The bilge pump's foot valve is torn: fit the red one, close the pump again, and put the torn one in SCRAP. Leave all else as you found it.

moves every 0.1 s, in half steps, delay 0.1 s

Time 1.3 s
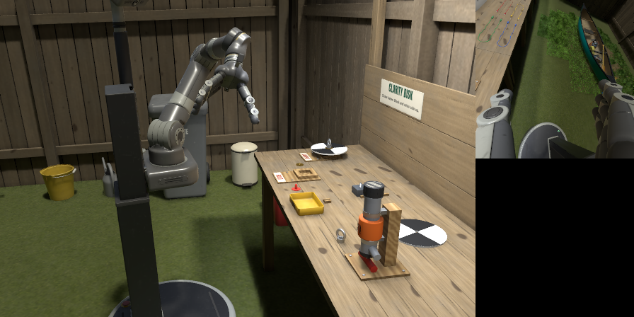C520 R488579559488565425405470489152t500408676i530590678m500590678r470590678e459556700

hold
B500500498
B500500492
B500500484
B500500476
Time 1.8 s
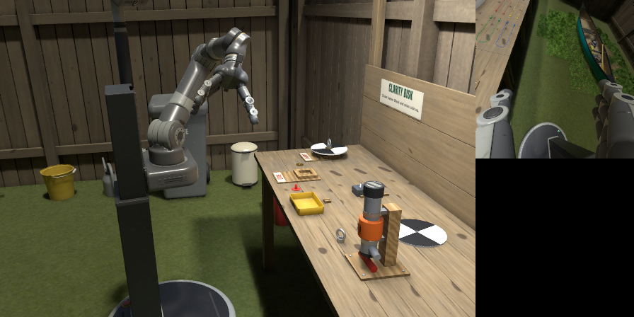C520 R487579558487565425405470490152t500408676i530590678m500590678r470590678e459556699

R500500498 B500500469
B500500462
B500500455
B500500449
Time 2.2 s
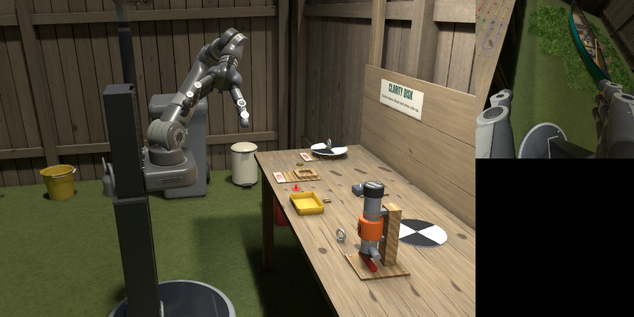C520 R477579549478565427405470502152t500408676i530590678m500590678r470590678e468556692

B500500444
B500500438
R499500498 B500500433
B500500428
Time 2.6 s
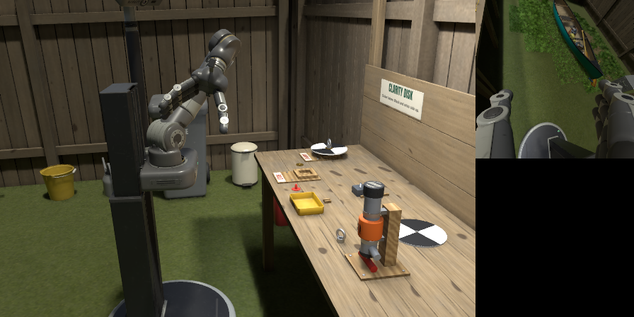C520 R460579537465565433407470519152t500408676i530590678m500590678r470590678e478556680

B500500425
B500500422
R498500501 B500500420
B500500418
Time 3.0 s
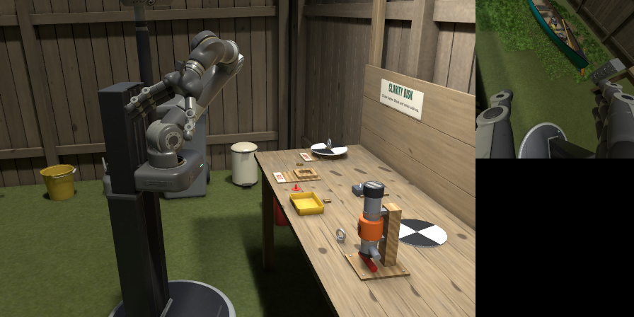C520 R437579528450565443414470541152t500408676i530590678m500590678r470590678e488556663

B500500417
B500500418
B500500419
B500500420
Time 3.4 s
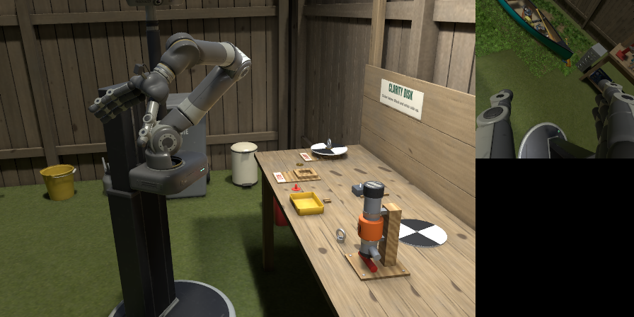C520 R410579525438565457427470561152t500408676i530590678m500590678r470590678e493556642

B500500422
B500500424
B500500428
B500500433
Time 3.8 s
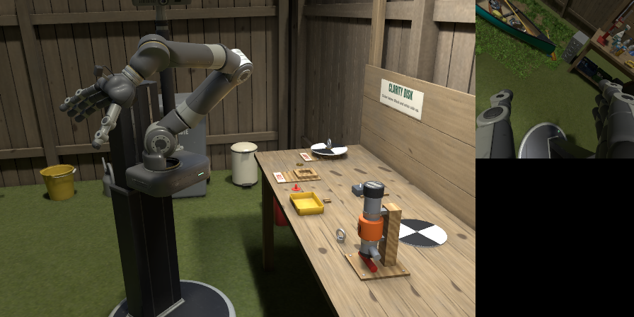C520 R385579527429565473443470576152t500408676i530590678m500590678r470590678e493556622

B500500438
B500500443
B500500449
B500500455
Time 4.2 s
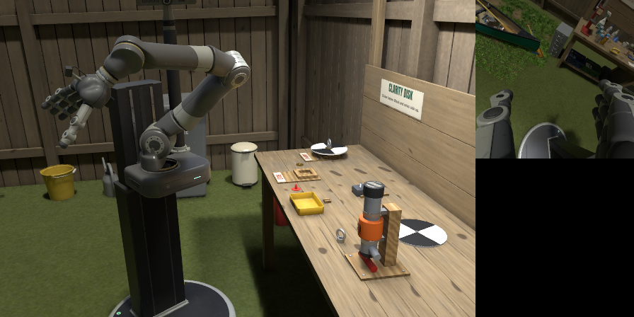C520 R369579533426565484456470585152t500408676i530590678m500590678r470590678e491556611

R502500498 B500500461
B500500469
B500500476
B500500484
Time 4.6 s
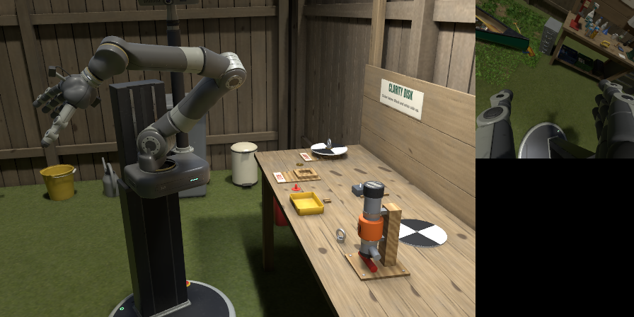C520 R358579538425565493466470589152t500408676i530590678m500590678r470590678e488556600

B500500492
R502500500 B503500498
B510500500
B522500501
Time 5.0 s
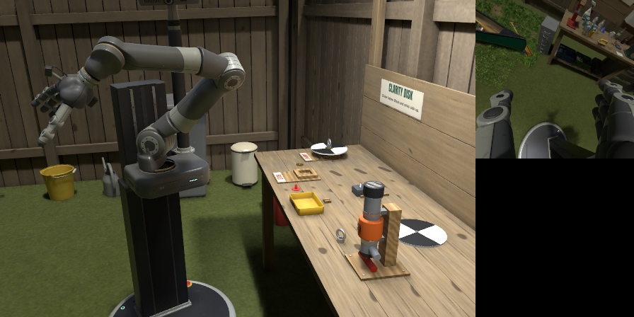C520 R357579538424565494467470590152t500408676i530590678m500590678r470590678e488556597

B533500501
B543500501
B551500501
B558500501
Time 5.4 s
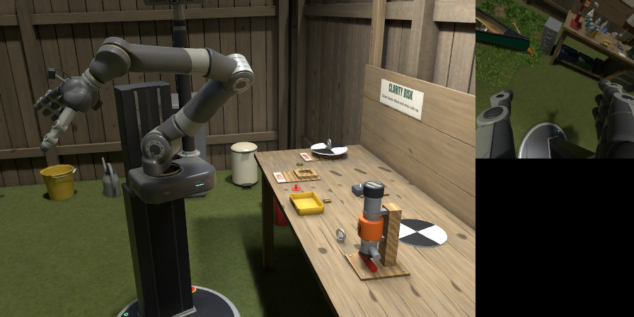C520 R367579522424565494467470590152t500408676i530590678m500590678r470590678e498556582

B562500501
B565500501
B565500501
B563500501
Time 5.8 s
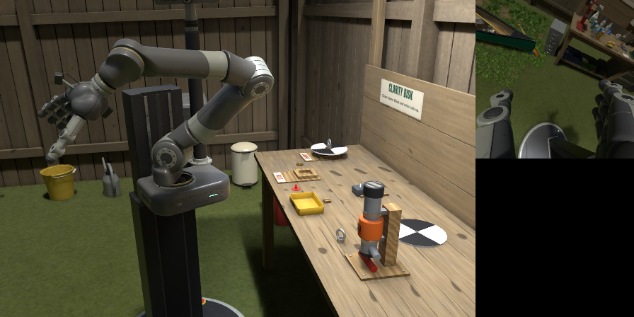C520 R382579497424565494467470590152t500408676i530590678m500590678r470590678e513556558

B559500501
B554500501
B546500501
B537500500
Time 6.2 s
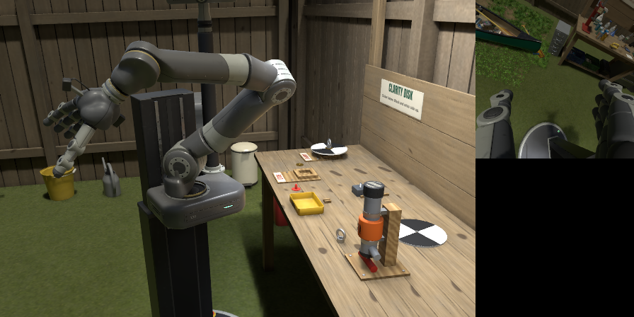C520 R394579479424565494467470589152t500408676i530590678m500590678r470590678e523556542

B526500500
B515500500
B505500502
B500500507
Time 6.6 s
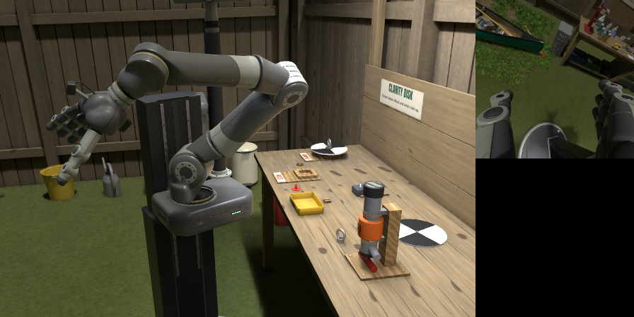C520 R400579470424565494467470589152t500408676i530590678m500590678r470590678e530556531

B499500516
B500500525
B500500534
B500500543
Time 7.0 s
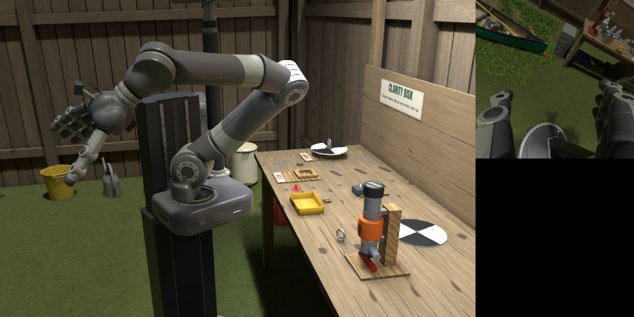C520 R406579467425565488460470587152t500408676i530590678m500590678r470590678e532556537

B500500551
R502498500 B500500558
B500500564
R500500500 B500500569
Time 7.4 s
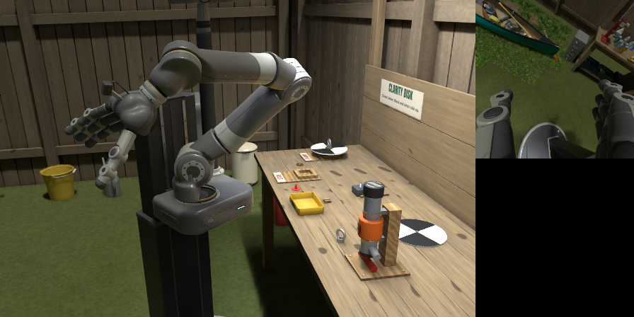C520 R424579461428565475446470579152t500408676i530590678m500590678r470590678e535556552

B500500573
B500500577
B500500579
R502500501 B500500580
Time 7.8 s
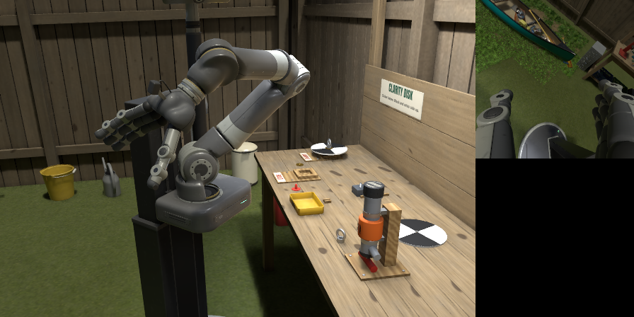C520 R448579457436565460429470564152t500408676i530590678m500590678r470590678e535556571

B500500580
B500500579
B500500577
B500500574
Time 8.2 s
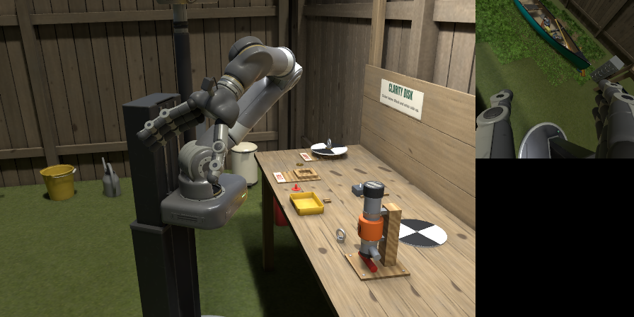C520 R474579460447565445416470545152t500408676i530590678m500590678r470590678e531556592

B500500569
R499500499 B500500563
B500500557
B500500550
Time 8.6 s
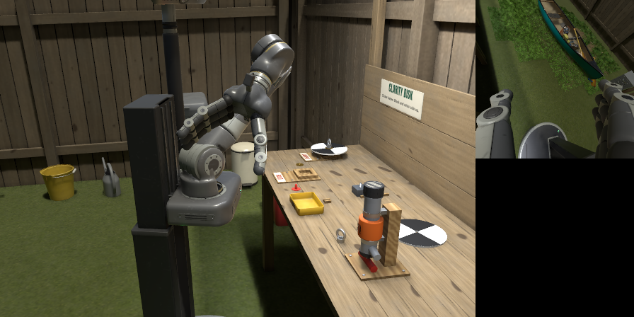C520 R494579466459565436409470528152t500408676i530590678m500590678r470590678e524556607

B500500542
B500500534
R499500498 B500500526
B500500516
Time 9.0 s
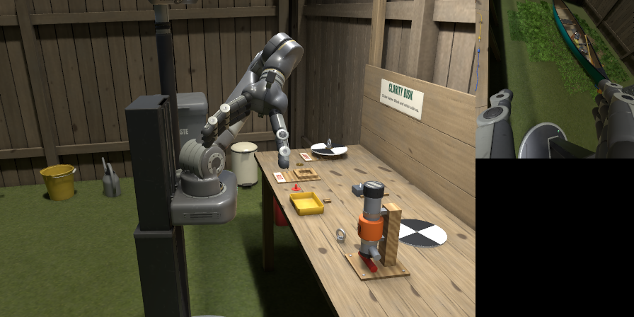C520 R504579471466565432406470518152t500408676i530590678m500590678r470590678e520556613

R497500499 B500500507
hold
hold
hold
R519500514505502497500t500507500i500493500m500493500r500493500
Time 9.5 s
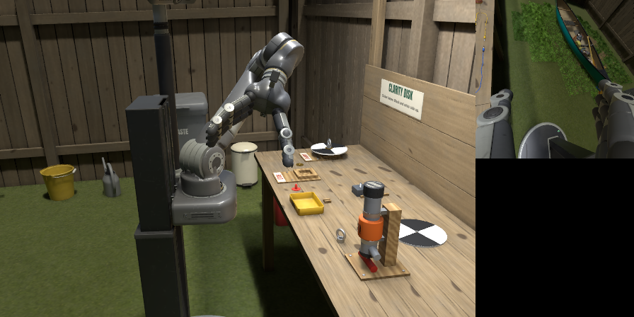C520 R505579472467565431406470516152t500408676i530590678m500590678r470590678e518556615

R542502527509504495500t500512500i500488500m500488500r500488500
R563504540515504494500i500489500m500489500r500489500
R578504551518504492500t500509499i500490499m500490499r500490499
R584508557519506489500t500507499i500489499m500489499r500489499e497492495
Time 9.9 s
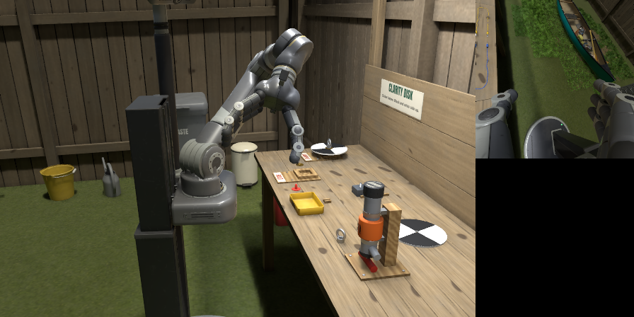C520 R516580479468572438405472516136t500419676i530578679m500578679r470578679e519557615

R586512557521506488500t500507500i500489500m500489500r500489500
R586516557523506487500t500507500i500488500m500488500r500488500
R586520557521506488500t500507500i500488500m500488500r500488500
R586524557521506488500t500508500i500488500m500488500r500488500
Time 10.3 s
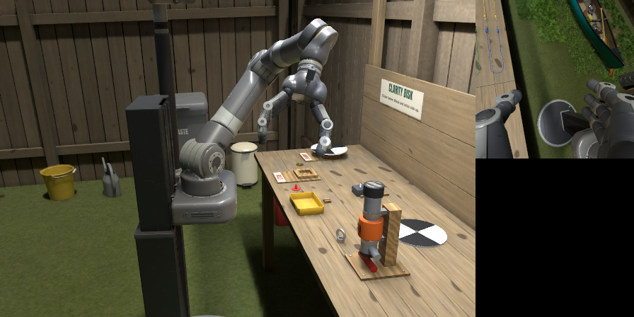C520 R535583492472582451404478517114t500427676i530564678m500564678r470564678e520556614

R586526557521506488500t500509499i500490500m500490500r500490500
R584530554520506487500t500509499i500495500m500495500r500495500e502490483
R583532555520506487500t500510500i500496500m500496500r500496500e502492483
R581536556520506487500t500510500i500498500m500498500r500498500
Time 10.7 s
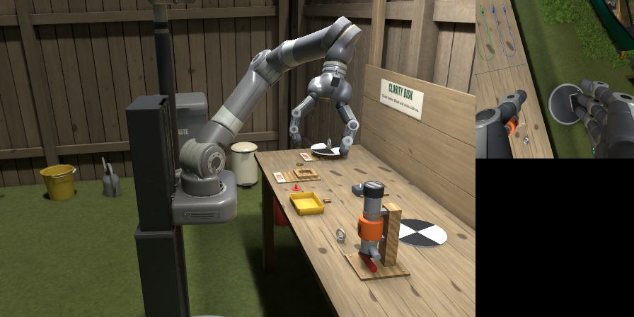C520 R554589505477590464403483519094t500436676i530553678m500553678r470553678e521555611

R582538553520506487500t500502500i500497500m500497500r500497500
R581542551520504487500t500509500i500493500m500493500r500493500
R579544552519504485500t500504500i500499500m500499500r500499500
R579548552517506486500t500503500
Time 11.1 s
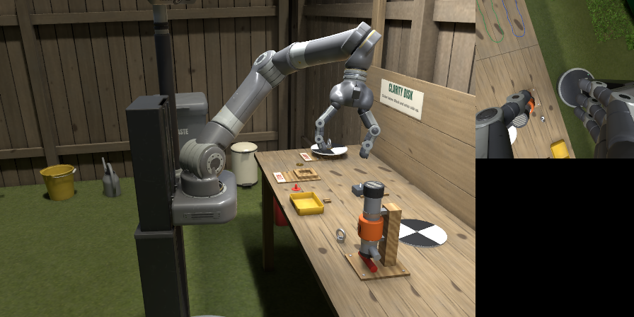C520 R569597516483596476403488521084t500442676i530550678m500550678r470550678e524556609

R579550552517506486500t500501500i500503500m500503500r500503500
R578552551517506486500
R575554550517506486500
R572556547516504487500
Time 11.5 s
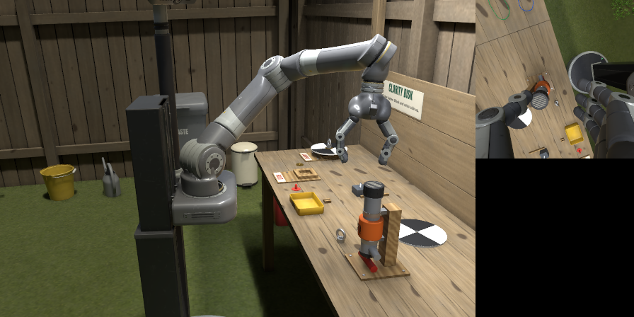C520 R589609529493599491403495525082t500446676i530551678m500551678r470551678e531563608

R565558544514504488500
R542556527510504490500
R517552511
R503532501501502497500
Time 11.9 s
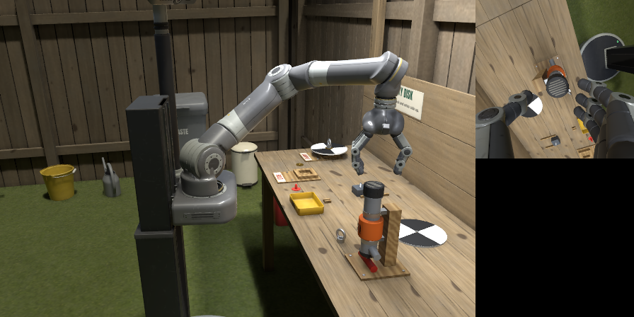C520 R601622537499600500404499527082t500446676i530551678m500551678r470551678e536570610

R500512500
hold
hold
R496514500t500504500i500496500m500496500r500496500
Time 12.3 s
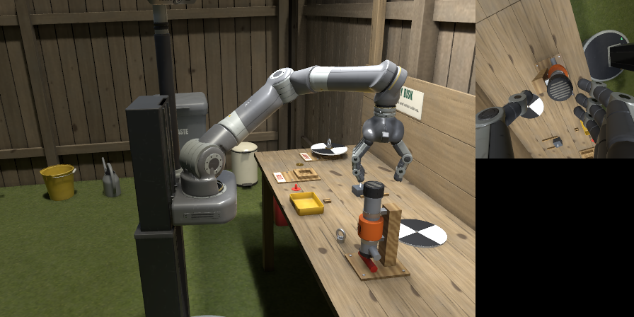C520 R601625537500600500404500528082t500446676i530551678m500551678r470551678e536571610

R491526500t500505500i500495500m500495500r500495500
R488530500t500505500i500495500m500495500r500495500
R490528499t500505500i500495500m500495500r500495500
R494524501t500505500i500495500m500495500r500495500
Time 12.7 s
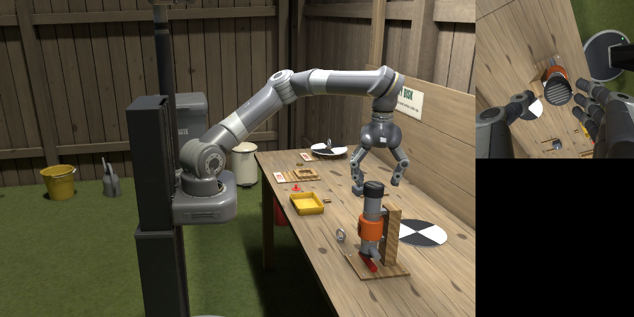C520 R599630537500600500404500528073t500450676i530546678m500546678r470546678e536574613

R496520500t500505500i500495500m500495500r500495500
R500514500t500505500i500495500m500495500r500495500
R500508500t500505500i500495500m500495500r500495500
R499504498500498500500t500505500i500495500m500495500r500495500
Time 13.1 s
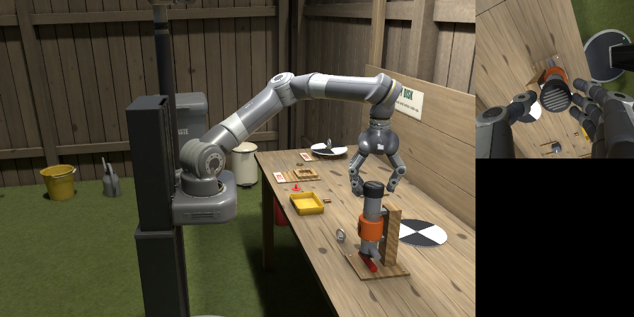C520 R598634537500600500404500528063t500455676i530541678m500541678r470541678e537576614

R500500500502496499500t500505500i500495500m500501500r500495500
R500500500502496499500t500505500i500495500m500501500r500495500
R499500498500496500500t500505500i500495500r500495500
R500500500498496501500t500505500i500495500r500495500
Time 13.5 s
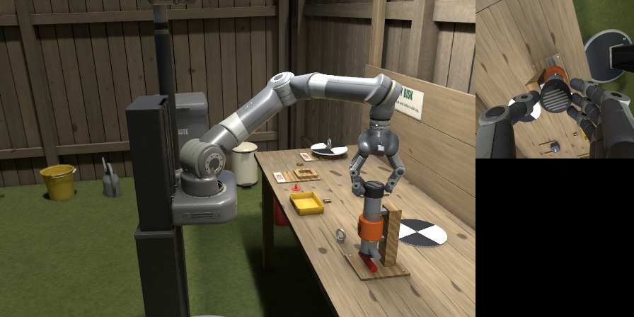C520 R598634537500600500403500525058t500460676i530535678m500541678r470535678e536575614

R500500500500496500500t500500499i500495500r500495500
R500500500500494500500t500499500i500495500r500495500
Ri500495500r500495500
R500500500500496500500i500495500r500495500
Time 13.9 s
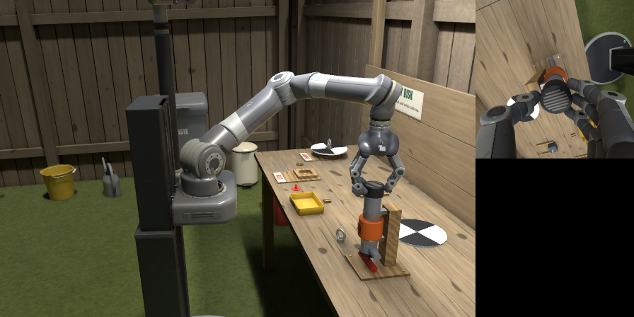C520 R598634537500600500403500522058t500461676i530530678m500542678r470530678e536574614

R500500500500494500500i500495500r500495500
R500500500500484500500i500499500r500495500
R500500500500468500500t500502500i500499500r500499500
R500498500500438500500t500511497i500495498m500494499r500496498
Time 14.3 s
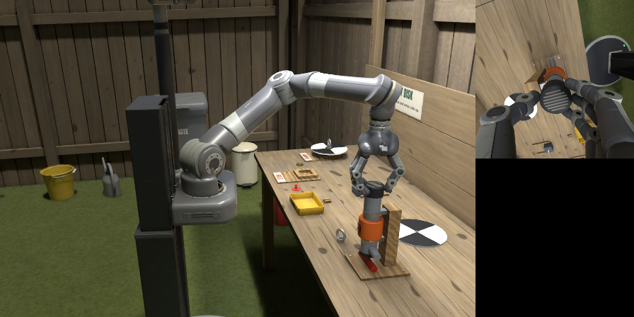C520 R598634538500600500401500512058t500460676i530527679m500542678r470524678e535572613

R500498500500412500500t500521494i500489496m500489498r500492497
R500498500500402500500t500527491i500485495m500486497r500488495e470442475
R497498499500400500500t500524493r500490497
R499498498500398500500t500525492i500484496m500484497r500489497
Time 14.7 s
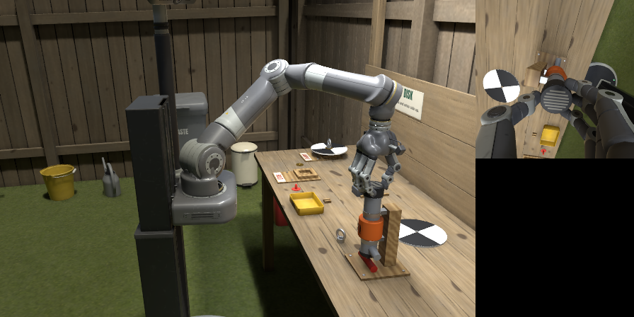C520 R598634538499600500414500449053t500464675i530526678m500540678r470521677e528559607

R499498498501398497500
R499498498501398497500i500485496
R499498498500398500500e471456456
R499498498500398500500
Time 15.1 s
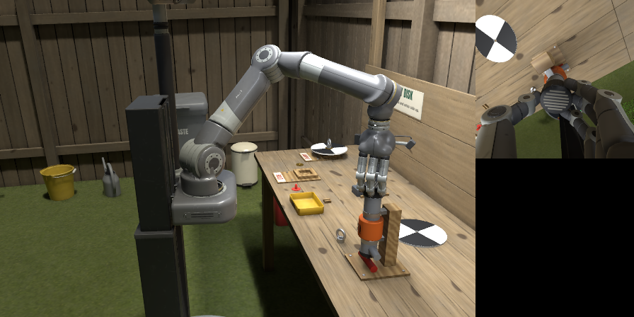C520 R597634538500600500475500403053t500464675i530525678m500540678r470521677e521547598

R501498497500400500500
R500498500502400499500
R500498500502398499500e479472457
R500498500500398500500
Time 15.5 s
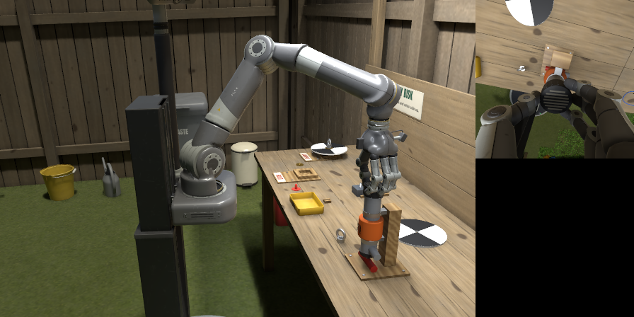C520 R597634538500600500549500413053t500464675i530525678m500540678r470521677e515540588

R501498502500400500500
R503498501501400502500
R501498502501398502500
R501498502503398501500e491490471
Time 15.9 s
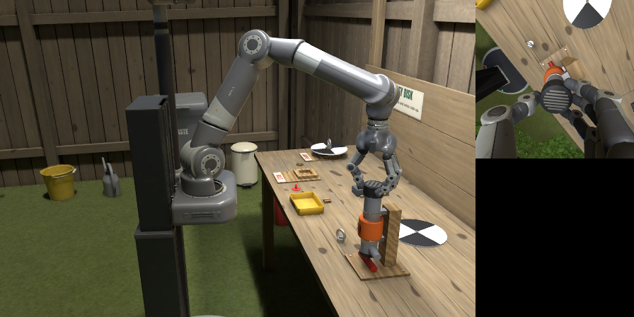C520 R597634537500600499596500473053t500464675i530525678m500540678r470521677e512536579

R501498502503400501500
R501498502500400500500
R501498502500400500500
R501498502501400502500
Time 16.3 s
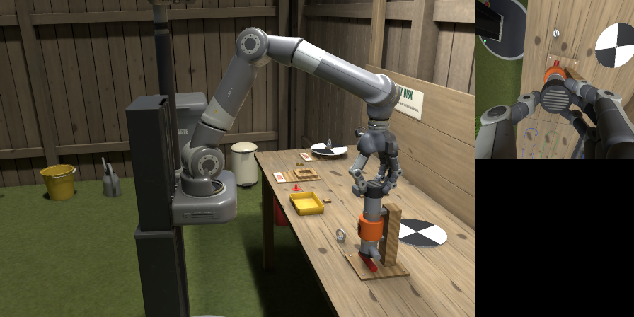C520 R597634537501600500592499539053t500464675i530525678m500540678r470521677e510534575

R501498502501400502500
R499498503500398500500
R499498503500398500500e498498488
R499498503499400503500
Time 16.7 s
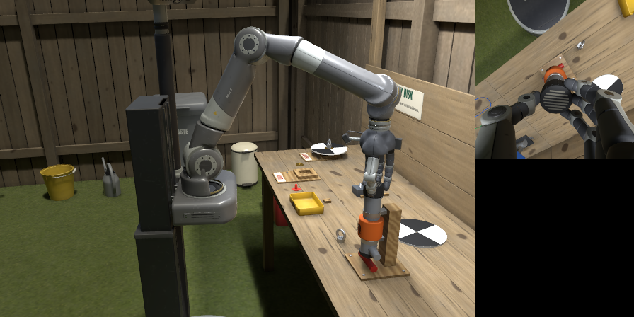C520 R598634537501600500529500596053t500464675i530525678m500540678r470521677e509533569

R499498503498400501500
R498498501500400500500
R498498501500406500500
R497498499498442501500
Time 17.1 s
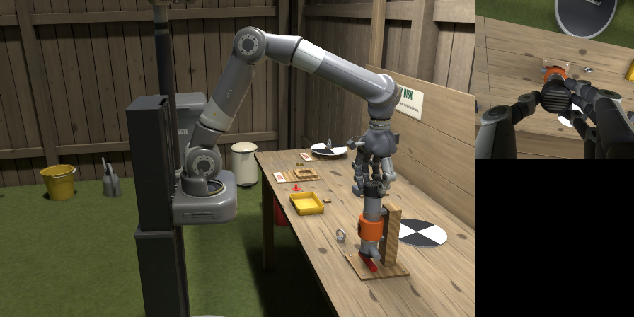C520 R598634537500600500455500589053t500464675i530525678m500540678r470521677e508533565

R497498499
R497498499500498500500
hold
R497498499500502500500
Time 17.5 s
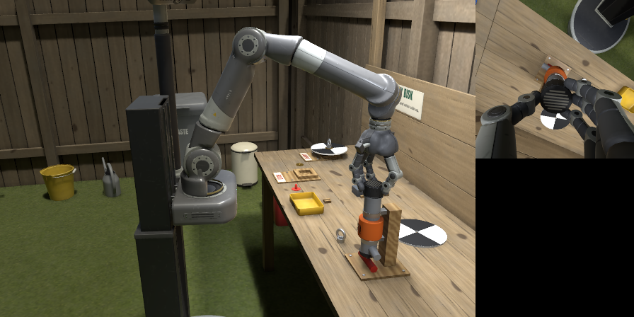C520 R598633537500600500439500580053t500464675i530525678m500540678r470521677e508533564

Rt500519495i500489497m500488498r500493498
R497498499500500500500t500507499i500496499m500496499r500498499
R497498499500498500500t500499500i500501500m500501500r500501500
R497498499498498501500t500498500i500502500m500502500r500502500
R497500499498498501500t500497500i500503500m500503500r500503500
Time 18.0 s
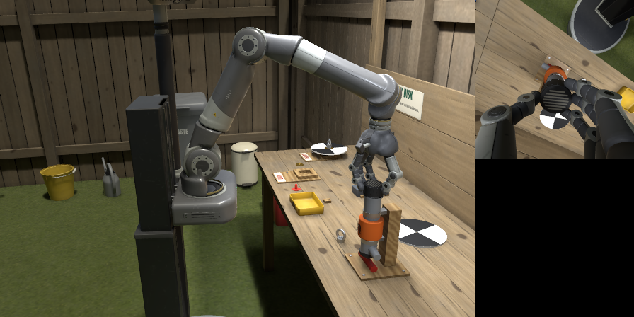C520 R598633537500600500439500579056t500462676i530526678m500541678r470522678e508533564

R497500499500500500500t500496500i500504500m500504500r500504500
Rt500491500i500516500m500508500r500519500
R499500498500504500500t500493500i500516499m500504500r500520500
R500500500500508500500t500497500i500511500m500501500r500519500
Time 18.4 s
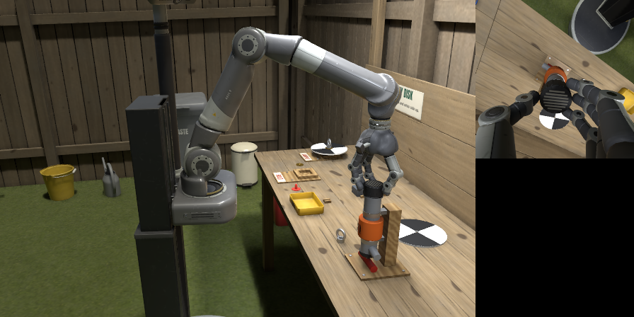C520 R598633537500600500438500579067t500456676i530536679m500547678r470533678e508533564

R499500503500520500500t500501500i500503500m500496500r500507500
R498500501500536500500m500495500r500501500
R499500498500562500500t500501500r500498500
R499500498500588500500e506504519
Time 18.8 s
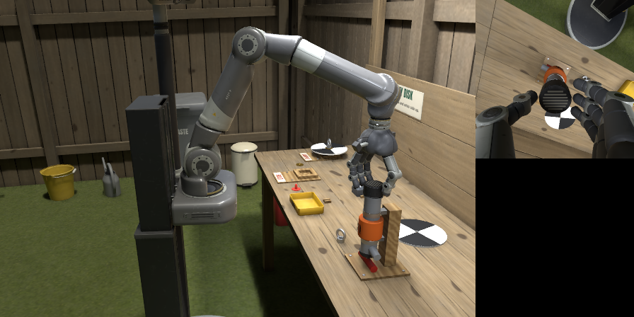C520 R598633537500600500451500587066t500455676i530542678m500545678r470544678e508533565

R498500501500598500500
R498500501500600500500r500499500
R497500499500602500500
R498500501500602500500
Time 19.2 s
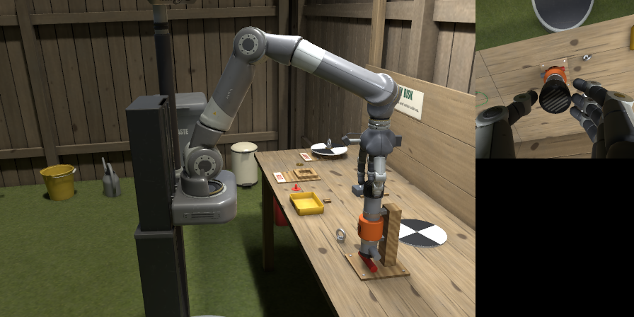C520 R597633537500600500530500595064t500455676i530542678m500543678r470543678e509533570

R498500501500602500500
R498500501500604500500e508506527
R498500501500604500500
R500500504500604500500
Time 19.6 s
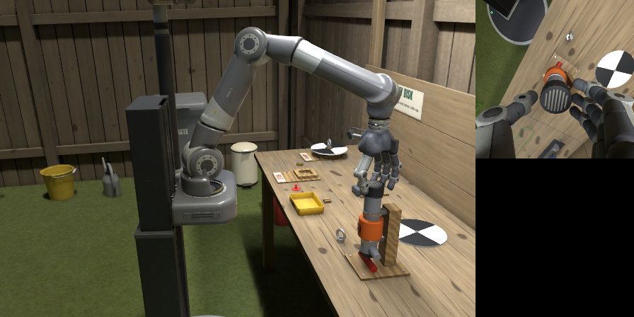C520 R597633537500600500589500546064t500455676i530542678m500543678r470543678e511534575

R499500503500606500500
R500500500500606500500e511512533
R501500502500606500500
R502500504500606500500
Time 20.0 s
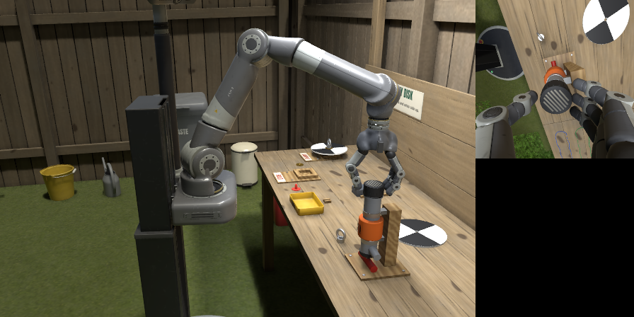C520 R597633537500600500594500467064t500455676i530542678m500543678r470543678e513537582

R501500502500606500500e516520541
R500500500500604500500
R503500501500604500500
R502500499500606500500e524532548
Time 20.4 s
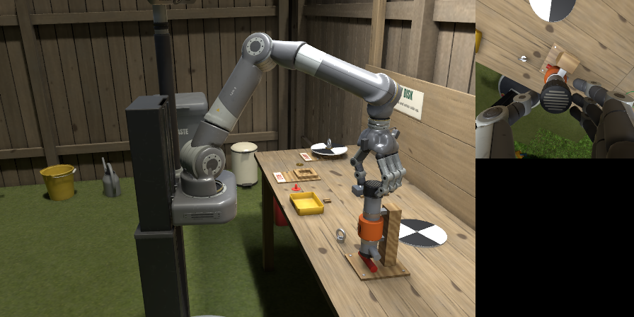C520 R597633538500600500541500409064t500455676i530542678m500543678r470543678e517542591

R502500499500606500500
R503502501500604500500
R502502499500604500500
R501500497500604500500e533554548
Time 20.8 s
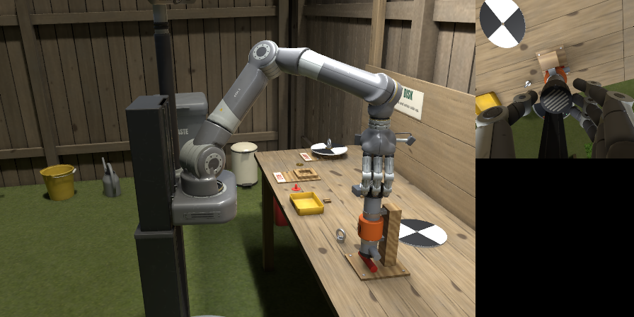C520 R598633538500600500462500407064t500455676i530542678m500543678r470542678e523551601

R502500499500606500500
R502502499500606500500
R499502498500604500500
R499500498501604502500
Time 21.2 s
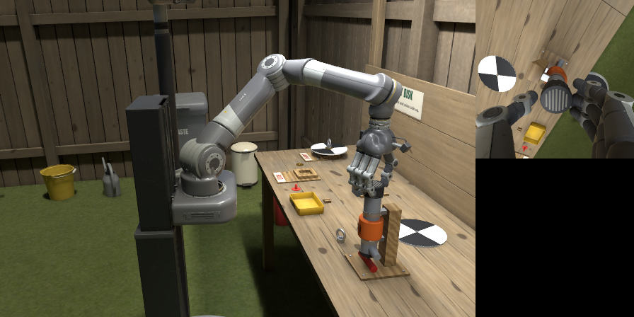C520 R598633538501600500407500464064t500455676i530542678m500543678r470542678e531564610

R499500498501606502500
R500502496500604500500
R501502497500572500500
R499500498500528500500
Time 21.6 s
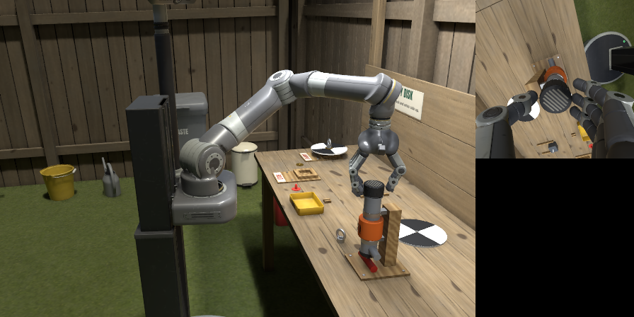C520 R598633537500600500408501540064t500455676i530542678m500543678r470542678e537577614

hold
hold
Rt500501500i500498500m500498500r500499500
R500500500501496502500t500505500i500495500m500495500r500495500
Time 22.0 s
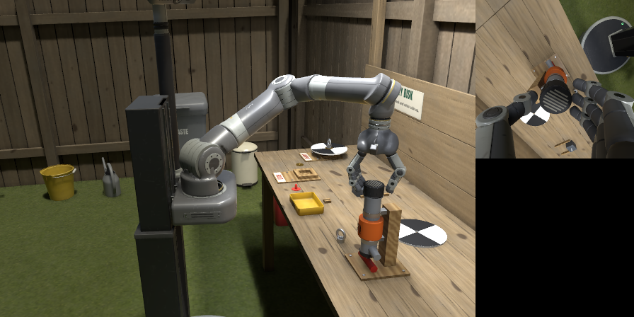C520 R598633537500600500411501545064t500455676i530542678m500543678r470542678e537577614

R500500500501494502500i500495500
R500500500500496500500t500505500i500494500m500495500r500495500
R500500500500496500500t500505500i500494500m500501500r500495500
R500500500500494500500t500505500i500494500m500501500r500495500
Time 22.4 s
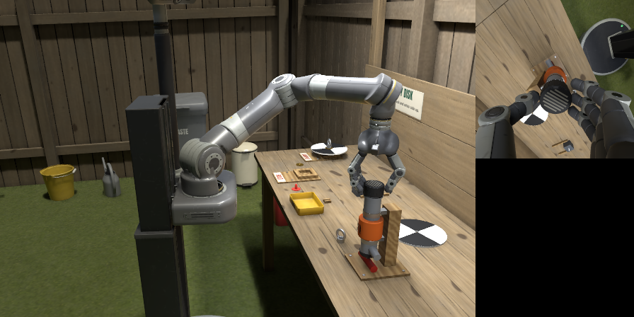C520 R598633537500600500409500542057t500460676i530536678m500540678r470538678e537576614

Rt500499500i500494500r500495500
R500500500500496500500t500499500i500494500r500495500
R500500500500494500500i500494500r500495500
R500500500500494500500i500494500r500495500
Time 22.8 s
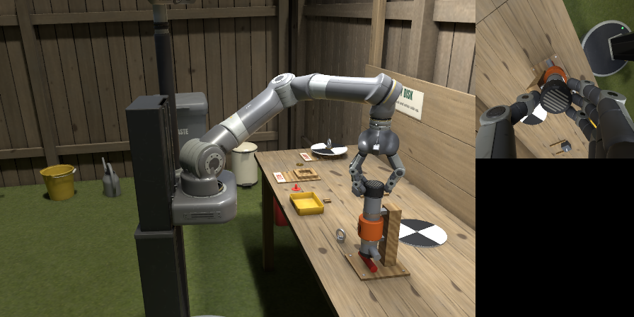C520 R598633537500600500408500538057t500461676i530529678m500541678r470532678e537575614

R500500500500484500500i500494500r500495500
R500498500500468500500i500499500r500496500e492486498
R500498500500438500500r500496500
R501500502500410500500r500496500
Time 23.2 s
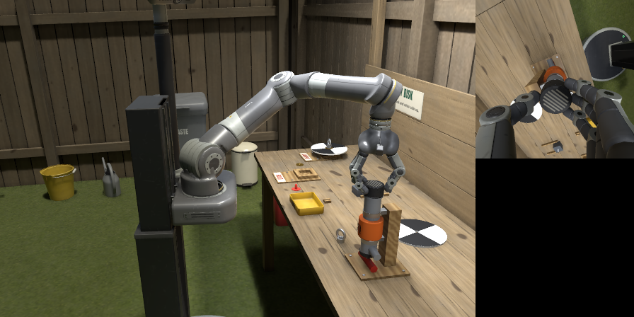C520 R598633537500600500403500526057t500460676i530526679m500541678r470527678e536574613

R499498503499398498500t500505500i500496499m500497500r500499500
R498498501499396498500t500515497i500490497m500492499r500495498
R500498500500396500500t500524493i500485495m500487497r500490496
R500498500500394500500t500526492i500485495m500486497r500488496
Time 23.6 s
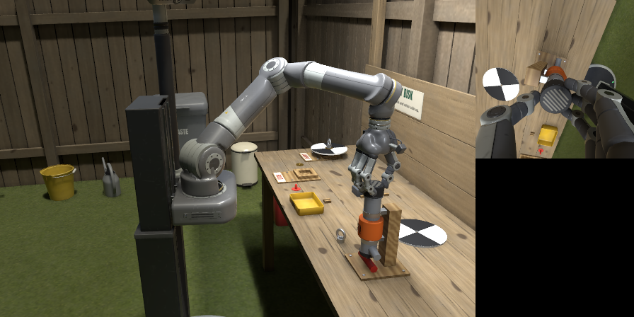C520 R598633538500600500411500454055t500462676i530525678m500540678r470524678e529560608

R497498499500396500500t500526492i500484495m500484497r500487496e467448461
R497498499500396500500
R497498499500396500500
R497498499502396499500
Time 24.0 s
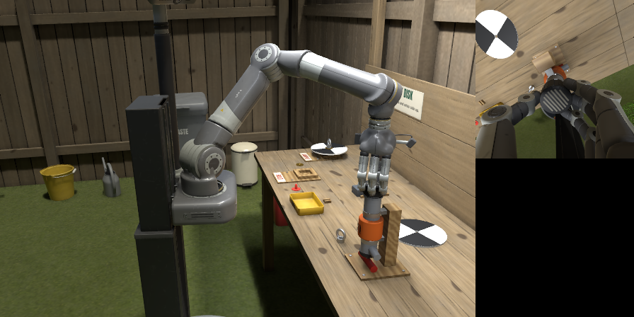C520 R598633538500600500481500402053t500464675i530524678m500539678r470522677e520546596

R499498498500396500500e476466456
R499498498500396500500
R499498498500396500500
R499498498502396499500
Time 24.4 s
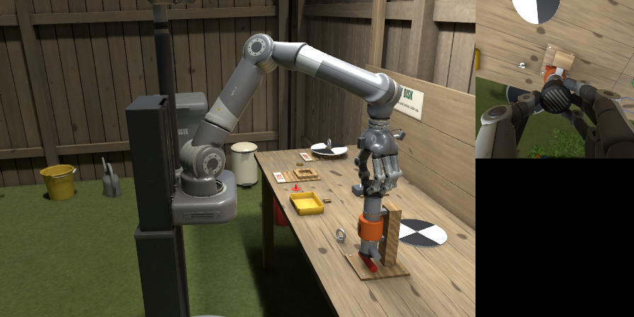C520 R597633538500600500557500418053t500464675i530524678m500539678r470522677e515539586

R499498498502396499500e485484465
R499498498500396500500
R500498500500396500500
R500498500500396500500
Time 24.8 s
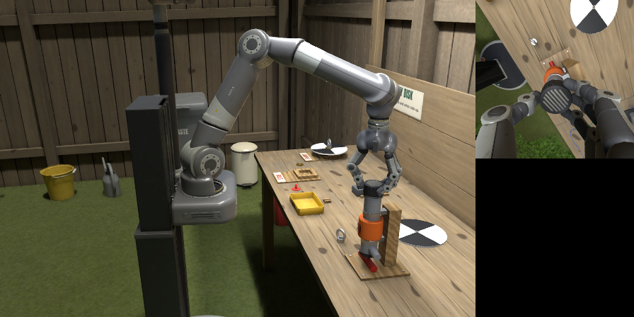C520 R597633537500600500599500484053t500464675i530524678m500539678r470522677e512535578

R500498500500396500500
R500498500500396500500
R500498500501396502500
R500498500500396500500e498498483
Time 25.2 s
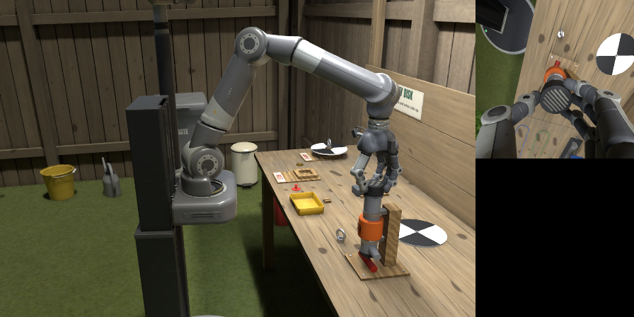C520 R597633537500600500580500560053t500464675i530524678m500539678r470522677e510534571

R500498500500396500500
R500498500500394500500
R500498500500396500500
R500498500500396500500
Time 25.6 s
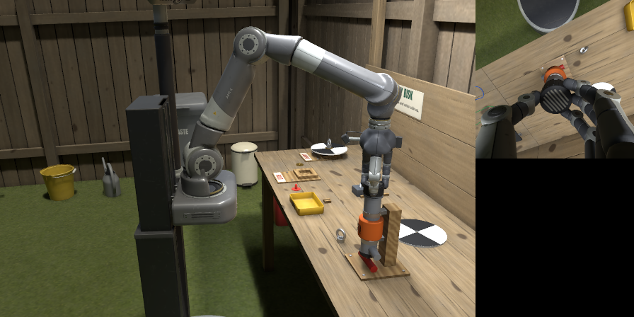C520 R598633537500600500513500599053t500464675i530524678m500539678r470522677e509533567

R500498500500398500500
R500498500500404500500
R500498500500440500500
R499498498500478500500
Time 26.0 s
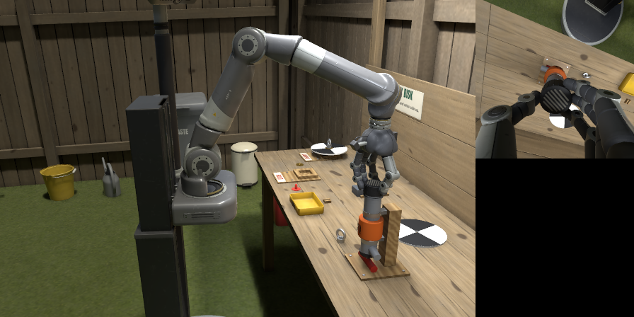C520 R598633537500600500448500586053t500464675i530524678m500539678r470522677e508533564

hold
hold
R499498498500500500500t500521494i500488497m500488498r500491498
R499498498500496500500t500508498i500495499m500495499r500497499
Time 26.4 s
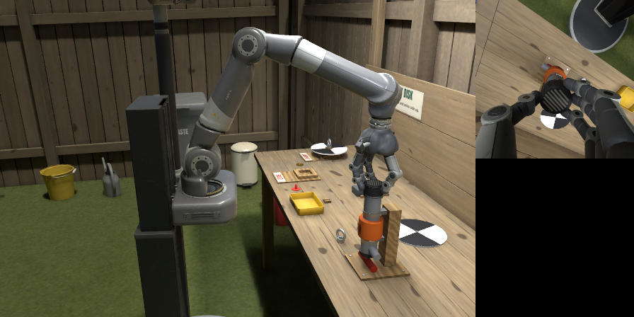C520 R598633537500600501440500580053t500464675i530524678m500539678r470522677e508533564

Rt500499500i500501500m500501500r500501500
R499498498499496498500t500498500i500502500m500502500r500502500
R499500498497500499500t500497500i500503500m500503500r500503500
Rt500496500i500504500m500504500r500504500
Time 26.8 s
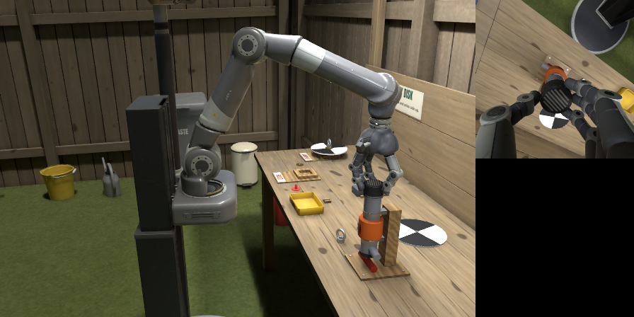C520 R598633537500600500438500579058t500461676i530526679m500542678r470525678e508532564

R499500498500504500500t500491500i500515499m500508500r500516500
R497500499500506500500t500494500i500518499m500505500r500519500
R498500501500518500500t500498500i500512499m500501500r500517500
R499500503500534500500m500496500r500506500e505502513
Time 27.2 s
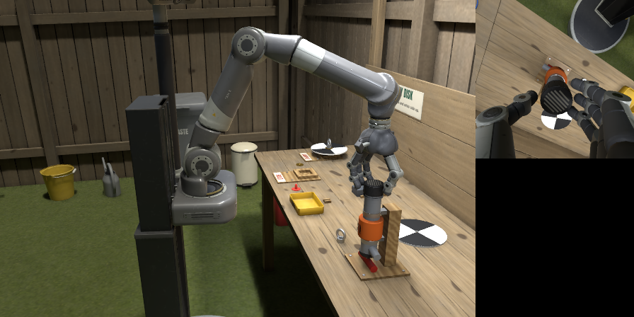C520 R598633537500600500444501583070t500455676i530542678m500548678r470542678e508532564

R501500502500562500500i500500501m500494500
R498500501500588500500i500499500r500498500
R497500499500598500500i500499500
R498500501500600500500m500499500
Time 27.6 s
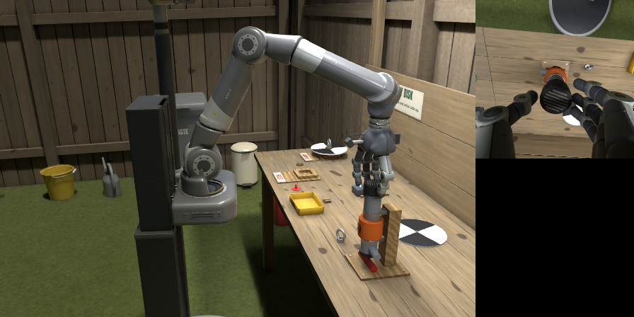C520 R598633537500600500491500600064t500456676i530542678m500543678r470543678e508533567

R498500501500602500500
R498500501500604500500e505504522
R498500501500606500500
R499500503500606500500
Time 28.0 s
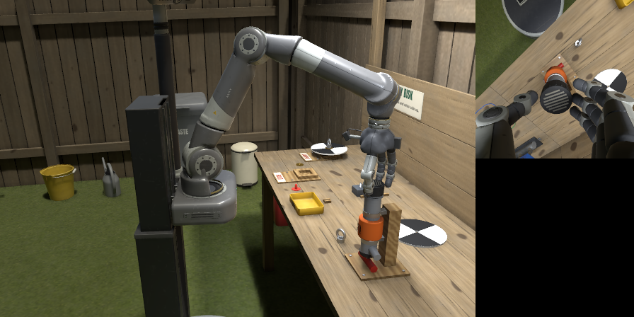C520 R597633537500600500572500569063t500456676i530542678m500542678r470542678e510534572

R498500501500606500500
R498500501500606500500e507508530
R501500502500604500500
R502500504500604500500
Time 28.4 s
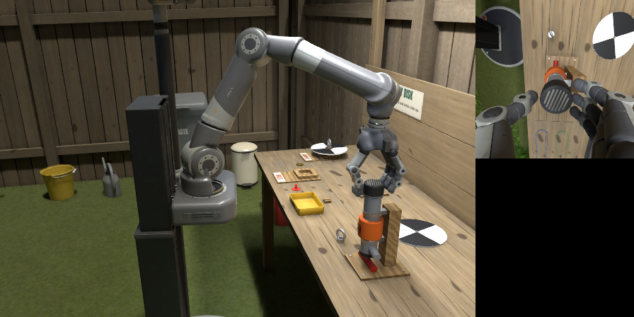C520 R597633537500600500600500496063t500456676i530542678m500542678r470542678e512535578

R501500502500604500500
R500500500500604500500e512514539
R501500502499606498500
R501500502500606500500
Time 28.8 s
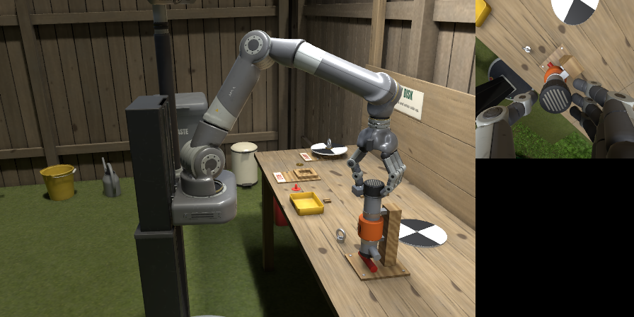C520 R597633538500600500566500425063t500456676i530542678m500542678r470542678e514538586

R500500500500606500500e521528543
R502500499500604500500
R501500502500604500500
R502500499500604500500e530540550
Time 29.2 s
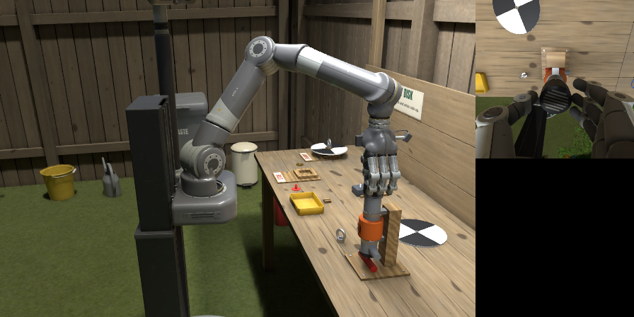C520 R598633538500600500491500400063t500456676i530542678m500542678r470542678e519545595

R502500499500604500500
R503502501500604500500
R502502499500606500500
R501500497500606500500
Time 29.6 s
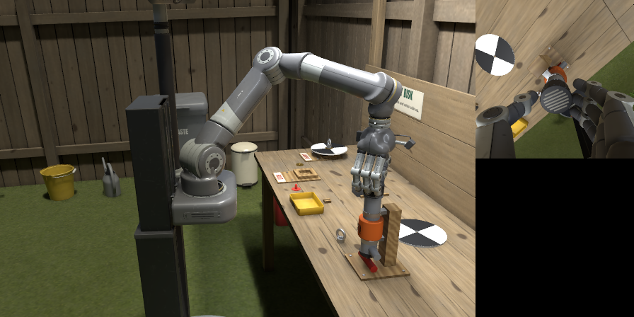C520 R598633538500600500422500438063t500456676i530542678m500542678r470542678e526556605

R501500497500604500500e537566534
R501500497500604500500
R501502497501604502500
R499502498501602502500
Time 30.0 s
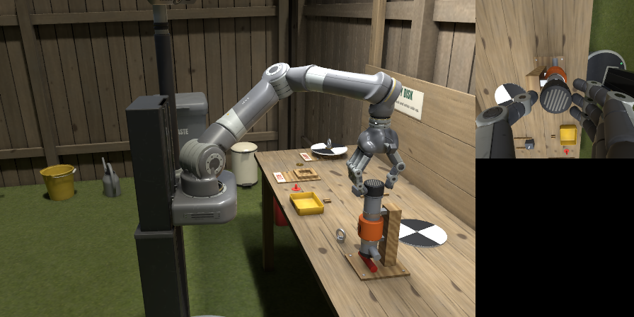C520 R598633537500600500401500514063t500456676i530542678m500542678r470542678e534570612

R499500498500568500500
R500500500500526500500
hold
hold
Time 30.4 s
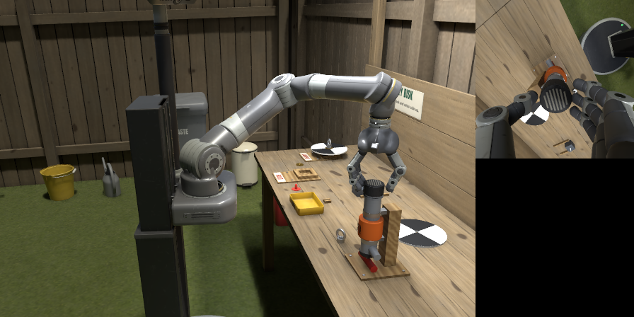C520 R598633537500600500410500544063t500456676i530542678m500542678r470542678e537576614

R500500500500496500500t500502500i500498500m500497500r500498500
R499500498500494500500t500505500i500495500m500495500r500495500
R499500498500494500500m500495500
R500500500500496500500t500505500i500495500m500499500r500495500
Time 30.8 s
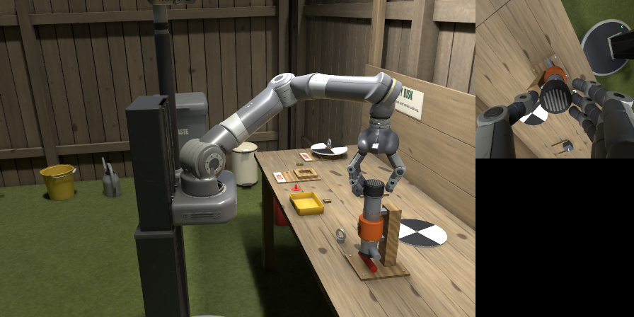C520 R598633537500600500409500541058t500459676i530539678m500540678r470539678e537575614

R500500500500496500500t500505500i500495500r500495500
R500500500500496500500t500505500i500495500r500495500
R500500500500496500500t500499500i500495500r500495500
R500498500500494500500i500495500r500495500
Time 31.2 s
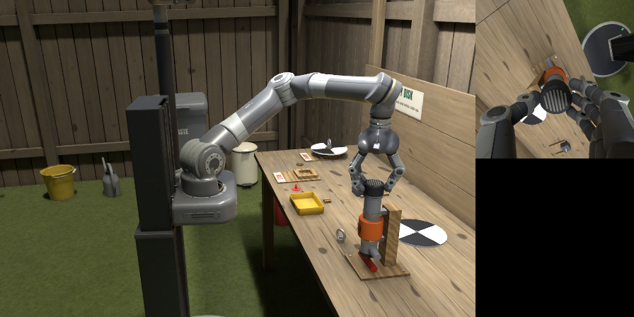C520 R598633537500600500408500538056t500462676i530533678m500540678r470533678e536575614

R500500500500494500500i500495500r500495500
R500500500500494500500i500495500r500496500
R500500500500484500500i500495500r500496500
R500500500500468500500i500496500r500496500
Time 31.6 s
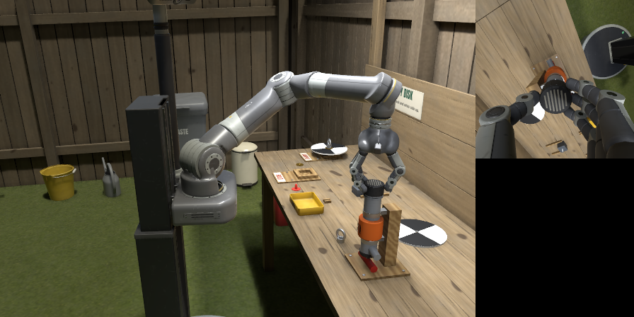C520 R598633537500600500405500531057t500460676i530527678m500540678r470528678e536573613

R500500500500438500500i500495500r500496500
R500498500500410500500i500501500r500496500
R500498500500398500500t500504500i500498500m500497500r500499500e468440474
R500498500500396500500t500514497i500493498m500492498r500495498
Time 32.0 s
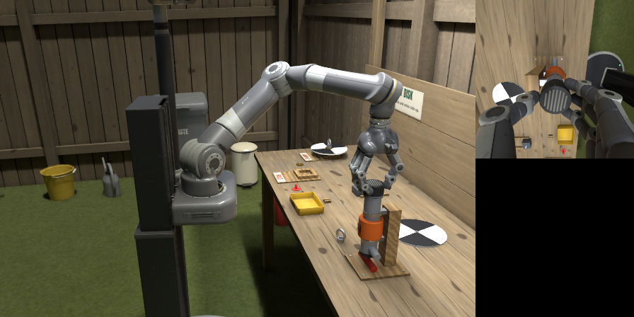C520 R598633538500600500404500471057t500460676i530526678m500540678r470525678e530562609

R500498500500396500500t500524493i500488496m500487497r500490496
R498498501500396500500t500525492i500487496m500485497r500488496
R498498501500398500500t500526492i500486496m500484497r500487496
R497496499502398499500e470452457
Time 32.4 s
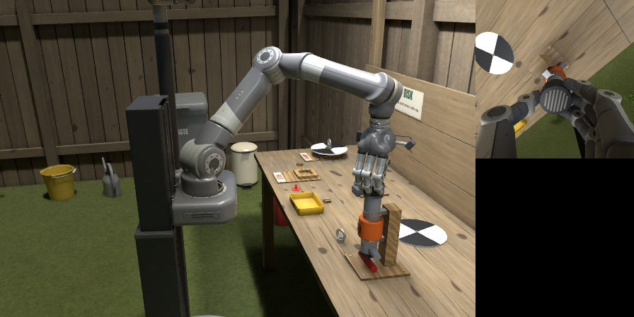C520 R598633538499600500454499411052t500464675i530524678m500539678r470523677e523550600

R497496499502396499500
R497498499500396500500
R497496499500396500500
R497496499502396499500
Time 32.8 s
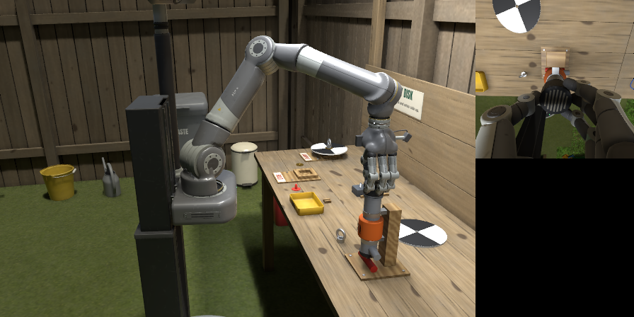C520 R597633538500600499522500402052t500463675i530524678m500539678r470523677e518543592

R499498498502396499500e480478459
R499498498500396500500
R499496498500396500500
R499498498501396502500
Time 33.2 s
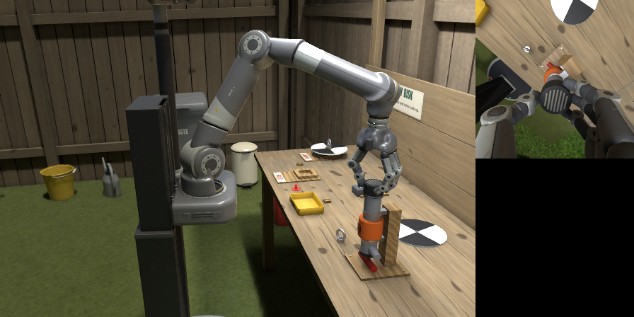C520 R597633537500600500590500457052t500463675i530523678m500539678r470523677e512536581

R499498498501396502500
R499496498500398500500e493492474
R499496498500396500500
R499498498500396500500
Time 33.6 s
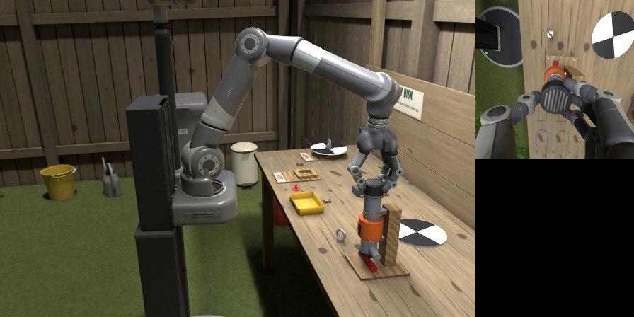C520 R597632537500600500594500534052t500463675i530524678m500539678r470523677e510534574

R501498497501396502500
R501496497501396502500
R502496499500396500500
R500496500499396498500e496496489
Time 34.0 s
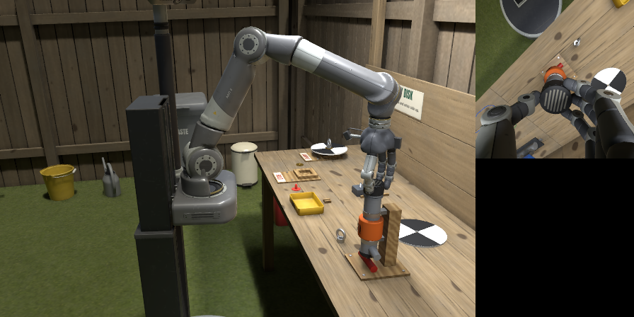C520 R597632537500600501541499591052t500464675i530524678m500539678r470523677e509533569

R500496500498396501500
R502496499498398501500
R501496497500400500500
R500494500500404500500
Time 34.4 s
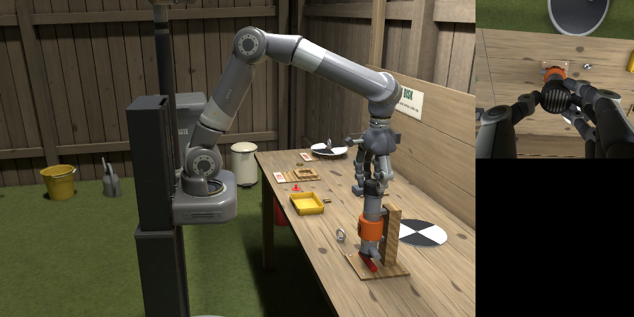C520 R598632537500600500465500594052t500464675i530524678m500539678r470523677e508533566

R500496500500438500500
R501500502500478500500
hold
hold
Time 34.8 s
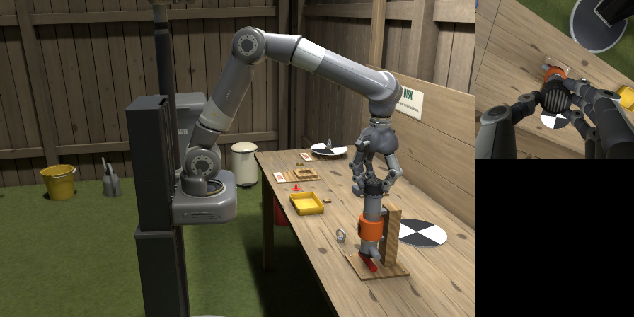C520 R598632537500600500440500580052t500464675i530524678m500539678r470523677e508532564

R500480500500504500500
R500460500500508500500
R508450510499518498500
R516456521500526500500
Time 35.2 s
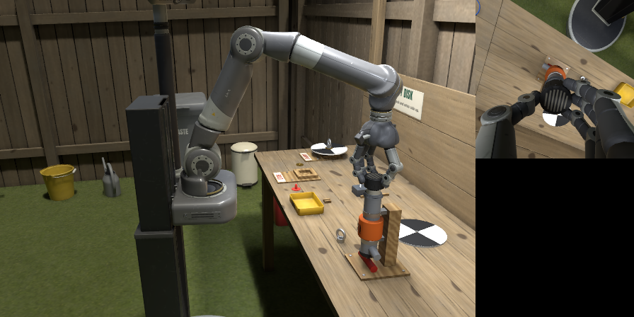C520 R598625538501600500446500584052t500464675i530524678m500539678r470523677e506532565

R526478536500532500500
R534504545500534500500
R534518550500536500500
R528524546500536500500
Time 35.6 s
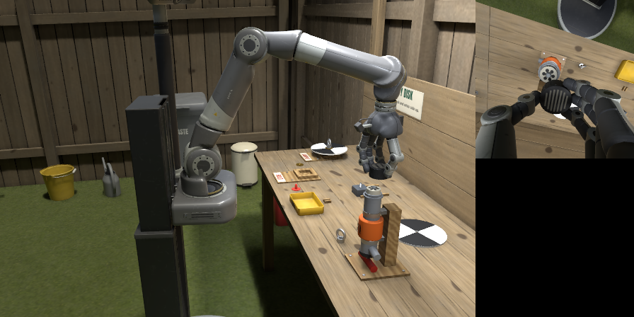C520 R605623547500600500470500595052t500464675i530524678m500539678r470523677e511534568

R517532543500536500500
R510538543500536500500e515510528
R502544540500534500500
R496550539502534499500
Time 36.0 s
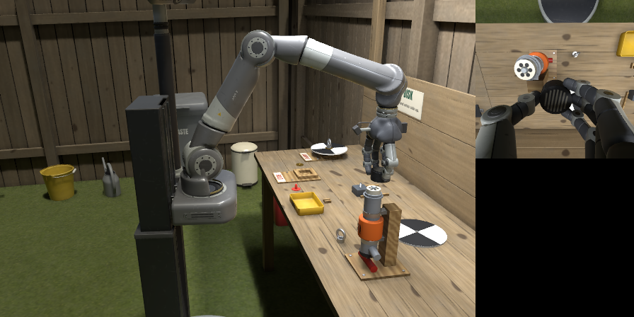C520 R608632556500600500497500600052t500464675i530524678m500539678r470523677e514536574

R492552536502536499500
R494550535499536498500
R494552540499536498500
R493554541500536500500
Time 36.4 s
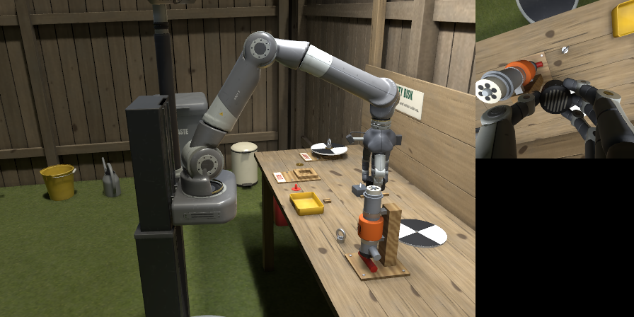C520 R606643565500600500525500597052t500464675i530524678m500539678r470523677e516538578

R492552536500536500500
R494550535500536500500
R493552538502534499500
R493552538502534499500e509516534
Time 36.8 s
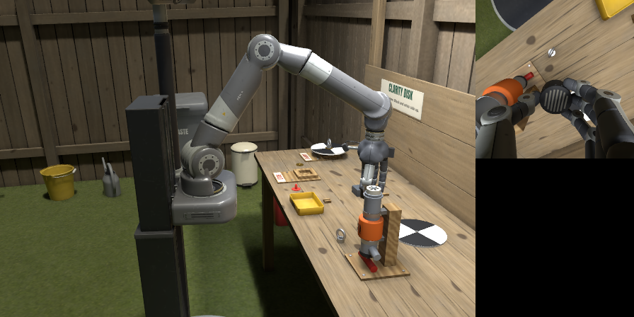C520 R605655573500600500550500587052t500464675i530524678m500539678r470523677e518540584

R492552536500536500500
R493550538500536500500
R493552538500536500500
R493552538499534498500
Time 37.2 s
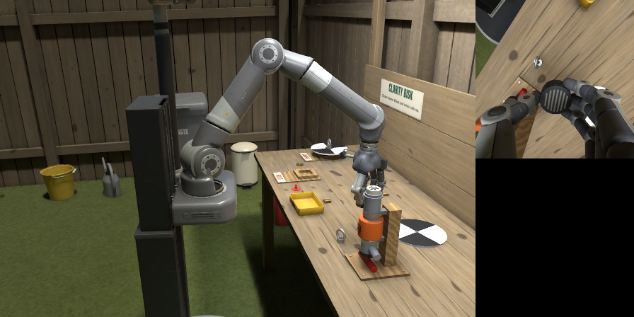C520 R604667581499600500572500569052t500464675i530524678m500539678r470523677e521545592

R493552538499534498500
R493552538502536499500
R492552536502536499500
R492554534500536500500
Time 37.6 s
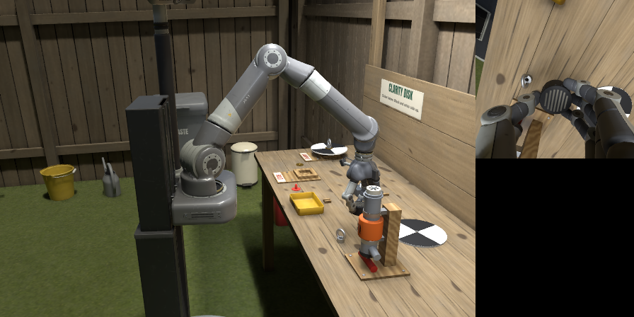C520 R602679589500600500588500547052t500464675i530524678m500539678r470523677e524550599

R493560533500532500500
R496568525500528500500e519538535
R498564513502520499500e520536528
R500552504501514497500e519530514
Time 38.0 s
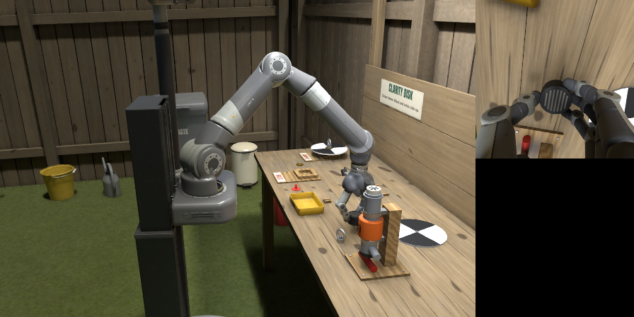C520 R601691595499600500596501529052t500464675i530524678m500539678r470523677e527556605

R500536500
R499524498500504500500
hold
R500502500
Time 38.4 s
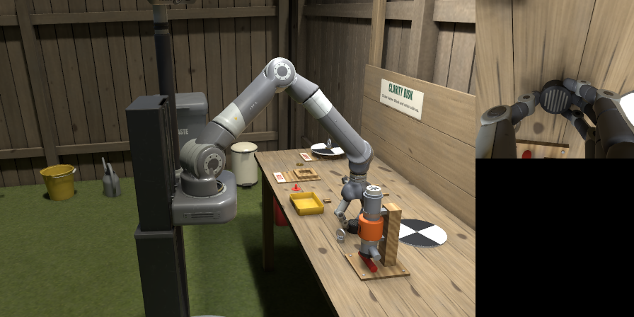C520 R601698595500600500597500523052t500464675i530524678m500539678r470523677e530562608

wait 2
Rt500520495i500493498r500494498
Rt500511499i500501501m500493500r500502501
Rt500490507i500535506m500515505r500543506
Rt500461506i500571498m500538504r500576496
Rt500446500i500584483m500545499r500588480
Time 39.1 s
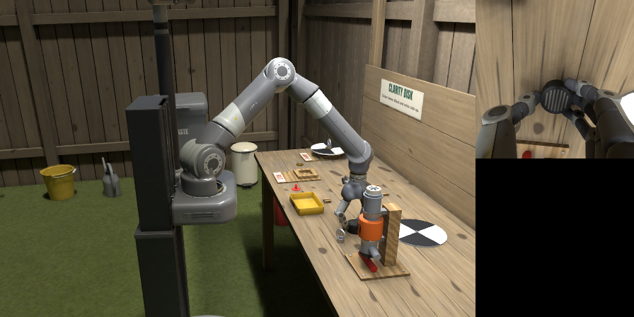C520 R601698595500600500597500523064t500460679i530542683m500547682r470545683e530561607

Rt500454495m500532496r500562475
Rt500475494i500529484m500518495
Rt500488496i500515489r500512490
Rt500493497i500510493
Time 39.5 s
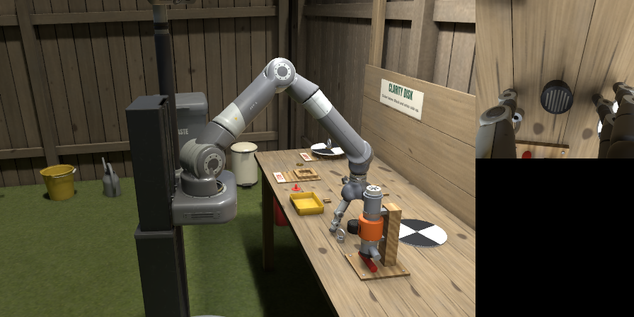C520 R601699595500600500597500523152t500411678i530614665m500587679r470621660e530562608

Rt500496498i500507495r500504496
R500494500t500499499i500505496m500501500e500494500
R500484500r500505496e500482500
R500472500r500503497e500470500
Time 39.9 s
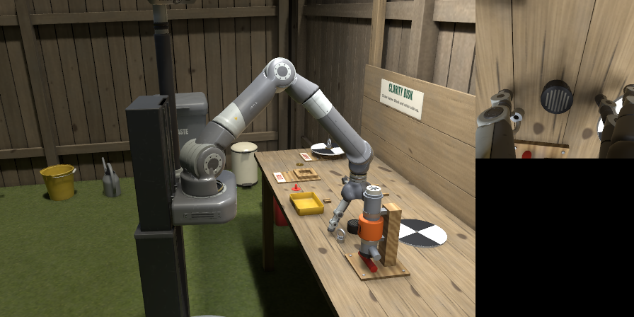C520 R601698595500600500597500523152t500407676i530624658m500590678r470622660e530560607

R499462498r500503497e500462500
R499452498r500501499e497456499
R500450500e496454500
R500452500e497456499
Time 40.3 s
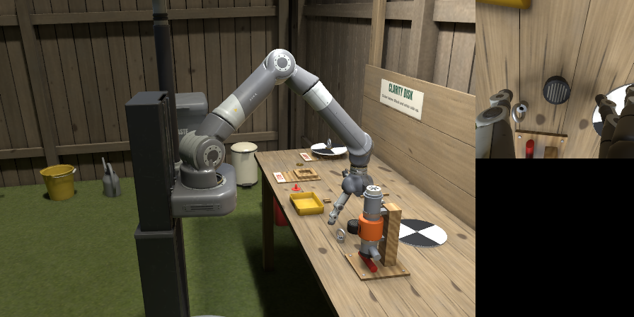C520 R601688595500600500597500523152t500407676i530625657m500590678r470625657e530551607

R500458500e500458500
R500460500e500460500
R500462500e500462500
R500460500e500462500
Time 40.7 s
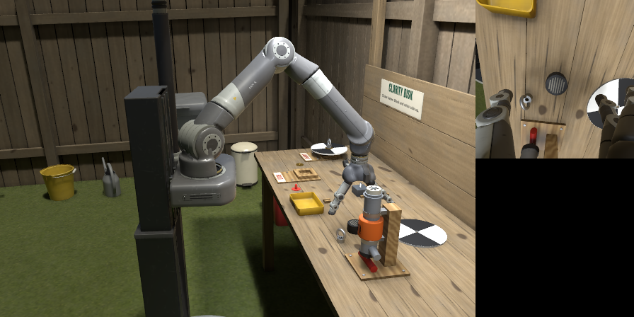C520 R601680595500600500597500523152t500407676i530625657m500590678r470625657e530544607

R500462500e500462500
R500464500e503464501
R500460500e500460500
R500458500e500458500
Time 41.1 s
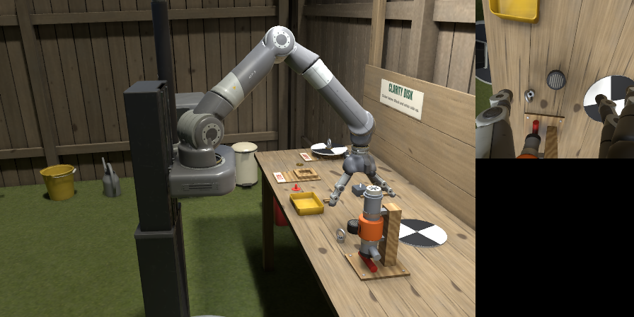C520 R601671595500600500597500523152t500407676i530625657m500590678r470625657e530535607

R500458500e500458500
R500460500e500460500
R500462500e500462500
R500464500e500462500
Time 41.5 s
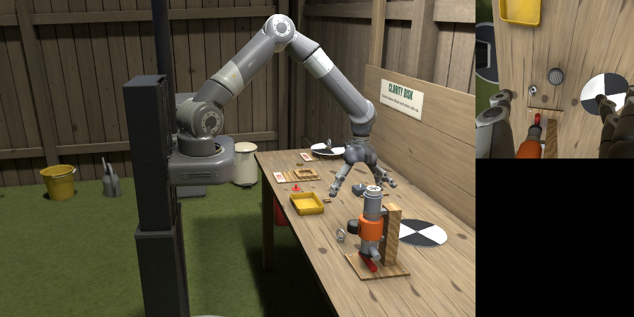C520 R601661595500600500597500523152t500407676i530625657m500590678r470625657e530524607

R500464500e501462502
R500468500e504464503
R500478500e505474502
hold
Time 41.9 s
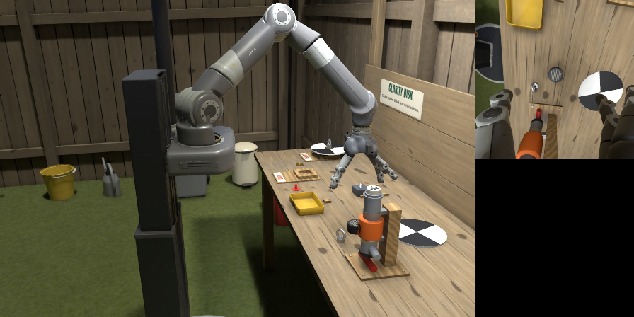C520 R601654595500600500597500523152t500407676i530625657m500590678r470625657e530517608

hold
hold
hold
hold
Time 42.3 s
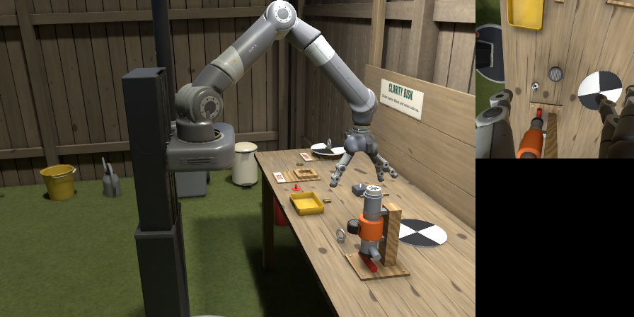C520 R601653595500600500597500523152t500407676i530625657m500590678r470625657e530517608

R499474498503508496500t500504500m500497500
R499452494503516494500t500512500m500488500
R498452483501524493500t500512500
R496468472496532493500t500511499m500490499
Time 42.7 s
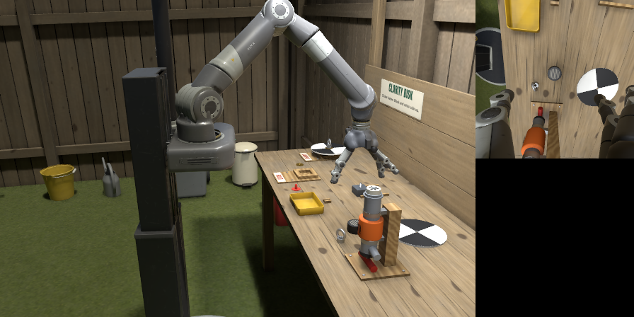C520 R601648594503600501598497517150t500412676i530625657m500585679r470625657e527513607

R497478470489534492500t500508499m500490499
R496484468484532493500t500507500m500489500
R495484471480532493500t500506500m500488500
R497486470479532491500t500506500m500487500
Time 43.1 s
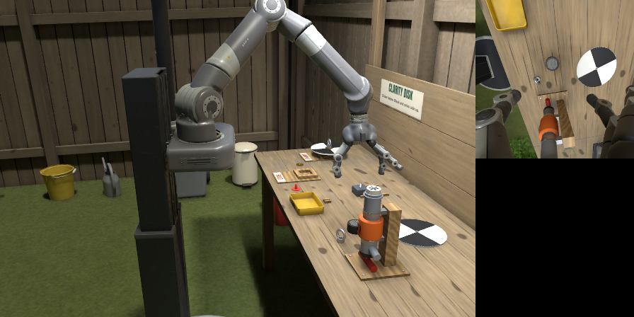C520 R600642587508599491599491490121t500425676i530625657m500569678r470625657e520511613

R497488470484530488500t500507500m500488500e471516548
R496486468491530484500t500508500m500488500e474508535
R494484464496532480500t500508500m500488500
R495486466497532479500t500509500m500488500
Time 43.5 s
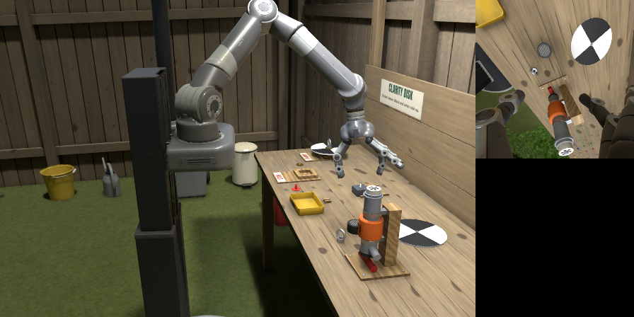C520 R600640581513597480594481471102t500431676i530625657m500556678r470625657e516513620

R496486468498530480500t500509500m500495500
R496486468500530479500t500510500m500496500
R495486466504530477500t500510500
R495486466504530477500t500510500
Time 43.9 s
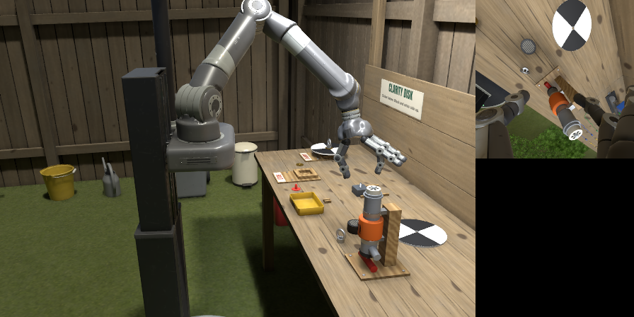C520 R599636572525594475577465447081t500442676i530625657m500546678r470625657e510511623

R495486466505528477500t500509500
R496486468507528476500t500505500i500498502m500489499r500498502
R495486466510528476500i500500501m500499500r500499500
R495486466511526478500t500506499i500498501m500492499r500498501
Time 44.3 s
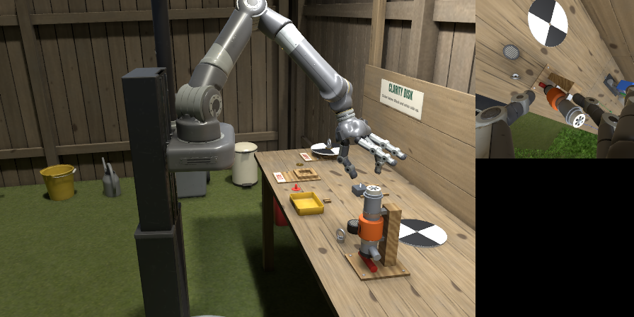C520 R598633565536590473556457430066t500451676i530624657m500541678r470624657e507507620

R495486466513526477500t500502500i500500499m500505501r500501499
R496488468513524477500i500502498
R495490475511518483500
R496492480509512488500i500505496m500502500
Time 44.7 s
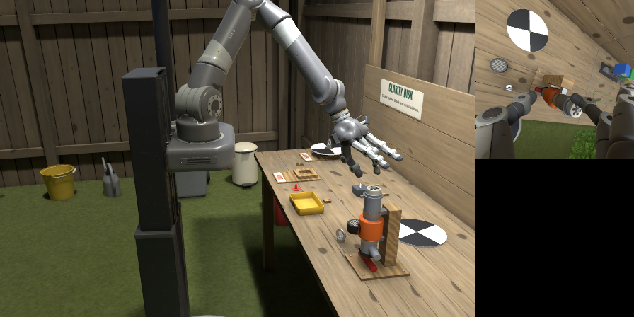C520 R598630558545585474534456417067t500453676i530621660m500543678r470625657e507497606

R497494486508510489500i500504496
R499494485506510490500i500502498
R498494483509510491500
R499492485510512490500
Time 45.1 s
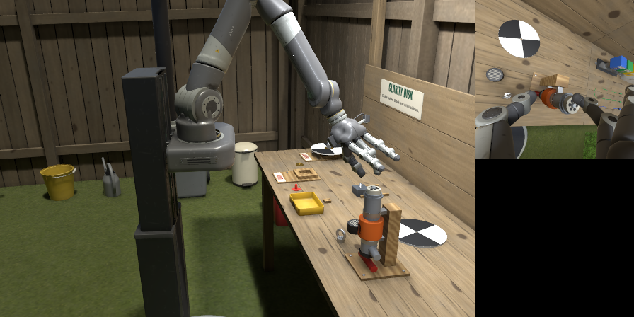C520 R597629554550583474524458412068t500453676i530625657m500544678r470625657e508490587

R499490482509512488500
R498492483510510490500e494488448
R497490479514512488500e492490452
R498488471518516483500e492490448
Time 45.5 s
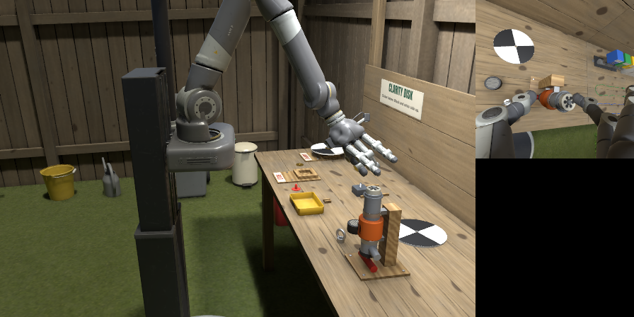C520 R597627550555580476512464407068t500453676i530625657m500544678r470625657e507487575

R495486466522520481500e488490445
R496484463523520480500e486490446
R495486462525520479500e486494450
R496488463526518481500e488496454
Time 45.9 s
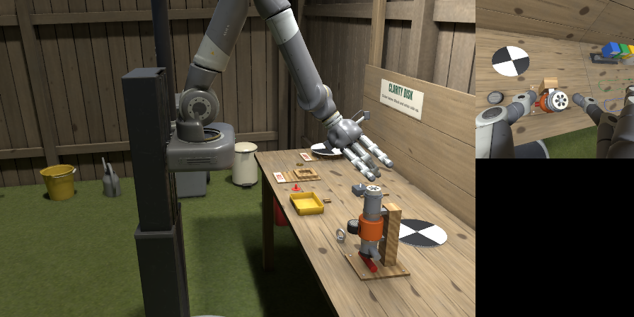C520 R596623543562575480494479402068t500453676i530625657m500544678r470625657e504485563

R494498469525516484500
R499514482523514487500
R499526494518510490500
R500520500
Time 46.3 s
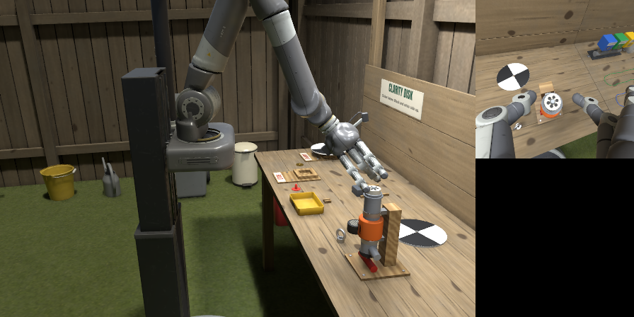C520 R596624537569571485481498402068t500453676i530625657m500544678r470625657e506487555

hold
hold
hold
hold
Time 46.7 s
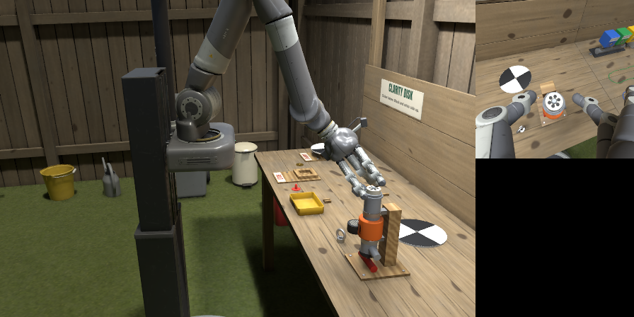C520 R595626538569571486480500402068t500453676i530625657m500544678r470625657e507487554

R502514499t500505500m500495500
R502526499
R502530499t500505500m500495500
R500528500t500505500m500495500
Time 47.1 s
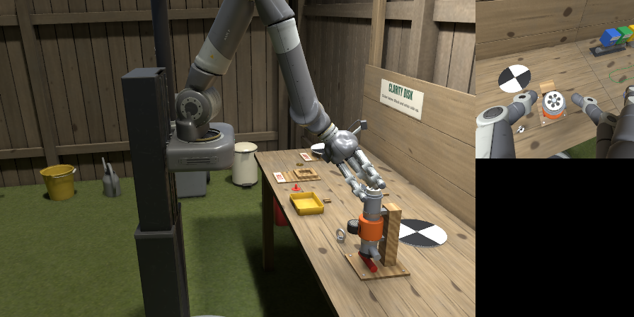C520 R596629538569571486480500402062t500456676i530625657m500541678r470625657e510489554

R498524501t500506500m500494500
R500520500t500506500m500494500
R500514500t500506500m500494500
R499508498t500506500m500494500
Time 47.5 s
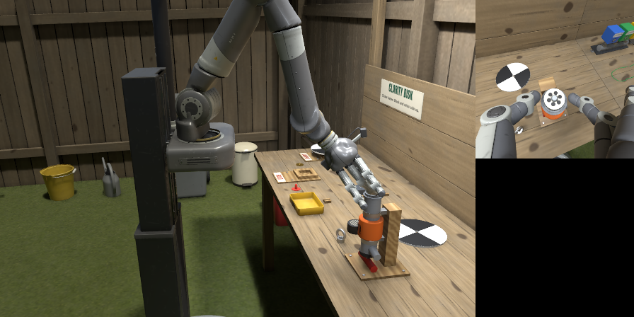C520 R596635537569571486480500402049t500462676i530625657m500534678r470625657e516493552

Rt500506500m500494500
R500500500t500506500m500494500
Rt500506500m500494500
Rt500503499i500499501m500496499r500499501
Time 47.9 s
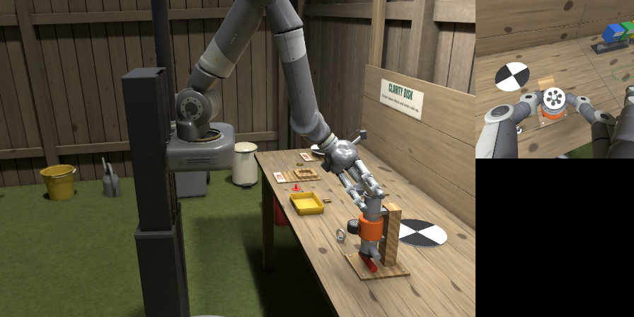C520 R596635537569571486480500402037t500468677i530625657m500529679r470625657e517493552

Rt500506498i500495504m500490497r500495504
Rt500509497i500493506m500484495r500493506
R500496500t500510497i500493506m500484495r500493506
R500478500t500511497i500492506m500483495r500492506
R497458504500496500500i500492506m500484495r500492506
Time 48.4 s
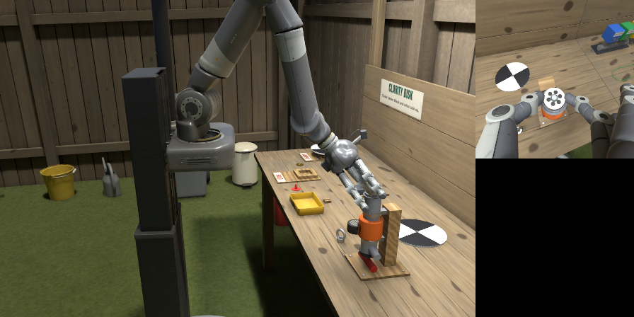C520 R596634537569571486480500402035t500469676i530617664m500527678r470617664e515492552

R495450528501490502500i500492506r500492506
R491452555501484506500i500492505r500492505
R491466578500482509500i500492505r500492505
R488482594500480509500i500493504r500492505
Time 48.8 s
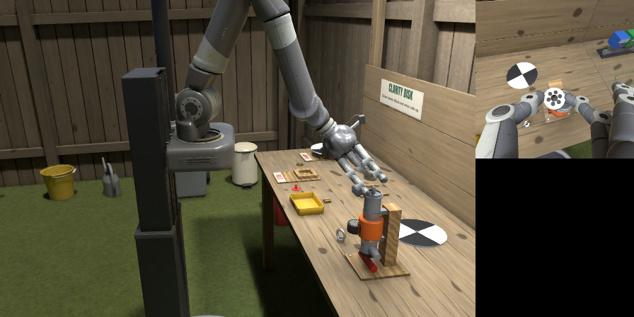C520 R594624548568573493491500400035t500469676i530606671m500527678r470607670e503485557

R488494598500480509500i500493504r500492504
R490500599500478509500
R493514595501476506500i500495502
R496532591501474506500r500496502
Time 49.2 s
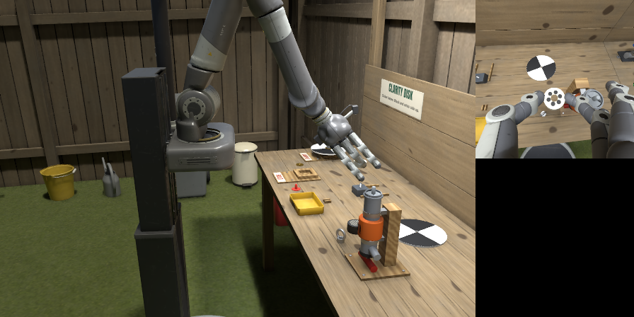C520 R592624570564577504507499400035t500469676i530600674m500527678r470599675e501484562

R502554579502474504500i500497501r500496502
R510572563502474499500i500496501
R516586546503476496500e605560488
R517594532504478495500e609574483
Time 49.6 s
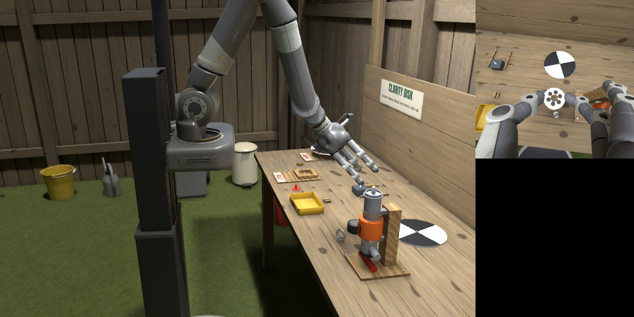C520 R593637584561578515524500403035t500469676i530595676m500527678r470595676e513490562

R518596524505478493500
R518598520505480493500
R520598519502480492500
R521598518502480492500
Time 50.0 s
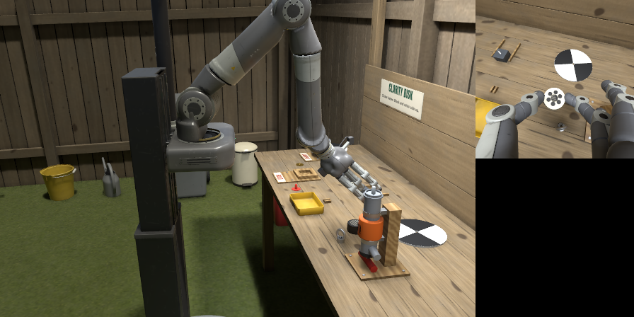C520 R598661591561574528541500409035t500469676i530594676m500527678r470595676e541513557

R519596517503482494500e571602479
R515590515503482494500e559598483
R508574507503486496500
R504556500501492497500
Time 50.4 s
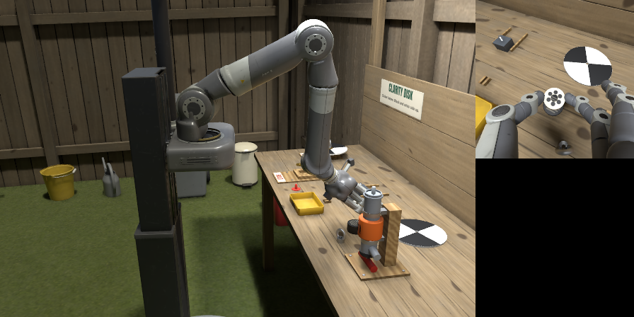C520 R601680595560571537553500415035t500469676i530594676m500527678r470595676e553533553

R503530496499496498500
R501510497
R499502498
hold
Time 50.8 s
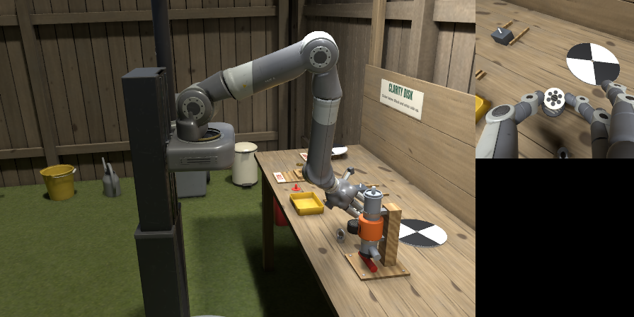C520 R601684594560571538554500416035t500469676i530594676m500527678r470595676e555537552

hold
hold
R500514500
R497530499
R497534499
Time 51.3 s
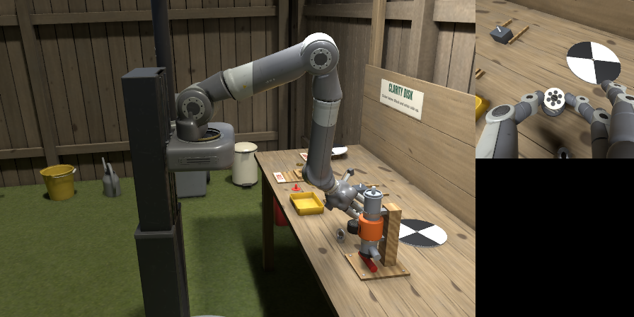C520 R601687594559571538554500416035t500469676i530594676m500527678r470595676e556541552

R500526500
R500518500
R500514500
R500510500
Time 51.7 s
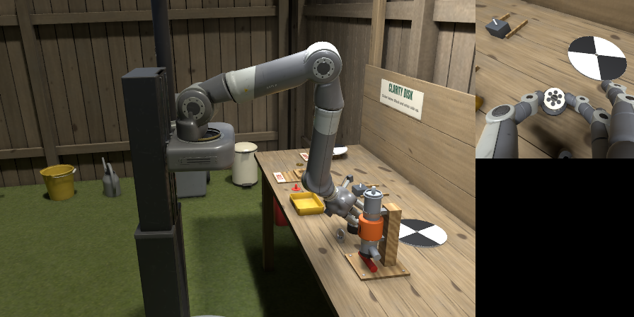C520 R601692594560571538554500416035t500469676i530594676m500527678r470595676e558545552

hold
hold
R500502500501498502500t500508498m500488497
R500502500500496500500t500503499m500496499
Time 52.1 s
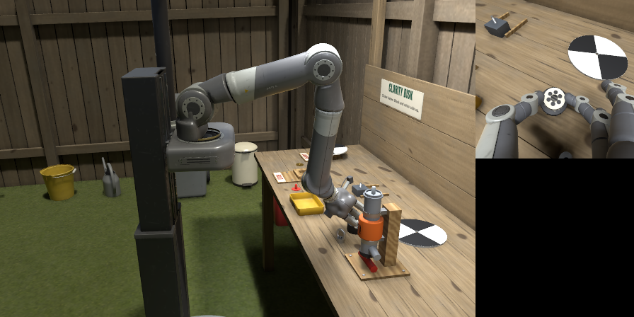C520 R601692594559571539555500416035t500469676i530594676m500527678r470595676e558546551

R499500498500496500500t500499500m500501500
R500500500500496500500t500498500m500502500
R502500499500496500500t500497500m500503500
R502500499500494500500t500496500m500504500e499498503
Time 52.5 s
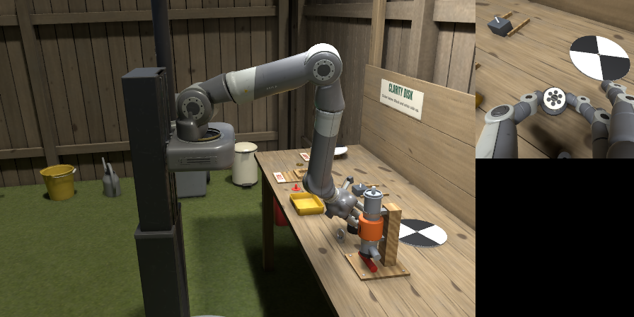C520 R601692594558571540557500418040t500467676i530594676m500530679r470595676e558546550

R500500500500494500500t500491500i500513493m500508500r500514492
R500494500500496500500t500494500i500522488r500519489
R502474499500500500500r500520488
R500450500500504500500i500513492r500517488
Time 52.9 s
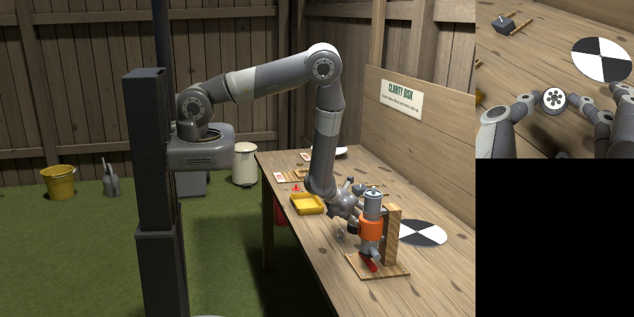C520 R601691594557571542560500420053t500461676i530610668m500537679r470609669e558545551

R498426496500510500500i500511492r500512491
R497408490500516500500i500509493e460410511
R498400483500518500500r500504497e450404514
R497398481500520500500i500502498e441402517
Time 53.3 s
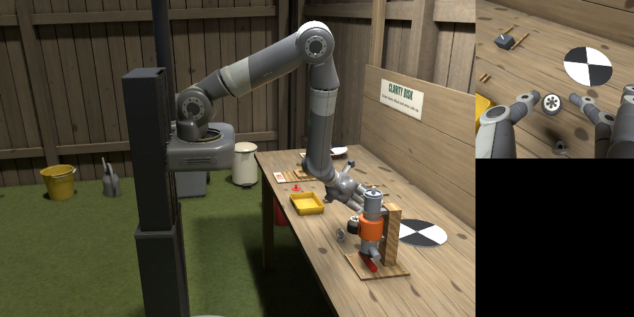C520 R600671592561571536550500414055t500460676i530624658m500538679r470624658e549525552

R498396480500522500500e433402519
R498396480500522500500e424404519
R497396479500520500500i500503497r500502498e416410521
R496398477500520500500
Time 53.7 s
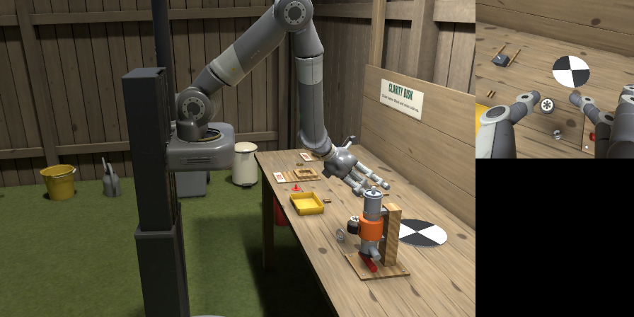C520 R600648587566571525536500407055t500460676i530622659m500538679r470623659e532504557

R497398474500522500500
R497402470500524500500
R497410454500526500500
R496424434500526500500
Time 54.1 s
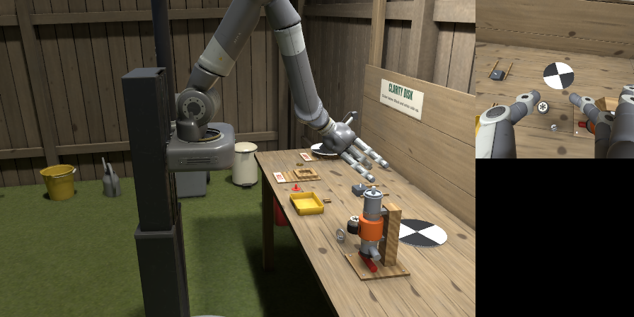C520 R599627579570571513518500402055t500460676i530622659m500538679r470623659e510488561

R494448414500526500500
R493470404500526500500
R492490399498526501500
R491504397498524501500
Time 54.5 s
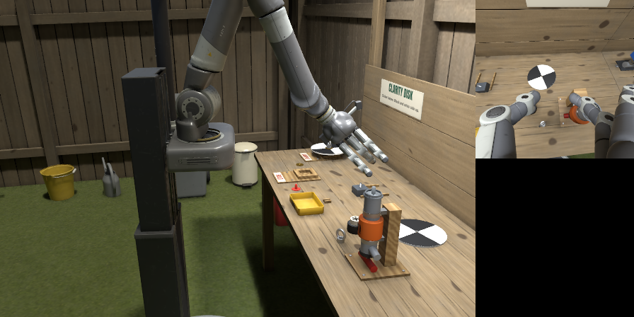C520 R598619561571571501501501400055t500460676i530622659m500538679r470623659e501484559

R491508397499522498500
R493512404499520498500
R494524435500518500500
R498534467498514501500
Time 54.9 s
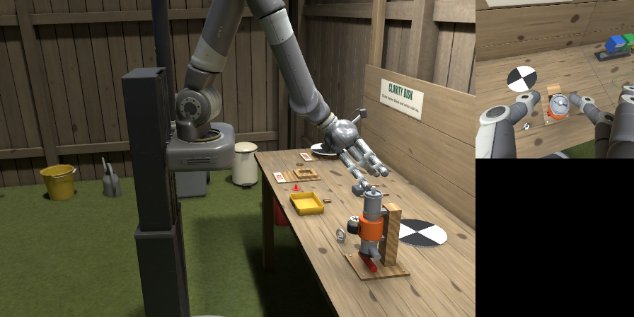C520 R595622539570571489483501401055t500460676i530622659m500538679r470623659e503485554

R501526490498508501500
R502510499
hold
hold
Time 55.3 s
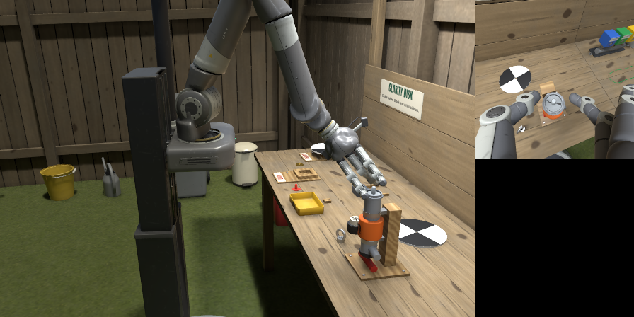C520 R595626537569571486480500402055t500460676i530622659m500538679r470623659e507487554

hold
R500510500t500505500i500502498m500495500r500502498
R500518500m500494500
R500522500t500506500m500494500
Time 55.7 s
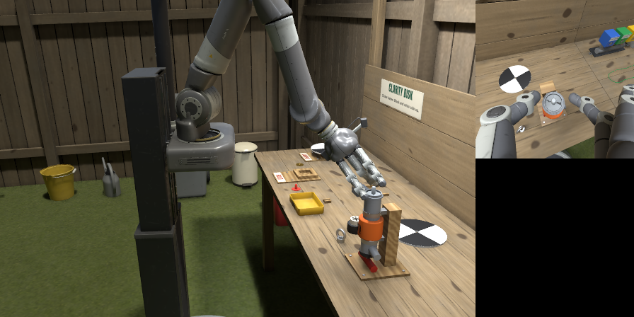C520 R595628537569571486480500402049t500463676i530621660m500535679r470622659e509488553

R500522500t500506500i500503497m500494500
R500520500t500506500m500494500
R500518500t500506500m500494500e522512502
R500514500t500506500m500494500
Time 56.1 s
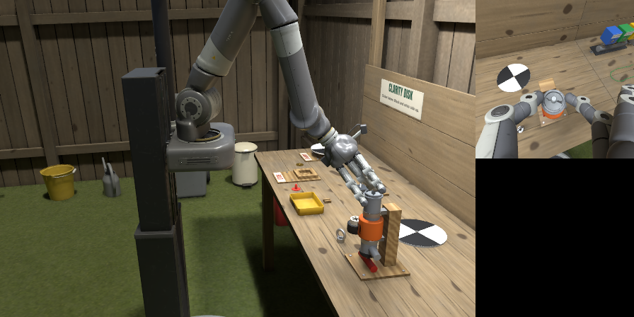C520 R596632537569571486480500402035t500469676i530621661m500528679r470622660e513491552

R500512500t500506500m500494500
R500510500t500506500m500494500
R500506500t500506500m500494500
Rt500506500m500494500
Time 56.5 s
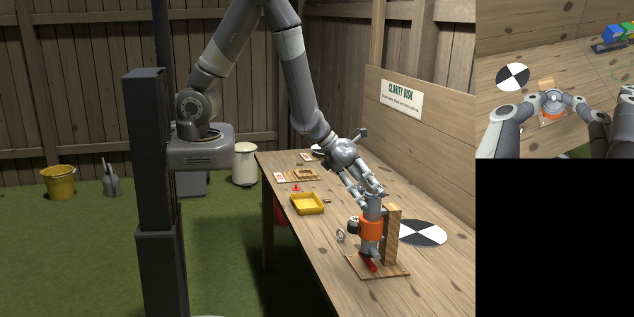C520 R596634537569571486480500402022t500476676i530621661m500521679r470622660e516492552

Rt500506500m500494500
Rt500506500m500494500
Rt500506500m500494500
Rt500506500m500494500
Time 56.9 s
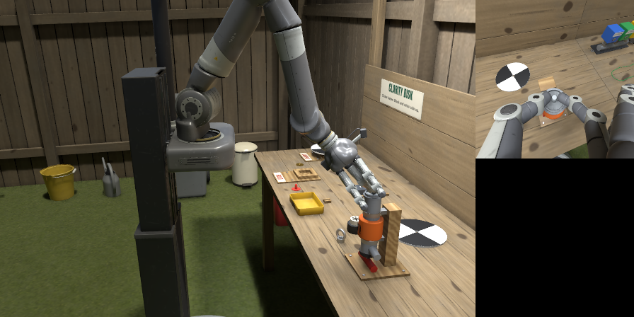C520 R596634537569571486480500402009t500482676i530621661m500515679r470622660e516492552

Rt500503499m500495498
Rt500507497i500501499m500488494r500499500
Rt500511494i500497502m500481490r500496504
Rt500512494i500493505m500480490r500493506
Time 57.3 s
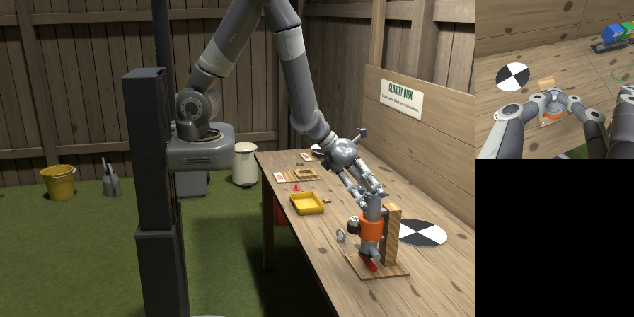C520 R596634537569571486480500402006t500483676i530618663m500513678r470618663e516492552

Rt500513494i500493505m500480491r500493505
R500496500t500513495i500496503r500493505
R500478500500498500500r500493505
R497458504500494500500i500501499r500493505
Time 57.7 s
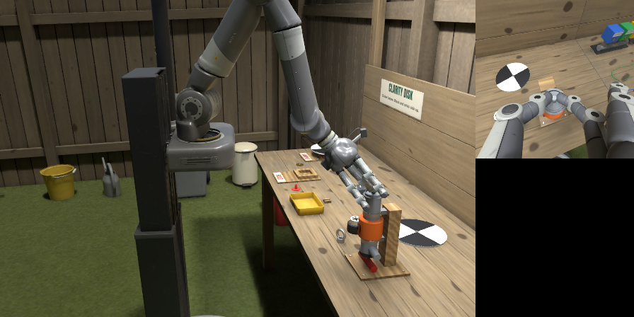C520 R596632537569571486480500402006t500484676i530607671m500513678r470611668e514491552

R490458531498488505500
R482474562499482510500r500498501
R478496585498480513500r500501499
R474516594499480514500
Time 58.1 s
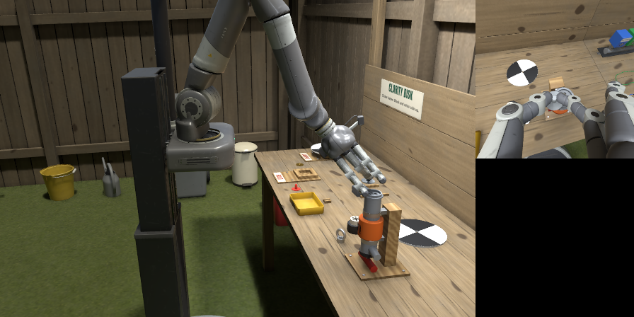C520 R592627549566575493492498400006t500484676i530604673m500513678r470604673e504486557

R472524598499480514500
R472524595499480514500
R472526595498478513500
R472528595500478512500
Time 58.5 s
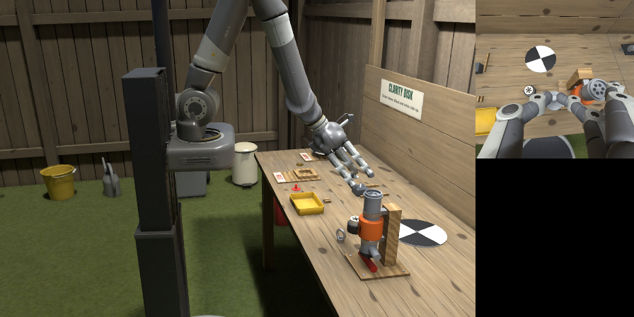C520 R587632568559581501506497400006t500484676i530603673m500513678r470603673e505486563

R474532594499480510500
R473538592499480507500
R472542591499478503500
R474546590500478500500
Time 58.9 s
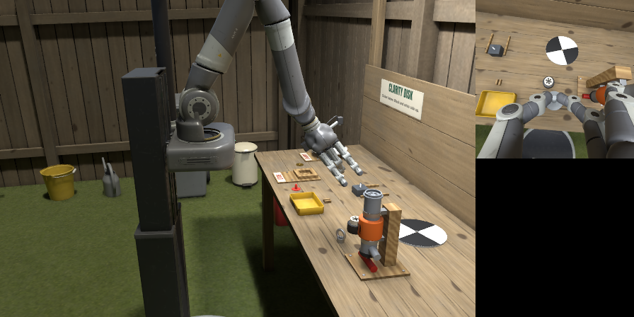C520 R580641591553584509524496403006t500484676i530603673m500513678r470603673e512489573

R475548587502480499500e546534543
R474552585503480496500e551540547
R475556582503480494500
R475560582504480491500
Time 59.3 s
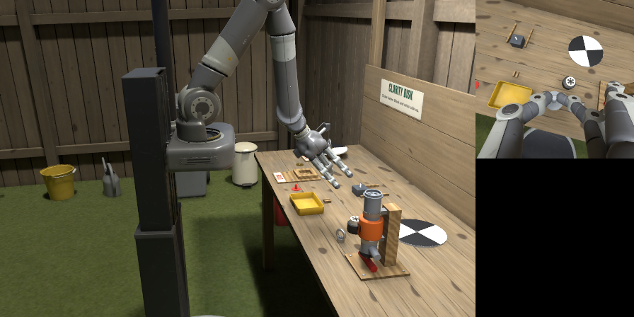C520 R574652611553583518538496408006t500484676i530603673m500513678r470603673e523498583

R475560580503478489500
R474560581503478489500
R474560581503480489500
R474562578501480490500
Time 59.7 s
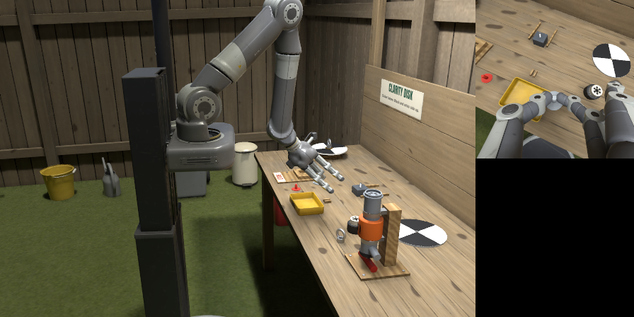C520 R569666629556578528552494415006t500484676i530603673m500513678r470603673e535514596

R476562577501480490500
R479560569504482491500
R486558542502484495500e525570537
R495550516501488497500e522554520
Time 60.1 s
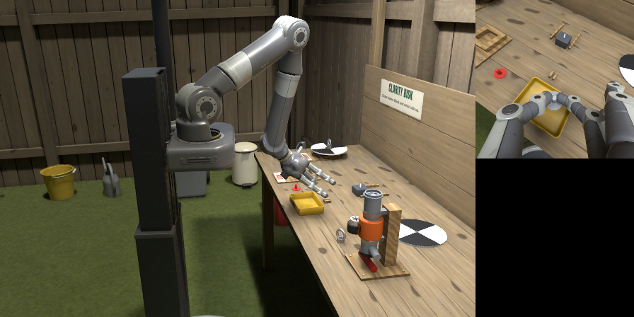C520 R564679643556574537563491423006t500484676i530603673m500513678r470603673e541531607

R499530503
R499512498
R499502498
hold
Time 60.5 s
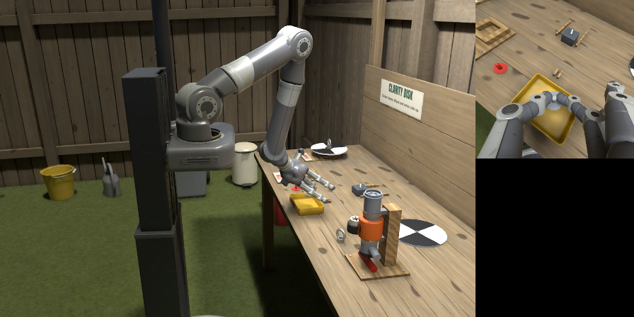C520 R564683644556574538564491424006t500484676i530603673m500513678r470603673e543536608

hold
R499514498
R501530497
R501538497
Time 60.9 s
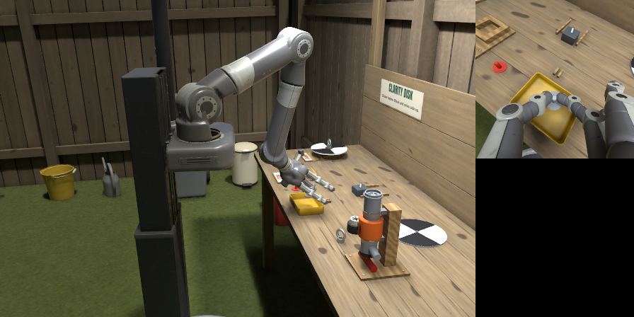C520 R564686643556574538564491424006t500484676i530603673m500513678r470603673e545539609

R500538496
R500536496
R501530497
R499522498
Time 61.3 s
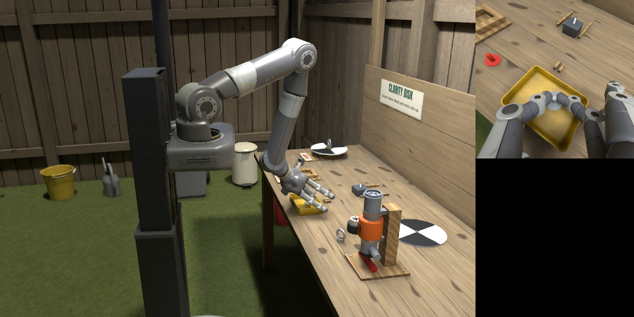C520 R564694643556574539564491424006t500484676i530603673m500513678r470603673e548547609

R499514498
R502508499
hold
R499502498
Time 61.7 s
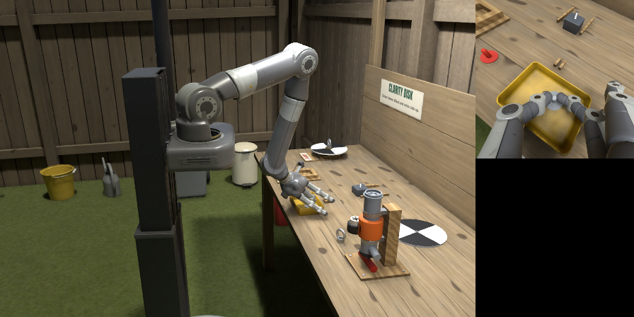C520 R564697643556574539564491424006t500484676i530603673m500513678r470603673e548550609

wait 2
R500500500
Rt500510496i500504498m500485494r500504498
R500500500500498500500t500503499i500501499m500495498r500501499
R500500500500496500500t500499500i500499500m500501500r500499500
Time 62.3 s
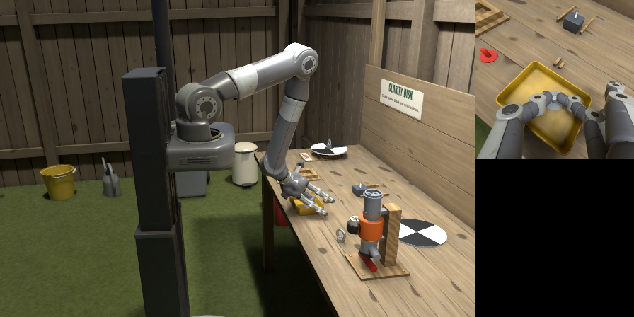C520 R564697643555574539565491424006t500484676i530605672m500513678r470605673e549550609

R500498500500494500500t500498500i500499501m500502500r500499501
R500498500500494500500t500497500i500496502m500503500r500496502
R501500497500496500500t500496500m500503500
R501496497500496500500t500488500i500511493m500512500r500511493
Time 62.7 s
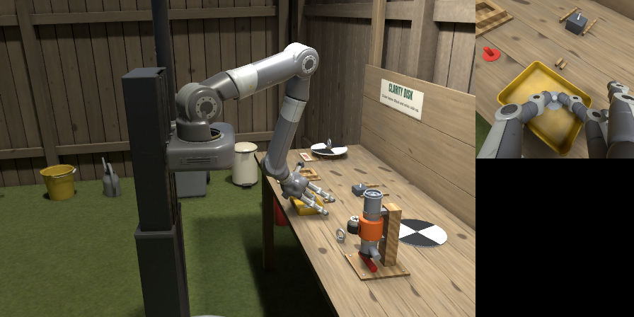C520 R564697643554574540567491427011t500481676i530603673m500516678r470603673e549549609

R500478500501496502500t500485500i500516489m500516500r500516489
R499458503501496502500i500514490r500518487e485452497
R498440517500492500500i500511492r500513490e474434498
R494436535500484500500i500510492r500509492e470432499
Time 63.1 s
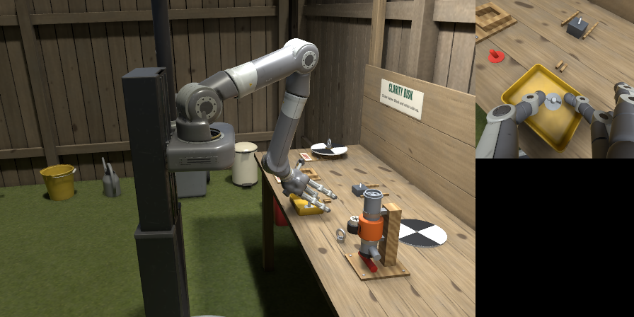C520 R564692643552574542569492429038t500469676i530614666m500530679r470615665e548544607

R491458562502476499500r500505496
R489488584502468499500i500504496
R488502598502466499500i500502498r500502499
R488502598502466499500
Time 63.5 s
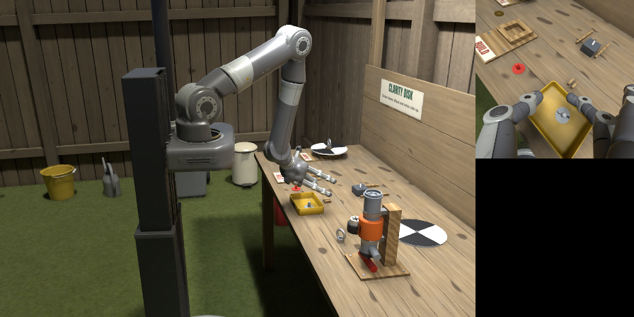C520 R562683658543573553583491444044t500466676i530623658m500532679r470624657e542535610

R486502595503466501500i500501499e493508520
R486502595503466501500r500501499
R489502593503468501500
R489504584502470499500
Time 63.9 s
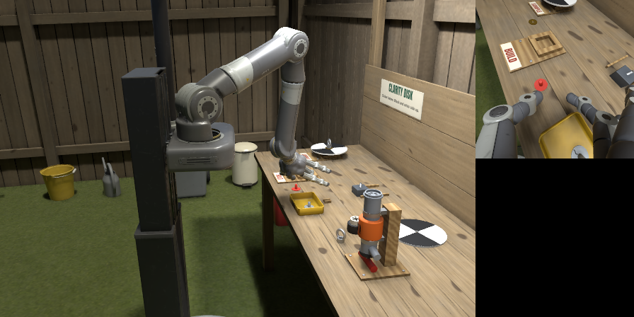C520 R559684680528572563594492467044t500466676i530624657m500532679r470623658e541538614

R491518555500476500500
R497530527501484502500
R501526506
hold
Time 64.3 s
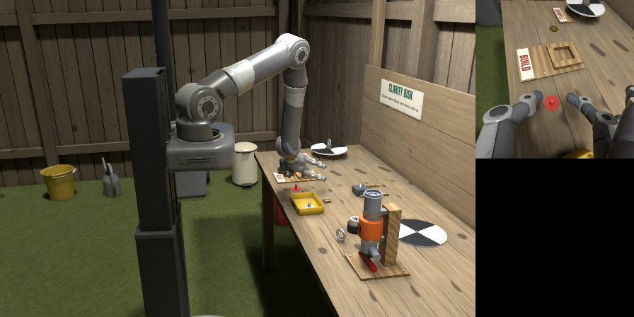C520 R557689691518572567598492482044t500466676i530624657m500532679r470623658e544545615

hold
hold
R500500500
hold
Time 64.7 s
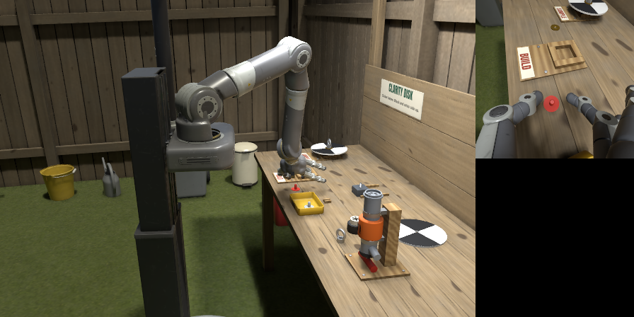C520 R557689691518572567598492482044t500466676i530624657m500532679r470623658e544545614

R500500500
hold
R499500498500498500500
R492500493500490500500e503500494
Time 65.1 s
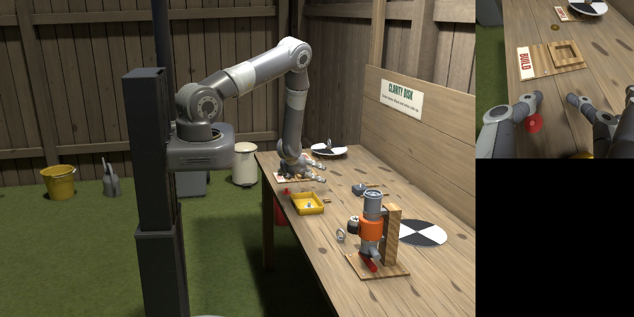C520 R557689691518572567598492482044t500466676i530624657m500532679r470623658e544545614

R483500486500482500500
R477500479500474500500
R473498476500470500500
R476500477500472500500
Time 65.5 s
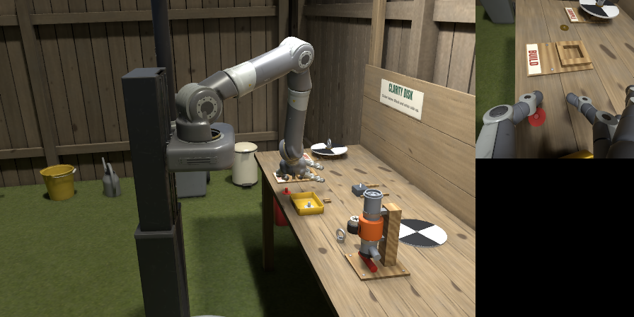C520 R553689687508572569600492497044t500466676i530624657m500532679r470623658e547545608

R481500483500478500500
R491502491r500502498
hold
hold
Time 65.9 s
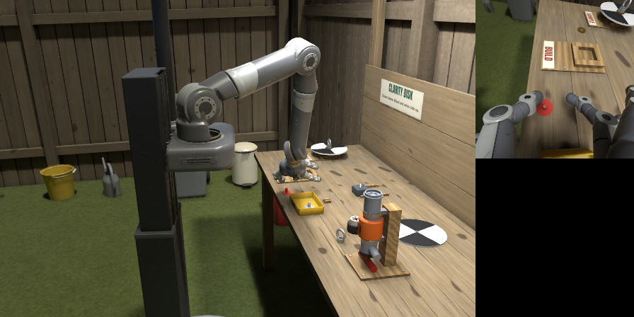C520 R549689684499572570599492510044t500466676i530624657m500532679r470623659e550546605

hold
R499502498t500501500m500498500r500502498
R494514494t500505500m500494500
R487526489
R484530488t500505500m500494500
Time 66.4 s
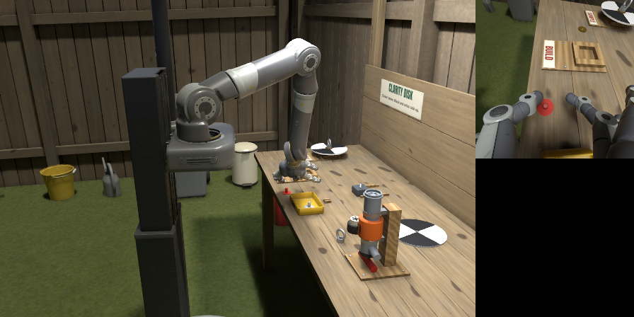C520 R548691684499572569599492510038t500468676i530624657m500529679r470622659e550548605

R487528489t500505500m500494500e504524507
R491524491t500505500m500494500e502520508
R495520496t500505500m500494500e500518509
R499514498t500505500m500494500e499512507
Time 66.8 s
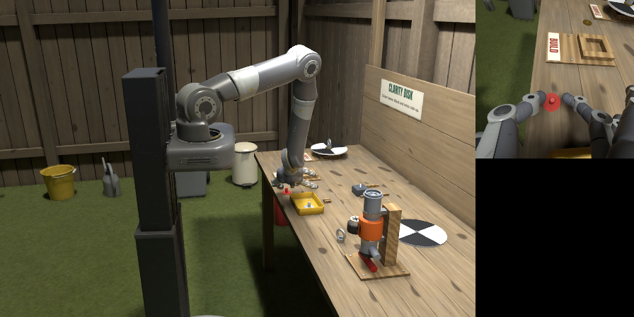C520 R546697682499572570599492510026t500473676i530624657m500522679r470622660e551553607

R499508498t500505500m500494500
R500502500t500505500m500494500
Rt500505500m500494499
Rt500505500m500494499
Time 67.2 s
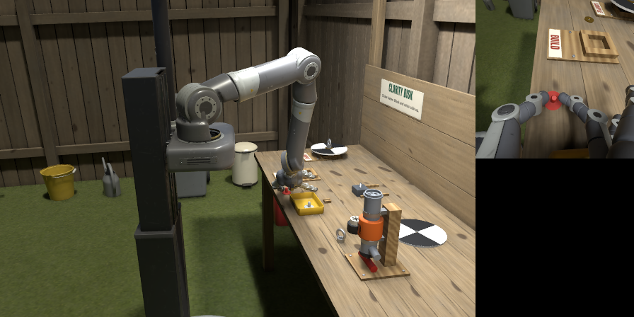C520 R546699681499572570599492510013t500479676i530624657m500515679r470622660e551554607

Rt500505500m500494500
Rt500501499m500497499
Rt500504498i500496503m500492496r500501499
Rt500508496i500493506m500487493r500496503
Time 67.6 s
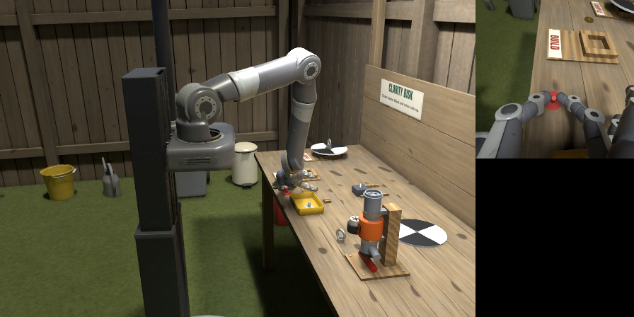C520 R546699681499572569599492510009t500481676i530624657m500513679r470622660e551554607

Rt500509496i500492506m500486493r500492506
R500496500t500510496i500492506m500487494r500492506
R500476500500504500500t500509497i500492506r500495504
R500454496500508500500i500492505r500499501
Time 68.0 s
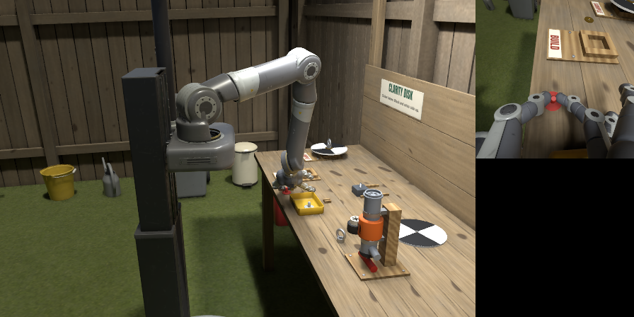C520 R546698681499572569599492509007t500482675i530615664m500511677r470609669e550552607

R503434480500516500500i500492505
R511424462499522503500i500492505r500499500e479420479
R518432438497526504500i500493504
R525446420496530505500i500493504
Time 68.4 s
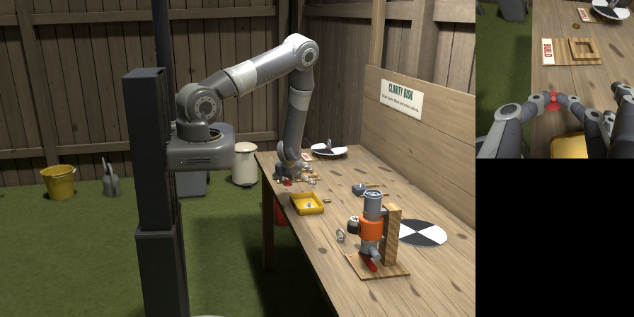C520 R547685677507572569600493498007t500482675i530607670m500511677r470608670e547540604

R530452413496530505500i500493504m500487495r500503498
R530450413496530505500i500494503e482438455
R527450412496530505500i500494503e475436459
R528452414495530503500
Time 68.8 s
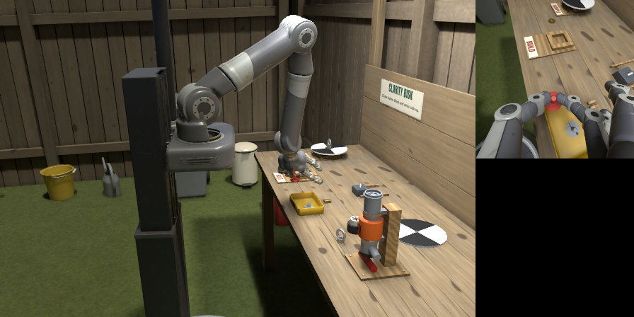C520 R554672656521575563596496473007t500482675i530598675m500512678r470604673e542521592

R530452413495530503500
R530452413496532505500
R528452414496532505500
R529452416496530505500
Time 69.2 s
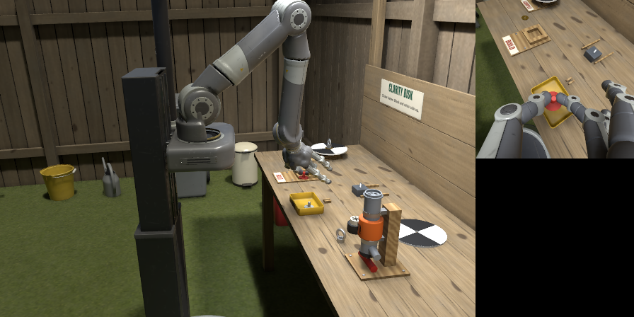C520 R561661637533578554587497451007t500482675i530595676m500512678r470604673e535509581

R531452415493530504500e448442463
R530452413493530504500e441444468
R529450416496530505500e442450466
R531450415496530505500e440452465
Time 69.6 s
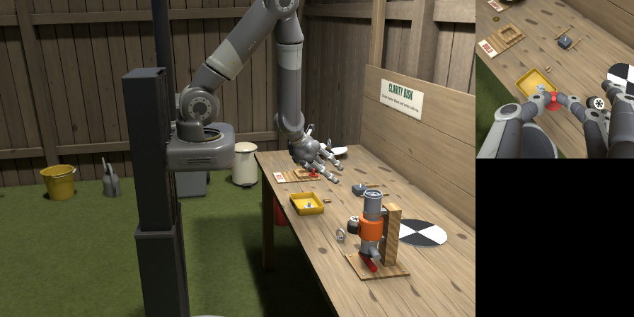C520 R567651617541581542573497432007t500482675i530595676m500512678r470604673e523497573

R530452413495530503500e439458467
R531452415495532503500
R532450416494532506500
R531450415494530506500
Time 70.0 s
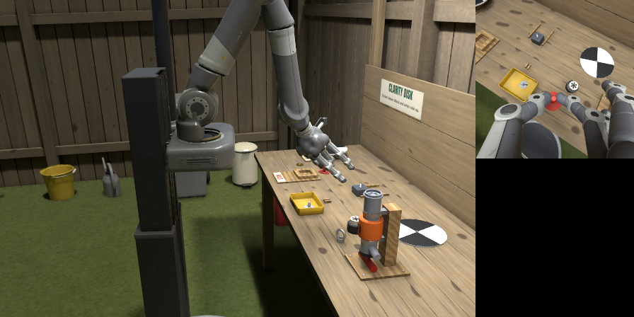C520 R574640598547583529555497417007t500482675i530595676m500512678r470605673e509488565

R531452412495530503500
R531456412496532500500
R531462412496532497500
R532468409496530493500
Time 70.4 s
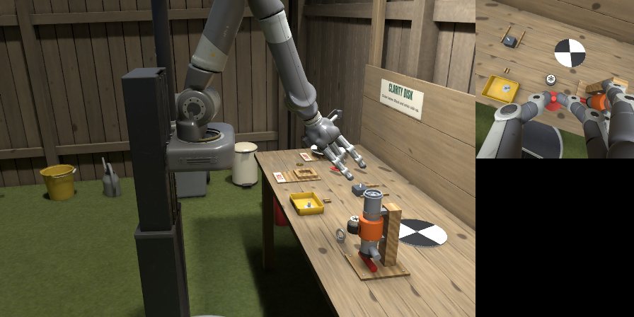C520 R581630578551585514534495406007t500482675i530595676m500512678r470605672e499484561

R534474404497532490500
R534478404498532488500
R532484405498530483500
R531490403498532480500
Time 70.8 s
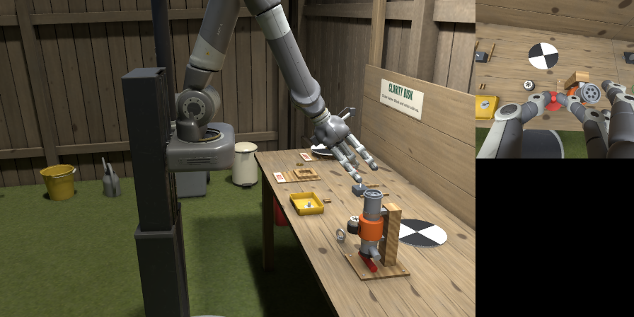C520 R588624557559581500511493401007t500482675i530595676m500512678r470605672e498483561

R531496407499532482500
R530500417499530482500
R518516449498526488500e545518516
R507530480497520495500
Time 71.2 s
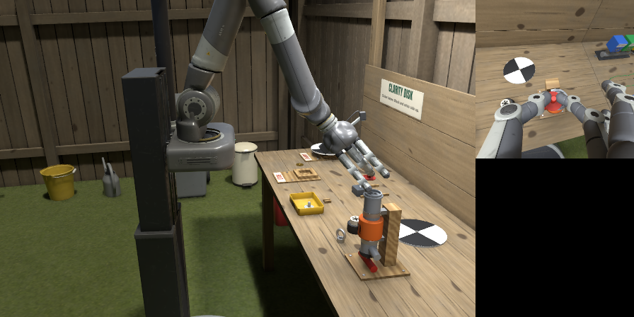C520 R595624538567573486487493401007t500482675i530595676m500512678r470605672e506486561

R502524499
R501512502
R497504499500502500500
hold
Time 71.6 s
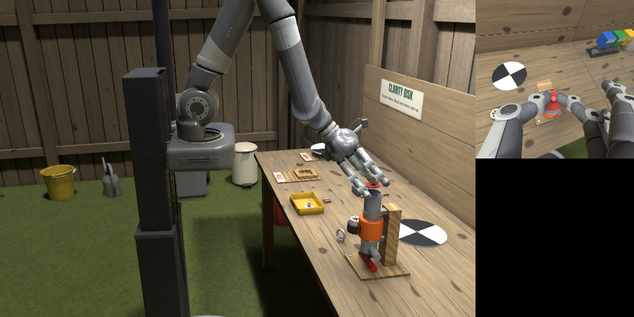C520 R595628537567572481481492402007t500482675i530595676m500512678r470605672e510488563

hold
hold
R502508499
R504518500
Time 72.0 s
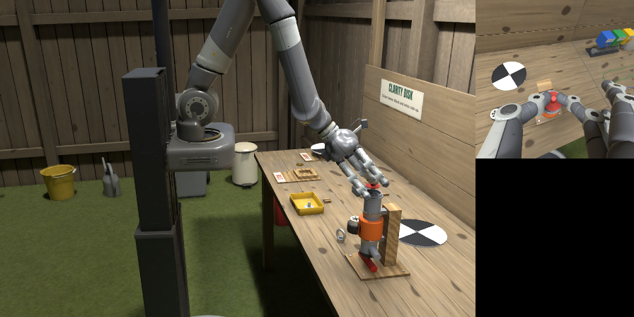C520 R595628537567572481480492402007t500482675i530595676m500512678r470605672e511489563

R505520502
R503518501
R500512500
R500510500
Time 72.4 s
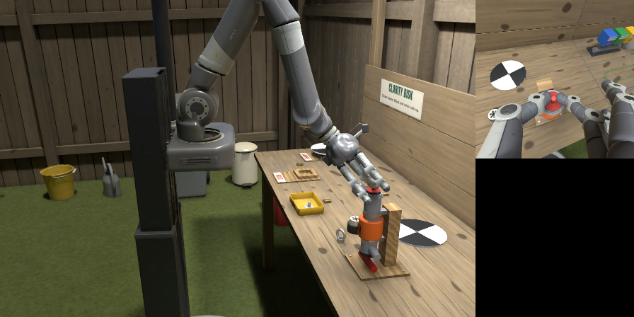C520 R596632537567572481480492402007t500482675i530595676m500512678r470605672e515491563

R502510499
R502510499
hold
hold
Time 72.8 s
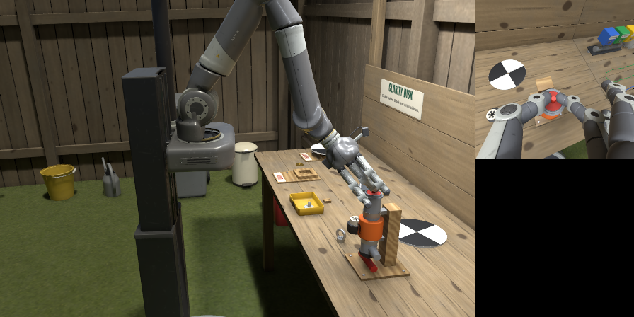C520 R596634537567572481480492402007t500482675i530595676m500512678r470605672e517492563

hold
R500500500500498500500t500504498m500493497r500502499
R500500500500496500500t500500499m500499500r500501500
R500500500500496500500t500498500m500501500
R500498500500496500500t500497500m500503500
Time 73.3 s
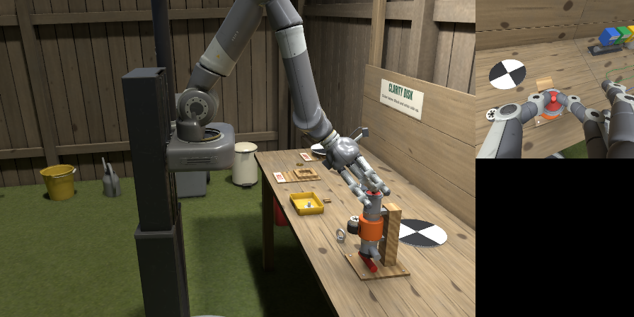C520 R596634537567572482482492402009t500481675i530595676m500513678r470606672e517492562

R499498498500496500500t500497500m500504500
R499496498500494500500t500492500i500509496m500510500r500506496
R499478498t500484500i500516491m500518500r500512491
R500458504500496500500t500478500i500517490m500524500r500510493
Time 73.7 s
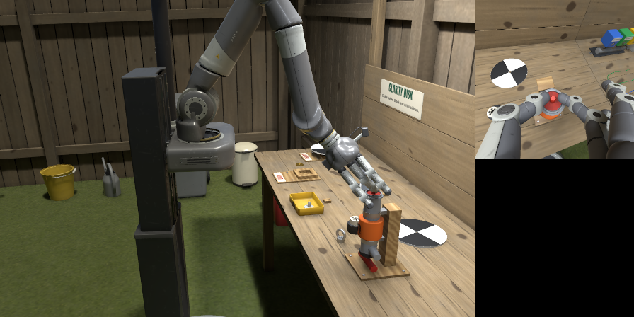C520 R596633537568572484485492401021t500476675i530599674m500519678r470607671e515491560

R506448528500490500500t500479500i500516489m500522500r500513490
R516452555503486501500t500487500i500513491r500512491
R526468577503482501500i500510493r500507495
R531484590502480499500i500507495r500505495
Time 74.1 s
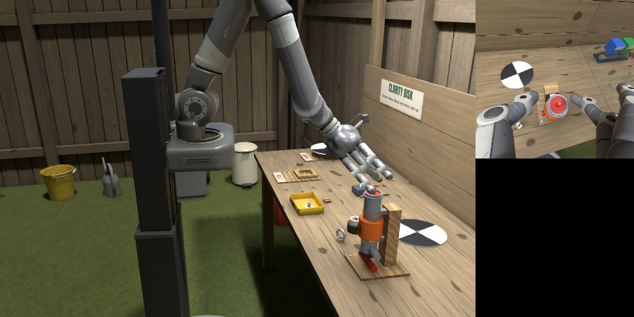C520 R599623545569572490493493400065t500455676i530619662m500543678r470619662e505486562

R531494595502480499500i500504497r500504496
R528500596503480501500i500502498r500505496
R523514592503478501500r500505496
R519532588504476500500i500501499r500505496e542522514
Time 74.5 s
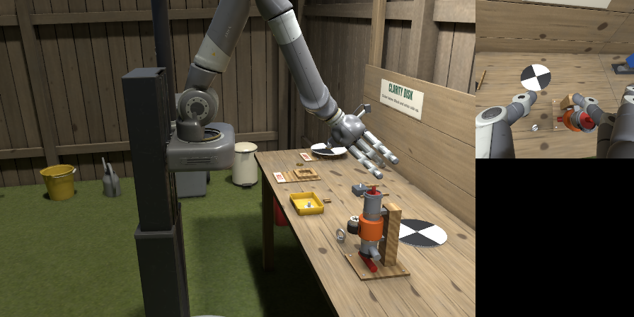C520 R605622567569572502509494401067t500454676i530623658m500544678r470622660e509487566

R513554577504476500500i500503497e559532508
R502574565504476500500
R495586544504478498500
R488594532504480498500
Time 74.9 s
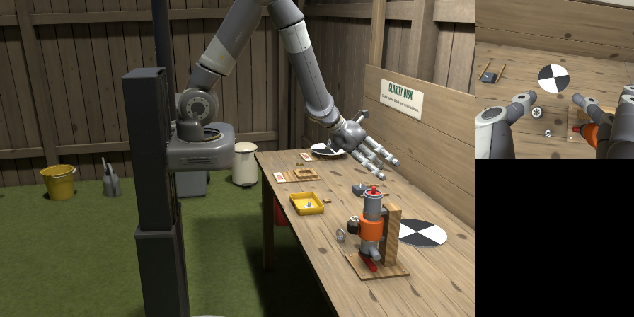C520 R607633582568572514524496403067t500454676i530623659m500544678r470624657e519493567

R485598527504480500500
R486598524503480501500
R485598522503482501500e575582491
R483598523503482501500e570586494
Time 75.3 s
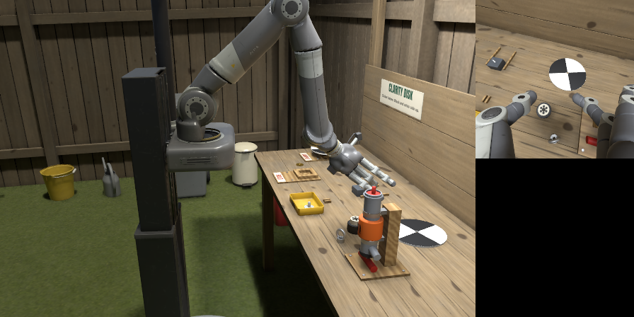C520 R605654588565571526539498408067t500454676i530622659m500544678r470625657e537508564

R485594522502482499500e562588489
R487590518502482499500e555588488
R491574509503486501500e542574489
R496554502503492501500
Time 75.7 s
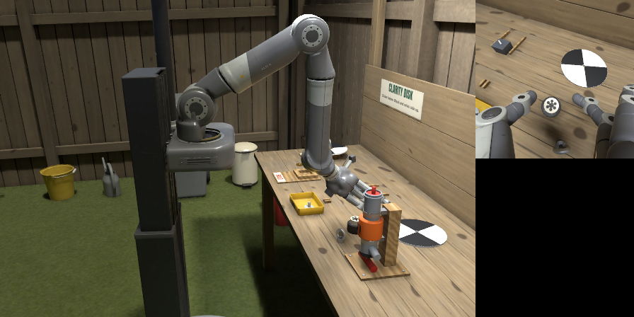C520 R601677594560571537552499415067t500454676i530622659m500544678r470625657e553531562

R498530501
R500510500
hold
hold
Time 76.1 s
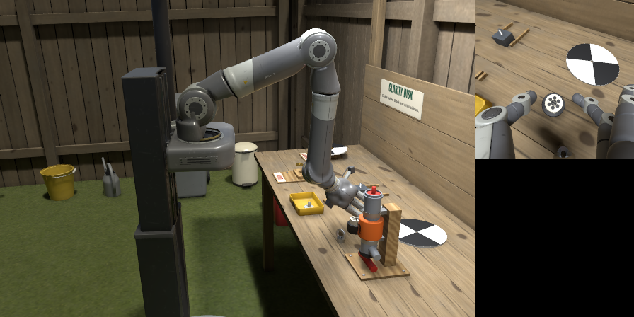C520 R601683594559571539554500416067t500454676i530622659m500544678r470625657e555535561

R497514499t500504500i500502498m500496500
R497526499t500505500m500495500
R498530501m500495500
R500528500t500505500m500495500
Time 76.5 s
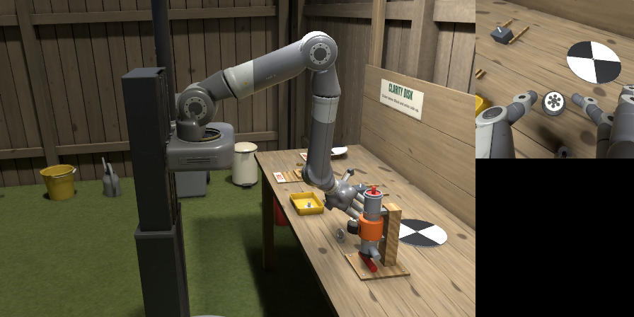C520 R601686594559571538554500416061t500457676i530622660m500541678r470625657e557540561

R499524498t500505500m500495500
R497520499t500505500m500495500
R500512500t500505500m500495500
R500508500t500505500m500495500
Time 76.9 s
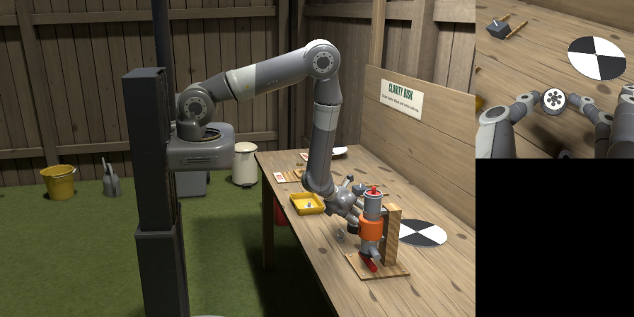C520 R601691594559571539554500416051t500462676i530621660m500535678r470625657e558544560

Rt500505500m500495500
Rt500505500m500495500
Rt500505500m500495500
Rt500505500m500495500
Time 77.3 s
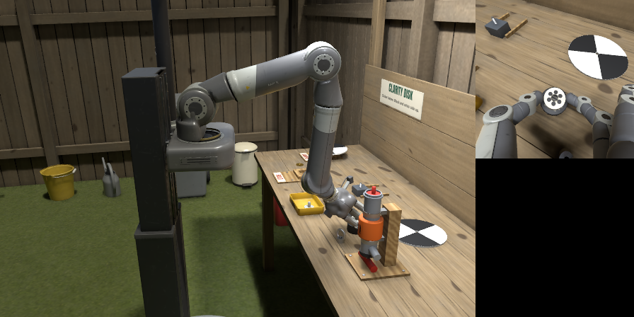C520 R601692594559571538554500416040t500467676i530621660m500530678r470625657e559545560

Rt500501500m500498500
Rt500504499i500501499m500493498r500497503
Rt500507498i500497502m500488496r500493506
R500496500t500508497i500493505m500486495r500493506
R500476500t500510497i500493506m500486496r500492506e491476509
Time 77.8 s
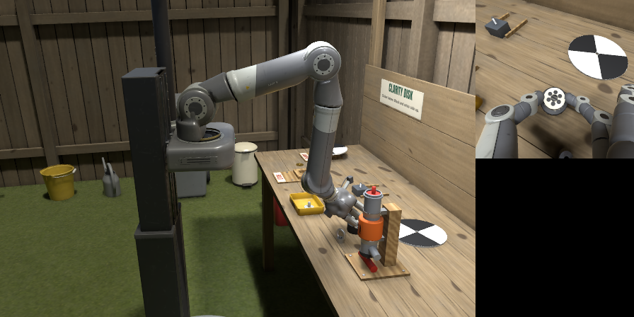C520 R601692594559571538554500416036t500469676i530617664m500527678r470621661e558544560

R500452500500504500500i500496503r500492506
R500426496500510500500i500498501m500486496r500492506
R499408489500514500500i500498501r500492505
R498400483500516500500i500496502r500492505e447402511
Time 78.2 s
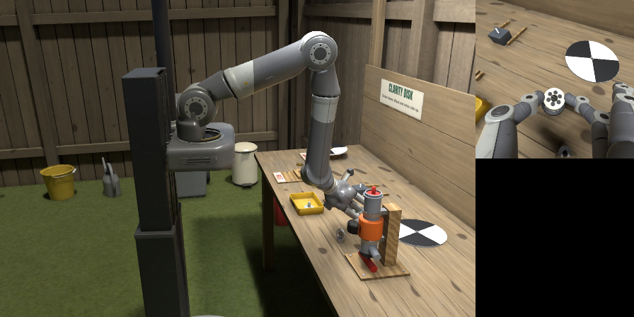C520 R601679593561571535550500413035t500469676i530609669m500527677r470611668e552529562

R497396481500518500500i500494503r500493504
R497396481500520500500i500494504r500492504
R497398479500520500500i500493504
R498398476500520500500r500494503
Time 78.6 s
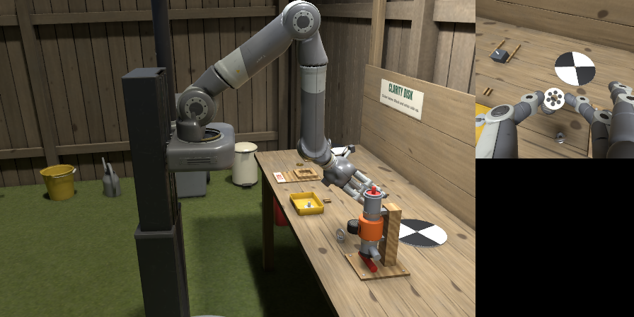C520 R600657589566571526537500407035t500469676i530604672m500527677r470602673e537508564

R499398478500520500500i500498501r500494503
R498398476500520500500i500498500
R496402468498522501500
R495412450498524501500i500498501
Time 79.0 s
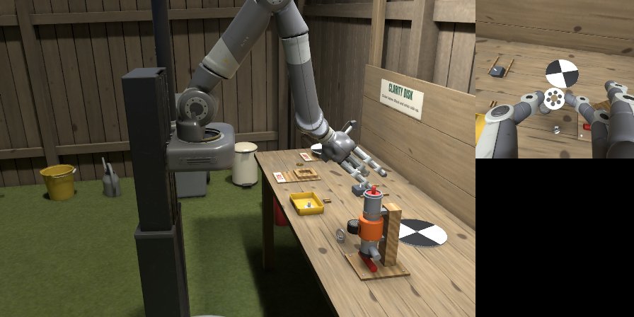C520 R599637584569571517524501403035t500469676i530599675m500527677r470596676e521495565

R496426434499524498500i500496502
R495450416499524498500
R493472404500524500500
R491490397500522500500
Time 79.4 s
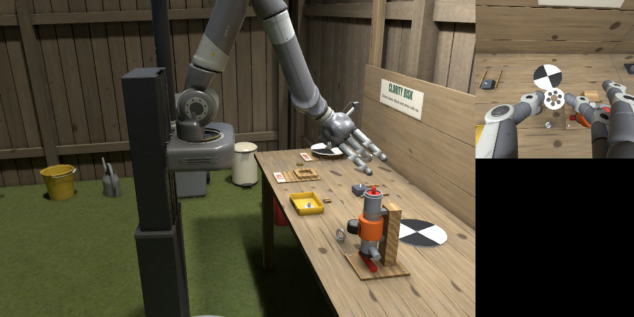C520 R598620567571571503504500400035t500469676i530595676m500527677r470595676e501484563

R492504395500522500500
R491510397500520500500e509504484
R493512408498518501500e515506485
R495524437498516501500e529512491
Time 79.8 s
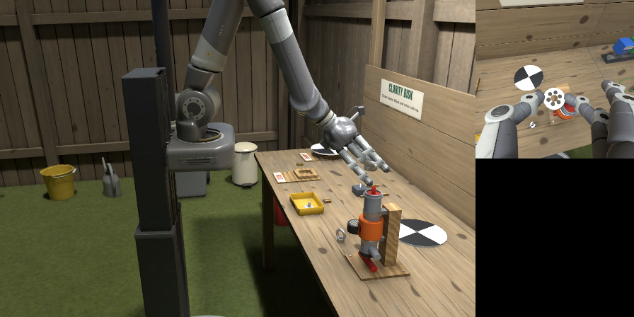C520 R596621544570571492488501401035t500469676i530595677m500527677r470595676e502485558

R498534467500514500500
R500526488
R501510497
R498500501
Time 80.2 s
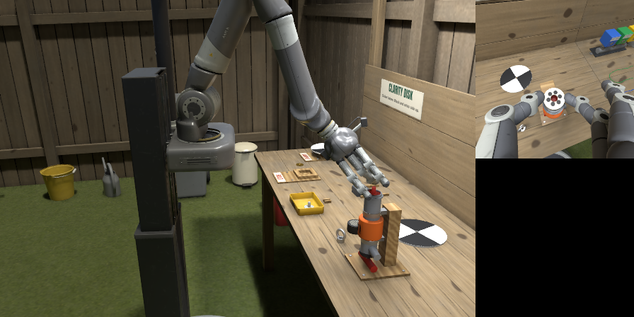C520 R595626537569571487481501402035t500469676i530595677m500527677r470595676e508487558

hold
hold
R501500502500502500500
R500500500
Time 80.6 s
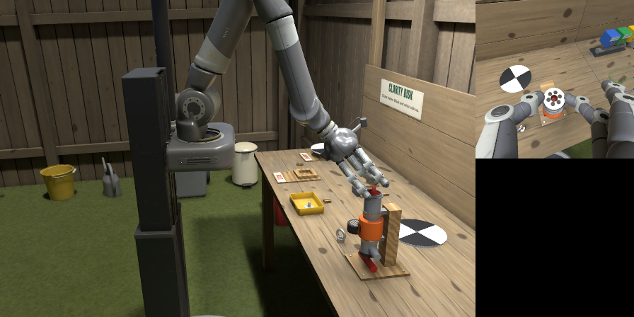C520 R595626537569571486480500402035t500469676i530595677m500527677r470595676e508487558

hold
R500502500
R500510500
R500520500
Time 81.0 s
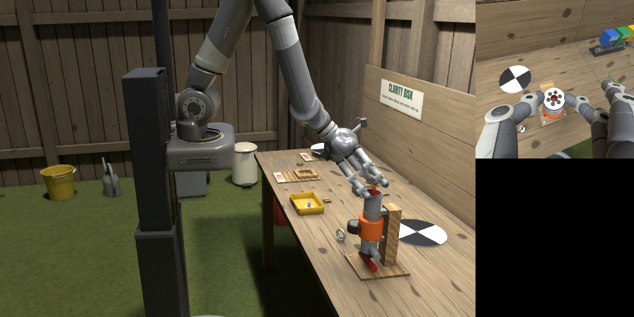C520 R595627538569571486480500402035t500469676i530595677m500527677r470595676e509488558

R502524499
R502524499
R502520499
R500516500
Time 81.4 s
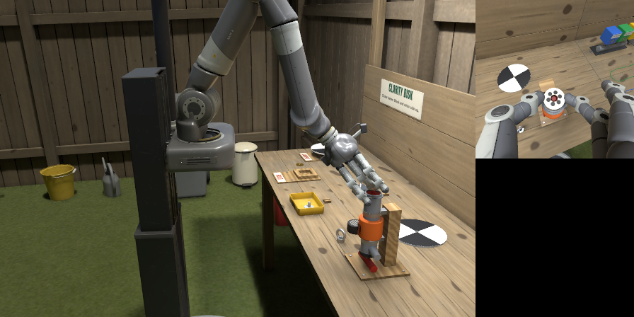C520 R596632537569571486480500402035t500469676i530595677m500527677r470595676e514491557

R500516500
R500514500
R500512500
R498508501
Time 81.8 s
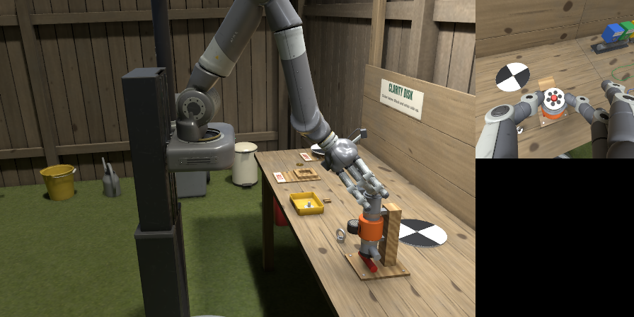C520 R596635537569571486480500402035t500469676i530595677m500527677r470595676e518493556

R500504500
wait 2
Rm500490497
Rt500501502m500497501r500499500
Rt500477507i500498501m500515505r500498501
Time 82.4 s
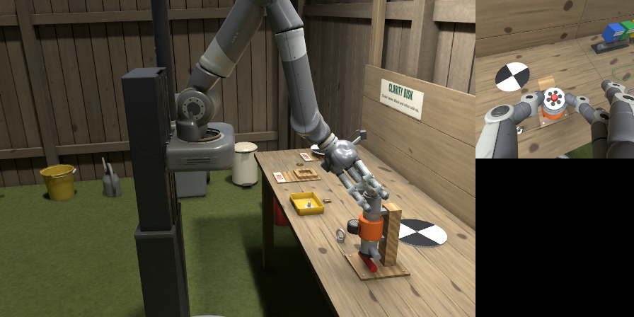C520 R596635537569571486480500402036t500469676i530595677m500528678r470594677e518493556

Rt500452505i500497501m500539505r500497501
R500502500t500444499i500496501m500551502r500497501
Rt500459495m500545496
Rt500477494m500527495
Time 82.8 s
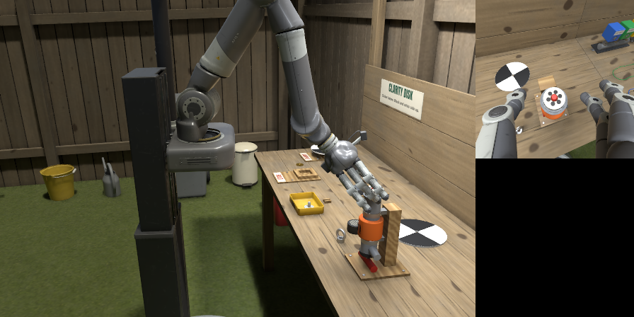C520 R596636537569571486480500402135t500418680i530590678m500576682r470591678e518493556

Rt500490496m500514495
Rt500494497m500506498
R500496500498498501500t500501498i500495500m500498499r500495500
R500474500496496502500t500510499i500487500m500488500r500487500
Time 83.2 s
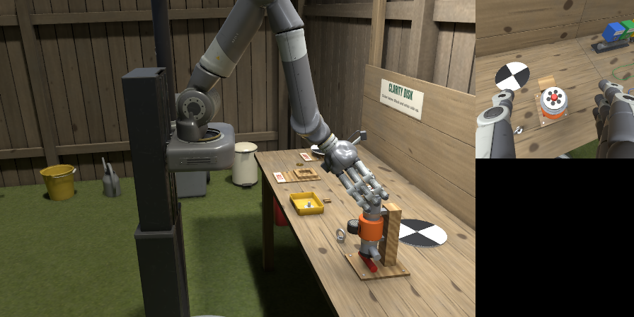C520 R596636537569571486480500402152t500409676i530589678m500589678r470589678e518493557

R504452503493492504500t500511499i500488500r500488500
R511448517487484509500t500510500i500489500m500490500r500488500
R526456531480478513500t500508500i500488500m500490500r500488500
R537470542478474514500t500507500i500488500m500489500r500488500
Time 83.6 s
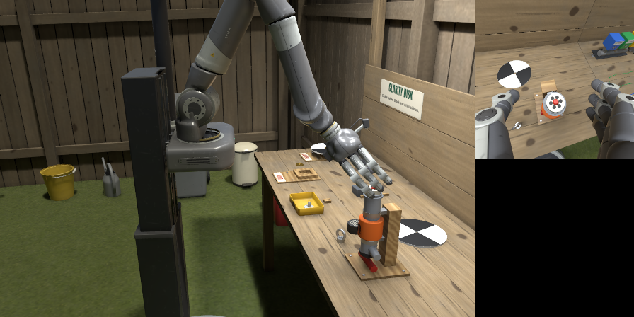C520 R598626541566574486492489401129t500422676i530573678m500574679r470573678e508487561

R538484548479472516500t500506500i500488500m500490500r500488500
R531498544479472516500t500507499i500488500m500490499r500488500
R524508544479472516500t500507499i500490500m500489499r500489500
R516520541482472517500t500508499i500495500m500490500r500495500
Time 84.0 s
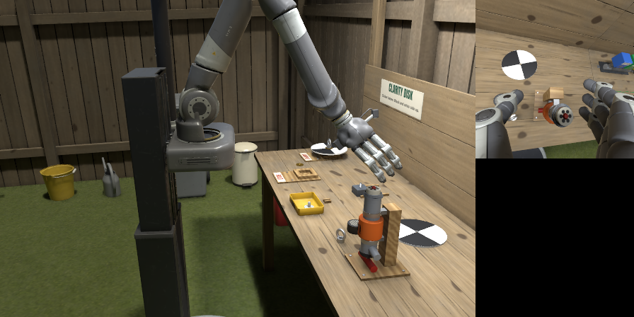C520 R605625551560579488515474405107t500430676i530558678m500561678r470558678e509488570

R509530541482472517500t500509500i500497500m500494500r500496500
R503538535484472516500t500510500i500498500r500498500
R498544538484470516500t500500501
R496546534485470518500t500503500i500496500m500497500r500497500
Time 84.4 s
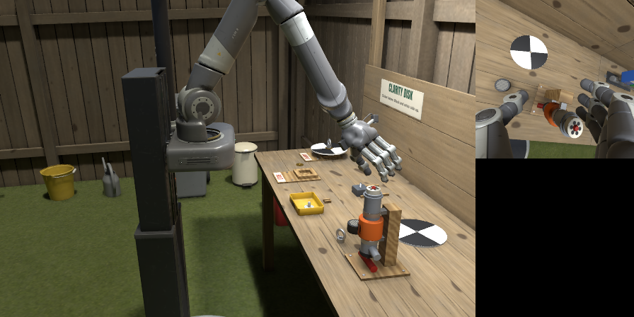C520 R606633559552585489539465415093t500438676i530555678m500555678r470555678e516492577

R497546536486468517500t500505500i500499500m500499500r500499500
R497546536488468516500t500504500i500499500m500499500r500499500
R496546534488470516500t500507500i500498500m500498500r500498500
R496544534488470516500t500502500i500501500m500501500r500501500
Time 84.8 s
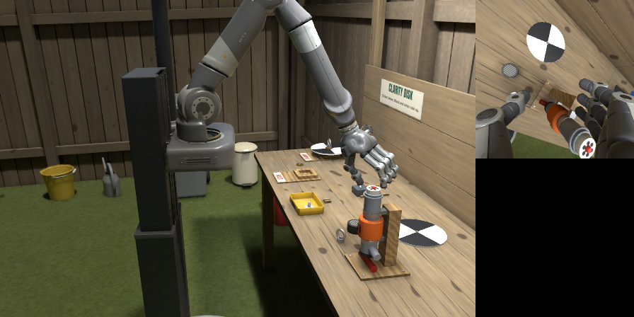C520 R605643567543590492563464431089t500442676i530553678m500553678r470553678e523498580

R497544536489468517500
R497544536489468517500
R498544533491468516500
R496544534493466516500
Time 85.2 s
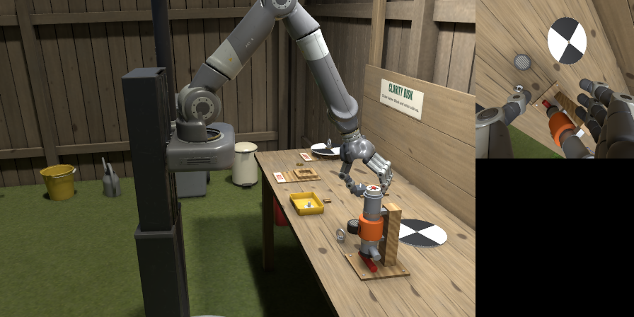C520 R604653575533594493582468452088t500443676i530554678m500554678r470554678e530504581

R496544534494466517500
R496544534495466516500
R497544536495468516500
R496544534500468516500e539538467
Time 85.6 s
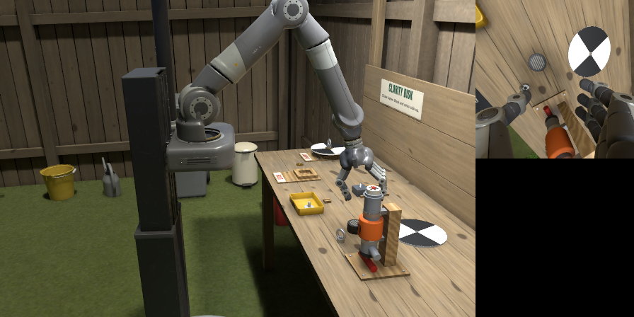C520 R603662582523597495593476474088t500443676i530554678m500554678r470554678e536509579

R498544533502466517500e541540450
R499544530504466516500e541546455
R498546533504466516500e538550465
R497550536501466515500
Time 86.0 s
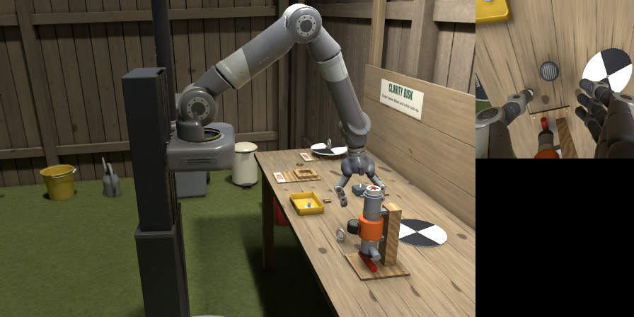C520 R602672589511599501599489499088t500443676i530554678m500554678r470554678e545518572

R497552531499468514500
R499554519497474511500
R499552507497482506500
R499532503499490503500
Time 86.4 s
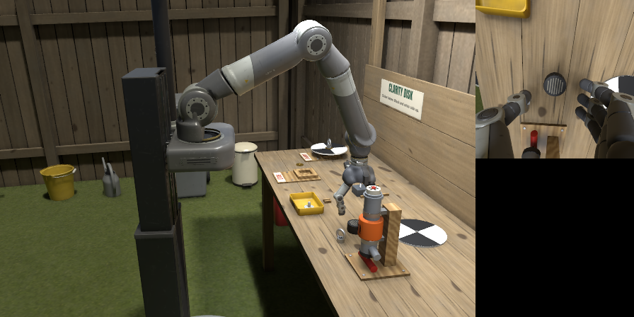C520 R602685595501600500598499522088t500443676i530554678m500554678r470554678e554533571

R500510500
hold
R500500500
hold
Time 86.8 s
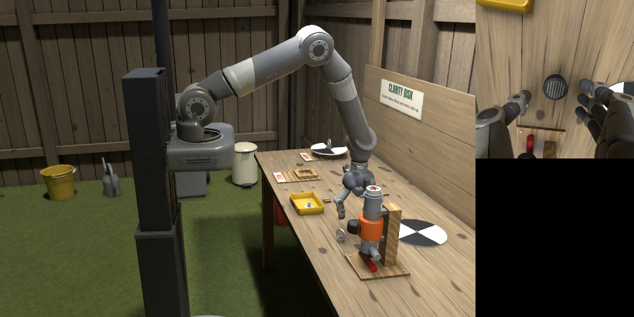C520 R602687595500600500597500524088t500443676i530554678m500554678r470554678e554534570

R500500500
R499502498t500503500i500496500m500496500r500496500
R500514500t500511500i500488500m500488500r500488500
R498530501t500511500i500488500m500488500r500488500
R498538501t500511500i500488500m500488500r500488500
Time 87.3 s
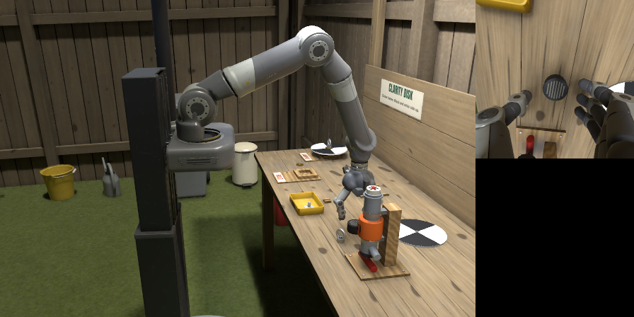C520 R602689595500600500597499523076t500448676i530547678m500548678r470548678e555537571

R498536501t500512500i500488500m500488500r500488500
R498528501t500512500i500495500m500495500r500495500
R500524500t500505500i500495500m500499500r500495500
R500518500t500504499m500498500
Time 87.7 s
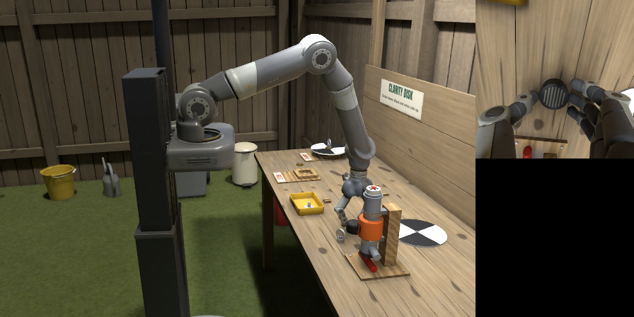C520 R601696595500600500597500523055t500460676i530536678m500538678r470537678e557542572

R500512500t500513496i500493498m500490498r500493498
Rt500522493i500489497m500484497r500489497
R500502500t500522493i500489497m500483496r500489497
Rt500521495i500492499m500480497r500492499
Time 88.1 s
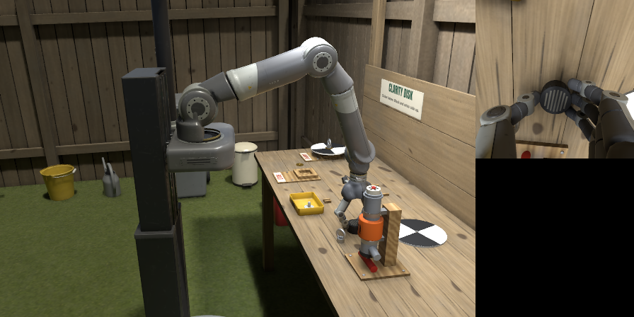C520 R601698595500600500597500523052t500465675i530528676m500540678r470529676e558543572

Rt500517496i500496500m500480497
Rt500515497i500498501m500484498r500495500
R500502500t500512497i500500501m500486497r500497499
R500498500t500509498i500502500m500488498r500499500
R500478500498496501500t500507499i500503500m500489498r500501500
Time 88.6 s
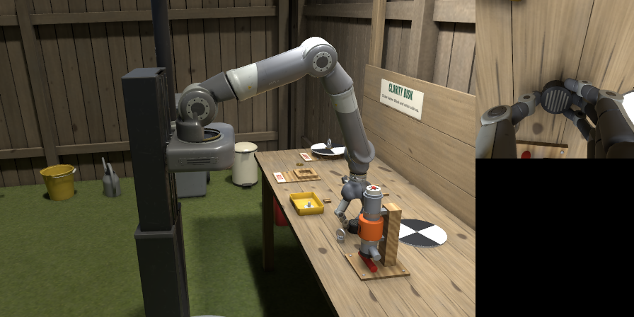C520 R601698595501600500597499524053t500464675i530526677m500540678r470528677e558543573

R499452498498490501500t500505499i500503500
R498426492500480500500r500501500
R498416480501472502500m500486498
R500424470501466502500t500506499r500499500
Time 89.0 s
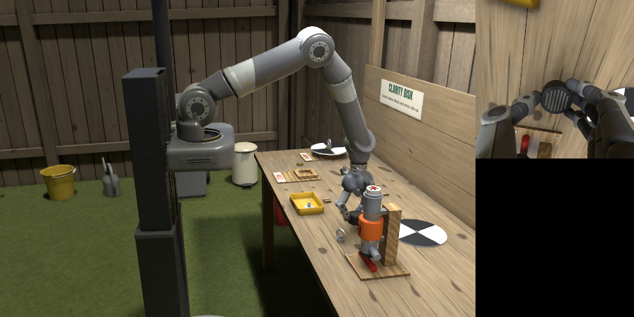C520 R601686594501600500594499534053t500463675i530529677m500540678r470529677e555535570

R499436464500464500500t500507499i500499500
R498440462498464501500t500508499
R498440462499462503500t500509499
R498440462501462502500
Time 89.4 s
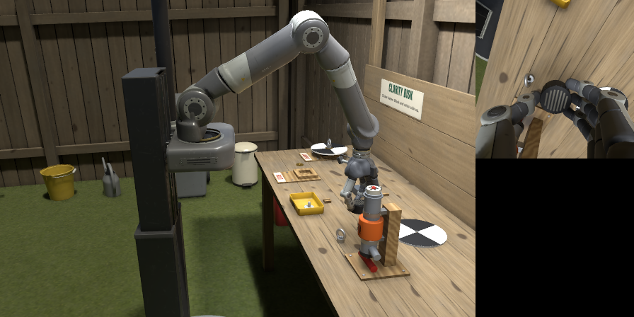C520 R601670586500600500579500562053t500463676i530528677m500539679r470528677e547522558

R498440462500462500500t500508498m500489498
R498440462498464501500t500507498i500501500m500490498
R498442462499464503500t500505499r500501500
R498442462501462502500
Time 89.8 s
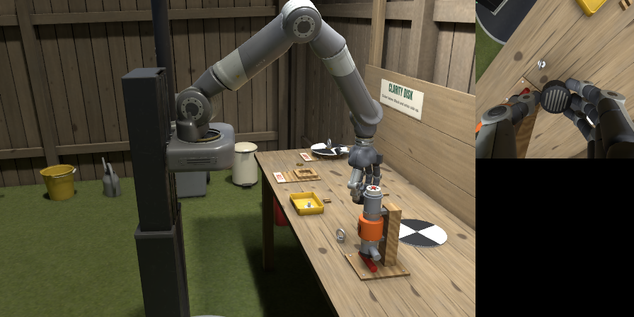C520 R600658578501600500561500579053t500463676i530528677m500539679r470528677e542515552

R497442461500462500500m500489498
R498440462500462500500t500506499m500488498
R499440464500464500500
R498442462499464503500t500507499r500499500e466476466
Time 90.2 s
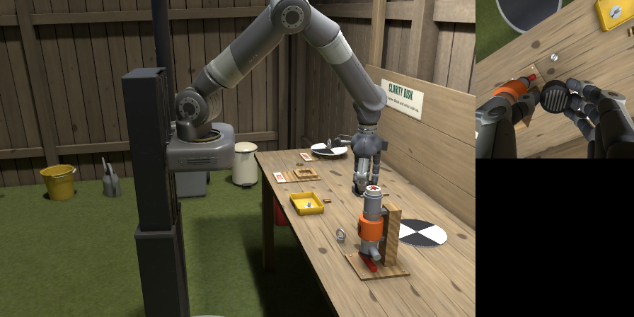C520 R600643569501600500532499595053t500463676i530529677m500539679r470529677e532507542

R498440462499462503500m500488498e466478466
R498440462500462500500
R498440462500462500500
R498442462500464500500
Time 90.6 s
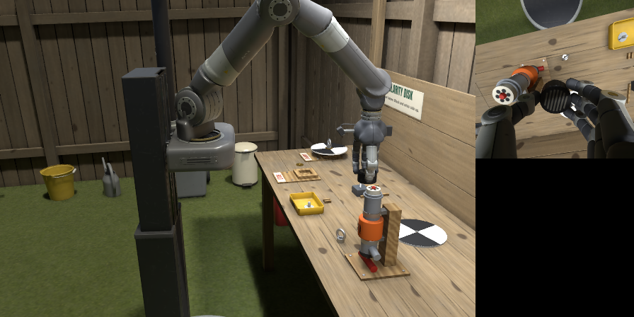C520 R599630561501600500503500600053t500462676i530529677m500539679r470528677e523501536

R498444462501464502500t500506499m500490498r500501500
R498448460499462503500
R498458455498462501500m500489498
R497476449500464500500m500488498
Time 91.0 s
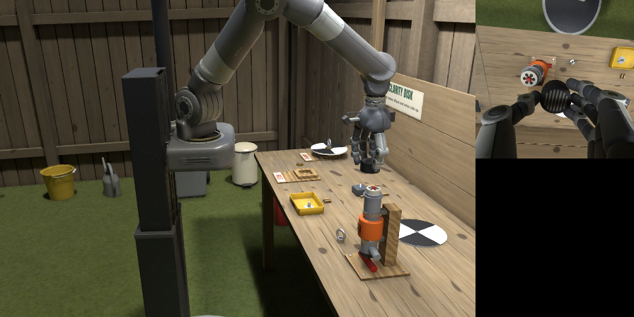C520 R599619552500600500475500597053t500462676i530529677m500539679r470529677e516498532

R496494443500464500500
R496510438500462500500
R498520442500464500500
R499526464498472501500
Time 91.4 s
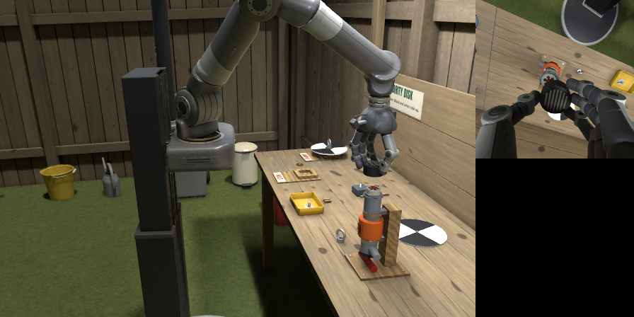C520 R598620539500600501449500586053t500462676i530529677m500539679r470529677e514500525

R499528487498480501500
R500520500500488500500
R498508501
hold
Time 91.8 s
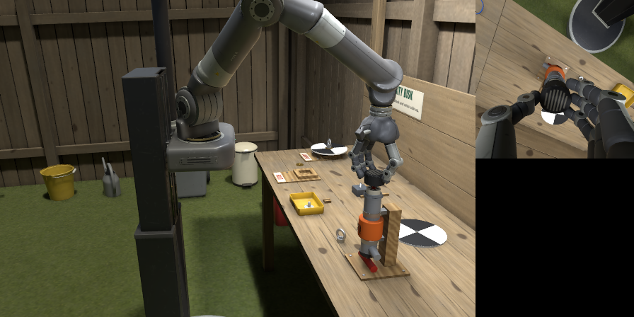C520 R598624537500600500440500580053t500462676i530529677m500539679r470529677e515502522

R500500500
hold
hold
R500512500t500509498i500499500m500487497r500498500
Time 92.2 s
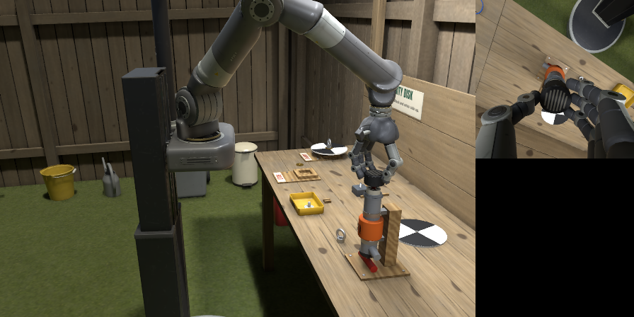C520 R598624537500600500440500580053t500462676i530529677m500539679r470529677e515502523

R502524499t500517496i500495499m500483496r500494499
R502526499t500525493i500491498m500478495r500490498
R502522499t500525492m500477494
R500518500t500526492i500493498m500475494r500490497
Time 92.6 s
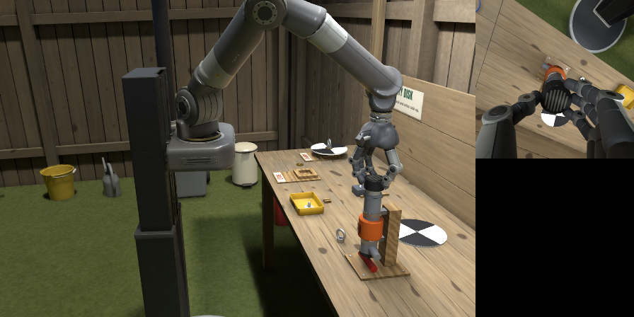C520 R598629537500600500441500580052t500464676i530524676m500539679r470527677e518504521

R498516501
R500512500
R500508500500502500500
R501502502499516498500
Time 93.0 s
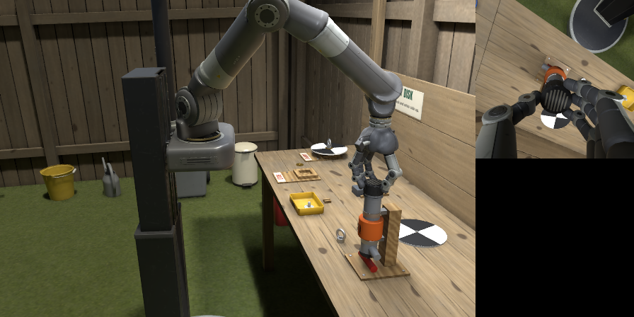C520 R598632537500600501441499581052t500464676i530524676m500539678r470526676e519505521

R501502502499530498500
R501504502500536500500
R501504502498542501500e503498510
R499502503497566499500
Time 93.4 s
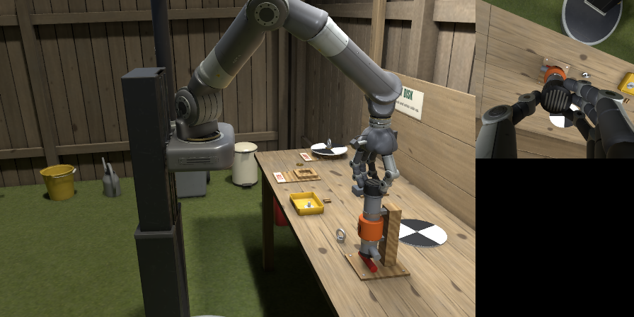C520 R598632537500600501464499593052t500464676i530524676m500539678r470526676e519505523

R499504503497594499500
R499504503500608500500
R499502503500608500500
R499502503498608501500
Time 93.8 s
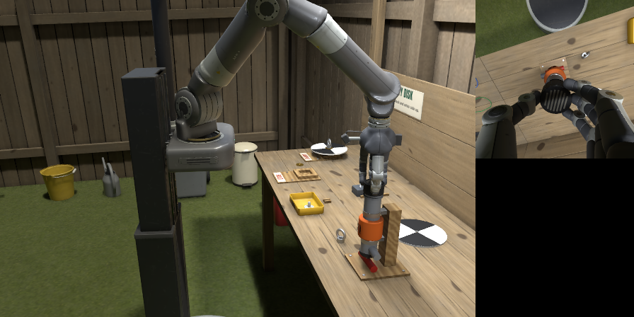C520 R597632537500600501538499592052t500464676i530524676m500539678r470525676e520502529

R499502503498610501500
R502502504500610500500
R501502502500608500500i500495499r500492498e508494527
R501502502498608501500
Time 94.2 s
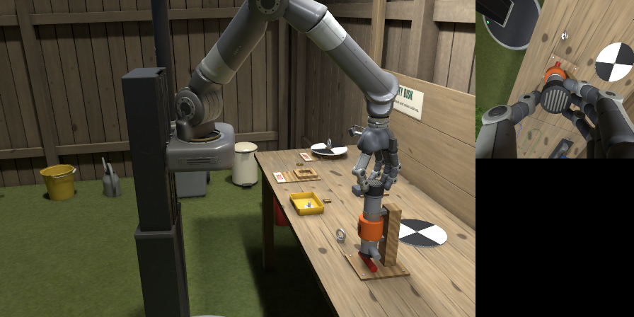C520 R597632537501600501594499535052t500464676i530524676m500539678r470526676e521499536

R502502504499608503500
R501502502500608500500
R501502502500608500500
R501502502501608502500
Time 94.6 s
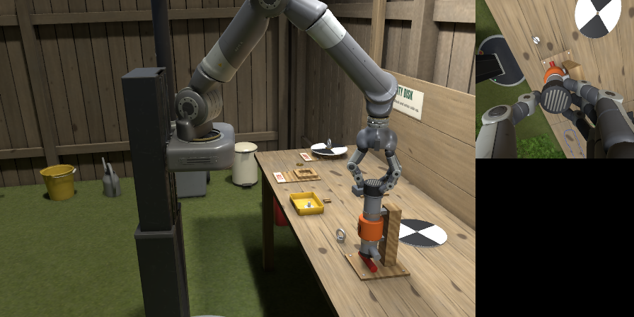C520 R597632538501600500593499464052t500464676i530524676m500539678r470526676e522498542

R503502501501608502500
R502502499501608502500
R500502500500608500500e507502526
R500502500500608500500
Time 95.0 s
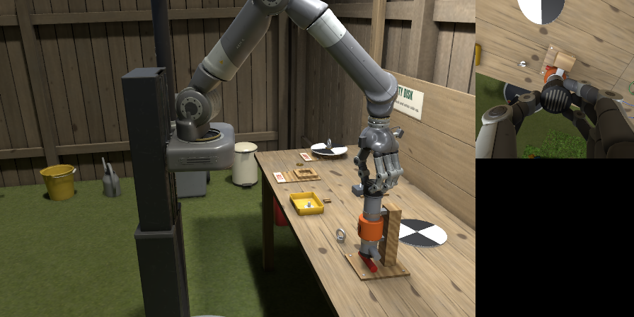C520 R598632538501600499527499404052t500464676i530524676m500539678r470526676e524498551

R502502499503608501500
R502502499503608501500
R500502500500606500500
R500502500500606500500m500474493r500493498
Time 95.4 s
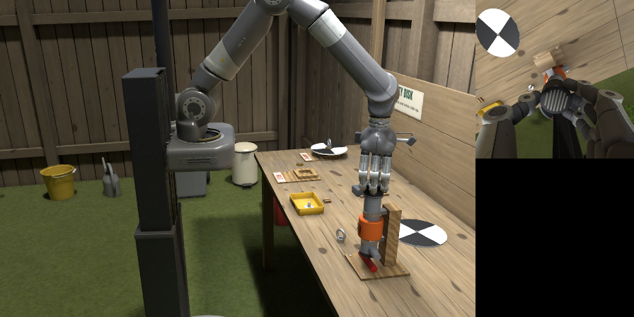C520 R598632538500600499447500415052t500464676i530524676m500539678r470526676e526498558

R500502500502608499500
R500502500502608499500
R500502500502606499500e506506528
R498502501500606500500
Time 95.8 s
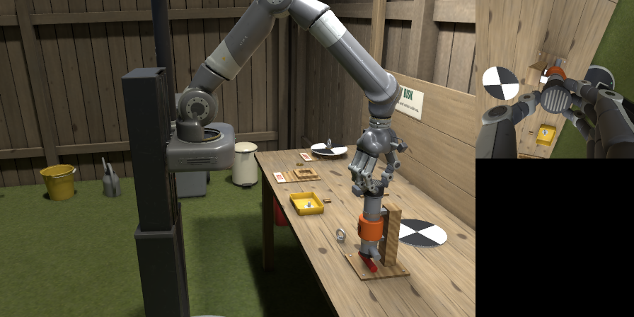C520 R598632537500600500402500480051t500464676i530524676m500539678r470526676e528500566

R498502501500600500500
R499500503499562498500
R499500503499522498500
hold
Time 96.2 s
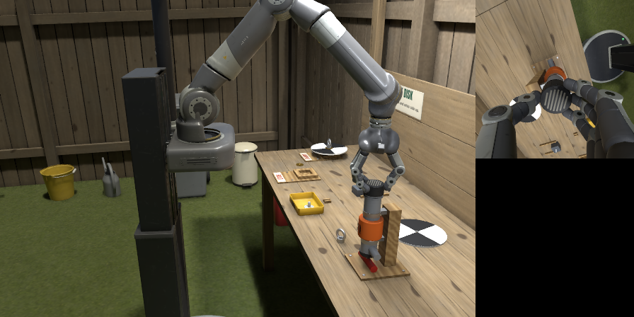C520 R598632537500600500404500529052t500464676i530524676m500539678r470526676e529501571

hold
R499500503502500499500t500520495i500496499m500480496r500495499
R499500503502502499500t500507499i500499500m500493499r500498500
R499500503499502498500t500499500i500501500m500501500r500501500
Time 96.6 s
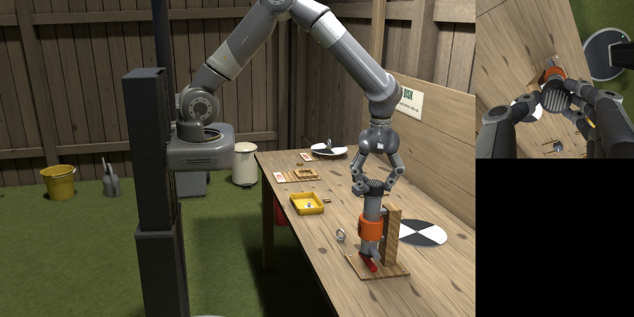C520 R598632537500600501405499531052t500463676i530524676m500539678r470526677e529501571

R500500504499502498500t500498500i500502500m500502500r500502500
R502500504500500500500t500497500i500504500m500503500r500503500
R501502502500496500500t500497500i500505500m500504500r500504500
R500502500500494500500t500493500i500516501m500508500r500512501
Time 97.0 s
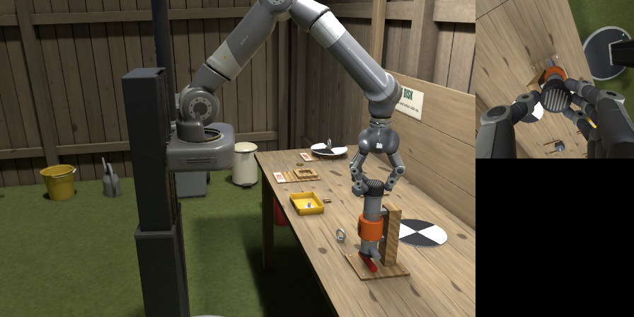C520 R598632537500600500405500532058t500461676i530527676m500542679r470528677e529501571

R500500500500492500500t500495500i500518501m500505500r500512501
R499498498500482500500i500512501m500500499r500510501
R499498498500466500500i500504501m500496500
R500500500500436500500m500496500
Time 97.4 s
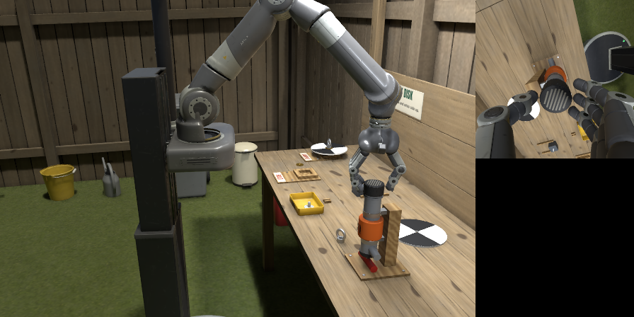C520 R598632537500600500401500516066t500456676i530543678m500545678r470541678e529501569

R501500502500410500500e491490464
R501500502500400500500r500501500
R498500501500398500500
R496500502502398499500
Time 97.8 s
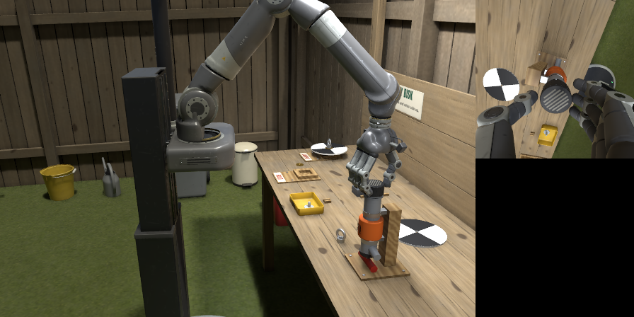C520 R598632538500600500411500455064t500456676i530542678m500543678r470541678e527499564

R498500501502398499500
R498500501500398500500
R499500503500398500500
R498498501500398500500
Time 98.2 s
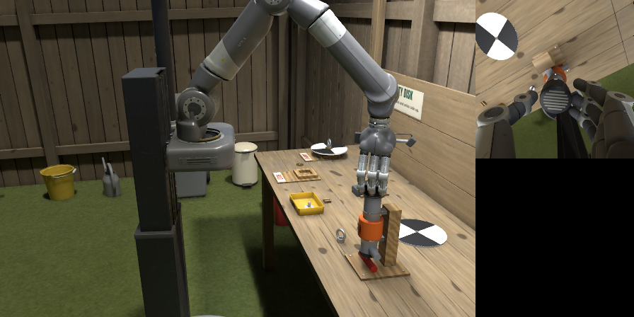C520 R598633538500600500479500402064t500456676i530542678m500543678r470542678e525498555

R497498499500398500500
R497500499500398500500e492500461
R499500498500398500500
R499500498501400502500
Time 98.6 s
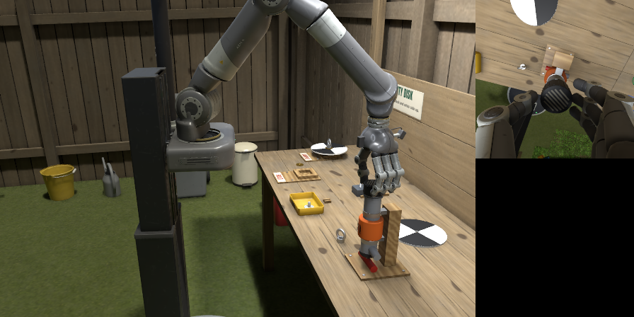C520 R597632538500600500554499416064t500456676i530542678m500543678r470542678e523498548

R497500499501398502500
R499500498500398500500
R499500498500398500500
R499500498500398500500
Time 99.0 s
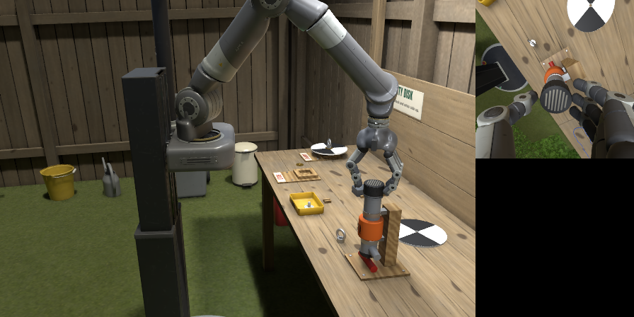C520 R597632538500600500598500479064t500456676i530542678m500543678r470542678e522499542

R501500497500398500500
R501500497500398500500
R502500499500398500500
R502500499501398502500e495512462
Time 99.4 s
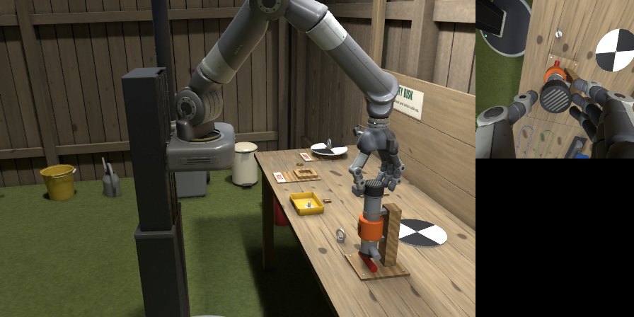C520 R597632537500600500589500546064t500456676i530542678m500543678r470542678e521499537

R502500499501398502500
R501500497500398500500
R500500500500398500500
R501500502500398500500
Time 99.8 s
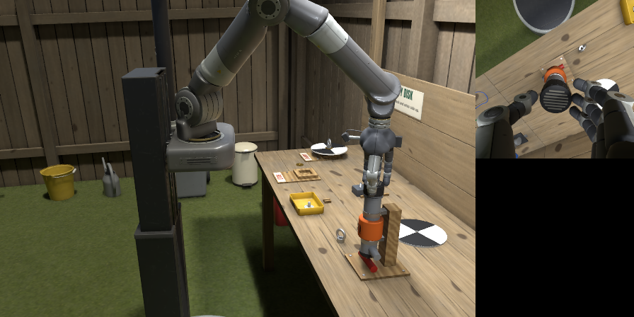C520 R597632537500600500521500598064t500456676i530542678m500543678r470542678e520503528

R503502501500398500500
R502500499500398500500
R502500499500406500500
R500500500500442500500
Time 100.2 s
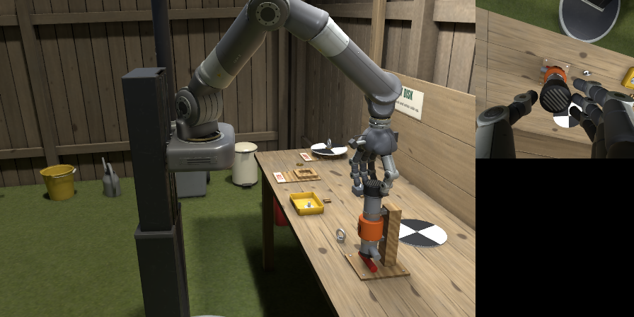C520 R598632537500600500448500585064t500456676i530542678m500543678r470542678e519505522

R501500502500480500500
hold
hold
R500500500500504500500t500505500i500496500m500495500r500496500
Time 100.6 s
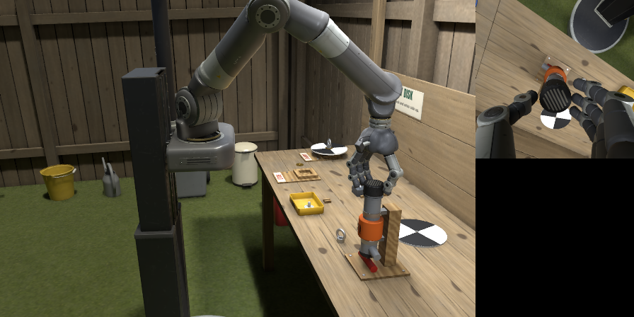C520 R598632537500600500440500580064t500456676i530542678m500543678r470542678e519506521

Ri500495500r500495500
R500500500500504500500t500506500i500495500m500495500r500495500
R499500498500506500500t500506500i500495500m500499500r500495500
R499500498500506500500t500506500i500495500r500495500
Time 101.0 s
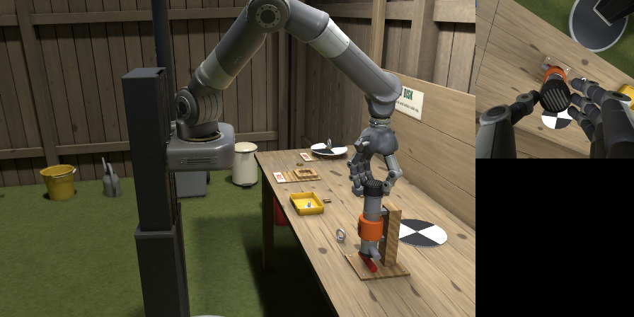C520 R598632537500600500443500582056t500460676i530538678m500539678r470537678e519506521

R500500500500504500500t500500499i500495500r500495500
R500500500500504500500i500495500r500495500
R500500500500504500500i500495500r500495500
R500500500500506500500i500495500r500495500
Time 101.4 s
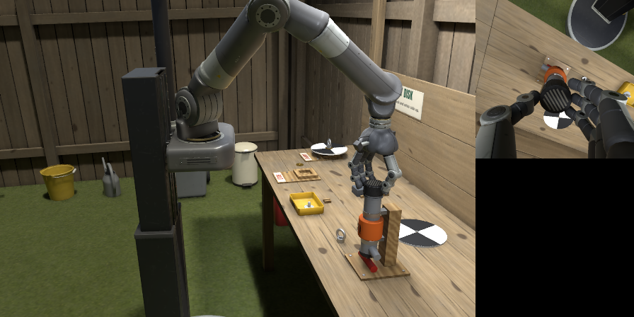C520 R598632537500600500446500584057t500461676i530532678m500540679r470531678e519505522

R500500500500508500500i500495500r500495500e497502495
R500500500500516500500i500495500r500495500
R500500500500530500500i500495500r500495500
R500500500500560500500i500495500r500495500
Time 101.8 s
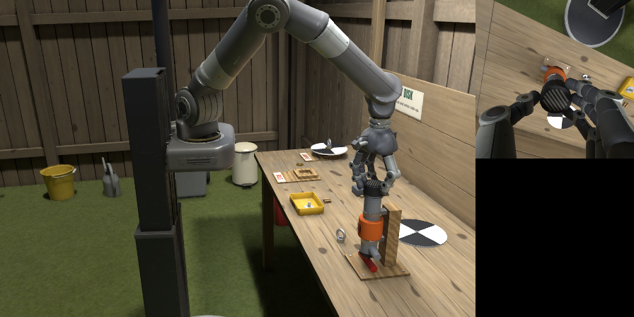C520 R598633537500600500458500591057t500460676i530526678m500540679r470526678e519505522

R498500501500588500500t500504499i500498499m500497499r500498499
R497500499500600500500t500515497i500494498m500492498r500494498
R499500498500602500500t500524493i500489496m500487497r500490496
R497498499500602500500t500526492i500488496m500486497r500488496
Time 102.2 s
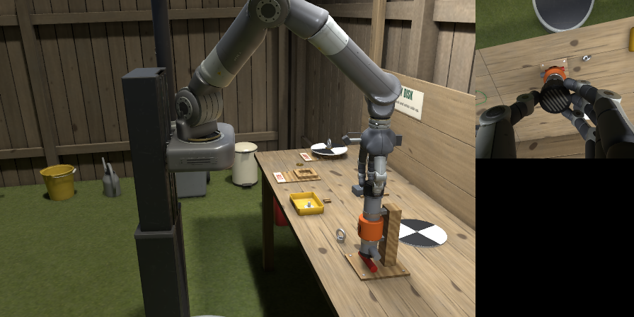C520 R598633537500600500519500598053t500462675i530524678m500539678r470524678e520503526

R498498501500600500500t500526492i500486496m500485497r500487496
R499498503500600500500m500484497
R499498503500600500500
R499498503498602501500e504492528
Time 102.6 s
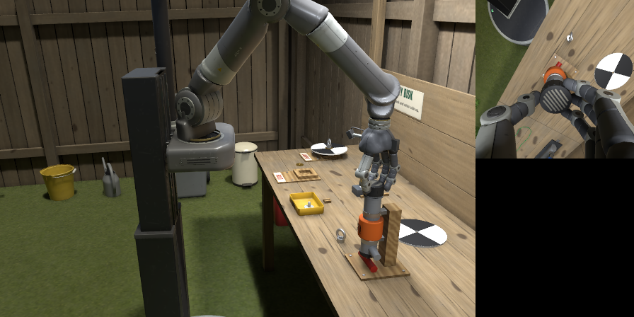C520 R597633537500600501587499549052t500463675i530523678m500539678r470523677e521500535

R499498503498602501500
R499498503500600500500
R500498504500600500500
R500498504500602500500
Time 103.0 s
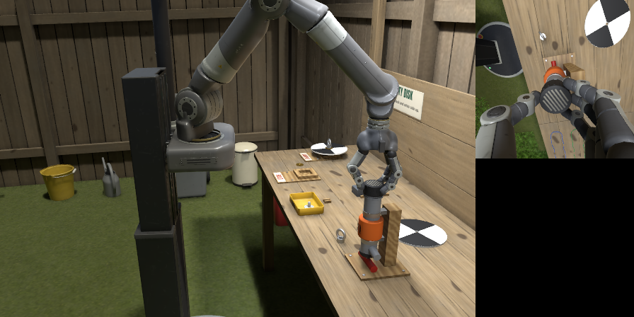C520 R597633537500600500597500474052t500463675i530523678m500539678r470523677e522499541

R500498504500600500500
R500498504500600500500
R502498504501602502500
R502498504501600502500
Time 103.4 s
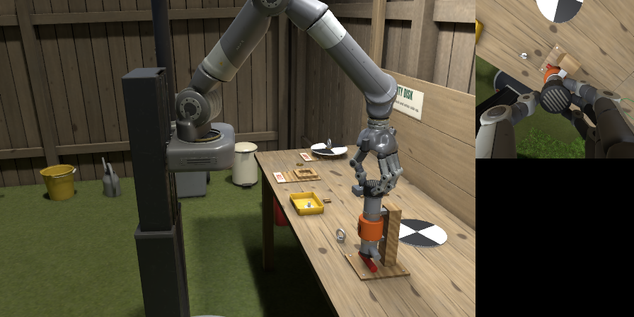C520 R597633538500600500550500414052t500463675i530523678m500539678r470523677e524498549

R502498504500600500500e507500526
R502498504500602500500
R504498503500602500500
R503498501501600502500
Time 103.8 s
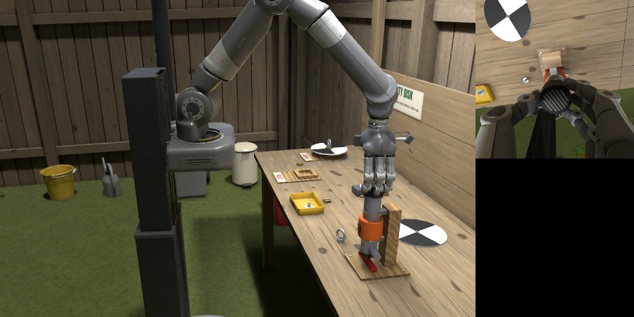C520 R598633538500600500476500403052t500464675i530524678m500539678r470523678e525498555

R503498501500600500500
R503498501500600500500
R503498501502600499500
R502500499502602499500
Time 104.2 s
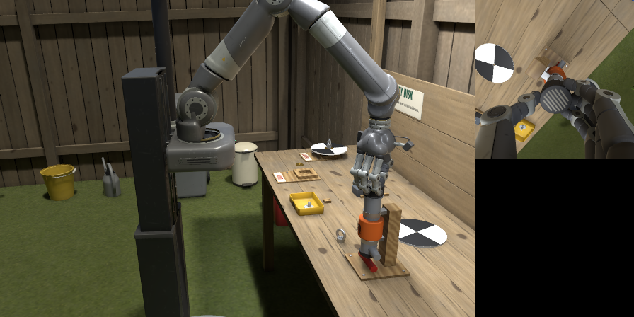C520 R598633538500600500415500447052t500464675i530524678m500539678r470523678e527499563

R502500499500602500500e506504527
R502498499500600500500
R500498500500594500500
R500498500499558498500
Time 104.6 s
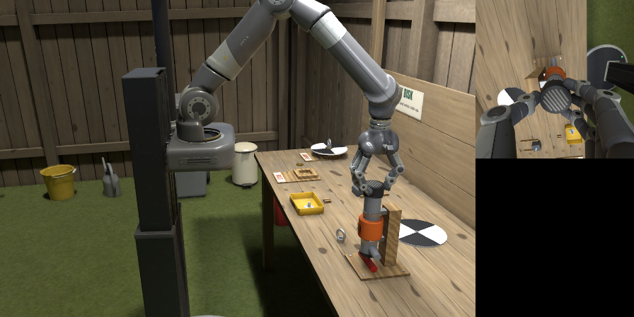C520 R598633537499600500402499520052t500464675i530524678m500539678r470523678e529501569

R500498500499520498500
hold
hold
R500498500502500499500t500513497i500493498m500492499r500494498
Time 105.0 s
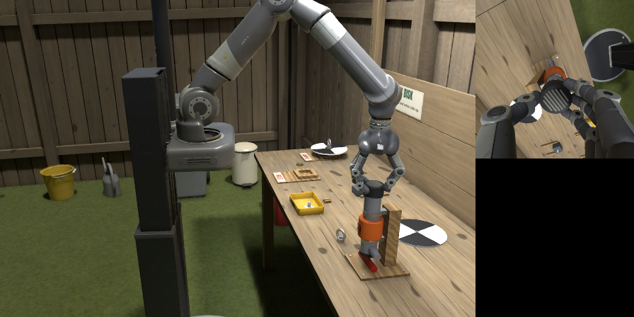C520 R598633537500600500404500529052t500464675i530524678m500539678r470523678e529501570

R500498500502502499500t500499500i500499500m500499500r500499500
R500498500499504498500t500499500i500501500m500501500r500501500
R501498502499504498500t500498500i500503500m500503500r500503500
Rt500497500i500504500m500504500r500504500
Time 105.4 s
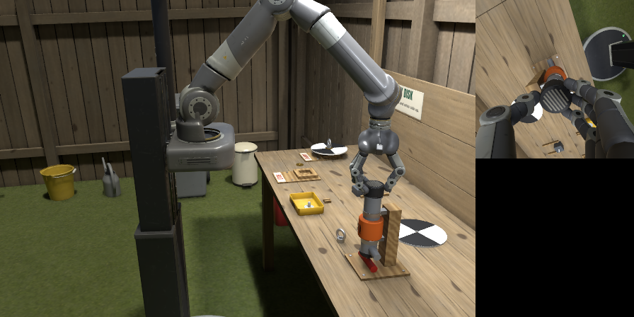C520 R598633537500600500405500531057t500461675i530526678m500541678r470525678e529501570

R500500500500498500500t500492500i500512500m500508500r500513500
R498500501500496500500t500492500i500517499r500518500
R498500501500492500500t500496500i500515499m500502500r500513500
R499500498500482500500t500500501i500507500m500497500
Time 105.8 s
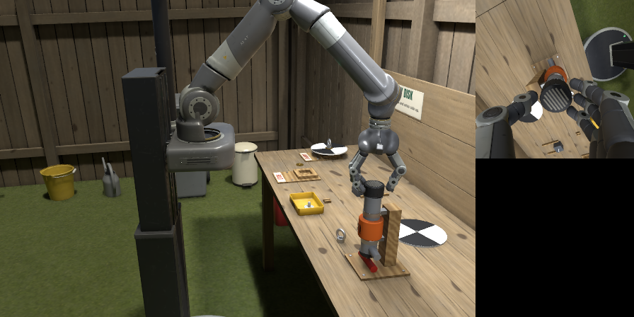C520 R598633538500600500404500528070t500455675i530541678m500548678r470541678e529501570

R499502498500466500500m500495500
R500500500500436500500t500501500i500499500
R498500501500410500500m500497500
R498500501500400500500
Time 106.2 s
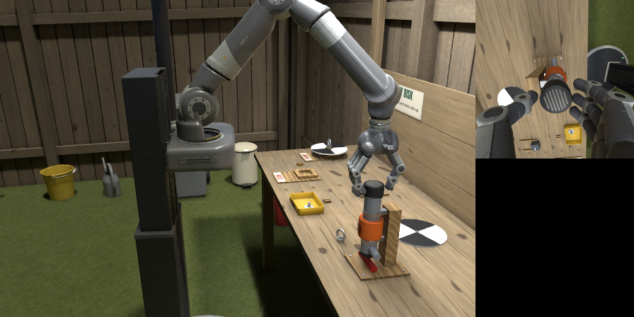C520 R598633538500600500402500482064t500456676i530542678m500543678r470542678e528500566

R499500503500398500500
R499498503500396500500
R499500503500396500500e492496461
R498500501500398500500
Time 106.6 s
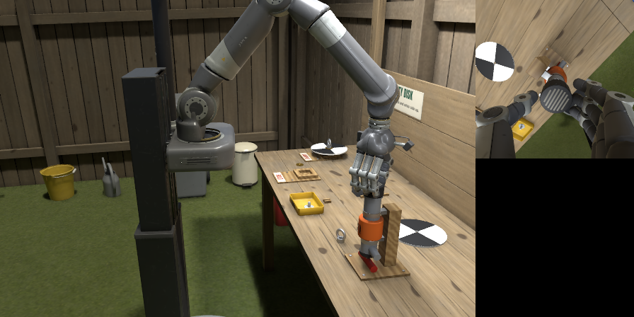C520 R598633538500600500443500418063t500456676i530542678m500542678r470542678e526499558

R499500498500398500500
R498498501500398500500
R498498501500398500500
R499500498500396500500
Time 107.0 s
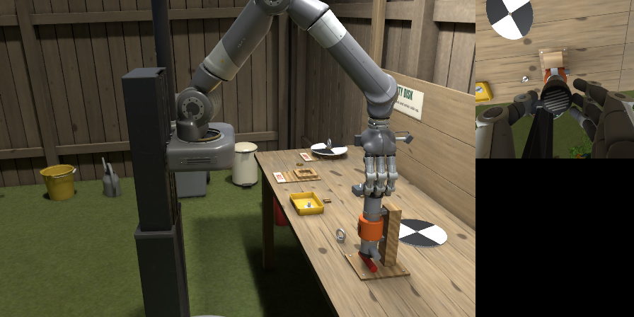C520 R597633538500600500518500402063t500456676i530542678m500542678r470542678e525498552

R499500498501396502500
R499500498501398502500
R499500498500398500500e491502464
R497500499500398500500
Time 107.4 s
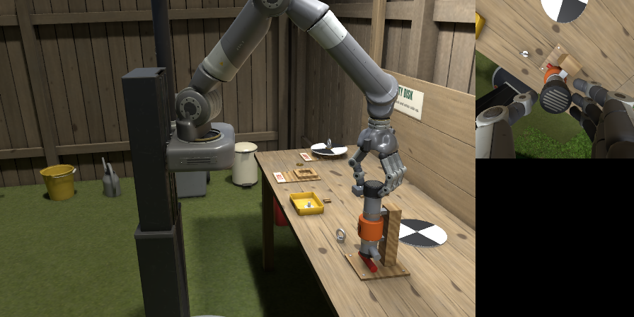C520 R597633538500600500583500444063t500456676i530542678m500542678r470542678e523499544

R499500498500398500500
R499500498500398500500
R499500498500398500500
R499500498501398502500
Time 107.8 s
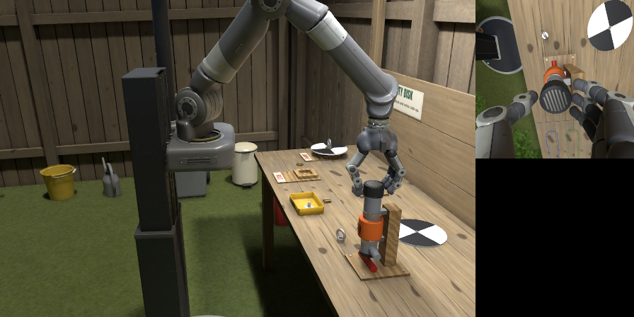C520 R597633538500600500599500510063t500456676i530542678m500542678r470542678e522499539

R501500497501398502500
R504500498500398500500e493512463
R502500499500398500500
R502500499500398500500
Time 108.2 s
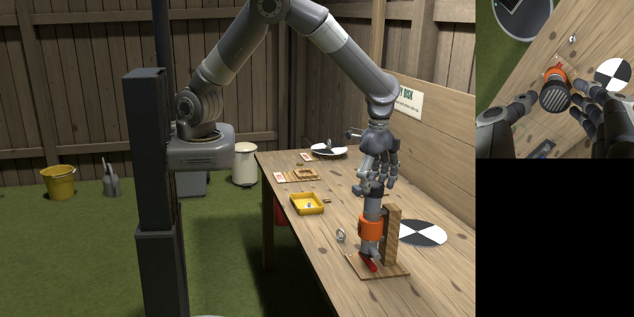C520 R597633537500600500555500583063t500456676i530542678m500542678r470542678e521502530

R502500499500398500500
R500502500500398500500
R501500502500404500500
R501500502500440500500
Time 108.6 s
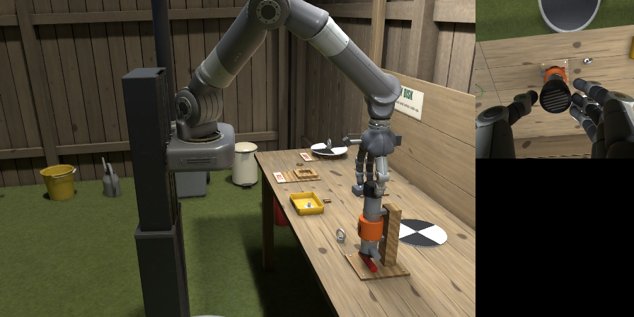C520 R598633537500600500482500598063t500456676i530542678m500542678r470542678e520504524

R500500500500480500500
R500500500
hold
Rt500504500i500496500m500495500r500496500
R500500500500502500500t500505500i500495500r500495500
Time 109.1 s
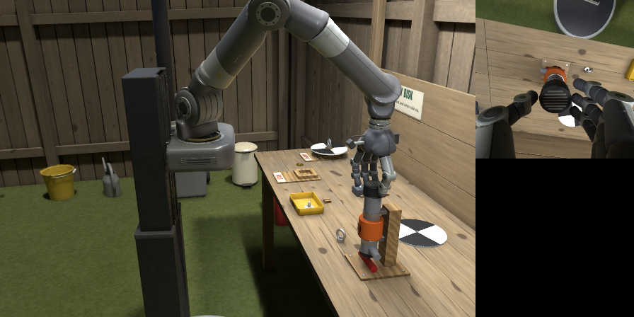C520 R598633537500600500473500596063t500456676i530542678m500542678r470542678e520505523

R500500500500504500500i500495500m500495500r500495500
R500500500500504500500t500505500i500495500m500500499r500495500
R502500499500504500500t500501500i500495500r500495500
R502500499500506500500t500499500i500495500r500495500
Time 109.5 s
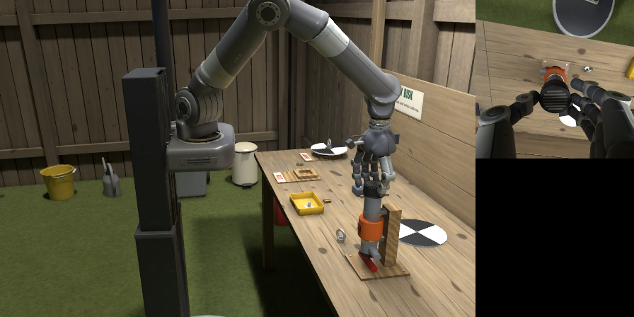C520 R598633537500600500476500597056t500460676i530536678m500540678r470536678e520505524

R500500500500506500500t500499500i500495500r500495500
R498498501500504500500i500495500r500495500
R498500501500504500500i500495500r500495500
R500500500500504500500i500495500r500495500
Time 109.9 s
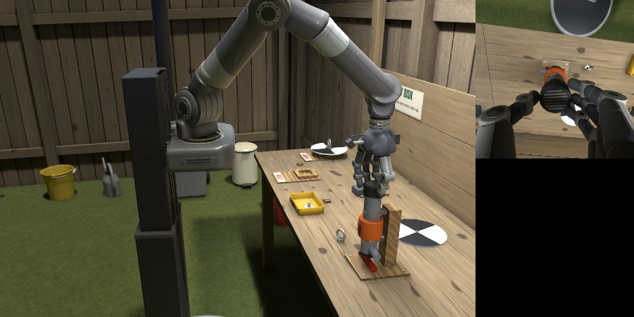C520 R598633537500600500479500598057t500460676i530531678m500540678r470531678e520505524

R500500500500506500500i500495500r500495500
R500500500500516500500i500495500r500495500
R500500500500532500500i500499500r500495500
R500500500500562500500i500501500r500495500
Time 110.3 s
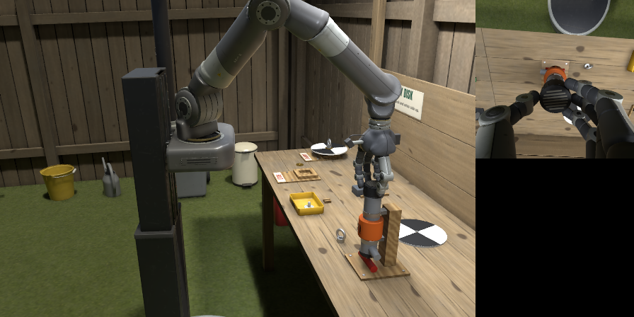C520 R598633537500600500486500599057t500460676i530526678m500540678r470525678e520504525

R499500498500588500500t500509499i500496499m500496500r500496499
R497500499500598500500t500519496i500490497m500491499r500492497e504490523
R497500499500600500500t500527492i500486496m500486498r500488495
R496500502500602500500
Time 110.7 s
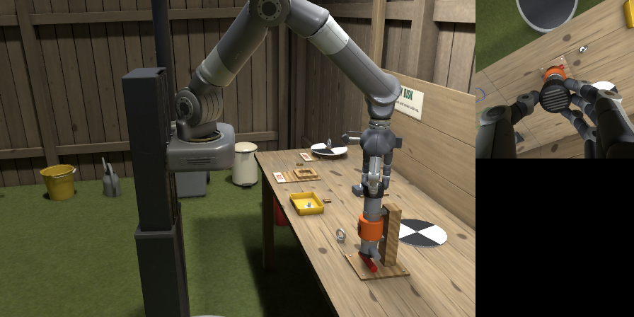C520 R598633537500600500552500585054t500462676i530524678m500539678r470522678e521502531

R497500504500602500500t500526492i500485495m500484497r500487495
R497500504500602500500t500525492r500487496
R498498505500602500500
R500498504500602500500
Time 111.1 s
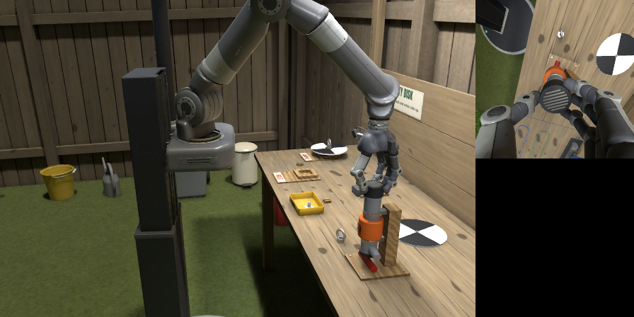C520 R597634537500600500597500523053t500463675i530524678m500539678r470522677e522500538

R500500504500602500500
R500500504500600500500e506496527
R500500504500600500500
R503500505500602500500
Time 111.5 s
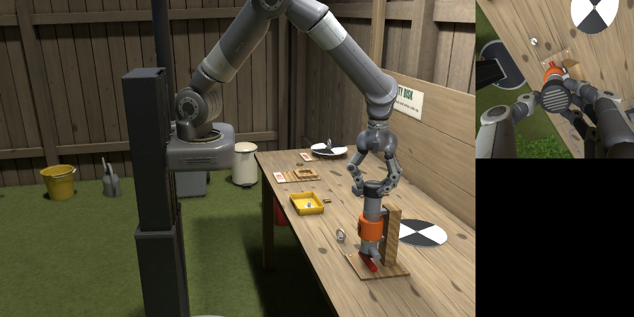C520 R597634537500600500590500457053t500463675i530524678m500539678r470521678e523499543

R503500505500602500500
R503498505500600500500
R504500503500600500500
R504500503500602500500
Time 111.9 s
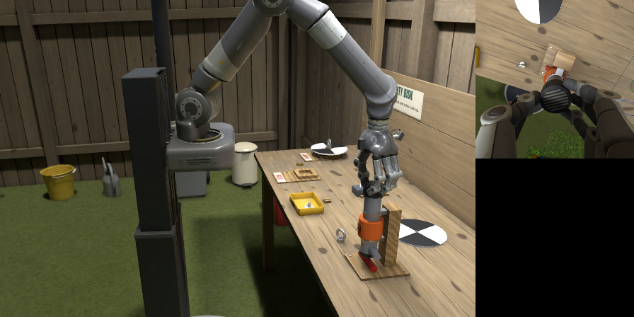C520 R597634538500600500525500403053t500463675i530524678m500539678r470521678e525499552

R504498503500602500500e507502526
R504500503500602500500
R503500501502600499500
R503500501500600500500
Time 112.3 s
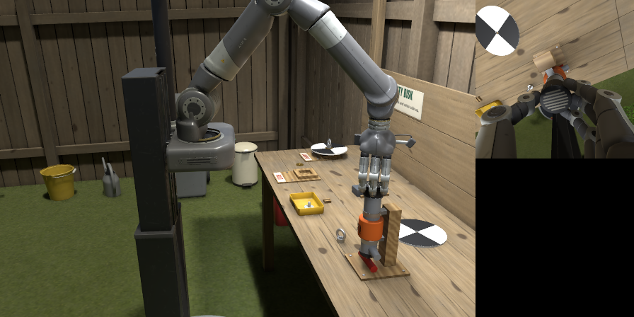C520 R598634538500600500458500409053t500463675i530524678m500539678r470522678e526499557

R504500500500602500500
R503500501500602500500
R502500499500602500500
R501500497500602500500e506506528
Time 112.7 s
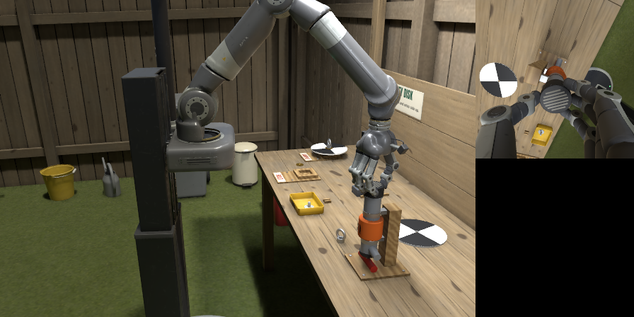C520 R598634538500600500404500474053t500463675i530524678m500539678r470521678e529501566

R501500497499594498500
R500500500500560500500i500489497r500485495
R501498506500524500500i500496499m500484497r500479494
hold
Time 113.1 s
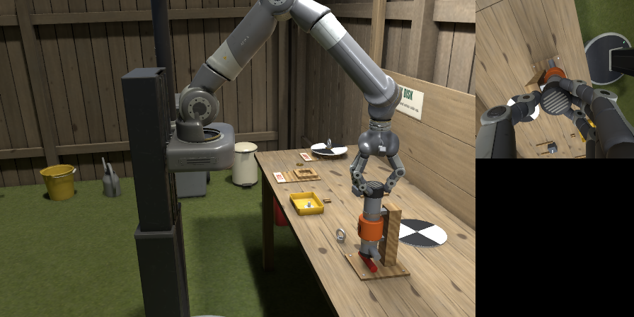C520 R598634536500600500403500525052t500464675i530516676m500539678r470528679e530501569

R503500510i500500499r500476492
Rt500519495m500488498r500482495
R503498510500502500500t500506499i500500499m500496500r500494499
Rt500499500i500501500m500501500r500501500
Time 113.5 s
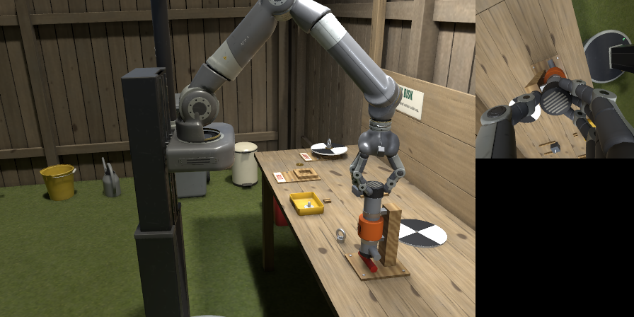C520 R598634536500600500404500526052t500464675i530516676m500539678r470528679e530501569

R503498510499500498500t500498500i500502500m500502500r500502500
R501498511499498498500t500497500i500503500m500503500r500503500
R501498511500496500500t500496500i500504500m500503500r500503500
Rt500488500i500524501m500512500r500516499
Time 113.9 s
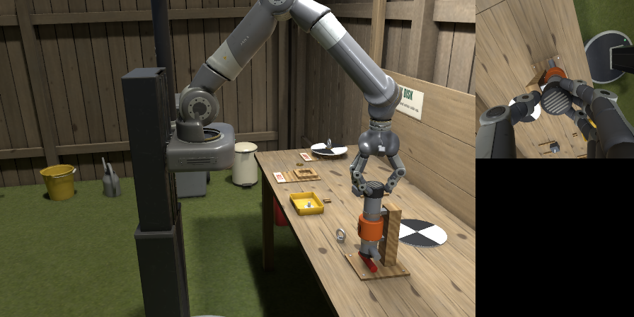C520 R598634536501600500403501525058t500461675i530518677m500542678r470532679e529501569

R500498512498496501500t500480500i500539500m500519499r500525498
R499496510498494501500t500476501i500543500m500522500r500527499
R498480501t500484500m500513500r500517499
R497460495500494500500t500493500i500511500m500504500r500507500
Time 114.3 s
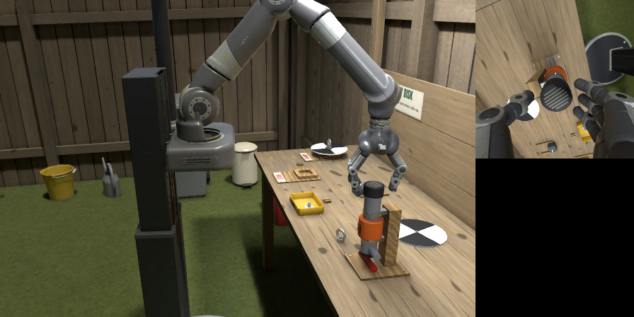C520 R598633538500600500402500522098t500441676i530557678m500562678r470557678e528500570

R486442499500488500500i500500501m500497500
R469432506501482502500m500496500
R448440510501472502500i500498500
R436454512500466500500t500499500
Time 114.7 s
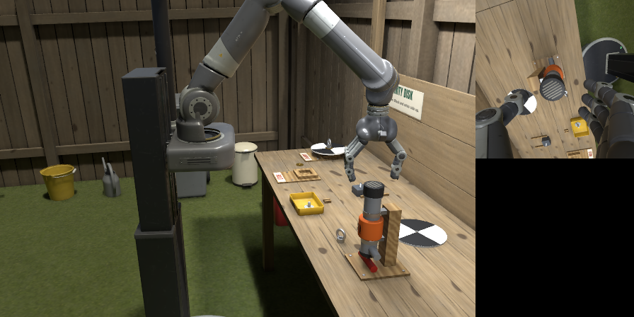C520 R595622538500600500401500514101t500438676i530561678m500562678r470561678e521495569

R433464514500466500500
R437466514501468502500
R450474509501476502500
R465482508499482503500
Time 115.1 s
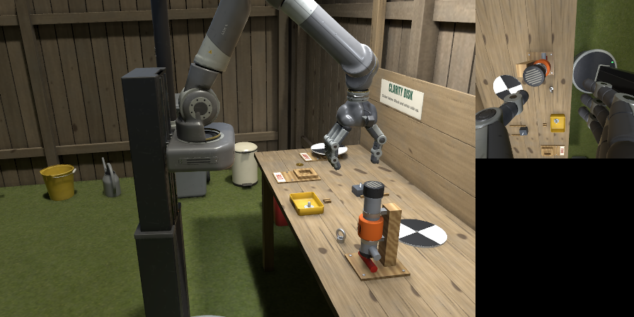C520 R581613541501600500401501488100t500438676i530560678m500561678r470561678e505486568

R482492505499490503500
hold
hold
R502500499500500500500
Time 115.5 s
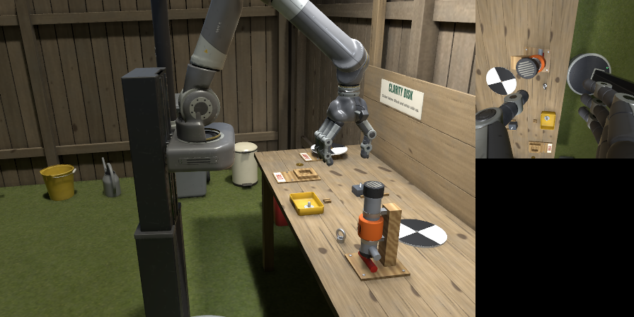C520 R576610542500600500402500480100t500438676i530560678m500561678r470561678e500484567

hold
hold
hold
hold
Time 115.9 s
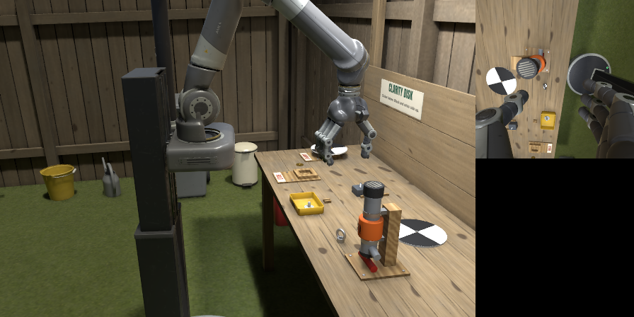C520 R576610542500600500402500480100t500438676i530560678m500561678r470561678e500484567

hold
hold
hold
hold
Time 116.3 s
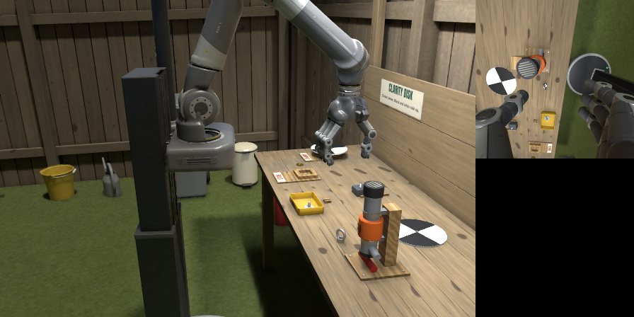C520 R576610542500600500402500480100t500438676i530560678m500561678r470561678e500484567

hold
hold
hold
hold
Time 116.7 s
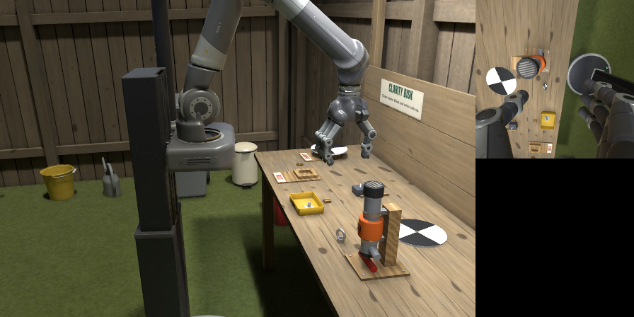C520 R576610542500600500402500480100t500438676i530560678m500561678r470561678e500484567

done
